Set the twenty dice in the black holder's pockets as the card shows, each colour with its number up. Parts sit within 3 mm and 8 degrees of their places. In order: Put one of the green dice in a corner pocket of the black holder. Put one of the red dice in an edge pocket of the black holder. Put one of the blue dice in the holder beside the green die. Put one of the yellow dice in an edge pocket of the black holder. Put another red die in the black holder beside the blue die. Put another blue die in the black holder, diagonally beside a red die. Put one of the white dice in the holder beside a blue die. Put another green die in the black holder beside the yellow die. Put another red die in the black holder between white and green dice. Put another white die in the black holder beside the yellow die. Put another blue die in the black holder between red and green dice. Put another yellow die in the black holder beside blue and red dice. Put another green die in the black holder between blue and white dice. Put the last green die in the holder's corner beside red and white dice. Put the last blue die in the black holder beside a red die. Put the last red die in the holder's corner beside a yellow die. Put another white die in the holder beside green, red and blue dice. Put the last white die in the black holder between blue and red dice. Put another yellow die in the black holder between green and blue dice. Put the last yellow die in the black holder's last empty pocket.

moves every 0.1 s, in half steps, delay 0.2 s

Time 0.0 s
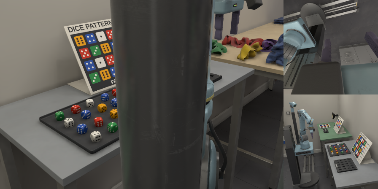C524 R548546432500600499569501572072e518476359

hold
B500496500
B500487500
B500475500
B500463500
B500453501
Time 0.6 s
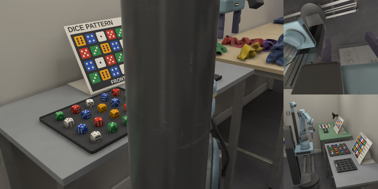C524 R550546435500600500569500573072e519476360

B500444501
B500440501
B499438500
B499438500
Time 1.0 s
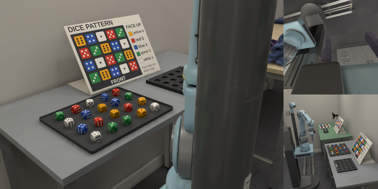C524 R565546450500600499569501573072e532476374

B500443501
B500449501
B500457500
B500468500
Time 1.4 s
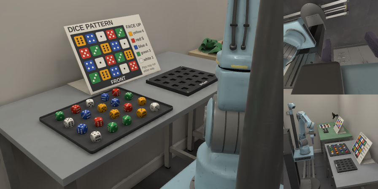C524 R582546469500600499569501573072e550476393

B500480500
B500492500
hold
hold
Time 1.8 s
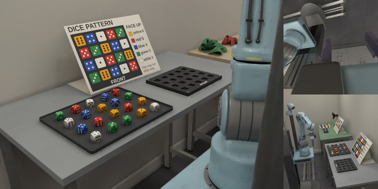C524 R591546478500600499569501573072e561476404

hold
hold
hold
R463508489500500500462
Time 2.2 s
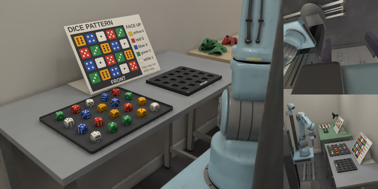C524 R591546478500600499569501573072e561476404

R424520476500502500500
R399528469
R401534469500502500500
R399540469500502500500
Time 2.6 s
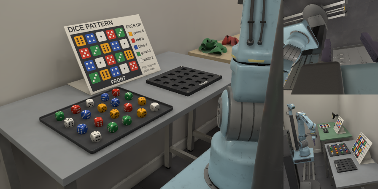C524 R580549474500600499569500572057e559476400

R397542469500504500500
R397544469
R399546469500502502500
R401546469
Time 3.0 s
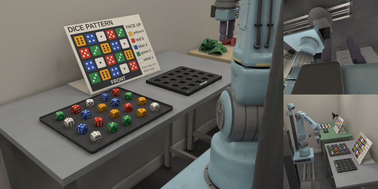C524 R558557468500600499571500571034e556475393

R401548469500502500500
R401550469500504500500
R403550472
R401552469
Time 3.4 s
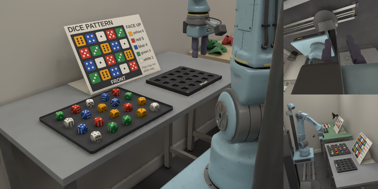C524 R537568461500600500572500570034e554475392

R403554472500502502500
R405554472
R405554472500502500500
R405556470500504500500
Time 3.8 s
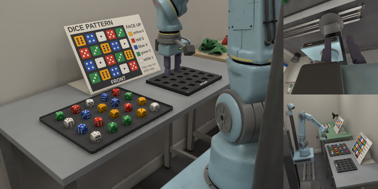C524 R516579454500600499573500569034e550476400

R407556472
R405560472
R407562472502502500500
R409562472502504500500
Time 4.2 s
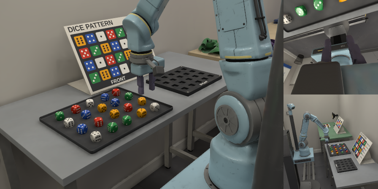C524 R495592448500600499574500567034e540479412

R413560473500504502500
R426556479
R445546485
R471526492
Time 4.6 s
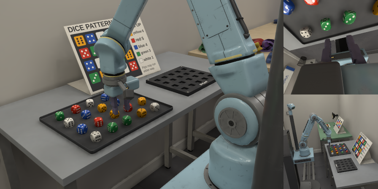C524 R476605442500600500575500566034e523487422

hold
hold
hold
R500500500
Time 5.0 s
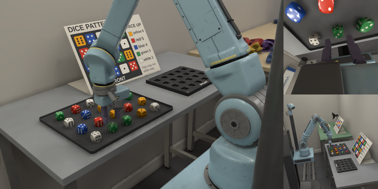C524 R471610440500600500575500566034e514491425

R502508502500502500500e499504510
R501524506
R503532508
R503530504
R504520502
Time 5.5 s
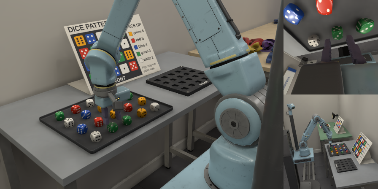C524 R471612441500600500576500565034e513492427

R502510502
hold
R500500500
hold
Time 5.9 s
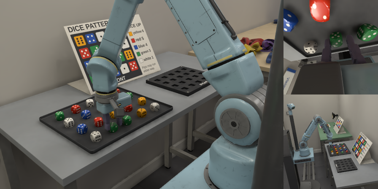C524 R472617442500600500576500565034e511495429

hold
R500500500500500500487
hold
hold
hold
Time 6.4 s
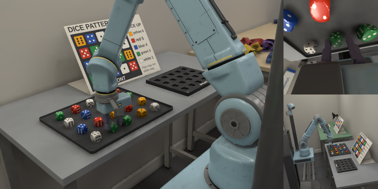C524 R472617442500600500576500565031e511495429

R500496500
R500472500500500500495
R503450504
R527450528
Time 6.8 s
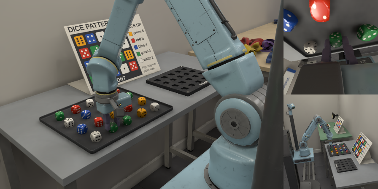C524 R472616442500600500576500565024e511494428

R549464557500498500500
R567474575
R572480582500496498500
R574486586
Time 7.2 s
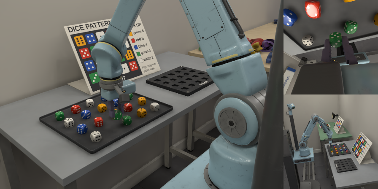C524 R477607448500600500576500565024e521489427

R576488586500498500500
R576490584502498500500
R576494584502496500500
R574498584
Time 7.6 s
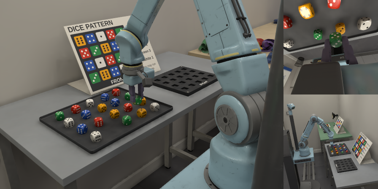C524 R493603466500600500574500567024e532488433

R574500586500498498500e547516540
R576502586500498498500e547520542
R576504586500496500500
R576508584
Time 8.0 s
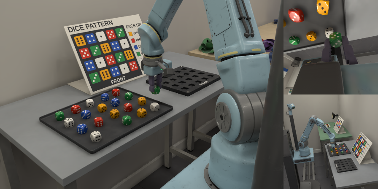C524 R509602484500600500573500569024e542491441

R576512586500498500500
R576516586500498500500
R572518582502496498500
R560520568
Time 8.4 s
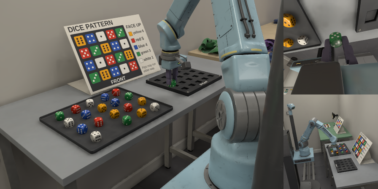C524 R525604503500600500571500570024e551496450

R544520550500498500500
R525514527
hold
hold
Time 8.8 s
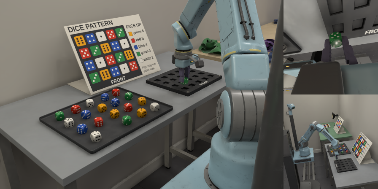C524 R538608518500600500569500572024e558504459

hold
R500500500
hold
hold
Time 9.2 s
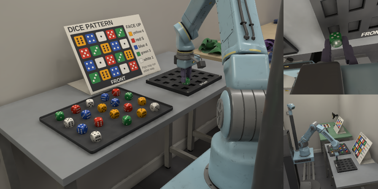C524 R539609519500600500569500572024e559505460

R498500500
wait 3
R498514500
R496528500498500500500
R496530500
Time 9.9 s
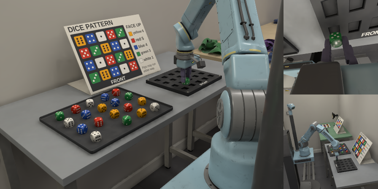C524 R539609519500600500569500572024e559505460

R498520500
R498514500
R500514500
hold
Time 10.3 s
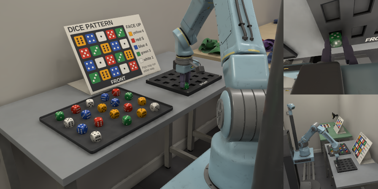C524 R539614519500600499569501572024e558507463

hold
hold
R498500500500500500510
hold
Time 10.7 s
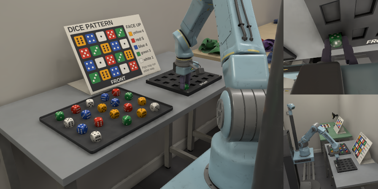C524 R539616519500600499569501572024e558508463

hold
hold
R500486498
R499460496
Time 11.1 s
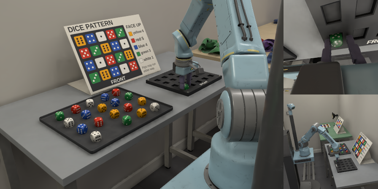C524 R538616519500600499569501572034e558508463

R481446488495502495500
R455452472484508484500
R431468459477512477500
R418474449475512477500
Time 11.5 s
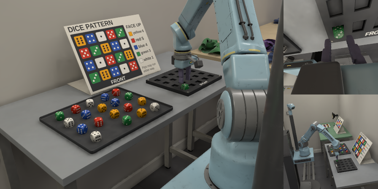C524 R536608517503600496570501571034e556505460

R414480445473514476500e429512503
R412488445473514476500e433522508
R410494444472512478500
R408498442472512478500
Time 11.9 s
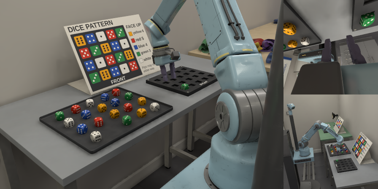C524 R519602506519595477577500564034e541505459

R410502442470514478500
R414510445470514480500
R414516445470514482500
R414520445470512482500
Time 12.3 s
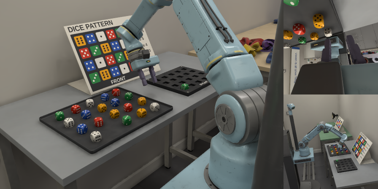C524 R499602494530584455583499556034e525512461

R423524452472512484500
R440526462473512487500
R463520475481508492500
R483510488490504497500
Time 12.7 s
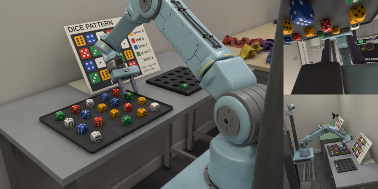C524 R482607483535568436588499548034e511525464

R496502498
R500500500500500500500
hold
R505510495
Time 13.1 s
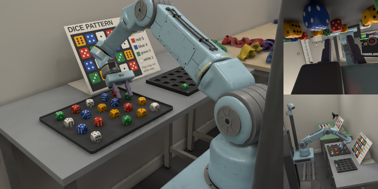C524 R479609480535563431589500545034e508532466

R512526485
R512534483500498500500
R507530493
R502522500
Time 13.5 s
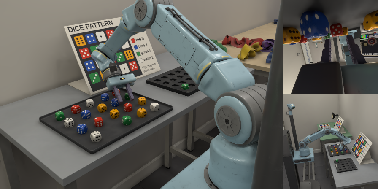C524 R480612478536563431589500546034e508532466

R502510500
hold
hold
hold
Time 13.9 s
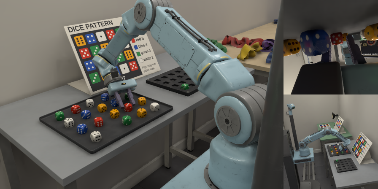C524 R481616478536563431589500546034e507533466

R500500500500500500487
hold
hold
hold
hold
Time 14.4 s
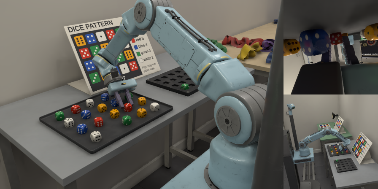C524 R481616478536563431589500546024e507533466

R500500500500500500495
R500484500508500503500
R500458500521500511500
R510448515530498516500
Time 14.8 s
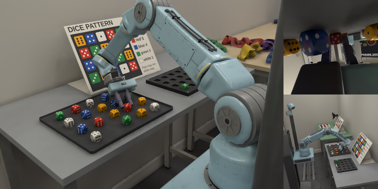C524 R481616478536563431589500546024e507533466

R525460543532494518500e543436479
R538474567530492518500
R547480576530494516500
R550482581532494516500
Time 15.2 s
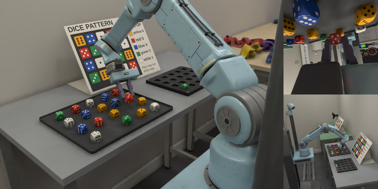C524 R483607482530578446588500548024e513520461

R552484583532492518500
R550488581530490520500
R550492583530492520500
R552492585530492520500
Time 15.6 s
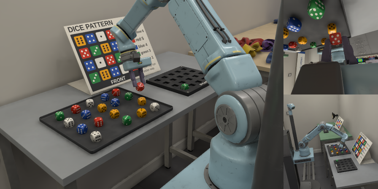C524 R494603499521592467585500553024e523513460

R552494585530492520500
R550496583530492520500
R552498585530492522500
R550500583530492522500
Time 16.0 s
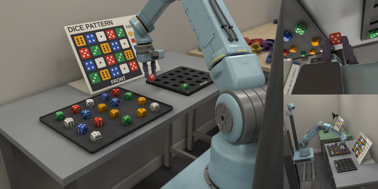C524 R505602517508599488581500558024e534510461

R550504583530492522500
R550506583528492522500e573520525
R552508583527492524500
R552510583527492526500
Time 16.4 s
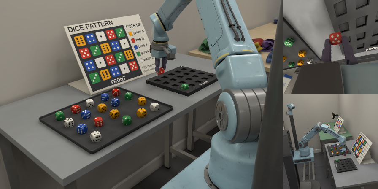C524 R515602535492599510577500563024e546510465

R552512585527492526500
R550514585527492526500
R550518583527492526500
R545520572523494525500
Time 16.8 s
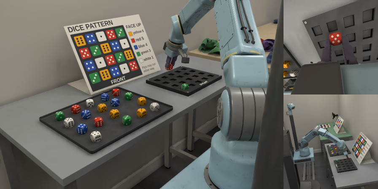C524 R526604554474593528573500568024e563518471

R537522561521494523500
R523516539516496516500
R512510518
hold
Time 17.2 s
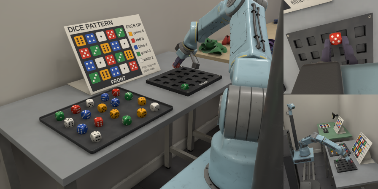C524 R536607569457580541570500572024e580533477

hold
hold
R498500500
R498502500
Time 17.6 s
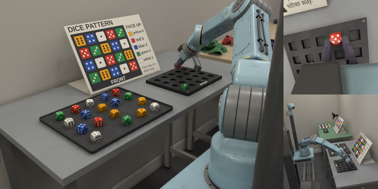C524 R537609572454577544569500572024e583536477

R502514500
R504526500
R504528502
R500520500500498500500
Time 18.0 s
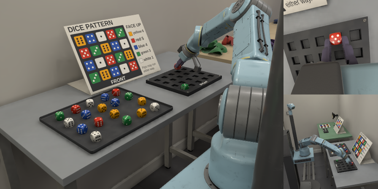C524 R537611572454578544569500572024e583537478

R500516500
R500514500
hold
hold
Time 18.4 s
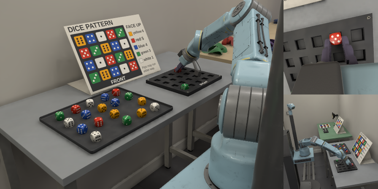C524 R538615572454577543569500573024e584540479

hold
R500500500498500500510
hold
hold
hold
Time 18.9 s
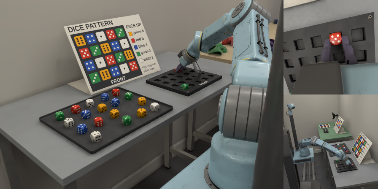C524 R538615572454578543569501573024e583541479

R500496500
R498474498489500491500
R493450491480500479500
R467448474477496473500
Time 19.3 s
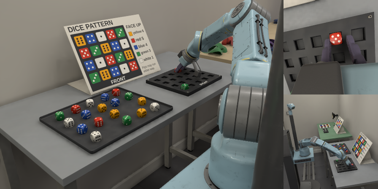C524 R538615572454578543569501573034e583541479

R445464453475492473500
R429474439475488473500
R422478430477488471500
R418484427477488471500
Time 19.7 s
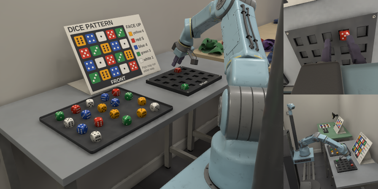C524 R532607566467590528567501574034e569531478

R416488429477488471500
R420492430479488471500
R420492428479488471500
R418496427480488469500
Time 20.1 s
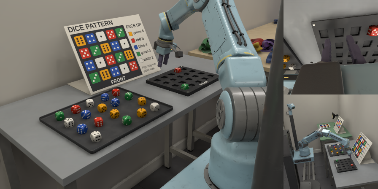C524 R515603551485598510560501580034e550523475

R416498427480488469500
R418500427480488469500e415518485
R420502428482488469500
R418508429482488469500
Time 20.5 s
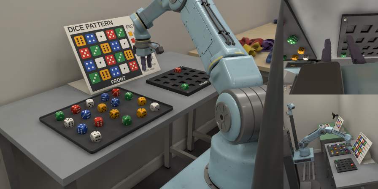C524 R498602536507600496553500585034e531522471

R418508429482488468500
R418512427484490468500
R418514427484490468500
R420516428484488468500
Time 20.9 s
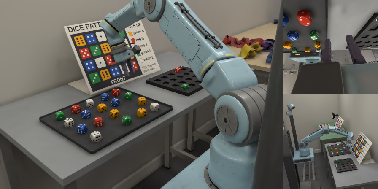C524 R481603521530594484546500589034e512529467

R424520434486488468500
R436520444488490470500
R453522456489492474500
R475516475
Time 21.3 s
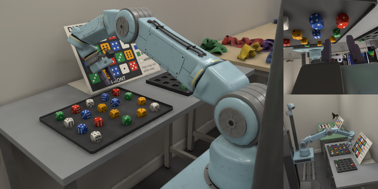C524 R464606505553582478538500592034e491543460

R493506493499498496500
hold
R500500500
R502502500
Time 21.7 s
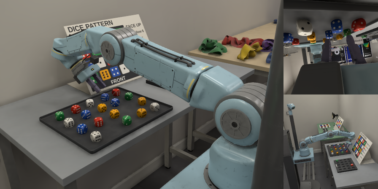C524 R457609499563574477535500594034e483555456

R514514500
R524530499
R518532500
R506526501
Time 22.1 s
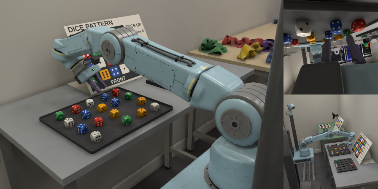C524 R458610499563574477534500594034e483553456

R500516502
hold
R500500500
hold
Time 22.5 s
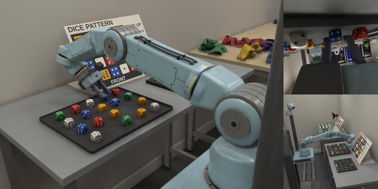C524 R461615499563574477534500594034e485553457

R500500500500500500487
hold
hold
hold
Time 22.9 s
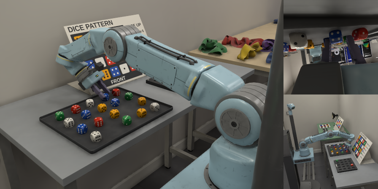C524 R461616499563574477534500594031e485553457

R500498500500498500500
R500496500500492500495
R500492500500482500500
R502492498500472500500
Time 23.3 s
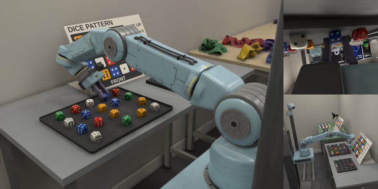C524 R461616500563574477534500594024e485553457

R504494499500468500500
R504496499500466500500e507462491
R502498500500464500500
R502498502500464500500
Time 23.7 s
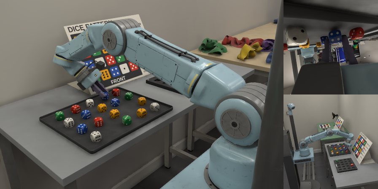C524 R461614499566574489516500599024e484547454

R502500500500464500500
R504504500500466500500
R504506500500466500500
R502506500500472502500
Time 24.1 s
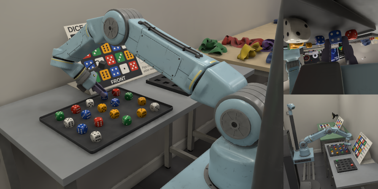C524 R462614500567574507489501599024e486539452

R500506500500480502500
R502504502500490500500
R500502500
hold
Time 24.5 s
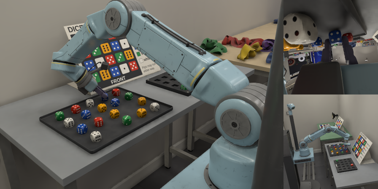C524 R463615500564575520469501595024e487534450

R500500500
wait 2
R502500500
hold
R502500502
hold
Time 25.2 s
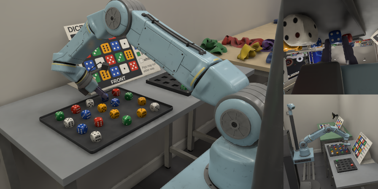C524 R463616500564574521468501595024e488534450

hold
hold
R500500500500500500510
hold
hold
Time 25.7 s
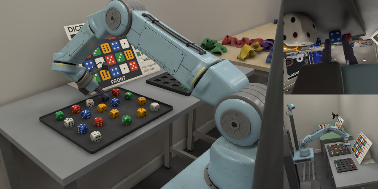C524 R463616500564574521468501595024e488534451

hold
R499500496502500496500
R495502491506500487500
R493502493506500481500
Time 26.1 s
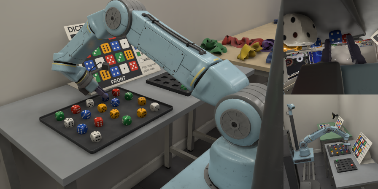C524 R463616500564574521468501595034e488534451

R492504499504500480500
R494502501504500486500
hold
hold
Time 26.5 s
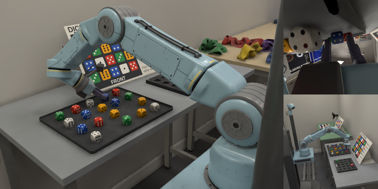C524 R462616499572566523468501595034e482539447

hold
hold
hold
hold
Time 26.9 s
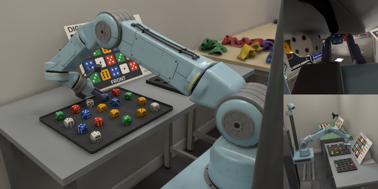C524 R461616499573563524468501595034e481540447

hold
hold
R498500500500500500487
hold
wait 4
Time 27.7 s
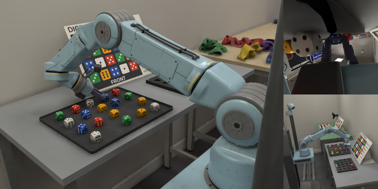C524 R461616499573563524468501595024e480541447

R502484500497500508495
R502460500493500521500
R513448506490498533500
R533460512488494535500
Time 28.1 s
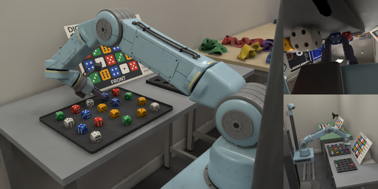C524 R461614499571567523468501595024e481539447

R550474520488490533500
R560478524488488533500
R564482524486488534500e607438530
R565484526486488534500e609448530
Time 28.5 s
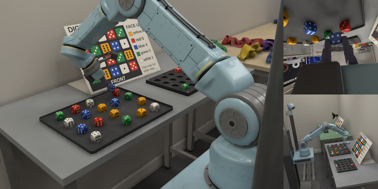C524 R469606502551584520462501593024e497522451

R567488527484488532500
R567490527484488532500
R567492529484490532500
R569494529482490532500
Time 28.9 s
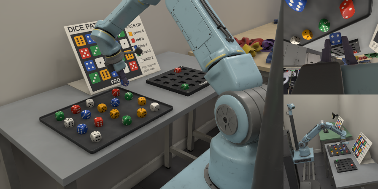C524 R483603507527595513454501589024e520510457

R567496527482488532500
R567500527480488530500
R569502527480488530500
R567504529480488530500
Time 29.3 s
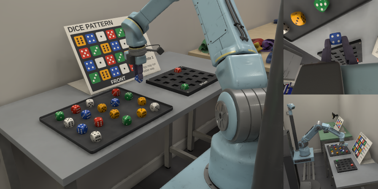C524 R497602513503600502446500584024e541507461

R567506527478488530500
R567508527478488530500
R567510527476488527500
R565510526476490527500
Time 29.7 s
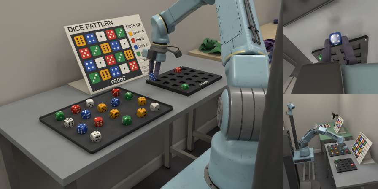C524 R512602519482597486439500579024e562513467

R565514526476490527500
R565518526477488525500
R558520523477488523500
R544520518479490522500
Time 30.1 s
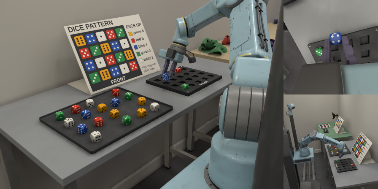C524 R526605525464588468432500574024e577526474

R527514511484492516500
R511508505
hold
R500500498
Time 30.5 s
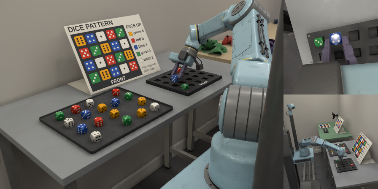C524 R534608529455577454428500569024e583540479

hold
R500508500
R500518502500498498500
R500524502
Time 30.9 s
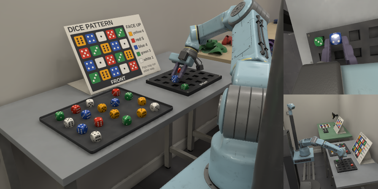C524 R534608528456577454428500569024e583541479

R500522500
R500518500
R500516500e508514501
R500514500
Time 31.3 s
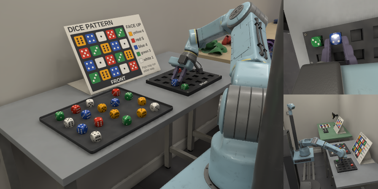C524 R534613528457577453427500568024e582544481

hold
hold
R500500500500500500510
hold
hold
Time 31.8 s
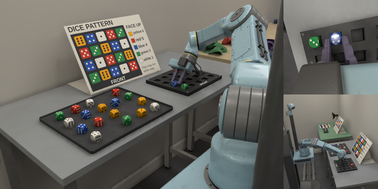C524 R534615529457577453427500568024e583546481

hold
R500496500
R502472498
R501450492500502500500
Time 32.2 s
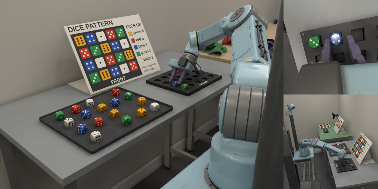C524 R534615529457577453427500568034e583546481

R483446474500508500500
R463460455500516500500
R447470441500520500500
R440478432500520500500
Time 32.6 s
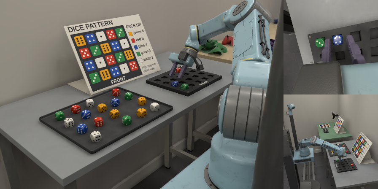C524 R533607526456577455429500570034e584539478

R438488430500518500500
R438494430500520500500
R436502430500520502500
R436510430500520502500
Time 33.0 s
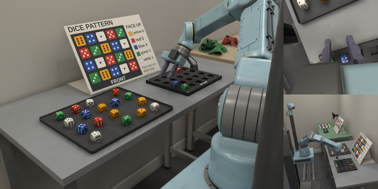C524 R521602512450577461439500579034e586526471

R438518432500520500500
R442524434500518500500
R450528445500516500500
R465528461500516500500
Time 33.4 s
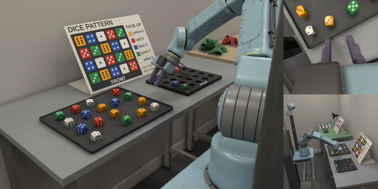C524 R507604497444577469452501588034e585518466

R482516482
R495506493
hold
hold
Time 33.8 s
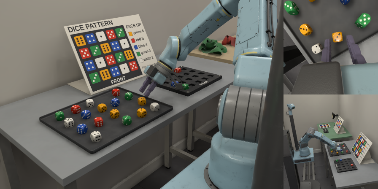C524 R499609488442577475461501592034e581517466

R500516500
R502534502
R502536502
R500526504
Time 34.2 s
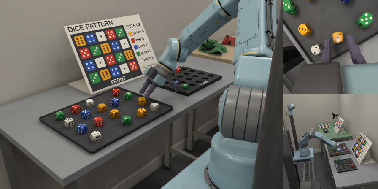C524 R499612488442577475461501592034e581518467

R498514502
hold
hold
R500500500500500500487
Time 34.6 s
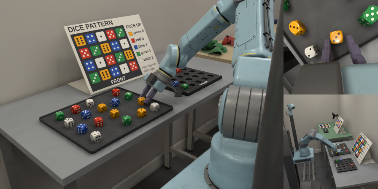C524 R499616488442577475461501592034e581522470

hold
hold
hold
R500496500502500498500
R500472500508500487495
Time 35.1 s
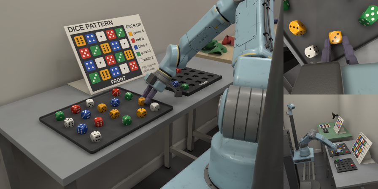C524 R499617488442577475461501592024e581522470

R503450504511500473500
R520450521514496468500
R541464543514492466500
R555476559514490468500
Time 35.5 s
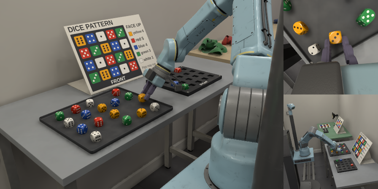C524 R499611489449584479461500592024e575513465

R558480566516488468500
R562484566516488468500
R562486566516490468500
R562490566518490468500
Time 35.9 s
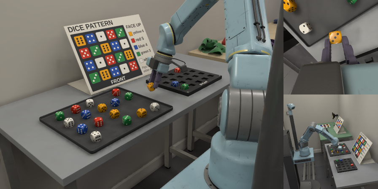C524 R510605500472595486455500589024e565504459

R562492568518488468500
R562494568518488468500
R564496570520490468500
R562498568520490470500
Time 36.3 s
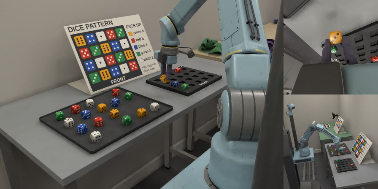C524 R523603514496600497448500586024e559503458

R562500568520490470500
R564502568522488470500
R564504568522488470500
R562506568522488470500
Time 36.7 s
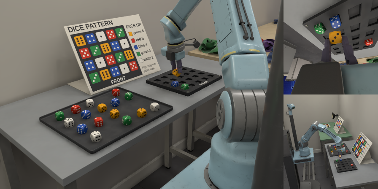C524 R537602529517598512442501582024e554505461

R562508570524490471500
R562512568524490473500
R562514568524488473500
R560518566524488473500e482536528
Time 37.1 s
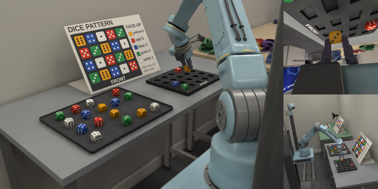C524 R550603544536589529436501577024e549510464

R559518564524488473500
R552520555523490477500
R535522541520490482500
R519516523511494489500
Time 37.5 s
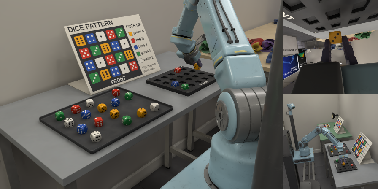C524 R564605558549574547430501572024e545517470

hold
hold
hold
hold
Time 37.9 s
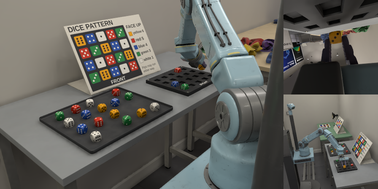C524 R569608564553565555428501569024e541522473

hold
R500502500
hold
R500502500
hold
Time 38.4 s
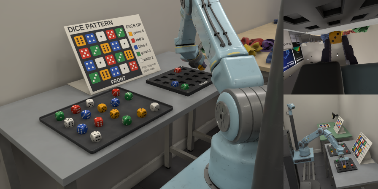C524 R569609564553565555428501569024e541523473

hold
R498512502502500498500
R498526504
R498528502
R502520500
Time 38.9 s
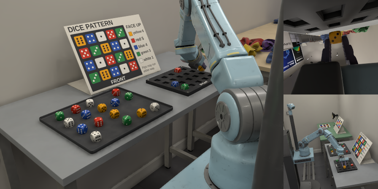C524 R568610564553564555428500569024e541523474

R502516500
R500514500
R500506500
hold
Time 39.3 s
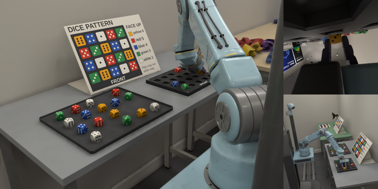C524 R569615564553564555428501569024e539527475

R500502500
hold
R500502500500500500510
hold
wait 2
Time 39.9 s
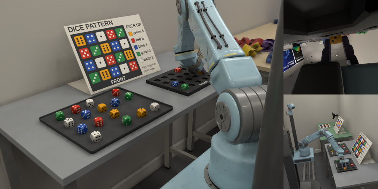C524 R568615564553564556428500569028e539527476

R500496500
R502472498
R499450494
R470452478
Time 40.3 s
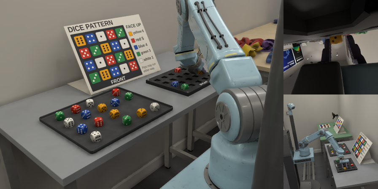C524 R568615564553564556428501569034e539527476

R436468462500498498500
R411476453502498496500
R406482448
R406488446502500498500e450476464
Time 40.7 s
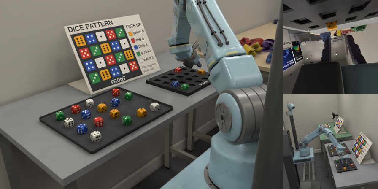C524 R560606558553563557427501568034e536519470

R402490443502498496500
R402492443
R402494445502498498500
R404498448
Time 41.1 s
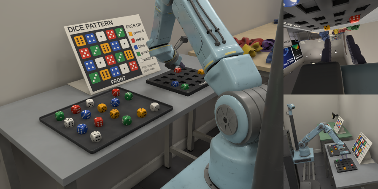C524 R539603546554561559426501567034e524514461

R402500445502500498500
R404502446502500496500
R402504445502498496500
R404506446e455508472
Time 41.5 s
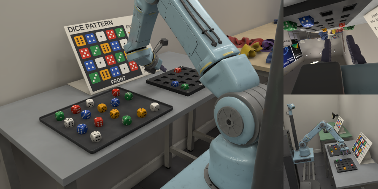C524 R518602535554559560426500567034e512512453

R404508446502498498500
R404512446
R402514445502500498500
R402516445502498496500
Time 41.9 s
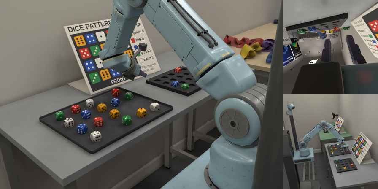C524 R497603523554557562424501565034e501513446

R408520448
R423522456502498498500
R440520466
R468512482
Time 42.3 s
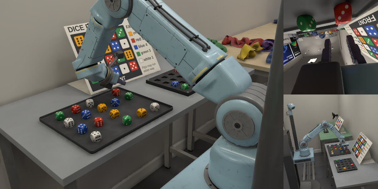C524 R477607511554555563424501565034e490519440

hold
hold
hold
hold
hold
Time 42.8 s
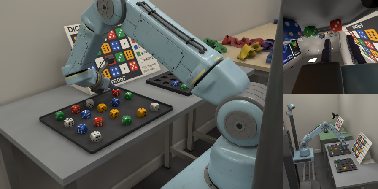C524 R471609508554554564424501564034e485522437

hold
R500498502
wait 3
R509516511500498498500
R516532520
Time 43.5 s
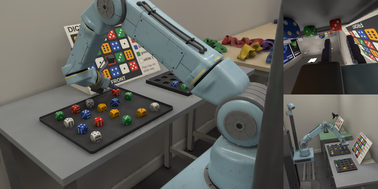C524 R471609508554554564424501564034e485522437

R512536518500498500500
R501526506
R498514502
hold
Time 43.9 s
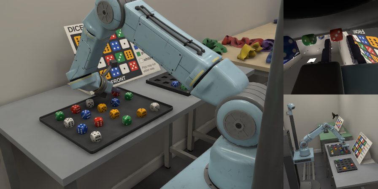C524 R473615511554554565423501563034e484525440

hold
hold
R500500500500500500487
hold
hold
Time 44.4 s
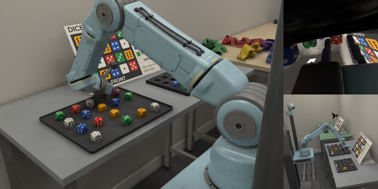C524 R473616511554554565423501563034e484527440

hold
R500498500496500503500
R500492500489500509495e526480515
R502488500482500516500
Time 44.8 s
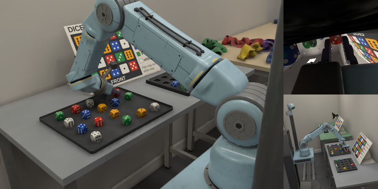C524 R473616511554554565423501563024e484527440

R502490502475500521500
R500492502473500523500
R500492502471502525500
R502494500471502525500
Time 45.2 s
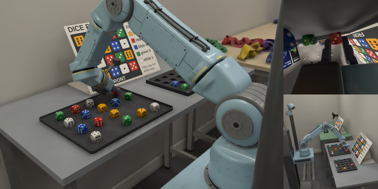C524 R473614511548567557422501563024e491521444

R502496502471500525500
R502498502471500525500
R500496502471500525500
R502498500471502525500
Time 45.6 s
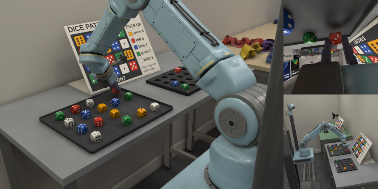C524 R473613512534585541423501563024e503516451

R502500500471502525500
R502500502471500525500
R502502502471500525500
R502502502471500525500
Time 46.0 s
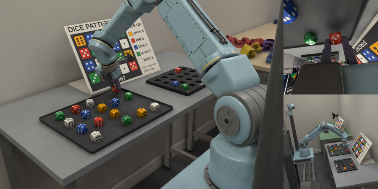C524 R473612512518596521423501564024e515515459

R502504500471502525500
R500504500471502525500
R500504500470500527500
R502506502470500527500
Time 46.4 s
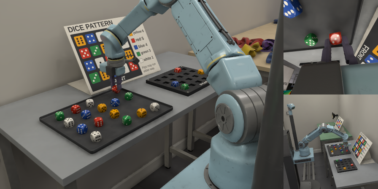C524 R473612512500600500423500564024e527519467

R502506502471500525500
R500508500469500524500
R502510500471500525500
R502510500473502521500
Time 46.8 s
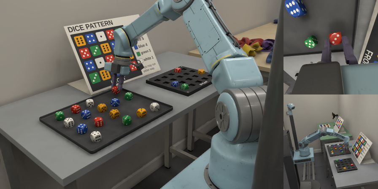C524 R473613512481596478423500564024e537527475

R500510500480502516500
R500510500487500510500
hold
hold
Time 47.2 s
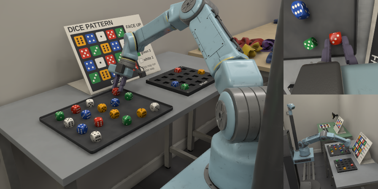C524 R474615512467586461424500564024e544537481

hold
R500502500500500500510
hold
R500500500
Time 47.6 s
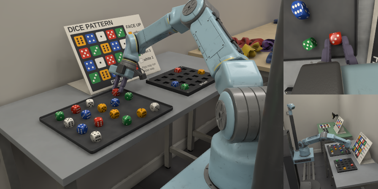C524 R474616512466584459423500564024e544538482

hold
R502498500507500495500
R502498498518500484500e488466482
R502498496527500477500
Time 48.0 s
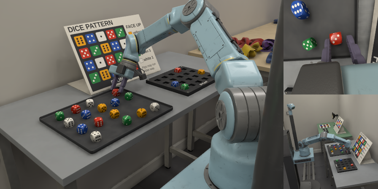C524 R474616512465584459423500564034e544539482

R500498496532500474500
R500498498532500474500
R498498498529500475500
R500498500532500474500
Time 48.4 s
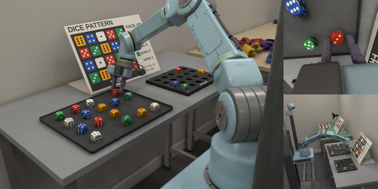C524 R474616512479594474424500564034e539530477

R500498498532500474500
R498498498530500473500
R498498498530500473500
R498500498532498474500
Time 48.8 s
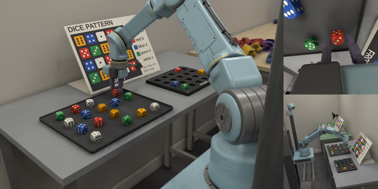C524 R474615511497600496424500565034e529521469

R498500498532498474500
R498500498530500473500
R498500498529500475500
R498500498531500476500
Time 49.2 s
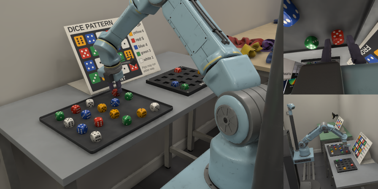C524 R474616511516597519423500564034e515516460

R498502498532500474500
R498502498530500473500
R498502498530500473500e442522467
R496502498530500473500
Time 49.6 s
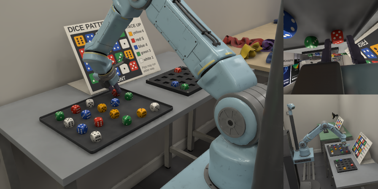C524 R474615511533586540423500564034e502517451

R496504500527500475500
R496502501520500482500
hold
hold
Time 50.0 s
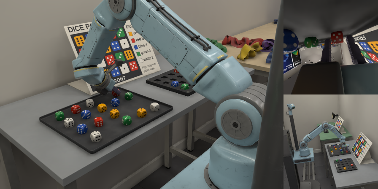C524 R473616511548568556423501564034e490522443

hold
hold
hold
R500500500500500500487
hold
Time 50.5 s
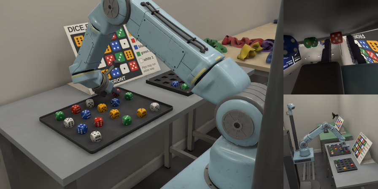C524 R473616511550564559423501564034e488523442

hold
hold
hold
R500500500500500500495
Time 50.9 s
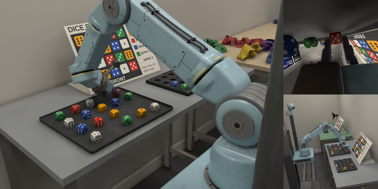C524 R473616511550564559423501564024e488523442

R500496500498500502500
R500474500489500509500
R504450500477500519500
R519450508471500525500
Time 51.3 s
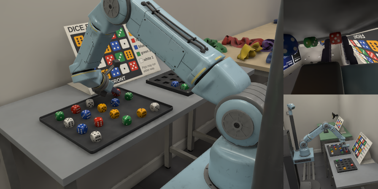C524 R473615511549565558423501564024e488523442

R534464516468502526500
R543476524468502526500
R549480526470502527500
R553484527470502527500
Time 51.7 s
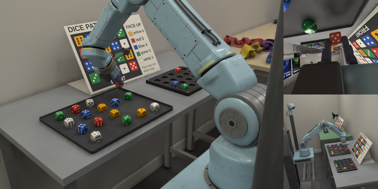C524 R478606513537583542424501565024e503513447

R555488527470502527500
R557490527470502527500
R555492527470502527500
R555496529468502526500
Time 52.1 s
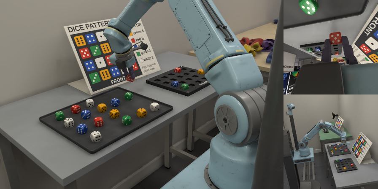C524 R489603519520596522424501565024e521508455

R555498529470502527500
R553502527470502527500
R555502527470502527500
R557506527470502527500
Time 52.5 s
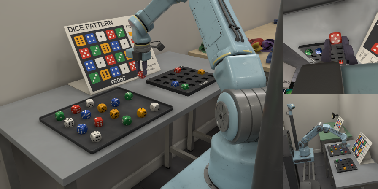C524 R500602525501600500425500566024e539511464

R555510527470502527500
R553512527470502527500
R553514527470502529500
R553516527470502527500
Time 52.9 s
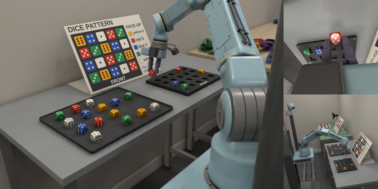C524 R512603530481596479426500567024e554520473

R549520524471502525500
R540522519475502523500
R531520514479502522500
R515512508486502512500
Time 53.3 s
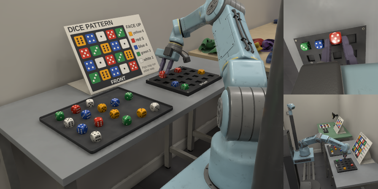C524 R523607536463584460427500568024e564537481

hold
hold
hold
R498512500500498500500
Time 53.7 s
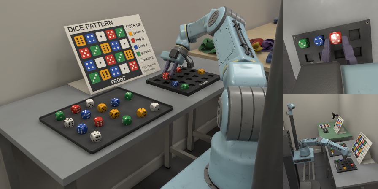C524 R526608537456577454428500569024e567547485

R498524500
R498526500
R500520500
R500516500
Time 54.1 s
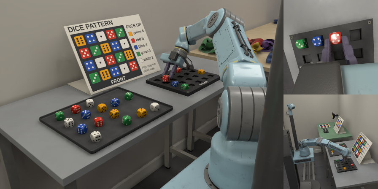C524 R526612537456577453427500568024e566548485

R500514500
R500510500
hold
hold
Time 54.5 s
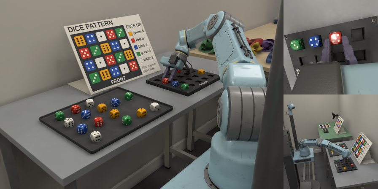C524 R525615537456577453427500568024e566550486

R500500500500500500510
hold
hold
hold
R500496500500500498500
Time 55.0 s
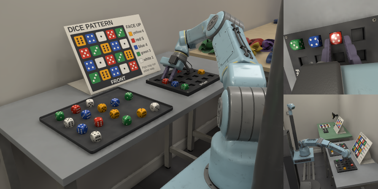C524 R525615537456577453427500568033e566550486

R502472498509500489500
R499450492518500484500
R476448469514498488500
R448466447505496495500
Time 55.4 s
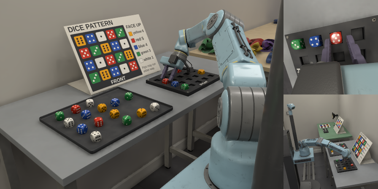C524 R526613537459579455427501568034e566547485

R430478433
R425480426500496500500e489446472
R419484421500496500500
R417490423500496500500
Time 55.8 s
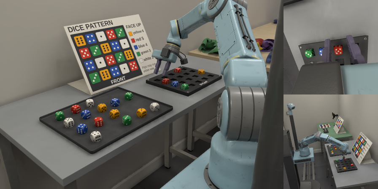C524 R516605527464584460426501567034e564531478

R419492423500496500500
R417494421500496502500
R417498421500496502500
R419502421500496500500
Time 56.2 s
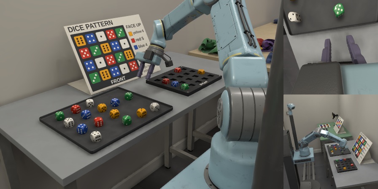C524 R499602510466584459424501565034e559521473

R419504421500496500500
R419506421500496500500
R419512423500496500500
R419514423500496500500
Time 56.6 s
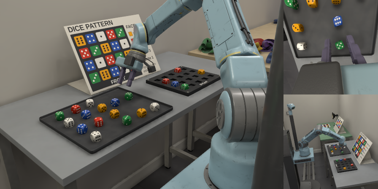C524 R481602493467584458422500562034e551516469

R419516421500496502500
R421520424502496502500
R435522439
R453520454500498500500
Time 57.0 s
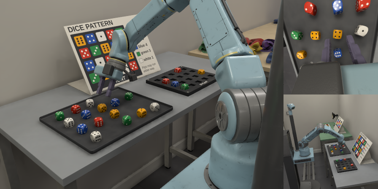C524 R464605476468584457420500560034e539515467

R475514475
hold
R500500500500500500500
hold
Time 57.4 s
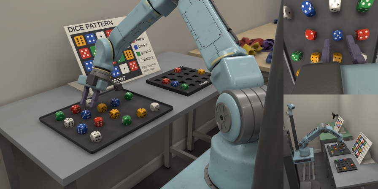C524 R453609466469584456419500558034e530517466

R500502500
R500516502
R500530502
R498532502
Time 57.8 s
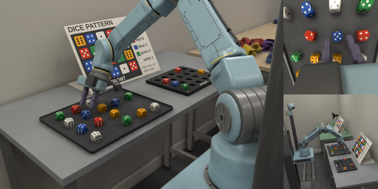C524 R453610466469584456419500558034e530517466

R498526502
R498516502
hold
hold
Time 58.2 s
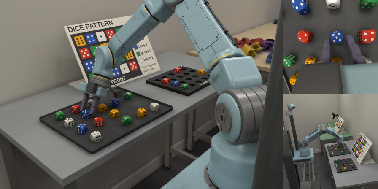C524 R453616466469584456419500558034e529521469

hold
R502500500500500500487
hold
hold
hold
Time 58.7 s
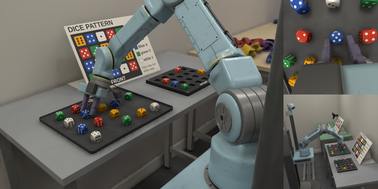C524 R453616466469584456419500558032e529521469

hold
hold
R498484500507500495495
R498458500520500486500
R512448514529500479500
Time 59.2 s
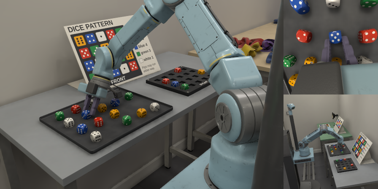C524 R453616466469584456419500558024e529521469

R537456543531500478500
R556470569531502478500
R566476581531504476500
R570480583531504476500
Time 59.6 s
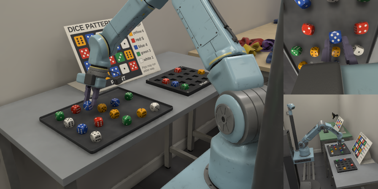C524 R456608470480594472419500559024e525509458

R572484588531504476500
R572488588531504476500
R572490588532504474500
R574492588532504474500
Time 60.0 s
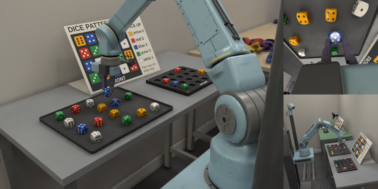C524 R471603488496600495421500561024e525503451

R574496588532502474500
R574498588532502474500
R572500588532502474500
R572502588532504474500
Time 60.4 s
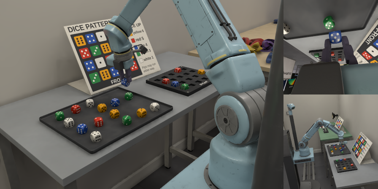C524 R486602507515597517423501563024e522503449

R571506590532504474500
R572508588530502473500
R572512586530502473500
R570514585530504473500
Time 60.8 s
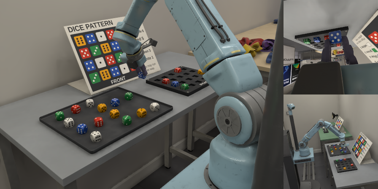C524 R502602526534586538425500566024e517507451

R572518588530504471500
R564520581528502473500
R552522565525502477500
R533518540518500482500
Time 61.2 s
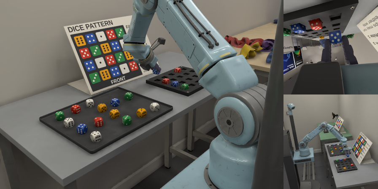C524 R517604545550568553427501568024e510517457

R514512518
hold
hold
hold
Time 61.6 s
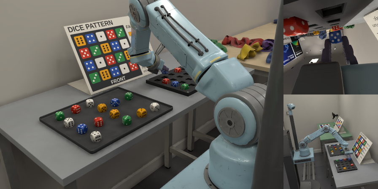C524 R525608554558554561427501569024e504527461

hold
hold
R500502500
hold
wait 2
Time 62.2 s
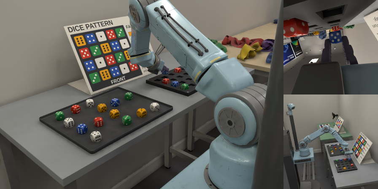C524 R525608554558554561427501568024e504528461

R500514500502502500500
R498526500
R498526502
R498518500
R500516500
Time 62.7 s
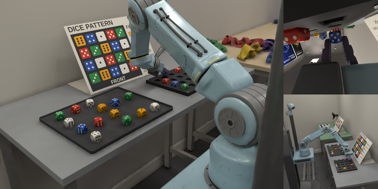C524 R525611554559554561428501569024e503530462

R500514500
R502510500
hold
hold
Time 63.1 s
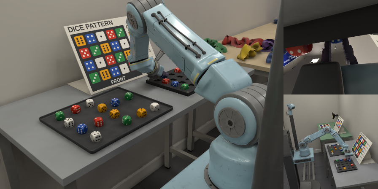C524 R525615554558554561428500569024e502532463

R500500500500500500510
hold
hold
R500500500
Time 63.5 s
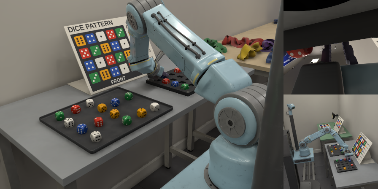C524 R525615554558554561428500569027e502533463

R502486498493500505500
R504460497482500516500
R490446483482504518500
R459454461488508513500
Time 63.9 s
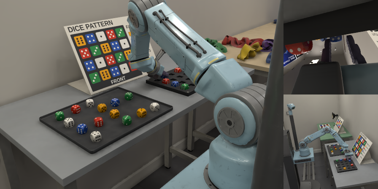C524 R525613554557557559428501569034e504531463

R429474441493510505500
R420480430496512503500
R417484425498514504500
R415488425498514502500
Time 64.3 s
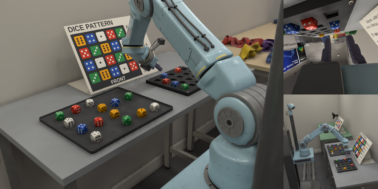C524 R515604545555566551432501573034e508521458

R415490425498512502500
R415494425498512504500
R415498425498512504500
R413500425498512502500
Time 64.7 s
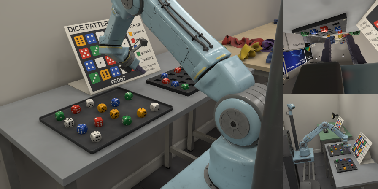C524 R497601528558568544439501579034e499518449

R415504425498512502500
R415506425498514504500
R416510427496514503500
R415512425498512504500
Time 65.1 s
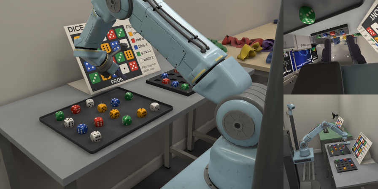C524 R478602512560570538446500584034e490519440

R416516427498512504500
R415518425498512504500
R424522434498512502500
R440524446498510502500
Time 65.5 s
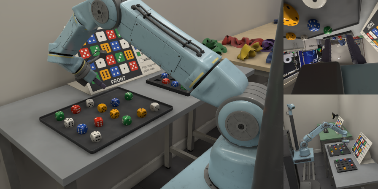C524 R460604496561573531454501589034e482524434

R462520467498506502500
R482510484500504502500
hold
hold
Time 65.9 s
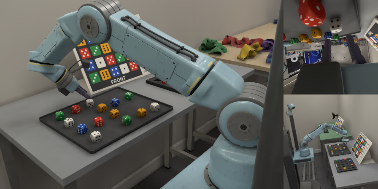C524 R448609486562574527460501591034e474531429

hold
hold
hold
R500498502
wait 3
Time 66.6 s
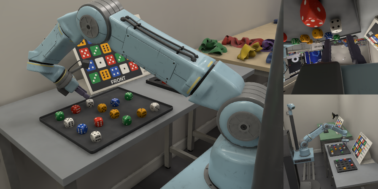C524 R448608486562574526460501592034e474531429

R509516505
R517532508
R513536508
R503526504
R500514502
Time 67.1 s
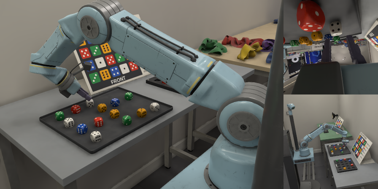C524 R450612487562574526460501592034e474532431

hold
hold
hold
R498500500500500500487
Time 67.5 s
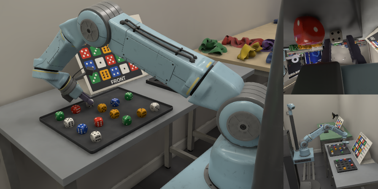C524 R451615487562574526460501592034e474534432

hold
hold
hold
R502486500
R502460500500500500495
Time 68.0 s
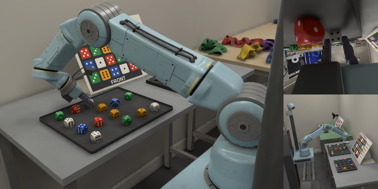C524 R450615487562574526460501592024e474534431

R515448508500506502500
R544456522500520500500
R570470537498530500500
R581480544498532500500
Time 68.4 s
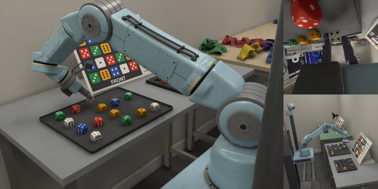C524 R452609488562574525462500592024e476530431

R585484547500532500500
R587486547500532500500
R589488547500532500500
R589490547500532498500
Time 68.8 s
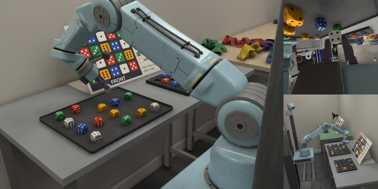C524 R468604497566574510484501599024e483526439

R587494547500530498500
R587496549500530500500
R589498549500532500500
R589502547500532500500
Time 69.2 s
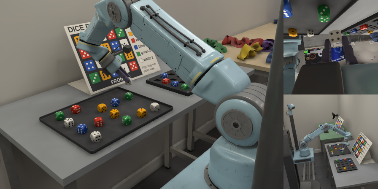C524 R487601507567574494508501600024e491526448

R589504549500532500500
R589504549500532500500
R591508550500532500500
R587510547500530500500
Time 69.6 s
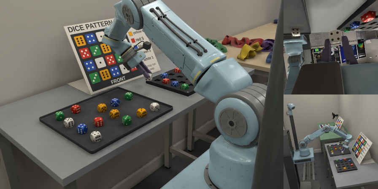C524 R506602517564574478531501595024e501529459

R589514549500532498500
R587518549500532498500
R579520544500530500500
R562520534500526500500
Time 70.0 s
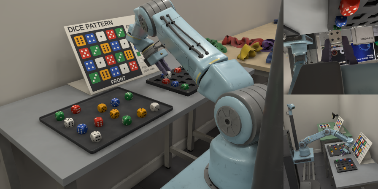C524 R525604528557574464553501585024e512538471

R541516523500518500500
R519508510500508500500
hold
hold
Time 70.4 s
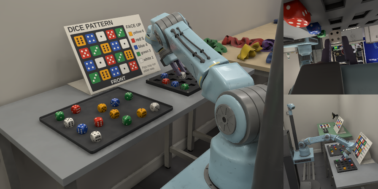C524 R539608536549574453568501573024e523550481

hold
R498512502
R496524503
R496526501
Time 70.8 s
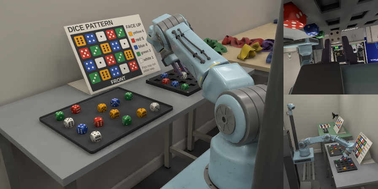C524 R540608536549574453569501572024e524551481

R500522500
R500516500
R500514500
hold
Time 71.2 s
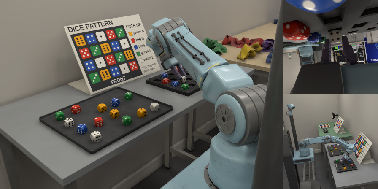C524 R539613536549574453569501573024e524554482

hold
hold
R500502500500502500510
hold
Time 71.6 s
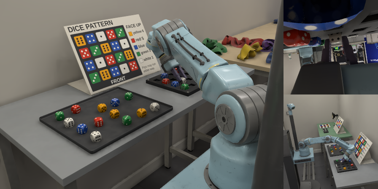C524 R539614536549574453569500573024e524555482

R500500500
hold
R498484498
R499460496
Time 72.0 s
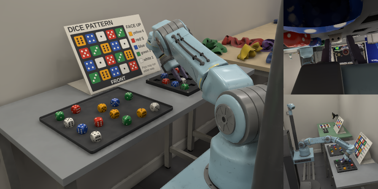C524 R539615536548574453569500572034e524555482

R481448488500496500500
R455454474498490498500
R430466461497486496500
R419476454495486495500
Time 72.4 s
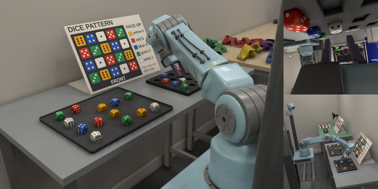C524 R538608535549574453569500573034e523550480

R413484451495486495500
R413490451497486496500
R413494451497486496500
R411500451497486496500
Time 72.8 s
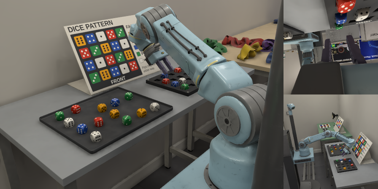C524 R521602526556571457561501579034e510541472

R411506451497486496500
R411510451497486496500
R413516451497486494500
R415522453497486494500
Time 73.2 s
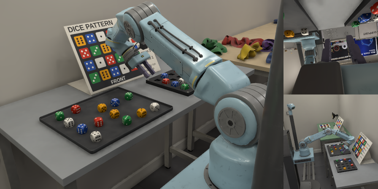C524 R502602515563568462552501586034e498539463

R423526456497486496500
R440526464499488496500
R463522477498490498500
hold
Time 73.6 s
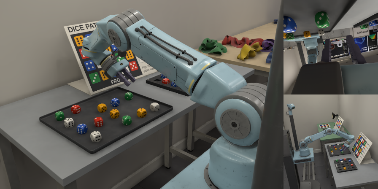C524 R484606505569564467542501591034e487544456

R496502500500500500500
hold
hold
R513518496
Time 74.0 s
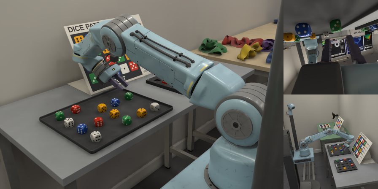C524 R479609502572563470538501592034e484546454

R523534493
R519534496
R508526501
R502516502
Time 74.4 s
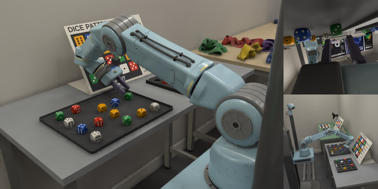C524 R481613501572563470539501592034e484546454

hold
hold
R498500500500498500487
hold
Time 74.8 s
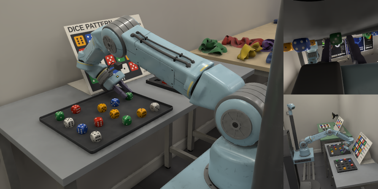C524 R482616501571563470539501592034e485547455

R500500500500500500500
hold
hold
hold
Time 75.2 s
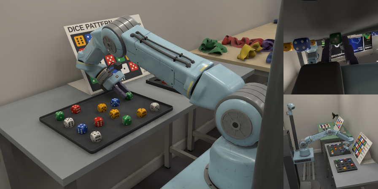C524 R482616501572563470538501592024e484547455

R500494500502500502495
R500472500506500515500
R504450502511500528500
R522450515514504532500
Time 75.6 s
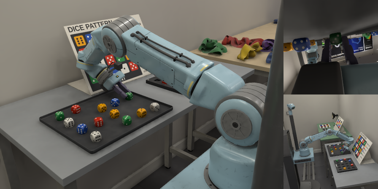C524 R482616501571564470538500592024e485546455

R541468529514508532500
R557478543514510534500
R565480546516510534500
R565484546516510530500
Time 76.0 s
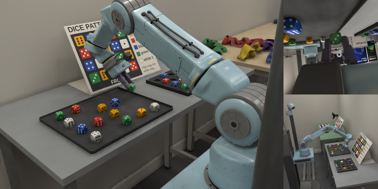C524 R486607504555580475541501591024e494529454

R567486547518510531500
R567488547518508531500
R566490549518508532500
R564494548518510531500
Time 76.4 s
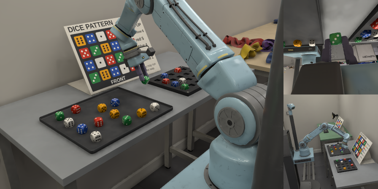C524 R500604514533593482547500588024e510517456

R567494547518510531500
R567496547518508531500
R568498549521508529500
R566502549521510529500
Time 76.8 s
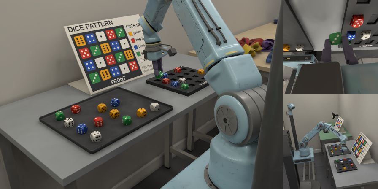C524 R515602525509599494553500585024e526510459

R567504547521510529500
R569506547521508529500
R567508547523508529500
R567510547523510529500
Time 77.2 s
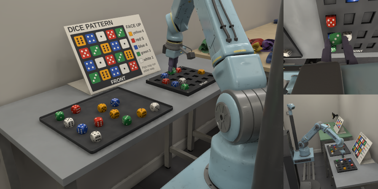C524 R529602535488599509559500581024e543508462

R566514549523510529500
R566516549523508529500
R563518544523508527500
R554520537521508525500
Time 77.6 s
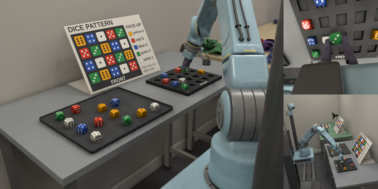C524 R543604546468591526564500577024e563511465

R539520529520506521500
R520512517511504511500
R507504505503502504500
hold
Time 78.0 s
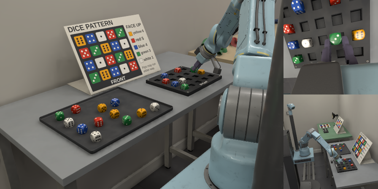C524 R555608554455579541568500573024e584519467

hold
hold
hold
hold
R498502498
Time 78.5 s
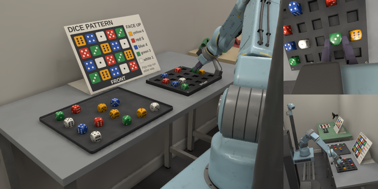C524 R556609554454578543569500573024e586520467

hold
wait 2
R500512502
R500526502
R500528500
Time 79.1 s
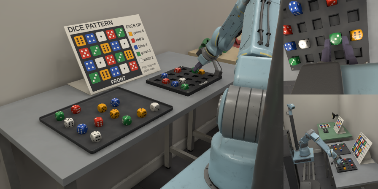C524 R555609554454578543569500573024e586520467

R500520500
R500516500
R500516498
hold
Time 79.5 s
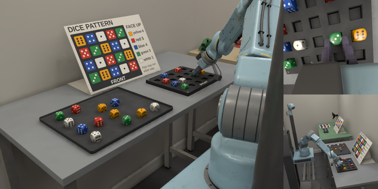C524 R555613554454577543569500573024e588523469

R498504498
hold
hold
R498502498498500500510
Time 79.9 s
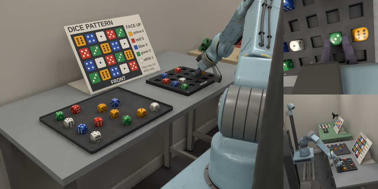C524 R556615554454578544569500572024e588525469

hold
hold
hold
R498484500
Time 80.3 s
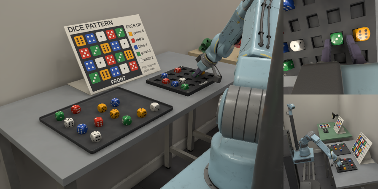C524 R555616554454578543569501572034e588525469

R496458498
R480448483500490500500
R450462464500476502500
R426476448500464502500
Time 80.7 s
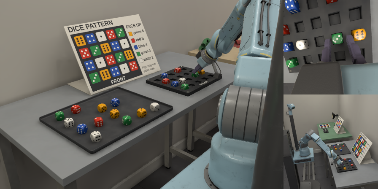C524 R555610554454578543568500573034e587522468

R415482441500460500500e481476490
R409486436500460500500e475476491
R405488434500462500500
R407490436500462500500
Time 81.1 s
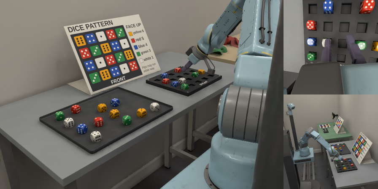C524 R539605542444578529547501588034e584516464

R409492436500460500500
R405494436500460500500
R407496436500462500500
R407498438500460500500
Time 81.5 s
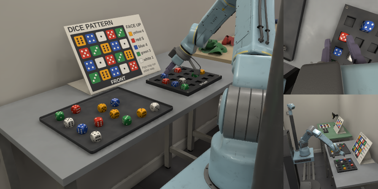C524 R519603528438578512520500598034e578512464

R407500436498460502500
R409500438498462502500
R407500438500462500500
R407502438500462500500
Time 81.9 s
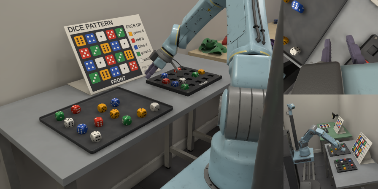C524 R499602514437577494491501600034e570512465

R407504438500462500500
R409508440500462500500
R409510438500462500500
R405510438500460500500e422522510
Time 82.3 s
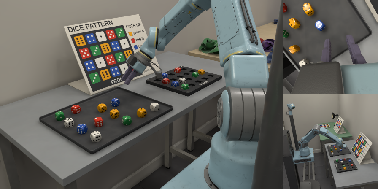C524 R479603501441577476463500593034e559514468

R409510440500462500500e420524508
R407512440500462500500e418530508
R408516442500462500500e419536506
R418518447500464500500e421538504
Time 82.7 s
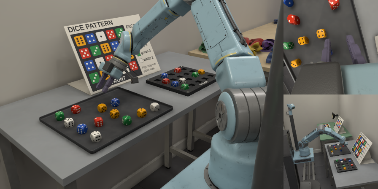C524 R459605488451577460438501578034e543519471

R433520457500468500500
R457514472500478502500
R481508488500490500500
R498500498500498500500
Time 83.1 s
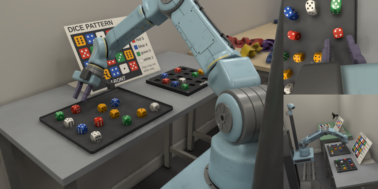C524 R443609477463577449420501560034e526527472

hold
hold
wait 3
R502500502
hold
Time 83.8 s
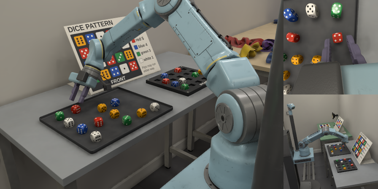C524 R442610476464577448418501558034e523528472

R500500500
hold
R500502500
R500516500
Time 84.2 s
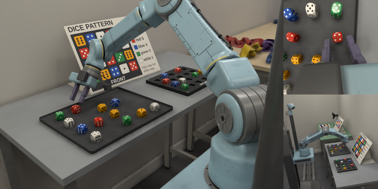C524 R442610476464577448418501558034e523529472

R500530502
R498534502
R498526502
R498514502
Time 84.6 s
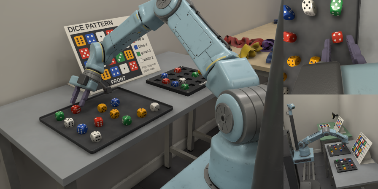C524 R442614477464577448418501558034e523530473

R500506500
hold
hold
R500500500500500500487
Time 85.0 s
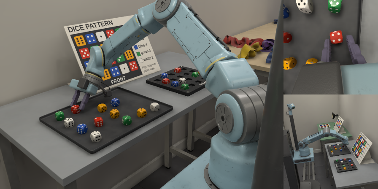C524 R441617477464577448418501558034e522533474

hold
hold
hold
hold
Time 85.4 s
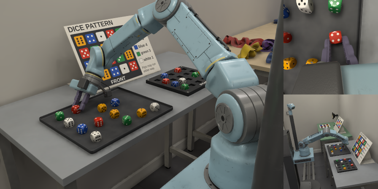C524 R441616477464577448418501558024e522533474

R500500500500500500495
R500494500502500498500
R500472500513500492500
R506450503524500483500
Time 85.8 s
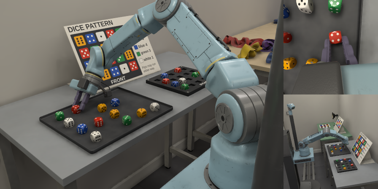C524 R441616477464577448418501558024e522533474

R532450520531500480500
R563466542529502479500
R588476555527504479500
R596480558529504477500
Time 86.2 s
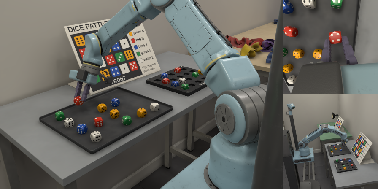C524 R448607481475590465419500559024e521518464

R597484561529504477500
R597486561527502477500
R599488561527502477500
R599490563529502477500
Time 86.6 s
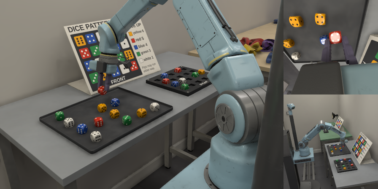C524 R466604492487598483421500561024e526510459

R599494561529504477500
R599496563529504477500
R597498563527502477500
R599500561527502475500
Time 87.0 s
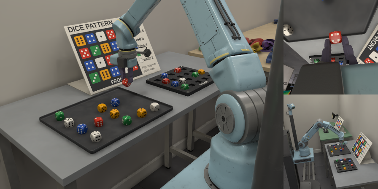C524 R488602506503600504422500563024e529504454

R597500561527504475500
R597502561527504477500
R597506563527502477500
R597508561527502475500
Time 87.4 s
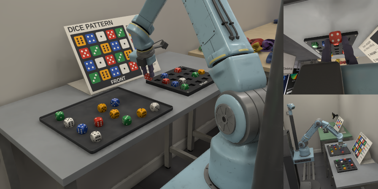C524 R509602519521595523424501565024e529502452

R597510561527504475500
R599512563527504475500
R595516562527502475500
R593518560527502475500
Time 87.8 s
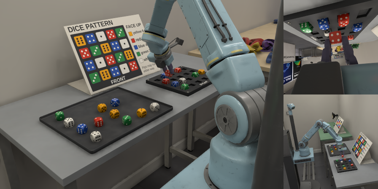C524 R530603532537584540426501567024e526504453

R578520550525502477500
R560520538521502480500
R532514522512500487500
hold
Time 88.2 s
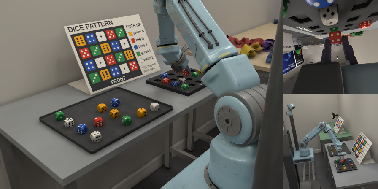C524 R549607544551568553427501569024e518513458

hold
hold
hold
hold
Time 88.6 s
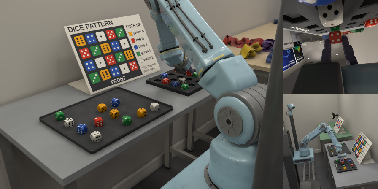C524 R551608546553564555427501569024e513518460

hold
R500502500
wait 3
R498512500
R498524502
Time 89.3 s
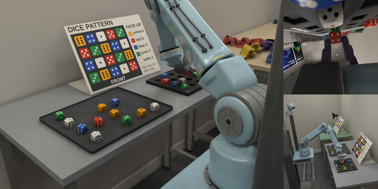C524 R551608546553564555427501569024e513518460

R500526502
R500522500
R500516500
R500514500
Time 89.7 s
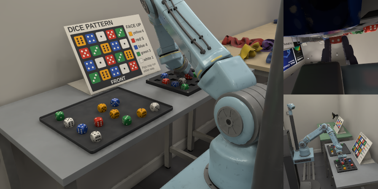C524 R551612546553564555427501569024e512521461

hold
hold
R500500500500502500500
hold
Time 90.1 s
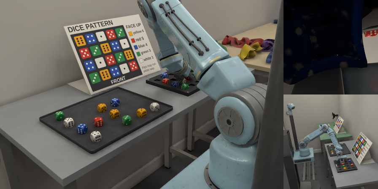C524 R551615546553564555427501569024e510524462

hold
R500500500500500500510
hold
hold
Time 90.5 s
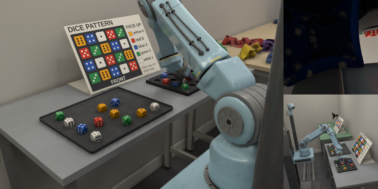C524 R551615546554564555428501569024e510524462

hold
R500496500
R502474498
R501450490
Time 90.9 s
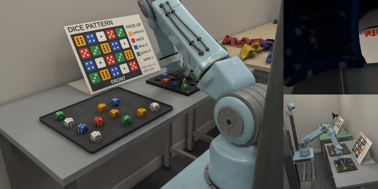C524 R551615546554564555428501569034e510524462

R486450466
R465464439500502500500
R451474421500504500500
R446480413500506500500
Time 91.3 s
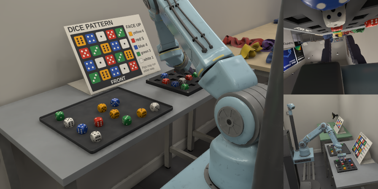C524 R550607543554564555428501569034e512517458

R445486410
R443490408500504500500
R445496406500504500500
R443500406500504500500
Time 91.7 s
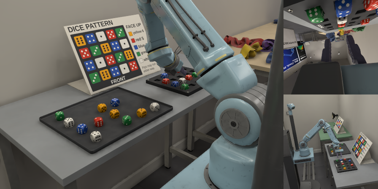C524 R539602525555564554430501571034e505508444

R443504408500506500500
R443506408
R443510408498504498500
R445514408498504498500
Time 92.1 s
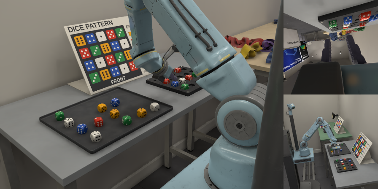C524 R527602505556564553432500573034e499503430

R443520408500504500500e468502446
R445522410500506500500
R455524428
R467524445
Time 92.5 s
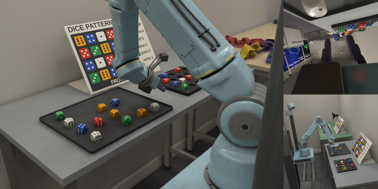C524 R515604485558563551433501575034e494501418

R483516472500502500500
R495508491
R500502500
hold
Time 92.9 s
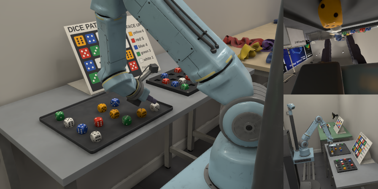C524 R508609473559563550435501576034e489503412

hold
hold
R509516507
R516532514
R512534514
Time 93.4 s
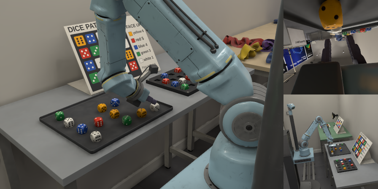C524 R508609473560563550435501576034e489503412

R503528506
hold
hold
R500500500
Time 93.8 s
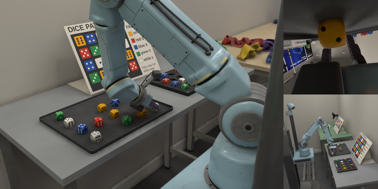C524 R510615475560563550435501576034e485509416

hold
R500500500500498500487
R500500500
hold
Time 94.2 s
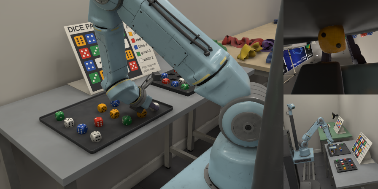C524 R510616475560563550435501576034e484509416

hold
R500496500498500502500
R500474500488500513495
R503450504481502524500
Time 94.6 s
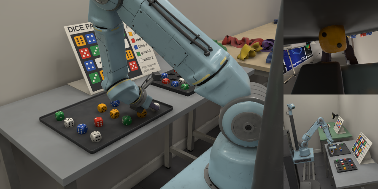C524 R510616475559563550435501576024e484509415

R513452522481512526500
R519470539483522522500
R526482554483526520500
R531484558485528522500
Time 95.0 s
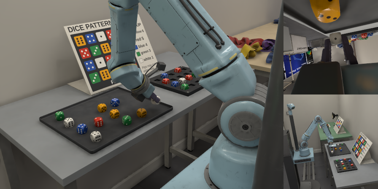C524 R511608477551575541437500578024e499498419

R531486562487528525500
R529488562489526523500
R531490560491526523500
R531492560491526525500
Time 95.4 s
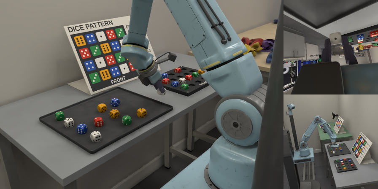C524 R517605489545587522454501589024e513495432

R531492560493526525500
R531492560493526525500
R529494562495526526500
R531496562497526526500
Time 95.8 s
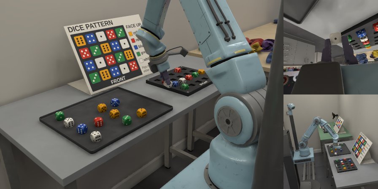C524 R523603502531595508473501596024e525496443

R529498560497526524500
R531498562499526526500
R531500562501526526500
R531500562501526526500
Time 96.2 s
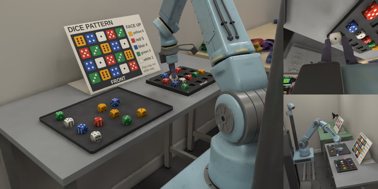C524 R529602515514599500492501600024e536500453

R530500564503526527500
R529502562503526525500
R529502560505528525500
R529504562507526525500
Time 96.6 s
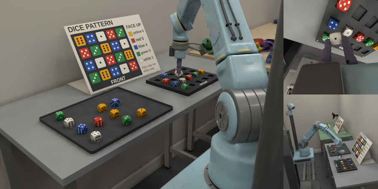C524 R536602529494600500512501599024e547506461

R532506564509526525500
R531506562509526525500
R529508562511528524500
R531508562511528524500
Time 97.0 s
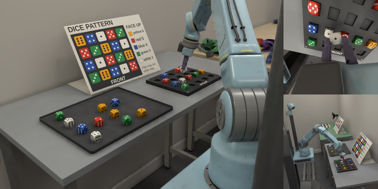C524 R542603543476597507531501595024e558513468

R529510562513526524500
R531512562513526522500
R529514562516526520500
R529514562516526520500
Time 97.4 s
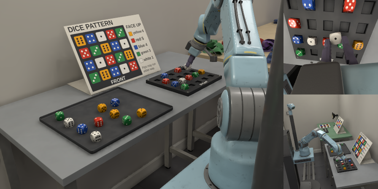C524 R548604556462590521549501587024e567521473

R524516551516524518500
R517516538514522516500
R508510519
R501502506502504502500
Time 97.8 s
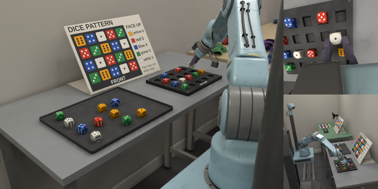C524 R554607569455581538565500576024e575530476

hold
R500500500
R500504500
R500514502
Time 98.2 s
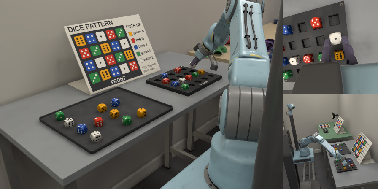C524 R555608572454578543569501572024e577532477

R500522502
R500524502
R500520500
R500516500
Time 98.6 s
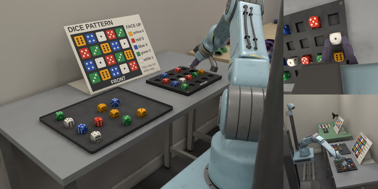C524 R555611572454578543569501573024e577534478

R500514500
R500508500
hold
hold
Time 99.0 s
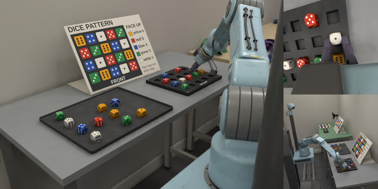C524 R555615572454578543569501573024e578536478

R500500500500500500510
hold
hold
hold
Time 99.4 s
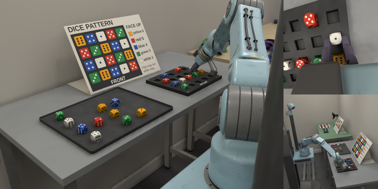C524 R555615572454578543569501573027e578536478

R498486498493500495500
R497460496484500484500
R478448483477498475500
R454458462475498473500
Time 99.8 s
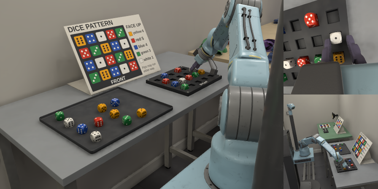C524 R555613572456581540569501572034e577535479

R436472444475496473500
R426480432475496473500
R422486428475496473500
R419488425475494473500e399468471
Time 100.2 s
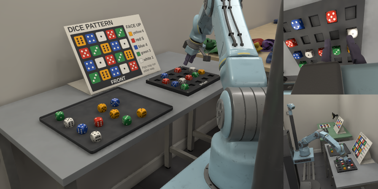C524 R545605563473593524567501574034e560526476

R419490425475494473500e403476470
R417492425475496473500
R419494425477496473500
R419498423475494471500
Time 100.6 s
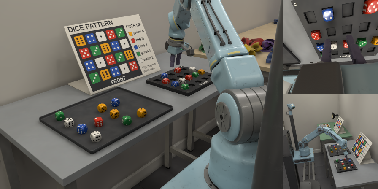C524 R528602547491599506565501576034e540518470

R419500423475494471500
R417502425475496471500
R417504425477496471500
R417508425477494471500
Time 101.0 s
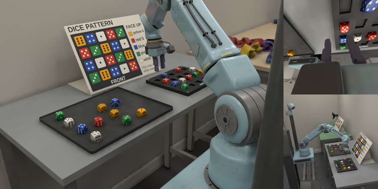C524 R511601531512599490563500578034e522517464

R421508426477494471500
R419510423475496471500
R419510425477496471500
R419514425477496471500
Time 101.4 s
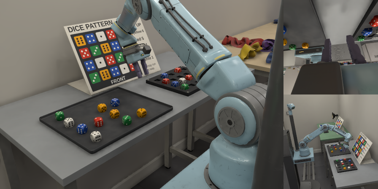C524 R494602515533591475560500580034e506522459

R421516426477496471500
R422520428479496471500
R428520433479496473500
R442522446481496475500
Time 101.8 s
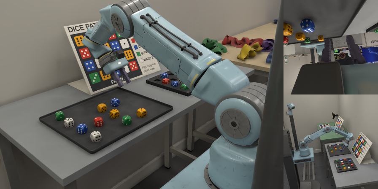C524 R477605499553577463558500582034e492533454

R464518465486496482500
R484510484
hold
hold
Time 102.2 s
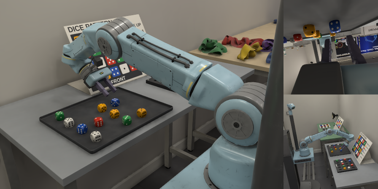C524 R466609489565563457555500583034e481548451

hold
R513518494
R522534489500502500500
R515534492
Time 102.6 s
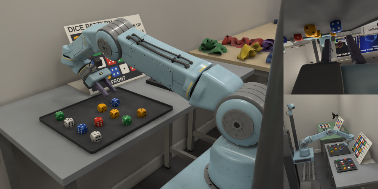C524 R466609489565563457555500583034e481548451

R506526499
R502514502
hold
R500500500
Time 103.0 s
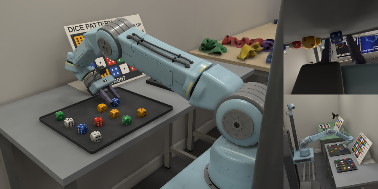C524 R469616488564563456556500583034e481548451

hold
R500500500500500500487
hold
hold
hold
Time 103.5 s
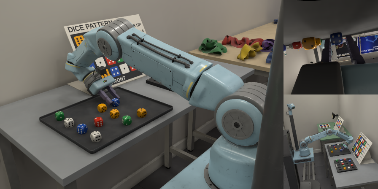C524 R469616488564563456556500583028e481548452

R500496500502500502500
R500474500508500513495
R503450504517500524500e520412472
R527448524522502531500e535400478
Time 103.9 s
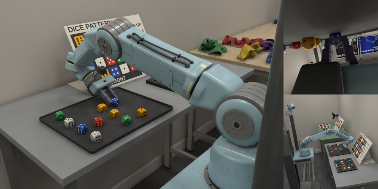C524 R469616488563564457556500583024e481548451

R548464548522504531500
R568474567522504533500
R576480572524504533500
R576484572524504531500
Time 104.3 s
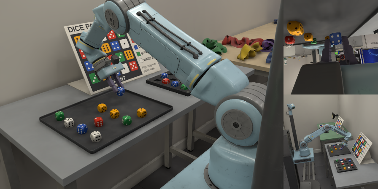C524 R477606495546583467557500582024e488529448

R575486574524504531500
R577488576524506531500
R577490576524506531500
R576494572525504529500
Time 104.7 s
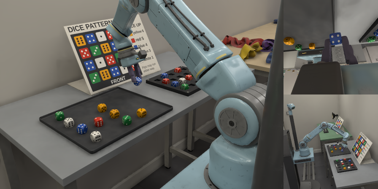C524 R493603511523596482560501580024e504516452

R576496572525504529500
R579500574526504532500
R577502576526504532500
R577504574526504532500
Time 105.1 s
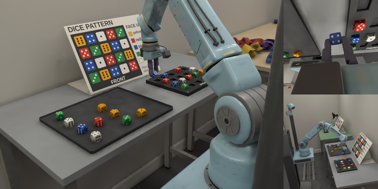C524 R509602527501600499563500578024e520510457

R577506574525504529500
R577510574527504530500
R575512574527504530500
R577516574527504530500e607536533
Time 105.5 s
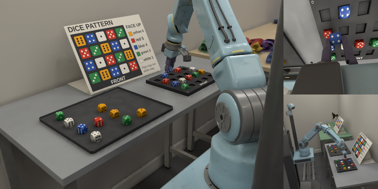C524 R526603543479596518565500576024e540510463

R574518572527504530500e607546532
R561522560525504527500
R547520544521504523500
R523512525512502514500
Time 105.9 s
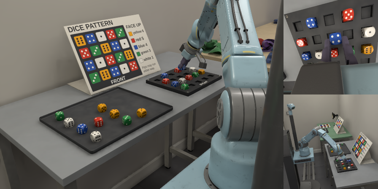C524 R542606558461584536568500573024e562517470

R505506509
hold
hold
R500516500
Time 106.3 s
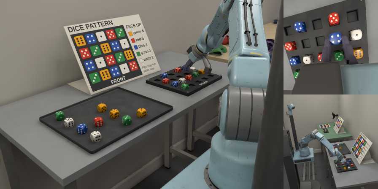C524 R547609563454578543569500572024e574523473

R500528500
R500530502
R500522500
R500516500
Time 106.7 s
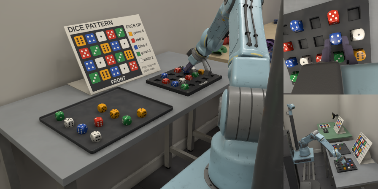C524 R547612563454578543569500572024e575525474

R500514500
hold
hold
R498502500500498500510
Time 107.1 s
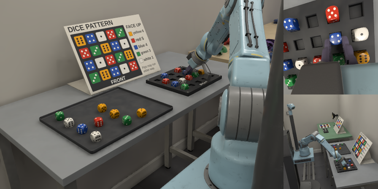C524 R547616563454578543569500573024e576528475

hold
R500502500
hold
R500496498
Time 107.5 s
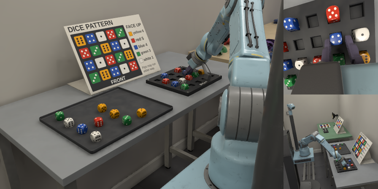C524 R547616563454578543568500573034e576528475

R498472498
R491450491500498500500
R470450468500484500500
R445468441500470500500
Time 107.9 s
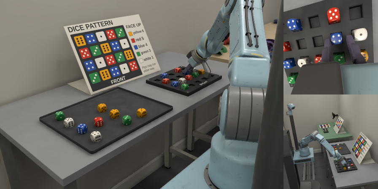C524 R546612563454578543568500573034e576527474

R429478425500462500500
R422482416500460500500
R420486415500462500500
R418488413498462500500e482470482
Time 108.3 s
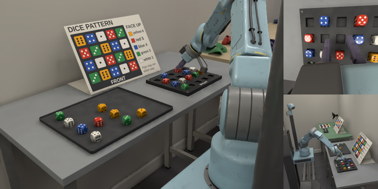C524 R534605550446578532550500586034e575518469

R418492413498460500500e478476485
R416494413500460502500e479480489
R420498415500460502500
R418498415500460500500
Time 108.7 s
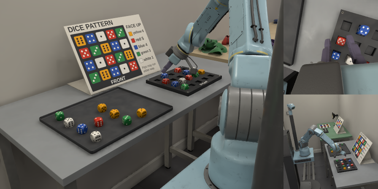C524 R517603531439578515524500597034e572512465

R418502415500462500500
R420504417500462500500
R422506418498462500500
R420508417498462500500
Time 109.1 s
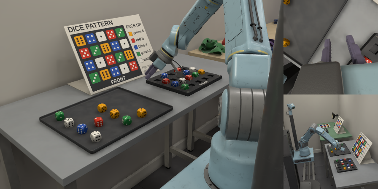C524 R499602512437577497495500600034e567509463

R420510415500460500500
R418514417500460500500
R419516419500462500500
R423518422500464500500
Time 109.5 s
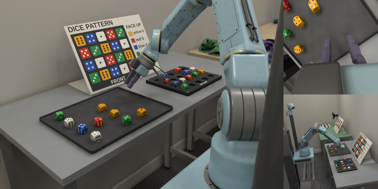C524 R482604494441577479466500594034e558509464

R436520434500466500500
R450520451498470500500e450520510
R473512474e469512504
R491504491500494500500
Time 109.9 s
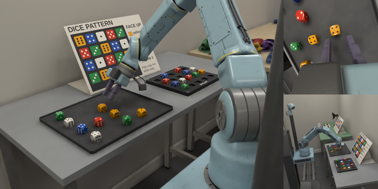C524 R467609479448577463442500582034e546513467

hold
hold
R502516500
R502532500
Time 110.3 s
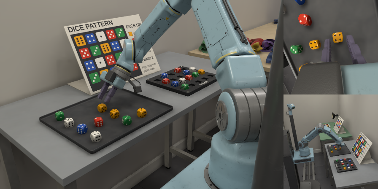C524 R464610477450577461438500579034e542514467

R500534504
R500526504
R500514502
hold
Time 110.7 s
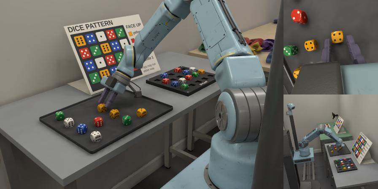C524 R465615477450577461438500579034e542518470

hold
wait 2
R500500500500498500500
R500500500500498500487
hold
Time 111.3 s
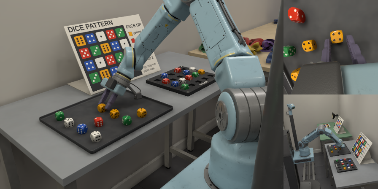C524 R465616477450577461438500579034e541519471

hold
hold
R500486500505500495500
R500460500514500482495
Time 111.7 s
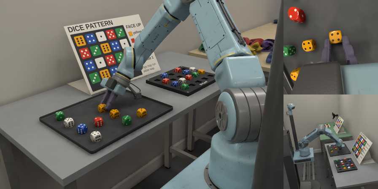C524 R464616477451577460437500578024e541519471

R513448512522500472500
R538456537524498471500
R561468562524496469500
R572476571526496469500
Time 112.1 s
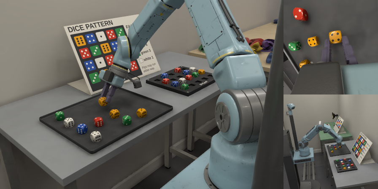C524 R467609479462587469438500578024e536510462

R575480574526496469500
R577484576526496469500
R579488578526496469500
R579490578526496469500
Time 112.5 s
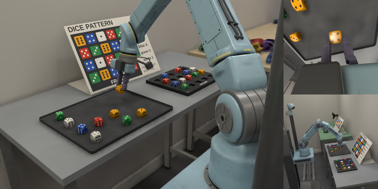C524 R482604494483598486436500576024e533503454

R577494578526496469500
R579496578526494469500
R577498576526494471500
R577500576528496471500
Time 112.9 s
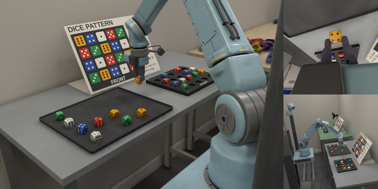C524 R499602511506600505433501575024e530502452

R579504578528496469500
R579508578528496469500e466524512
R577510578528496471500e464530514
R577510578528494471500
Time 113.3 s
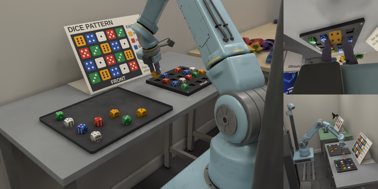C524 R515602527526593524431501573024e526505454

R575514576528494471500
R577516576530494471500
R568520571528496471500
R556522555523496475500
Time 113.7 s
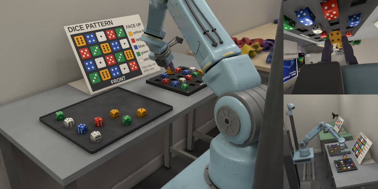C524 R532604544543579543429501571024e519512458

R536520537518496482500
R514510516
hold
hold
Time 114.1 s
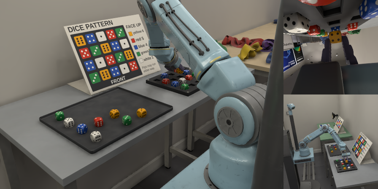C524 R542608554553564555428501569024e510524462

hold
R500512500500500498500
R500524502
R498526502
R500520500502500500500
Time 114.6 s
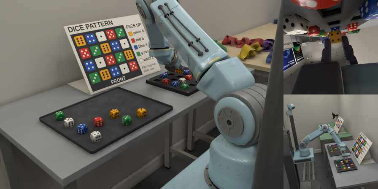C524 R542609554553564555428501569024e509525462

R500516498
R498514500
R500508500
hold
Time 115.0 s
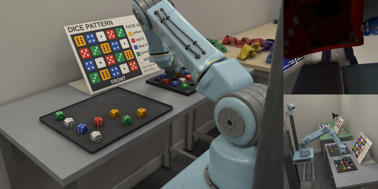C524 R542614554554563556427501569024e506529463

hold
R502500500500500500510
hold
R500500500
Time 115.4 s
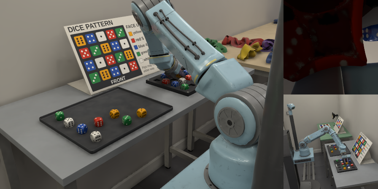C524 R542615554554563556428501569024e506530464

hold
R500486500493500505500
R504462499482500516500
R499448480482502518500
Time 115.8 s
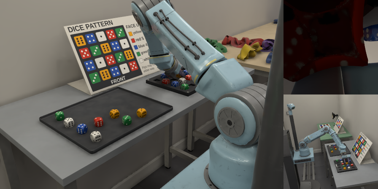C524 R542615554553564555427501569034e506530464

R478456451491506511500
R453472426498508504500
R450480415500508500500
R449484409500510500500
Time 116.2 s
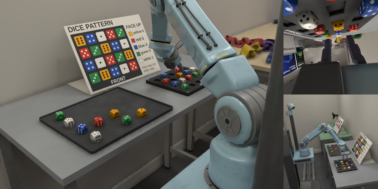C524 R539606548548573548429501571034e517517461

R447488409498510500500
R447490405498510500500
R449492405500510500500
R447496409500510500500
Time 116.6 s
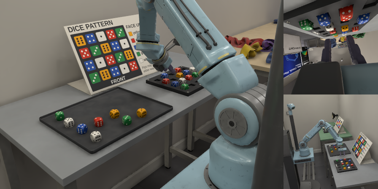C524 R528602528551574544434501575034e509509448

R447496409500510500500
R449498409498508500500
R447500407498508500500
R447504405500510500500
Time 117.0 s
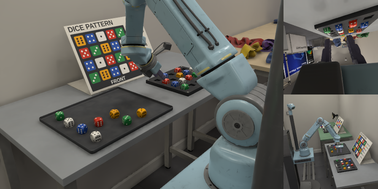C524 R517601508554574541439500579034e502504435

R447504407500510500500
R445506406500510500500
R447508409498510500500
R447512407498510500500
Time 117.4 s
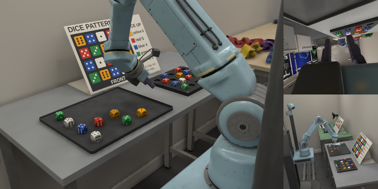C524 R506601488556574538444500583034e498500423

R449512409500508500500
R447516409500508500500
R447518409498508500500
R454520418498508500500e472512462
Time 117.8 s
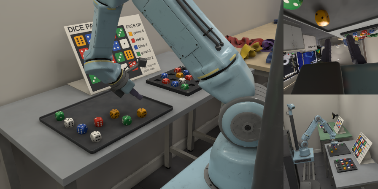C524 R494604468559574534449500586034e494500413

R464520435500508500500e476514469
R475516459500506500500e482512482
R488508482
R499502496
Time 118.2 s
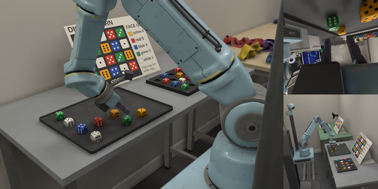C524 R485608452561574531454501589034e488502405

hold
hold
hold
hold
R500498502
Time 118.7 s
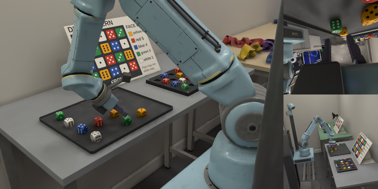C524 R485608451561574530455501589034e487503404

hold
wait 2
R509516505
R517532510500502502500
R513534510
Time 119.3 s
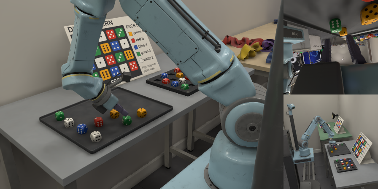C524 R485608451561574530455501589034e487503404

R503526504
R500514502
hold
hold
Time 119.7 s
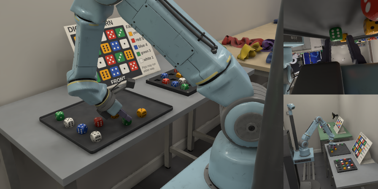C524 R487614452560574529456501590034e484506407

hold
R500500500500500500487
hold
hold
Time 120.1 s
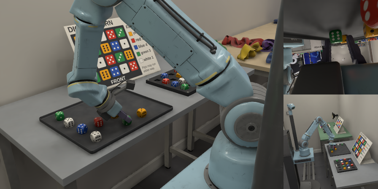C524 R487615453560574529456501590034e484507407

hold
R498496500
R498474500500500500495
R503450504
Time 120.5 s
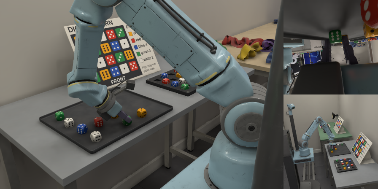C524 R487615453560574529456501590024e484507407

R518450531500496500500
R531466560500492500500
R542478582500490498500
R547482589500490500500
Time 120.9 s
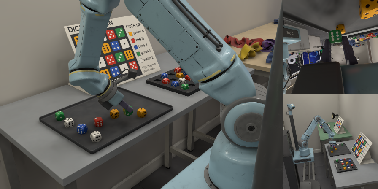C524 R489606457559574530454501589024e489501406

R547484593500490500500
R547486595500490500500
R547490593500490500500
R549492593502490500500
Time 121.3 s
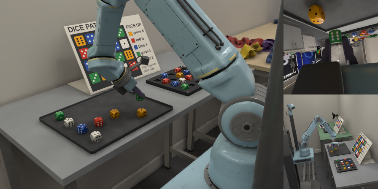C524 R499603476557574534448501585024e495500415

R549494593502490500500
R547496593500490500500
R547500593500490500500
R549502593502490500500
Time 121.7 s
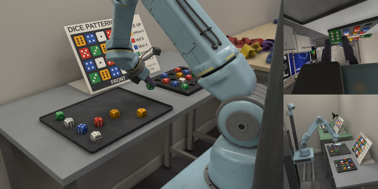C524 R509601496555574538442501581024e499501425

R547504593502490500500
R547506591500490500500
R547510591500490500500
R547512593500490500500
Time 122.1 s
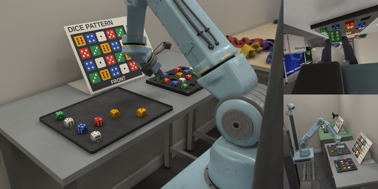C524 R519602516552574542436501577024e503505437

R545516592502490500500
R543518588502490500500
R537520573500490500500
R527520556500492502500
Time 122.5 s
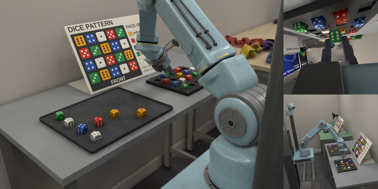C524 R530605536549574546431501572024e509511451

R512512530
hold
hold
hold
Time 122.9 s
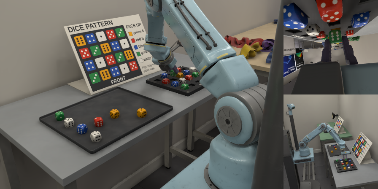C524 R535608546547575548428501569024e515517460

hold
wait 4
R500514500
R498526502
R498526502
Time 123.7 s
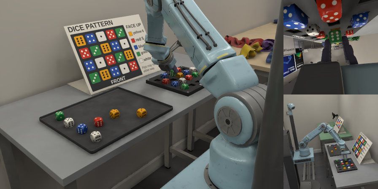C524 R534608546546575548428501569024e515517460

R500520500
R502516500
R500514500
R500508500
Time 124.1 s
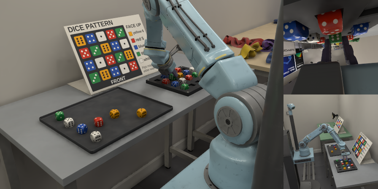C524 R534613546546575548428501569024e513520461

hold
R500500500
hold
R500500500500500500510
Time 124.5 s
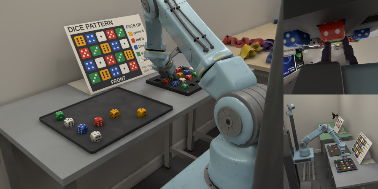C524 R534615546546575548428501569024e512521462

hold
hold
hold
R500494500
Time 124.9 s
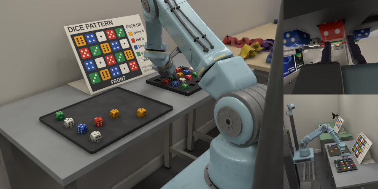C524 R534615546546575548428501569034e512521462

R502472498
R499450492
R473454472502502498500
R441470452504504497500
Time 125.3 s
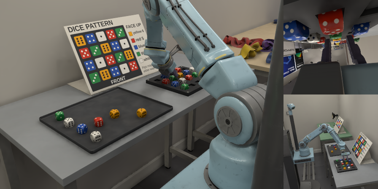C524 R535611546547575548428501569034e513520461

R419480439505504495500
R414484433505504495500
R410488430503506494500
R410490430503506494500e441498440
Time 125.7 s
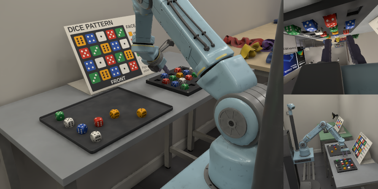C524 R522604535549572549429501571034e507514451

R412494431504506497500
R410494430504504497500
R412496433503504494500
R410496430503506494500
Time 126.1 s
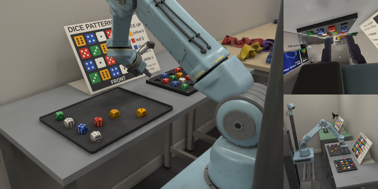C524 R502602520553569549432500574034e495512438

R410498430505506495500
R410500430505504495500
R410502430503504494500
R412504431503506494500
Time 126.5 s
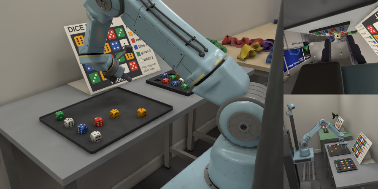C524 R483601505558565550435500576034e485514427

R410504430504506497500
R412508431504504497500
R412508433503504494500
R412510431503504494500
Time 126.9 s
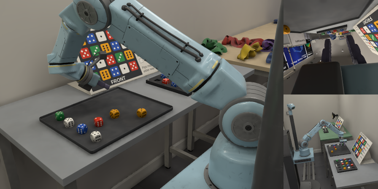C524 R464602490562561549438500578034e476520417

R410512430503506494500
R412512431503506494500
R412516433503504494500
R416518433505504495500
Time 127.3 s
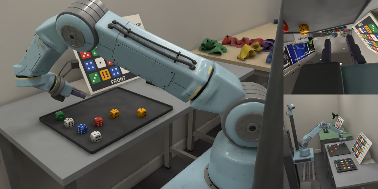C524 R444604475566558548441501580034e467530409

R429520443505504495500
R447520459502504496500
R472512480
hold
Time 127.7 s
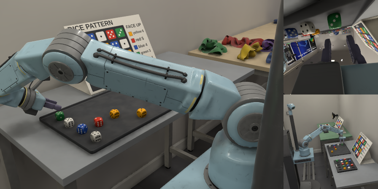C524 R428608462570553548443501582034e459546403

R500500500
hold
R502502500
R513516508
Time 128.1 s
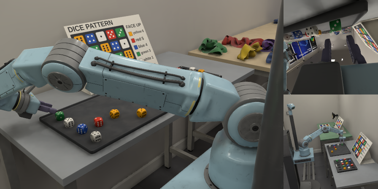C524 R425609460570553548443501582034e458552402

R521530513500502500500
R515534512
R503526506
R500516502
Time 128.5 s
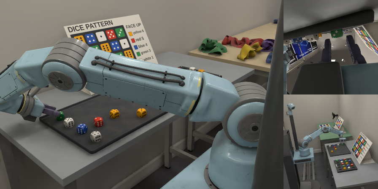C524 R428613462570553547444501583034e458551403

R500506502
hold
hold
R500500500500500500487
hold
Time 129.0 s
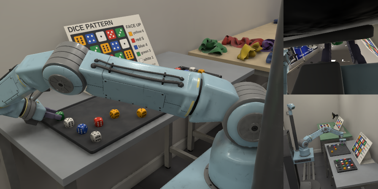C524 R428616462570553547444501583034e458554404

hold
hold
hold
R500500500500500500495
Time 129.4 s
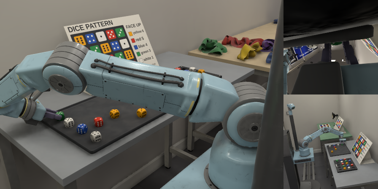C524 R428616462570553547444501583024e458554404

R500494500498500502500
R500472500492500513500
R505450505485502524500
R527454526482510528500
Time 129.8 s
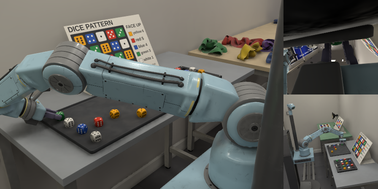C524 R428616462570554547444501583024e458553404

R550470551485520524500
R566482567487524523500
R574484572489524523500
R575486574489524523500
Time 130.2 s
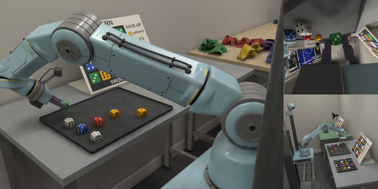C524 R434607468562570535450501587024e465536411

R577488576491526525500
R575490574491526525500
R577492574493524525500
R577494576495524526500e558470556
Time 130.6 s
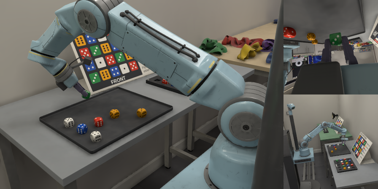C524 R450604484554583518467501594024e476525425

R575492574495524526500
R575494576497524526500
R577494576499524526500
R575496574499524526500
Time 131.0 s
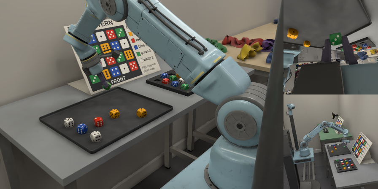C524 R466603500539592505485501599024e489518438

R577496578501524526500
R577498578501524526500
R575500574503524525500
R577502574505524525500
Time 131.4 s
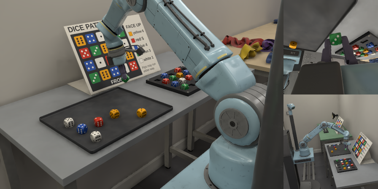C524 R483602516521598499503501600024e504516451

R577502578505524527500
R575502576505526527500
R575504576507524525500
R579504576509524523500
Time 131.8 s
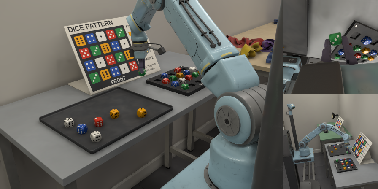C524 R499602533501600499521501598024e519517462

R577506576511526524500
R575506576511524524500e562532536
R575508576511524524500
R575510576513524524500
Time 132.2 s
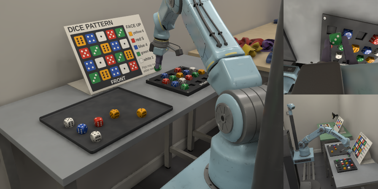C524 R516603549484598506539501592024e534522471

R577512576515524522500
R575512576515524522500
R573514576516524520500
R561516564514522518500
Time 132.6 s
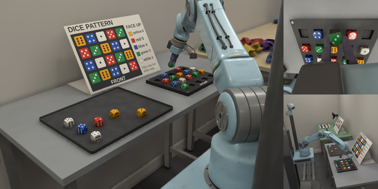C524 R532605566470593519555500584024e548531479

R544516548512520516500
R525510525509512509500
R507504507
hold
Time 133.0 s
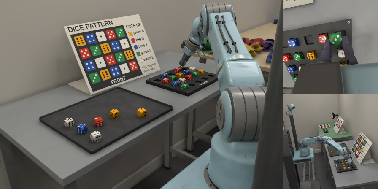C524 R546608580462586534568501574024e560542484

hold
R500514502
R498526502
R498530502
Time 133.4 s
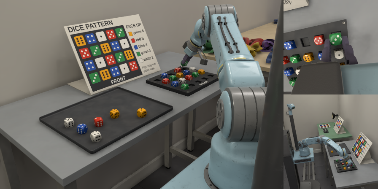C524 R547609581461585536569501572024e561543484

R500522500
R502516500
R500514500
hold
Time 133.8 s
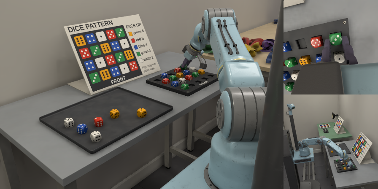C524 R546614581461585536569501573024e561546485

hold
hold
R500500500500500500510
hold
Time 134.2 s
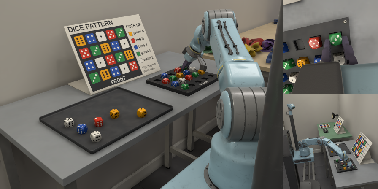C524 R546616581461585536569501573024e561547485

hold
hold
R498486498495500493500
R497460496484500484500
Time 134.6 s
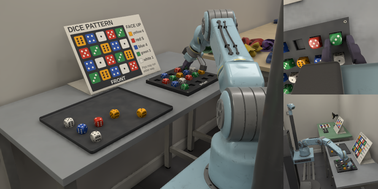C524 R546616581461585536569501573034e561547485

R484450480480498479500
R468464454484496484500
R452476432489494489500
R442482418491492489500
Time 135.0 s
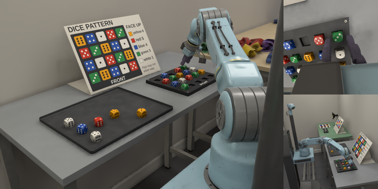C524 R545610579469591528568501573034e556546485

R438486412491492489500
R437488409489492489500e440426450
R437490409489492489500
R435492409489492489500
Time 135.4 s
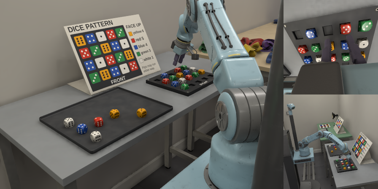C524 R534605563476595520565500576034e546527476

R437492407492494487500
R437494409492494487500
R433496409491492489500
R436496411491492489500
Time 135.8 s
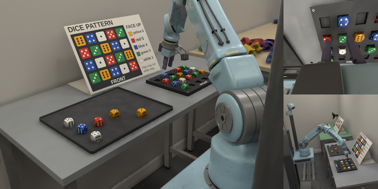C524 R520603543483598513561500579034e534514465

R436496411489492489500
R435498409489492489500
R435500409492492487500
R437500409494492487500
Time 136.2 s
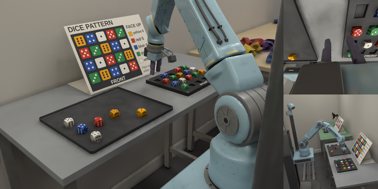C524 R506602523491599506556500583034e523506454

R436500411491492489500
R436502411491494489500e450490447
R435504409492494487500
R435504407494492487500
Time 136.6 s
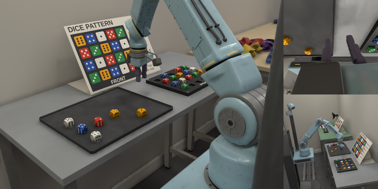C524 R493602504500600500551500586034e514501442

R437504409494492487500
R437506409492492487500
R435508409492492487500
R436508411494492487500
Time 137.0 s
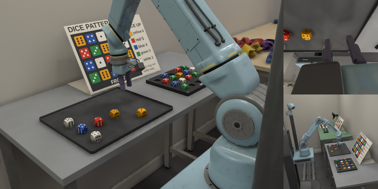C524 R479603484509599495547500588034e504500431

R436508411494494487500
R436510411493494489500
R438512412493492489500
R438514412494492487500
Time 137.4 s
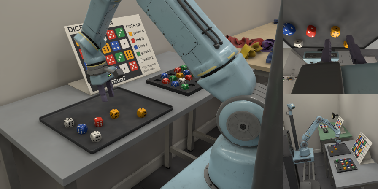C524 R465604464520598491542500591034e495501421

R442516418494494487500e455528458
R452518432495494489500
R468514454497494492500
R486506480
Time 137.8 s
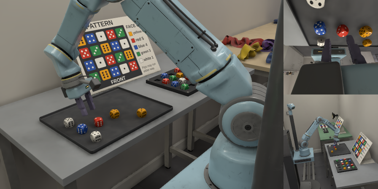C524 R452607446529595488538500593034e486506412

R499502496
hold
R500500500
R502508498
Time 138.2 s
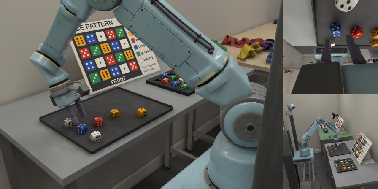C524 R448609440533594488535500594034e483509409

R506522497500502500500
R508532497
R508532501
R504522502
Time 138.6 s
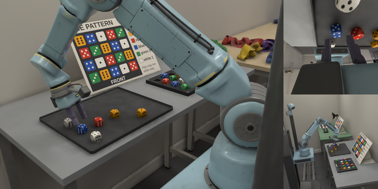C524 R449611439533594488536500593034e482509409

R500512502
hold
hold
hold
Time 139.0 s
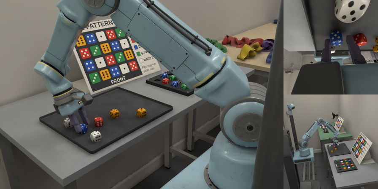C524 R450616440533594487536500593034e480512410

R500498500500500500487
hold
R500500500
hold
R500488500
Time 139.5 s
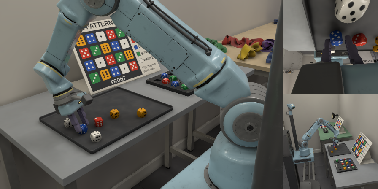C524 R450616440533594487536500593025e480512410

R500462500500500502495
R513450512500502502500
R540460535500506500500
R562476556500508500500
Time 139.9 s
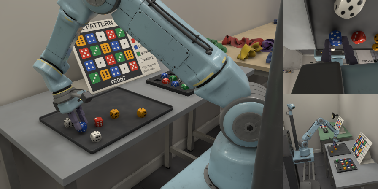C524 R450613440532594487536500593024e482510410

R574480568500508500500
R578484570500508500500
R578488572500508500500
R580490572500508500500
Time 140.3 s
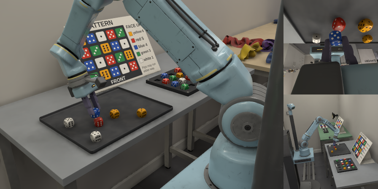C524 R461606450531594486541500591024e490504415

R582490573500508500500e528492536
R580492572500508498500
R578494572500508498500
R580496572500508500500
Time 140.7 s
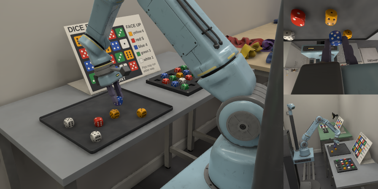C524 R479603466530594484546501589024e497501423

R582496573500508500500
R580496572500508500500
R578498572500508500500
R580500572500508498500
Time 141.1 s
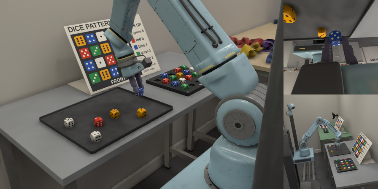C524 R496602482529594481551501586024e504501433

R580502572500508498500
R580504572502508500500
R581504575502508500500
R580506570500508500500e530532552
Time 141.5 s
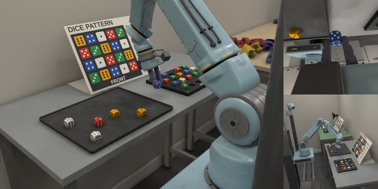C524 R513602497529594479557501582024e510504444

R580508572500508500500
R578508572500508500500
R580510572500508500500
R580514570500508500500
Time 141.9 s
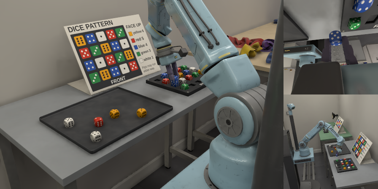C524 R530604513527594478561501579024e518511456

R578514570502508500500
R572516565502508498500
R560518554500508498500
R540514535
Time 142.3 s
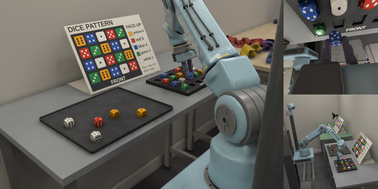C524 R547606529525594476566501575024e528521468

R518506516
hold
hold
hold
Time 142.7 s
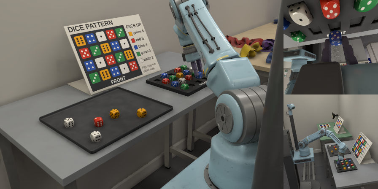C524 R556609537525594475569501573024e534529475

R500512500
R500526500
R502528500
R500520500
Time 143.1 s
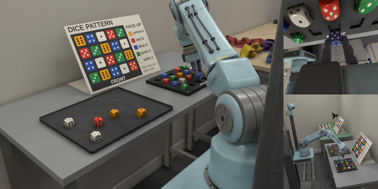C524 R556611537525594475569501573024e534529475

R500516500
R500514500
R500508500
hold
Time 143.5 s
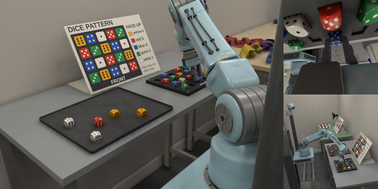C524 R556615537525594475569501573024e534531476

hold
R500500500500500500510
hold
hold
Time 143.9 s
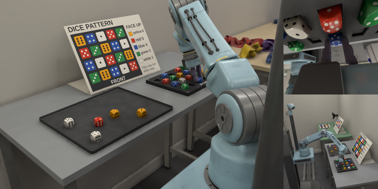C524 R556616537525594475569501573024e534532477

hold
R498486500
R496460498
R482448482498494498500
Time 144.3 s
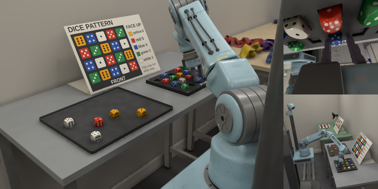C524 R556616537525594475569501573034e534532477

R459460461495484493500
R437476442491476489500e437458454
R426482432489472489500e428460447
R422484428491472489500
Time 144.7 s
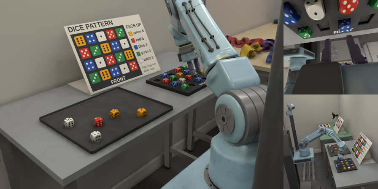C524 R550607531530592475563500578034e530525472

R420486428492472487500
R420490428492474485500
R420492428494474485500
R420492428494472487500
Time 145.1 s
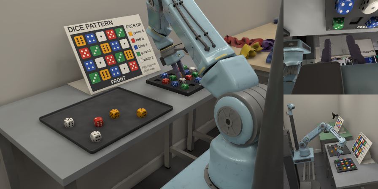C524 R534603516544587477545500589034e515516459

R422494428494472487500
R422498430496474485500
R420498430498474486500
R418500427498474486500
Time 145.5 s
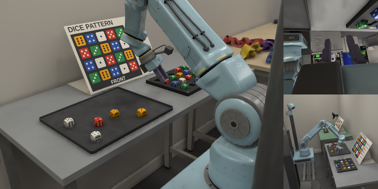C524 R517602500556581484526501596034e503511446

R420502428496474485500
R420504428498472484500e446508435
R422504428500472484500e446510431
R420506428500474486500
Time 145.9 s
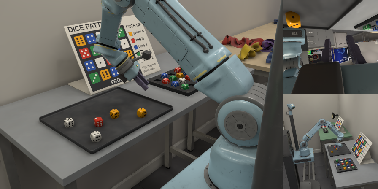C524 R500602485567574495507500600034e493510433

R424508430500474486500
R422510430502472484500
R420512430502472484500
R422512432502474486500
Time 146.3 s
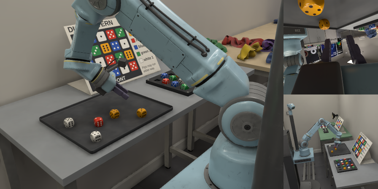C524 R483603469574566511486500599034e482512418

R422516430504474486500
R430518435504474486500
R446520451503478488500
R466516469503484492500
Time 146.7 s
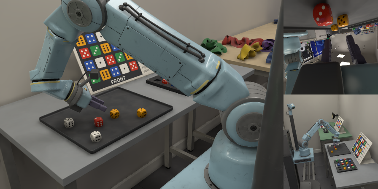C524 R466606454577557528466500594034e473519405

R484508486
hold
R500500500
hold
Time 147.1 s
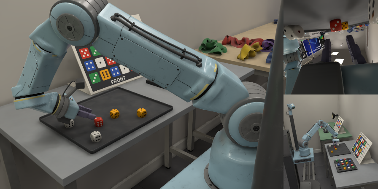C524 R460609448577553536457501590034e469524397

R506508503
R519524510500498500500
R521534513
R511530507
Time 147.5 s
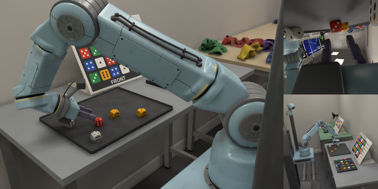C524 R461610449577553536457501590034e469524398

R501520504
R500510502
hold
hold
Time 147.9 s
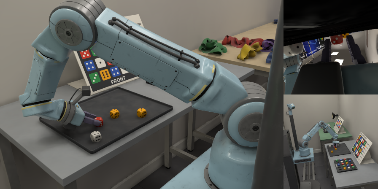C524 R463616450577553536457501590034e467527399

R500500500500500500487
hold
hold
hold
R500498500500498502500
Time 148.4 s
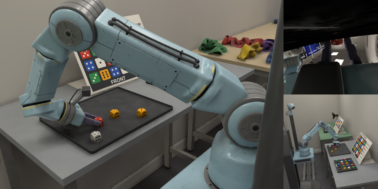C524 R463616450577553536457501590024e467527400

R500494500495498507495
R500490500492496517500
R502490500487494525500
R502490500484494530500
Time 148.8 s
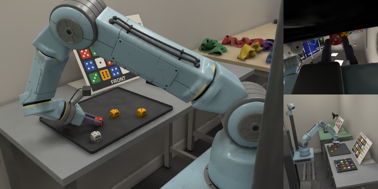C524 R463615450575555536456501590024e468526400

R502492500482494534500
R502492500482492534500
R502494500482492534500
R502496502482494534500
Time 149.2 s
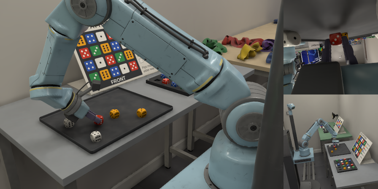C524 R463614450560574532452501588024e477514404

R502496502480494532500
R502496500480492532500
R502496500480492534500
R502498500478494532500
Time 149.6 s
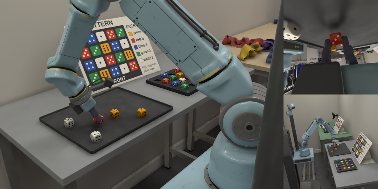C524 R463613450538590523447501585024e488504411

R502500502478494532500
R502500502478492532500
R502500502478492532500
R504502502476492529500
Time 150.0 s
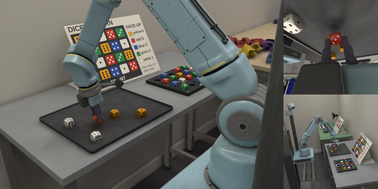C524 R464612451515598510442501581024e500498420

R502504502474494529500
R502506500474494529500
R502506502474492531500
R504506502474492529500
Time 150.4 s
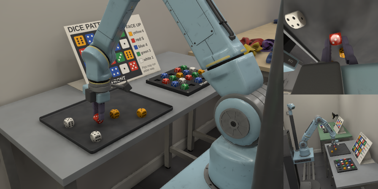C524 R464613451492599493437501578024e512496433

R504508502474494529500
R502510500474494527500
R500510500479494524500
R500510500484496518500
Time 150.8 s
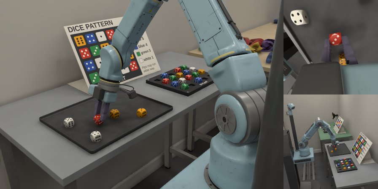C524 R464614451472592474433500574024e527502451

R500508502491498509500e519522527
hold
hold
hold
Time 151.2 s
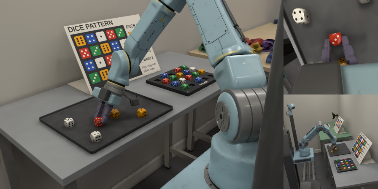C524 R465616451461584463431500572024e536510462

hold
hold
R500500498500500500510
hold
R500500500
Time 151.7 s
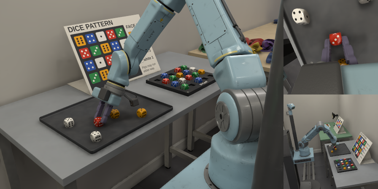C524 R464616451461584463431500572024e536510462

hold
R502500500505500493500
R502500498516500482500
R500498496525498475500
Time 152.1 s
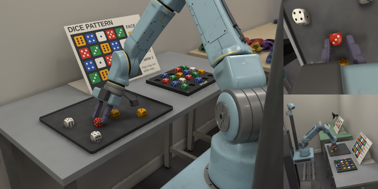C524 R464616451461584463431500572034e536510462

R500498496528500471500
R500498498528500471500
R498498498528500471500
R498498500528500471500
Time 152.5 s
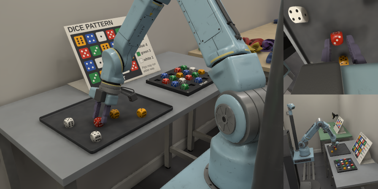C524 R465616451476594476431501572034e523501449

R498498498530500469500
R498500498530500469500
R498500498528498471500
R500500500528498469500
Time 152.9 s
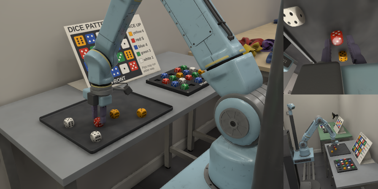C524 R465615451497600496431501572034e508497431

R500500498528500469500
R498500498528500471500
R498502498528500471500
R498502498530500469500
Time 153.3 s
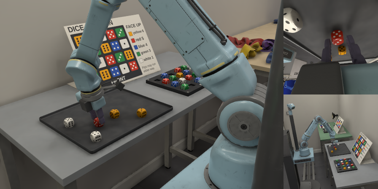C524 R465615450519597516431501572034e495499416

R498502498530500469500
R498502500528500469500
R500502500526500469500
R498502500526498471500
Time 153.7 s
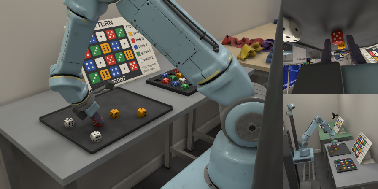C524 R464615450538585536431500573034e484506403

R496502500525498475500
R496502501518500482500
R498502502509500491500
hold
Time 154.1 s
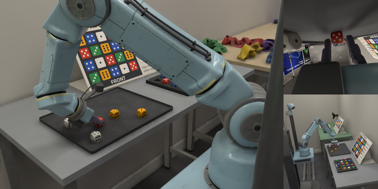C524 R464616450555566552431501572034e473517392

hold
hold
hold
hold
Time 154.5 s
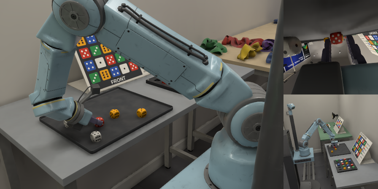C524 R464616450556563553431500572034e472518392

R502500500
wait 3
R500502500500500500487
hold
R500500500
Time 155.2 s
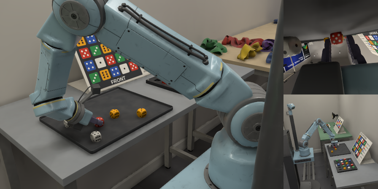C524 R464616450556563553431500572034e472518392

hold
hold
R500500500500500500495
R500486500493500505500
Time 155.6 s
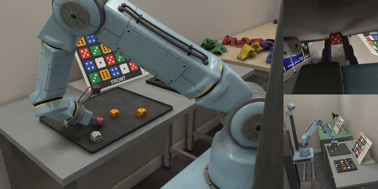C524 R464616450556563553431500572024e472518392

R500460500484500516500
R515450512479506524500
R538462535481518524500
R556476553481526522500
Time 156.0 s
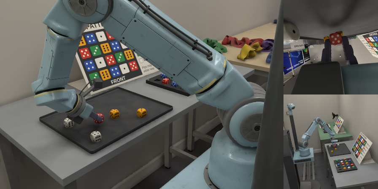C524 R464611451551571548431501573024e477512394

R565482561483528520500e553464563
R571486563485528520500
R570488565487528523500
R570490565489526523500
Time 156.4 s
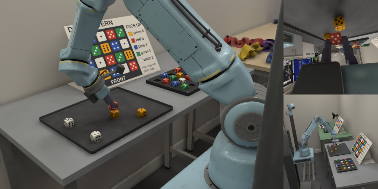C524 R476605462546584529446501584024e489502407

R570490567489526523500
R572492567491528525500
R570492565491528525500
R570492565493526525500
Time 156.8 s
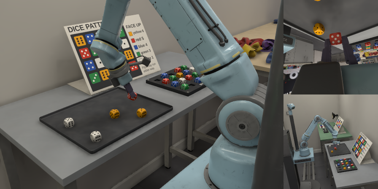C524 R492603476535593512464501593024e502496421

R570494567495526526500
R572496567497528526500
R570498565497528526500
R570498567497528526500
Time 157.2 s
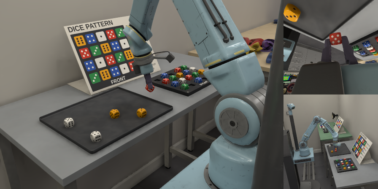C524 R507602490518598502484501599024e517494434

R570498567499528524500
R572500567501528524500e563512542
R570502565503526527500e564516540
R572502567505526527500
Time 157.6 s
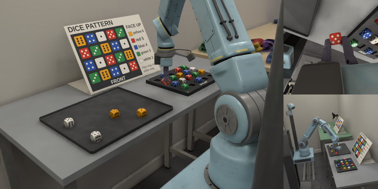C524 R522602505499600499505501600024e531495445

R572502567505528525500
R570504567507528525500
R568506565509528525500
R570506567509526525500
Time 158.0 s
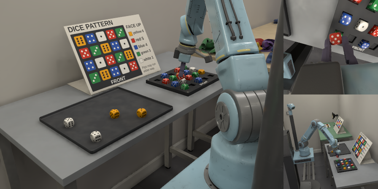C524 R537602520480598504525501597024e546499453

R572508567511526524500
R572510567511528524500
R570510567513528524500
R570512569513528522500
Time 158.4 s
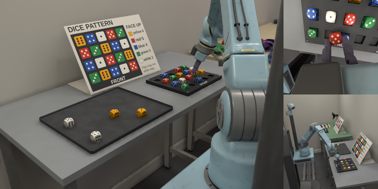C524 R553604534465592516543501590024e561506461

R568514567516528520500
R563514560516526520500
R552516549514524518500
R532512532511518511500
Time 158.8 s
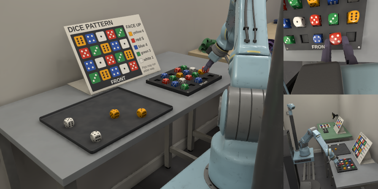C524 R568607549456583534561501579024e576515466

R512506516
hold
R498502500
hold
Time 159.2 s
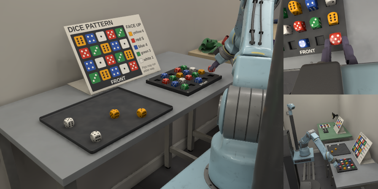C524 R574608555454578543569501573024e584521468

hold
R498500500
R496500500
hold
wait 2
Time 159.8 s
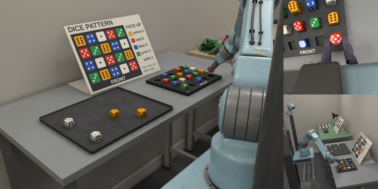C524 R573609555454578543569501573024e584521468

R500514500
R500528500e500516512
R500528500
R500520500
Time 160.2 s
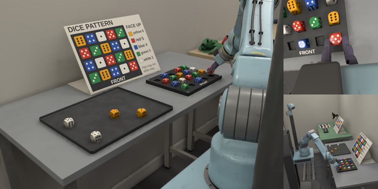C524 R573611555454578543569501573024e584521468

R500516500
R500516500
hold
hold
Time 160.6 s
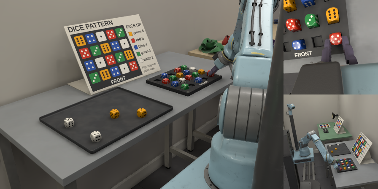C524 R573615555454578543569500572024e585524470

hold
R498500498498498500510
hold
R500500500500500500500
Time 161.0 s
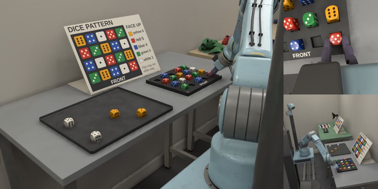C524 R573616555454578543569500573024e585524470

hold
R500486500495500495500
R496460498484500484500
R480448481479500477500
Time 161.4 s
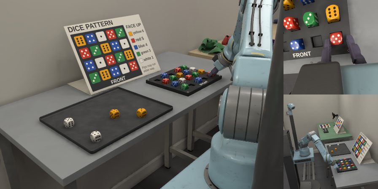C524 R573616554454578542569501573034e585525470

R457460458479502477500
R441476438480502479500
R431484427482502482500
R425486420482502482500
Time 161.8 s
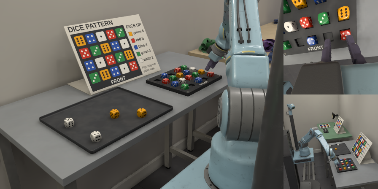C524 R567607549467589530569501572034e570516468

R425490420480502481500
R423492420480502479500
R425492422480502479500
R421492420480502481500e409476456
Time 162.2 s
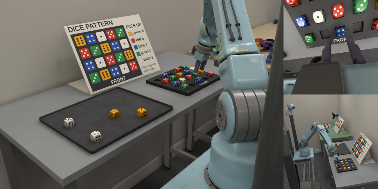C524 R552604532480596519570501571034e553505460

R423494420480502481500
R424496418480502481500
R425498420480504481500
R423500420480504481500
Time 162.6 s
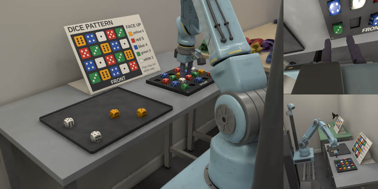C524 R536602515494600505572500570034e534499451

R421500420480502481500
R423500420478502481500
R425500422480502483500
R425502420480502483500e440508462
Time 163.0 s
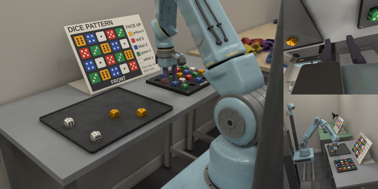C524 R519602498508599492573500568034e520498441

R425502420480502483500
R423504420478502481500
R425506422478502481500
R423506420480502483500
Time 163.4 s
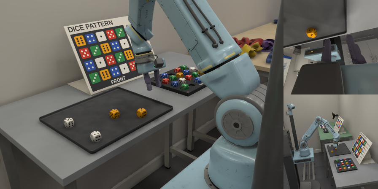C524 R503602481520595477575500566034e508499433

R425508422480502483500
R425506422480502483500
R425510420480504483500
R427510420480504483500e450534480
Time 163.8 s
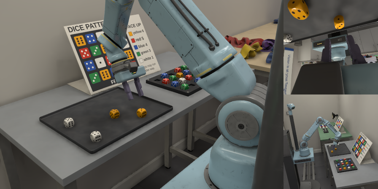C524 R487603464532587463576500565034e497503428

R427510422478502485500e450540482
R425512422478502485500
R425514422480504483500
R432516431482502486500
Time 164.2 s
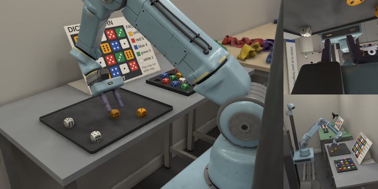C524 R471605447541576450577500564034e487510423

R446518445481502488500
R464514463487502490500
R484506484
R499500496498500500500
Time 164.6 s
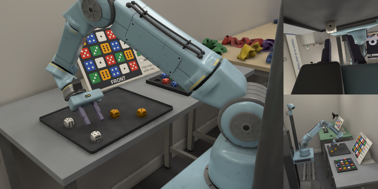C524 R458609433548564440578500562034e478520422

hold
hold
hold
hold
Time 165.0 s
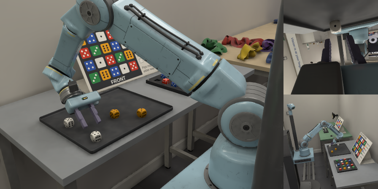C524 R457609432549563439578500562034e477522422

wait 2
R509516491
R514532482
R512534487
R506526499
R504516502
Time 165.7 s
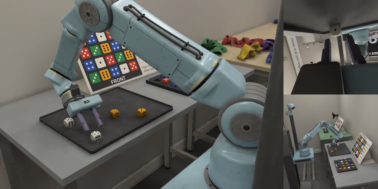C524 R459612430548563439578500562034e476522421

hold
hold
hold
R500500500500500500487
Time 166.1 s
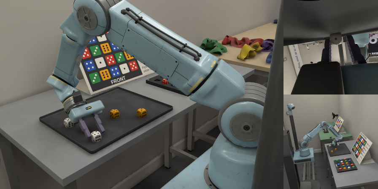C524 R460616430548563439578500562034e475524421

hold
hold
hold
hold
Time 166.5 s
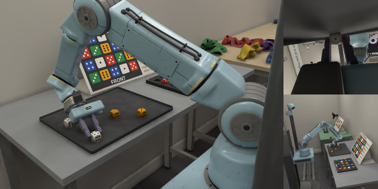C524 R460616430548563439578500562024e475524421

R500500500500500500495
R500484500507500505500
R500458500518500514500
R512450514524500521500
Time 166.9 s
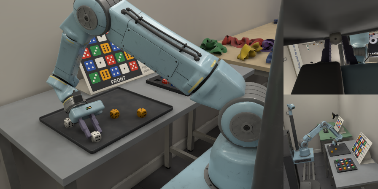C524 R460616430548563439578500562024e475524421

R537462541524498519500e541436475
R557476564522498517500e541448491
R565482573522498517500
R573484580522496517500
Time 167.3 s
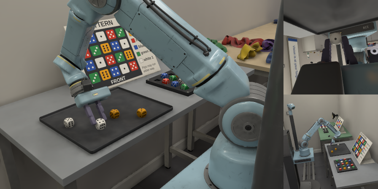C524 R465607436539578451578500563024e482511415

R573488580522496517500
R573490580522498517500
R574490582522498517500
R574490582522496519500
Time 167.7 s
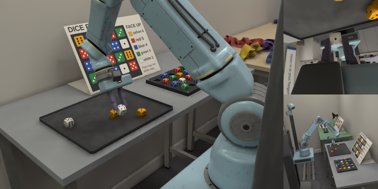C524 R480604452528590466577500564024e493502418

R573492580522498519500
R573494580522498517500e546482522
R573496580522498517500e543486526
R571496577522498519500
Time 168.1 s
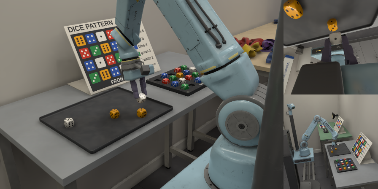C524 R496602470516597481575501566024e504496423

R575496580522498519500
R573498580520496517500
R572500582522496519500
R573502580522498519500
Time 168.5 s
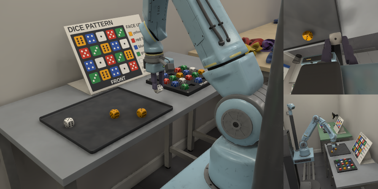C524 R512602487503600496574500567024e515493430

R573502580522498519500
R573502580520498519500
R573504578520498521500
R573506580520498521500e585518549
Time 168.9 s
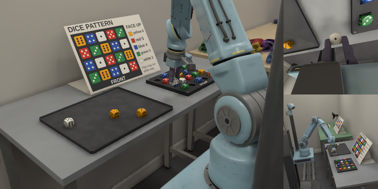C524 R527602505489599512572500569024e530493440

R573506580520498521500e585524547
R569508579520496521500
R573510580522498521500
R573512580522498521500
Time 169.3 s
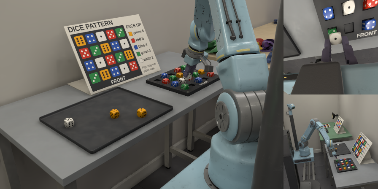C524 R543603522474593525571501571024e547497450

R570514581520498521500
R565516575520498521500
R551518561518498518500
R533512538512498514500
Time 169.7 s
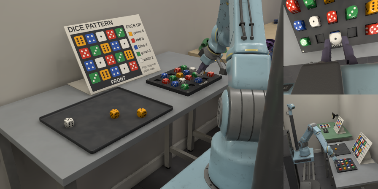C524 R559606539461584538570500572024e568505460

hold
R500502504
hold
R498502500500500502500
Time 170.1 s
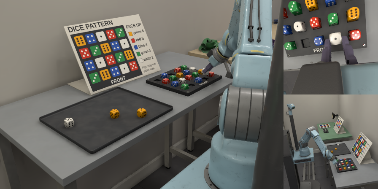C524 R565608546454578543569500573024e579513464

hold
hold
hold
hold
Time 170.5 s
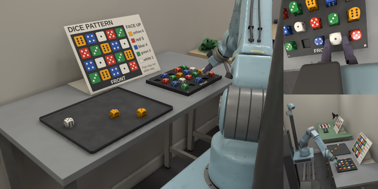C524 R565608546454577543569501573024e580513464

hold
R498500500
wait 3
R502514502
R502526502
R502528500
R500520500
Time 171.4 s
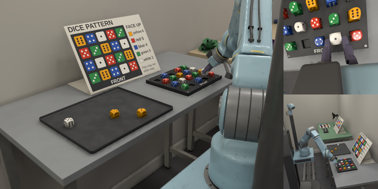C524 R565609546454577543569501573024e580514464

R500516500
R500514500
hold
hold
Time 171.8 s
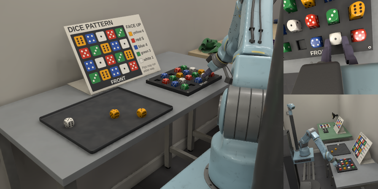C524 R565614546453577543569501573024e582517466

hold
hold
R500500500500498500510
hold
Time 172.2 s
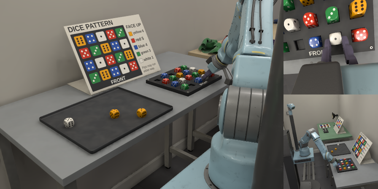C524 R565615546454577543569501573024e582518466

hold
hold
R500496500498500498500
R496474498489500489500
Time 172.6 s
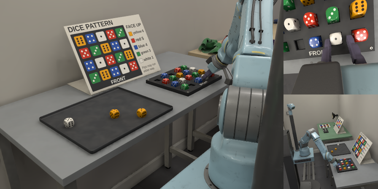C524 R565615546453577543568501573034e582518467

R489452493480500479500
R463452475477502477500
R439466458479502477500
R418478443481500477500e389460472
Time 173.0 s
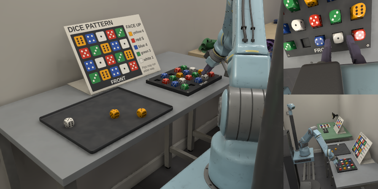C524 R563609545461585535568501573034e573513466

R409484438480500479500
R407488438480502479500
R407490436478502479500
R405492434478500479500
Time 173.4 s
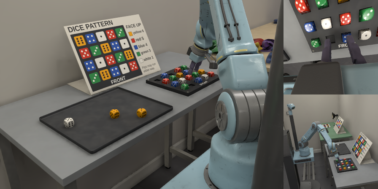C524 R546604533476594522569501572034e551505460

R407494436480500479500
R407494436480502479500
R405496436478502479500
R405498436478500479500
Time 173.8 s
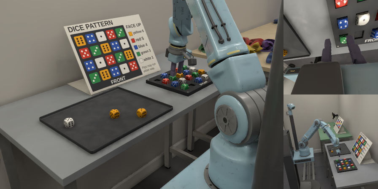C524 R526603519491599509570501571034e530501452

R407498436480500479500e418514464
R407498436480500479500e422518464
R407500436478500481500e429524469
R409502438478502481500e437528474
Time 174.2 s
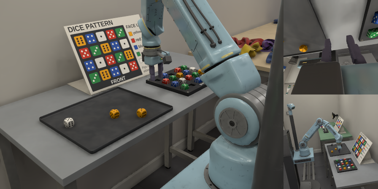C524 R506602505506600494571500571034e513503443

R407502436480502479500
R407504438480500479500
R407506436478500481500
R409508436478502481500
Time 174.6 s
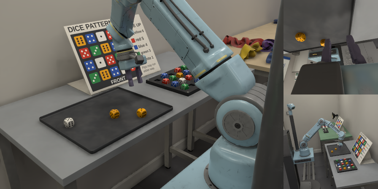C524 R486602492521596479571500570034e498508437

R409506436480502481500
R407508438480500481500
R407510438478500481500
R409512436478502481500
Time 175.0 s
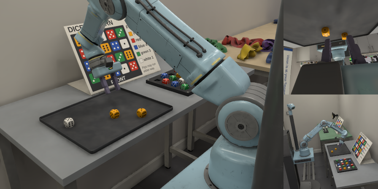C524 R466603478534588465572500569034e487517434

R411512436480502481500
R409514436480502481500
R413518441480502483500
R435516456482500486500
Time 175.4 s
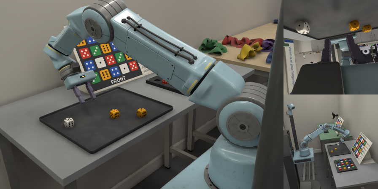C524 R447605464546576453573499569034e477532434

R457514470485500490500e491570527
R468512480489502493500e498562530
R481508490e500540520
R493504495
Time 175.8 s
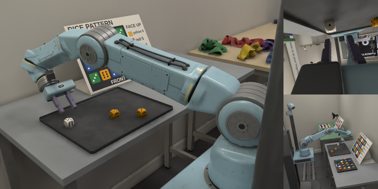C524 R433608455552565445573500569034e471550438

R500498498498500500500
hold
hold
hold
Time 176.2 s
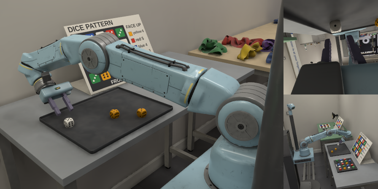C524 R432609454553563443573500568034e471555440

hold
R507516491500502500500e500486496
R514530484500504500500e503476494
R512534487e500488496
R506528497e500502500
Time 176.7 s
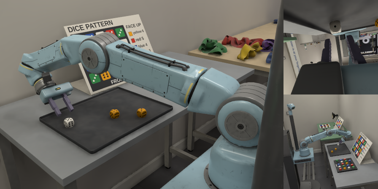C524 R432610453553563443573500568034e471554440

R502516500
hold
hold
R500500502500500500487
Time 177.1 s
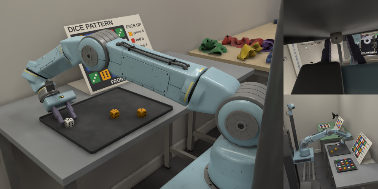C524 R434616452552563442574500567034e471553440

hold
R500500500
hold
R500494500502500502500
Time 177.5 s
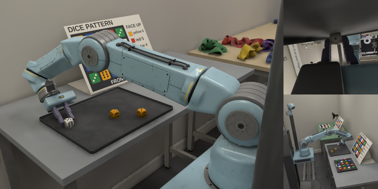C524 R434616452552563442574500567024e471553440

R500472500513500510495
R503450504522502519500
R519452525526512521500
R540470551522522517500
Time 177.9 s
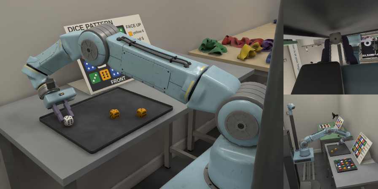C524 R434612452549568446574500567024e472549438

R552482567520526515500
R556484571522526515500
R559486574523526513500
R561488574523528513500
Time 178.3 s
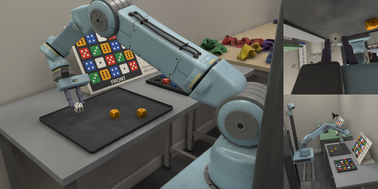C524 R443606463531582452584500554024e480529437

R559490574525528511500
R559490574525526509500
R559490574525526509500
R559492574525526507500e528476503
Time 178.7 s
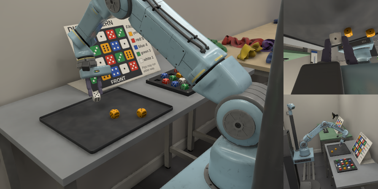C524 R456604479514592463593500536024e490518440

R561494574526528505500
R559496574526528503500
R561496574526526503500
R559498574526526503500
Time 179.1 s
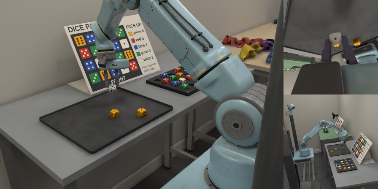C524 R469602495503598479599500516024e497512441

R563498576526528501500
R561498574526528499500
R560500572527526497500
R560502572527526495500
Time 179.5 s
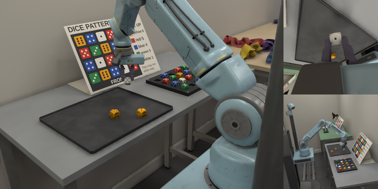C524 R484602513500600501600500494024e502510444

R561504574525526495500
R561504574525528495500
R561504574525528493500
R560504572525526491500
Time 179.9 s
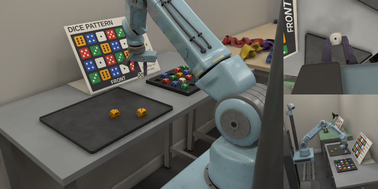C524 R495602527504599517597500476024e503512447

R561508574526526489500
R561508574526526489500e478552528
R559510574524526489500e478560532
R560510572522526487500e481566536
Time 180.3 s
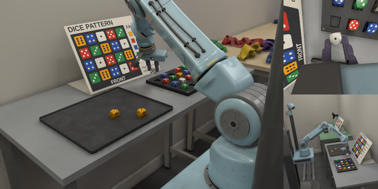C524 R509604543516593533590500457024e501519452

R562512572522528485500e487572539
R560516572522528485500
R549518561518524484500
R539516545516520486500
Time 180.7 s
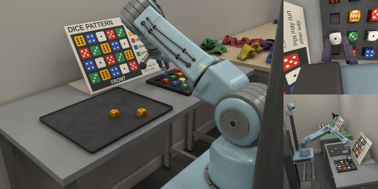C524 R522606559532585542580500440024e498533460

R519510523
R507504507
hold
R500500500500500500500
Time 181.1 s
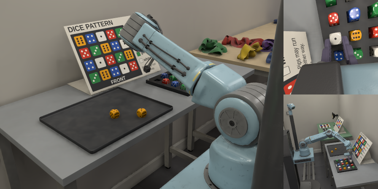C524 R529609567544578545572500431024e497547466

R500502500
R500512500
R498524500
R498526500
R500520500
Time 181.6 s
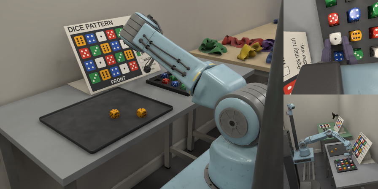C524 R529610567544578545572500431024e497547466

R500516500
R500514498
hold
R500502500
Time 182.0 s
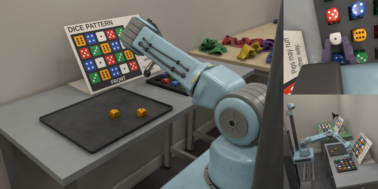C524 R529614567544578545572500431024e496550467

hold
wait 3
R502498500
hold
hold
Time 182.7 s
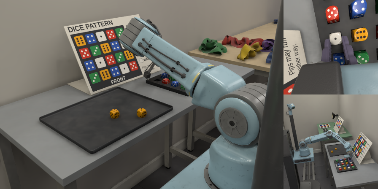C524 R529615567544578545572500431024e496551467

hold
R500500500500500500510
hold
hold
hold
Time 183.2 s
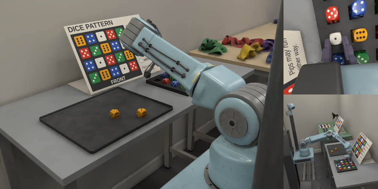C524 R529615567544578545572500431026e496550467

R500486500493500507500
R498460502482500516500
R495448491479508522500
R488462468484520518500
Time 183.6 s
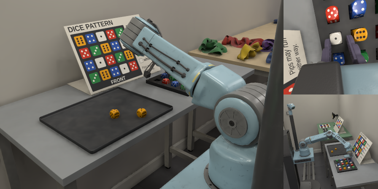C524 R528614567542579544572500431034e498549467

R480478447486530514500
R478482433488534515500
R480486431490534517500
R479488429490534517500
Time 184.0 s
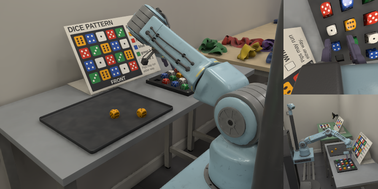C524 R526606561535589528563500422034e502541467

R481490429490534517500
R481492427492534517500
R479494425492534517500
R479496427494534517500e481470461
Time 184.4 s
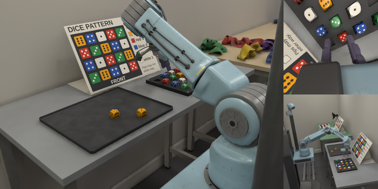C524 R522603546529595514541500409034e498533460

R479498427496534520500
R479498427496534518500
R479498425496534518500
R479500425498534520500
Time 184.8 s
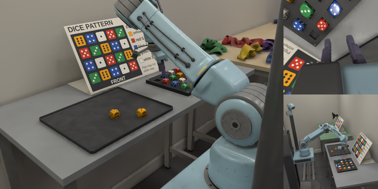C524 R517602528517599503514501401034e494524449

R481502427500534520500
R481502427502534518500
R479504427502534516500
R479506425504534519500
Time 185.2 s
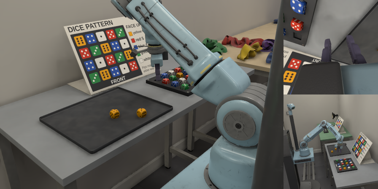C524 R513602514504600500491500400034e493517442

R479508425504534519500
R479508427506532517500e489474442
R479510427506532517500e488476438
R479512425508532517500
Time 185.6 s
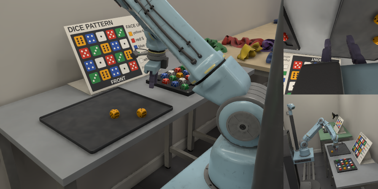C524 R508603496490599504463500407034e490508426

R479512425510534515500
R477516425510534515500
R480518433510530513500
R486518448509528511500
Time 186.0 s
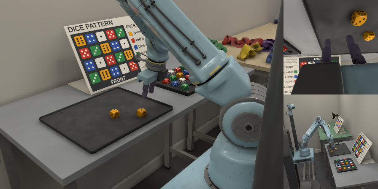C524 R504605482481597513444500417034e489505416

R490514465507520509500
hold
hold
R500500500500500500500
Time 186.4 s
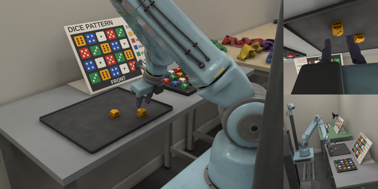C524 R501609470477594524428500430034e486504405

hold
R500500500
R498508504
R493524507500498500500
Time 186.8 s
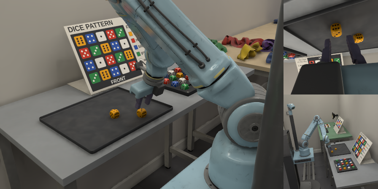C524 R500609469477594525428500431034e486504405

R493534507
R494532501500498500500
R498520498
hold
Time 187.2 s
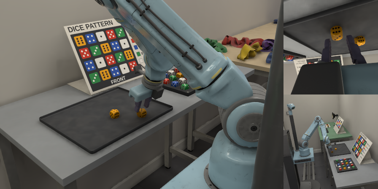C524 R499613471476594524428500430034e483508407

R500502500
hold
hold
R500500500500500500487
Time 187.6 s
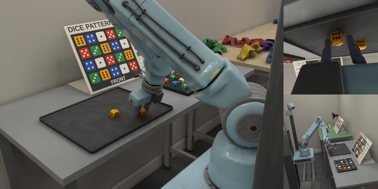C524 R499616470476594524429500430034e481510409

hold
hold
hold
R500498500500496500500
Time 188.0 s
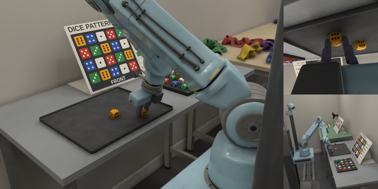C524 R499616470476594524429500430024e481510409

R500494502500486500495
R500492502500476500500
R500494502500468500500
R498496502500466500500
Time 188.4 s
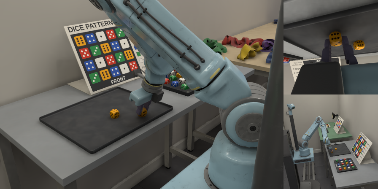C524 R499615471475594523434500425024e482509409

R496496501498464500500
R496496501498462500500
R496498501500464500500
R496498501500464500500
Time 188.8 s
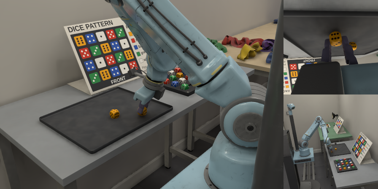C524 R498614471470594515456500410024e487506414

R496500501500464500500
R498500502500464500500
R496500501500464500500
R496502500500464500500
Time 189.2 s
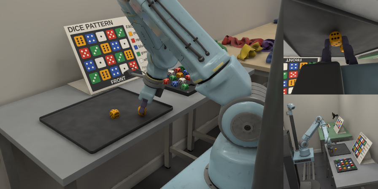C524 R498614471467594506482500402024e491505419

R496502500500464500500e506502519
R496502500498464500500
R496504500498464500500
R496506500500468502500
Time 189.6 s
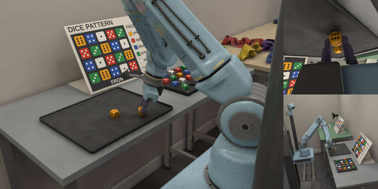C524 R497614471466594497509500400024e493504423

R498506500500476502500
R498504500500484500500
hold
hold
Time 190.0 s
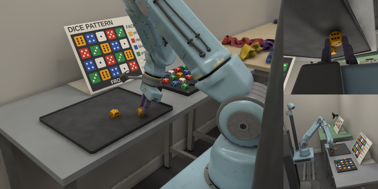C524 R496616471467594489530499405024e495505427

hold
R500502500500500500510
hold
hold
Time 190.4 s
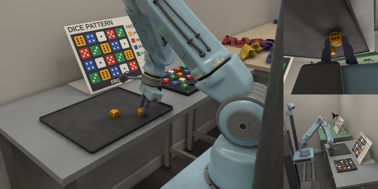C524 R496616471468594488532499405024e495505428

hold
R500500500500500502500
R500498504496500514500
R501496506491500527500
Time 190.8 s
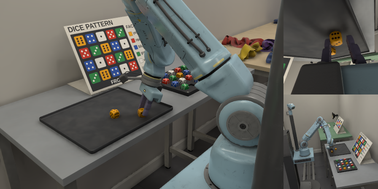C524 R496616471467594488532499405034e495505428

R503498506488500535500
R503500504487500537500
R502500502487500537500
R504500502488500535500
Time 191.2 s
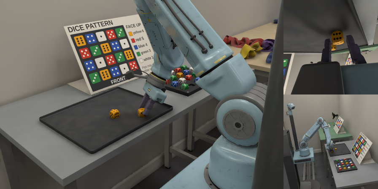C524 R496616472449584482532499405034e501505436

R504500499490500533500
R504500497490500529500
R502500498494500517500
R500500500
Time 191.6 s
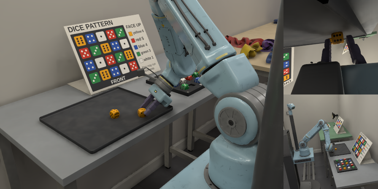C524 R497616472430567476532500405034e511509450

hold
hold
R500500500500500500487
R500500500
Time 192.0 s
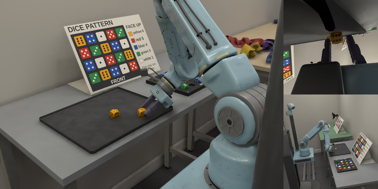C524 R497616472427563475532499405034e514510453

hold
hold
R500496500500500498500
R500474500506500485495
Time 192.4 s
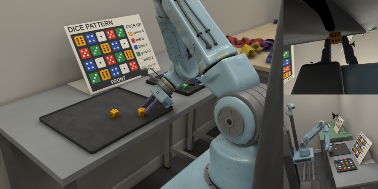C524 R497616472427563475532499405024e514510453

R502452502510500471500
R514452514512496467500
R528466534512490467500e484476450
R538476549512488465500
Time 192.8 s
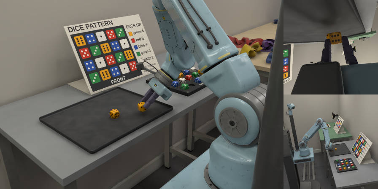C524 R497609472436574478532499405024e512504445

R540480551512488465500
R544486554514488468500
R546488554516488468500
R546490554516488468500
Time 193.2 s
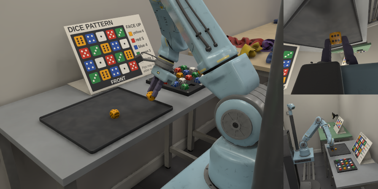C524 R506604482458589481541499409024e509500437

R544492554516488468500
R545496556518488468500
R546496554518488468500
R546498554518488468500
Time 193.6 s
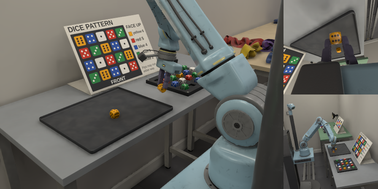C524 R515602494482598489549499413024e506502437

R544500554520488470500e467530508
R546504554520490470500
R546506554520488470500
R546506554522488470500
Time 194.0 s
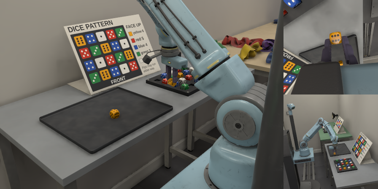C524 R525601506505600503556500417024e500507438

R546508552524488471500
R544512554524488473500
R544514554524488473500
R546516552524490473500
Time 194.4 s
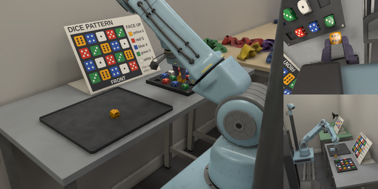C524 R535603518525595520564499423024e495514441

R544518550526490473500
R537520543523490477500
R529520530519490480500
R516514516511494489500
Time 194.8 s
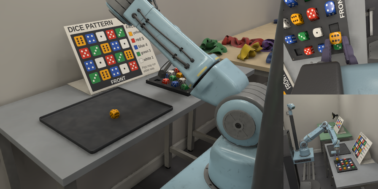C524 R544606529540583538570499428024e491523445

R506506503504498497500
hold
hold
hold
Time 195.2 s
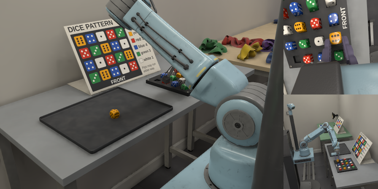C524 R547608532544577546572500431024e490526448

hold
R500502500
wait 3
R500516500
R500530500
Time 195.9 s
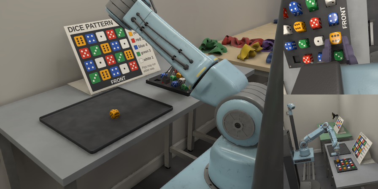C524 R547608532544577545572500431024e490526448

R500530500
R500522500
R500516500
R500514500
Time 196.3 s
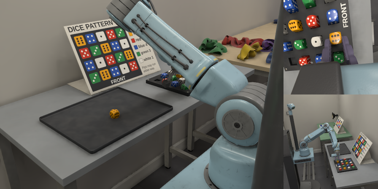C524 R547613532544577545572500431024e490528449

hold
hold
R500502500500500500510
hold
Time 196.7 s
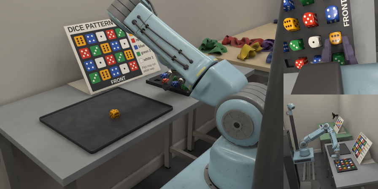C524 R547615532544577546572499431024e490529450

hold
R500500500
R500496500498500502500
R498474502489500511500
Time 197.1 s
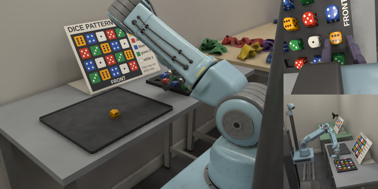C524 R547616532544577546572499431034e490529450

R494450501479498520500
R476452483480484518500
R452466462484470512500
R438478446489466509500
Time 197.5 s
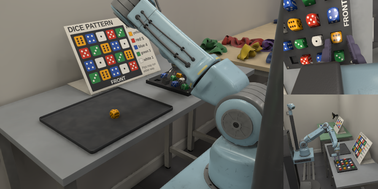C524 R546610532538584540573499431034e495524450

R433482441489464507500e523438448
R433486441487462506500e520446452
R431490441487464506500e522452456
R431494439487464504500
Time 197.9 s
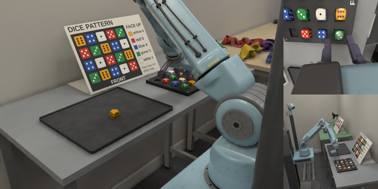C524 R534605522522590538587499451034e502508441

R429494437487464504500
R431496439485464504500
R431498441486464502500
R431500439486464500500
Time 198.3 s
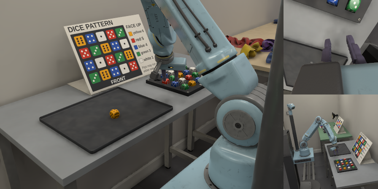C524 R517603507507594533598500479034e507498430

R433500439486464500500
R433504439486464500500
R431506439486464500500
R433508439486464498500
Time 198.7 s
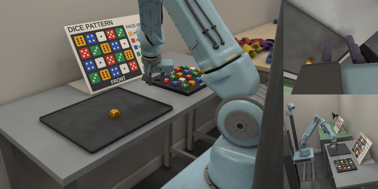C524 R505602495500597525600499503034e508495425

R435510439486464496500
R435512441486464496500
R433514439487462494500e474510481
R435516441487464494500e470512482
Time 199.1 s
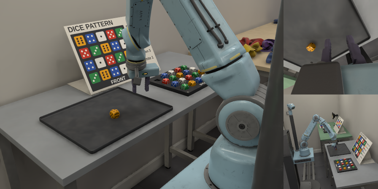C524 R490604482496599514595499530034e506494421

R436518444489466495500
R449520453489468495500
R462518463491472495500
R480512481495484495500
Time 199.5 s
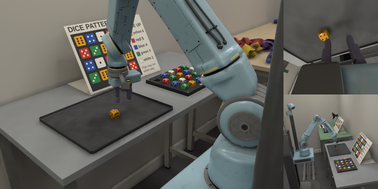C524 R476607469498600504584500555034e500496417

hold
hold
hold
hold
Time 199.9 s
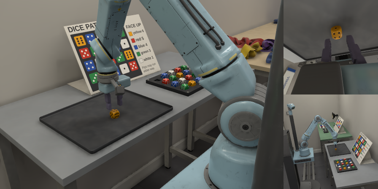C524 R471610464501600499575500566034e497498417

R500516500
R500532500
R502534502
R502524502
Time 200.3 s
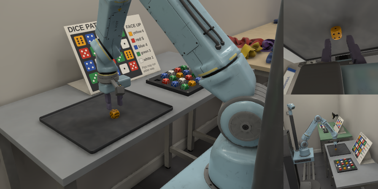C524 R471611464501600499576500565034e497499418

R502514502
hold
hold
hold
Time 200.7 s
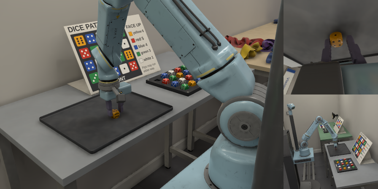C524 R471617465501600499576500565034e495502420

R500500500
R500500500500498500487
hold
hold
hold
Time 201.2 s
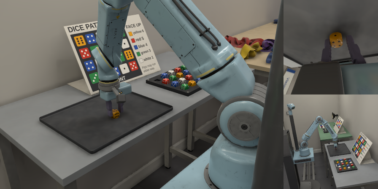C524 R471617465501600499575500566030e495502420

hold
R502498498502492500495
R502494498502480500500
R502494498500470500500
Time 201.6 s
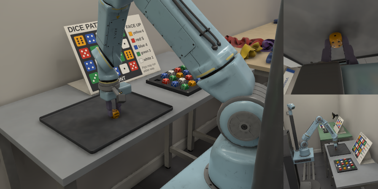C524 R471617465501600499575500566024e495502421

R504496499498464500500
R504496499500462500500
R504496497500462500500
R502498496500462500500
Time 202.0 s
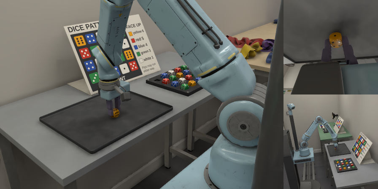C524 R472616465501600499560500580024e497500422

R504500499500462500500
R504500499500462500500
R504500499500462500500
R504500500500462500500
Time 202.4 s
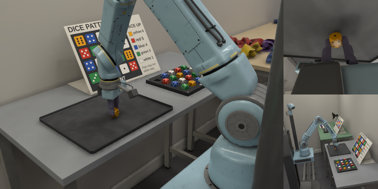C524 R473615464501600500535500594024e500499424

R504500500500462500500
R504500500500462500500
R504502500500462500500
R504504500500462500500
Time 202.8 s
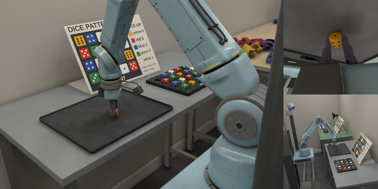C524 R473615464501600500506500600024e503498426

R504504500500464500500
R504506500500470500500
R504506500500478500500e500502504
R502504500500488500500
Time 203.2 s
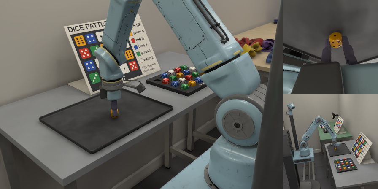C524 R474616464501600500478500598024e505498429

hold
hold
hold
R500500500500500500510
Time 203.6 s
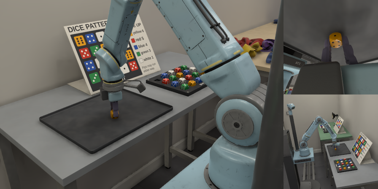C524 R475617464501600500468500595024e505498430

hold
hold
hold
R502500498497500506500
R504500497494500519500
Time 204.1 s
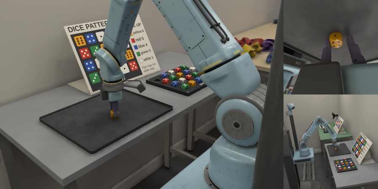C524 R475617464501600500468500595034e505498430

R504500497491500527500
R504498499488500531500
R502500498488500531500
R504500500490500531500
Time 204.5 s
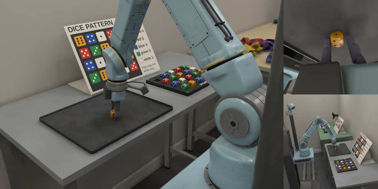C524 R475617463490599496468501595034e513497435

R502500500490500531500
R504500500490500531500
R504500500490500529500
R501500504490500529500
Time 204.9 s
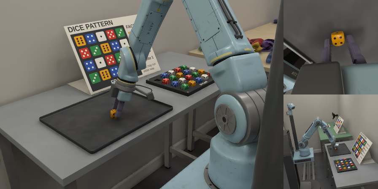C524 R476617463468594488467501594034e530499449

R500500504491500521500
R500500502
hold
R500500500
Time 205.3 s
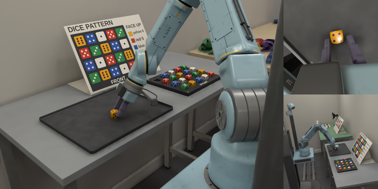C524 R476617464450585482467500594034e547506461

hold
hold
R500500500500502500487
hold
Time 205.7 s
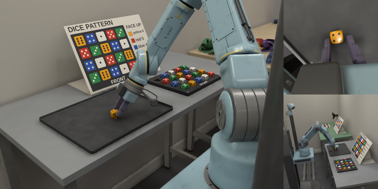C524 R476617464450584482467501594034e548507462

hold
hold
hold
hold
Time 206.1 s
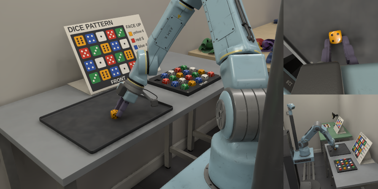C524 R476617464450584482468501595024e548507462

R500496500500500498495
R500474500506498487500
R502452502509498473500
R509450521512494467500e425436406
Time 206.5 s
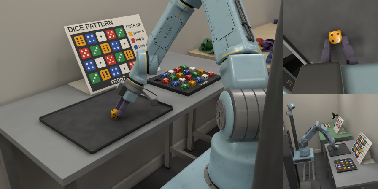C524 R476616464451585482468501595024e548506461

R520462547512490465500e440464432
R530474564514488466500
R534478569514488466500
R537482573514488466500
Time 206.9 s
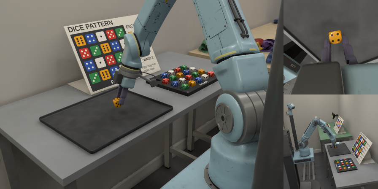C524 R479607471473596488463501593024e534495445

R537486575516488466500
R537488573518488466500
R537492573518488468500
R537494575518488468500
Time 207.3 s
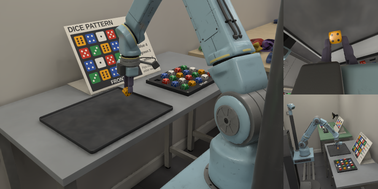C524 R487603486498600498455501589024e526495441

R535496575518488468500
R537496575518486468500
R537498575520486468500
R537502573520488470500
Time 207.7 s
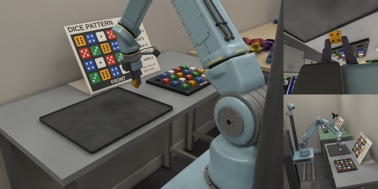C524 R495602502521597512448501585024e519499442

R535504573522488470500
R535506575522488470500
R535506573522486470500
R537510575524486471500
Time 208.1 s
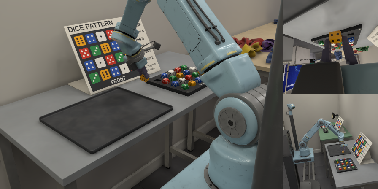C524 R503602518539588528441500580024e511505445

R535512573524486473500
R535516573524486473500
R533518571524488473500
R529520560523488475500
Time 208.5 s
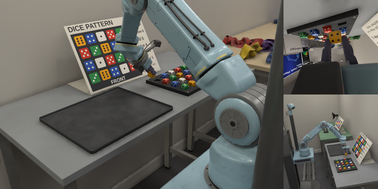C524 R511604534552572546433501575024e503514449

R521520545521490480500
R511512524513494490500
hold
hold
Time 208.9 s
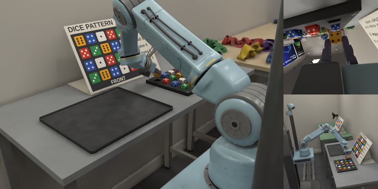C524 R516608545559555560428501570024e494527452

hold
R498514500
R498524500
R500526502500500498500
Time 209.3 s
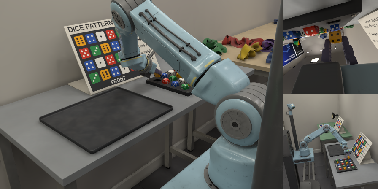C524 R517608545558554561428500569024e493528452

R500520500
R500516500
R500514500
R502510500
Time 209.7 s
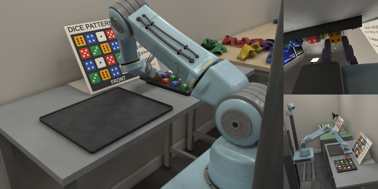C524 R516613545559553561428501569024e491532453

hold
hold
R500502500498500500510
hold
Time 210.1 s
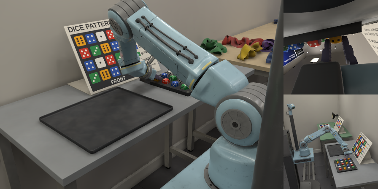C524 R516615545559553561428501569024e490533453

R500500500500500500500
hold
R500494500498500502500
R502474498489500511500
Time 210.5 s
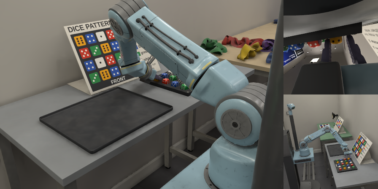C524 R516615545559554561428501569034e491533453

R507448495481500520500
R509432489484500518500
R508432481489500511500
R507432475493500505500
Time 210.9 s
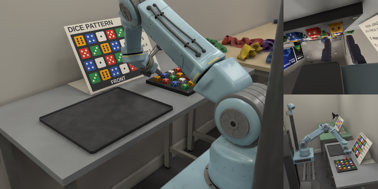C524 R517607545553564555428501569034e498525454

R512426471495502505500
R512426467495502505500
R512430465493500505500
R510444467493500505500
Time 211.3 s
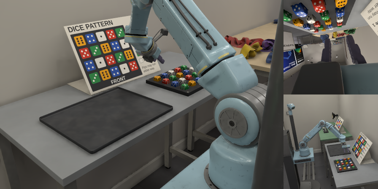C524 R519592539550569552428500569034e507511449

R510460471496502503500
R506480483
R503494494
hold
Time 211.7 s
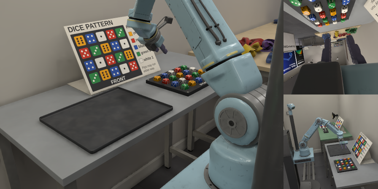C524 R521581532548572549428501569034e515500441

hold
hold
hold
hold
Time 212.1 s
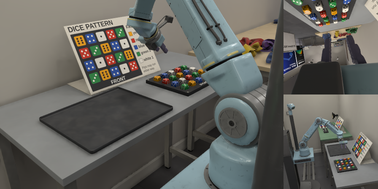C524 R521581532548572549428501570034e515499441

hold
hold
hold
hold
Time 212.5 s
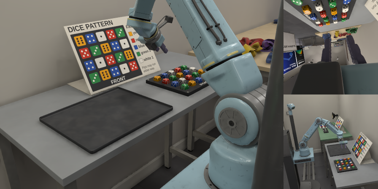C524 R521581532548572549428501570034e515499441

hold
hold
hold
hold
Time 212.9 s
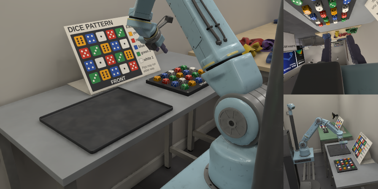C524 R521581532548572549428501570034e515499441

done
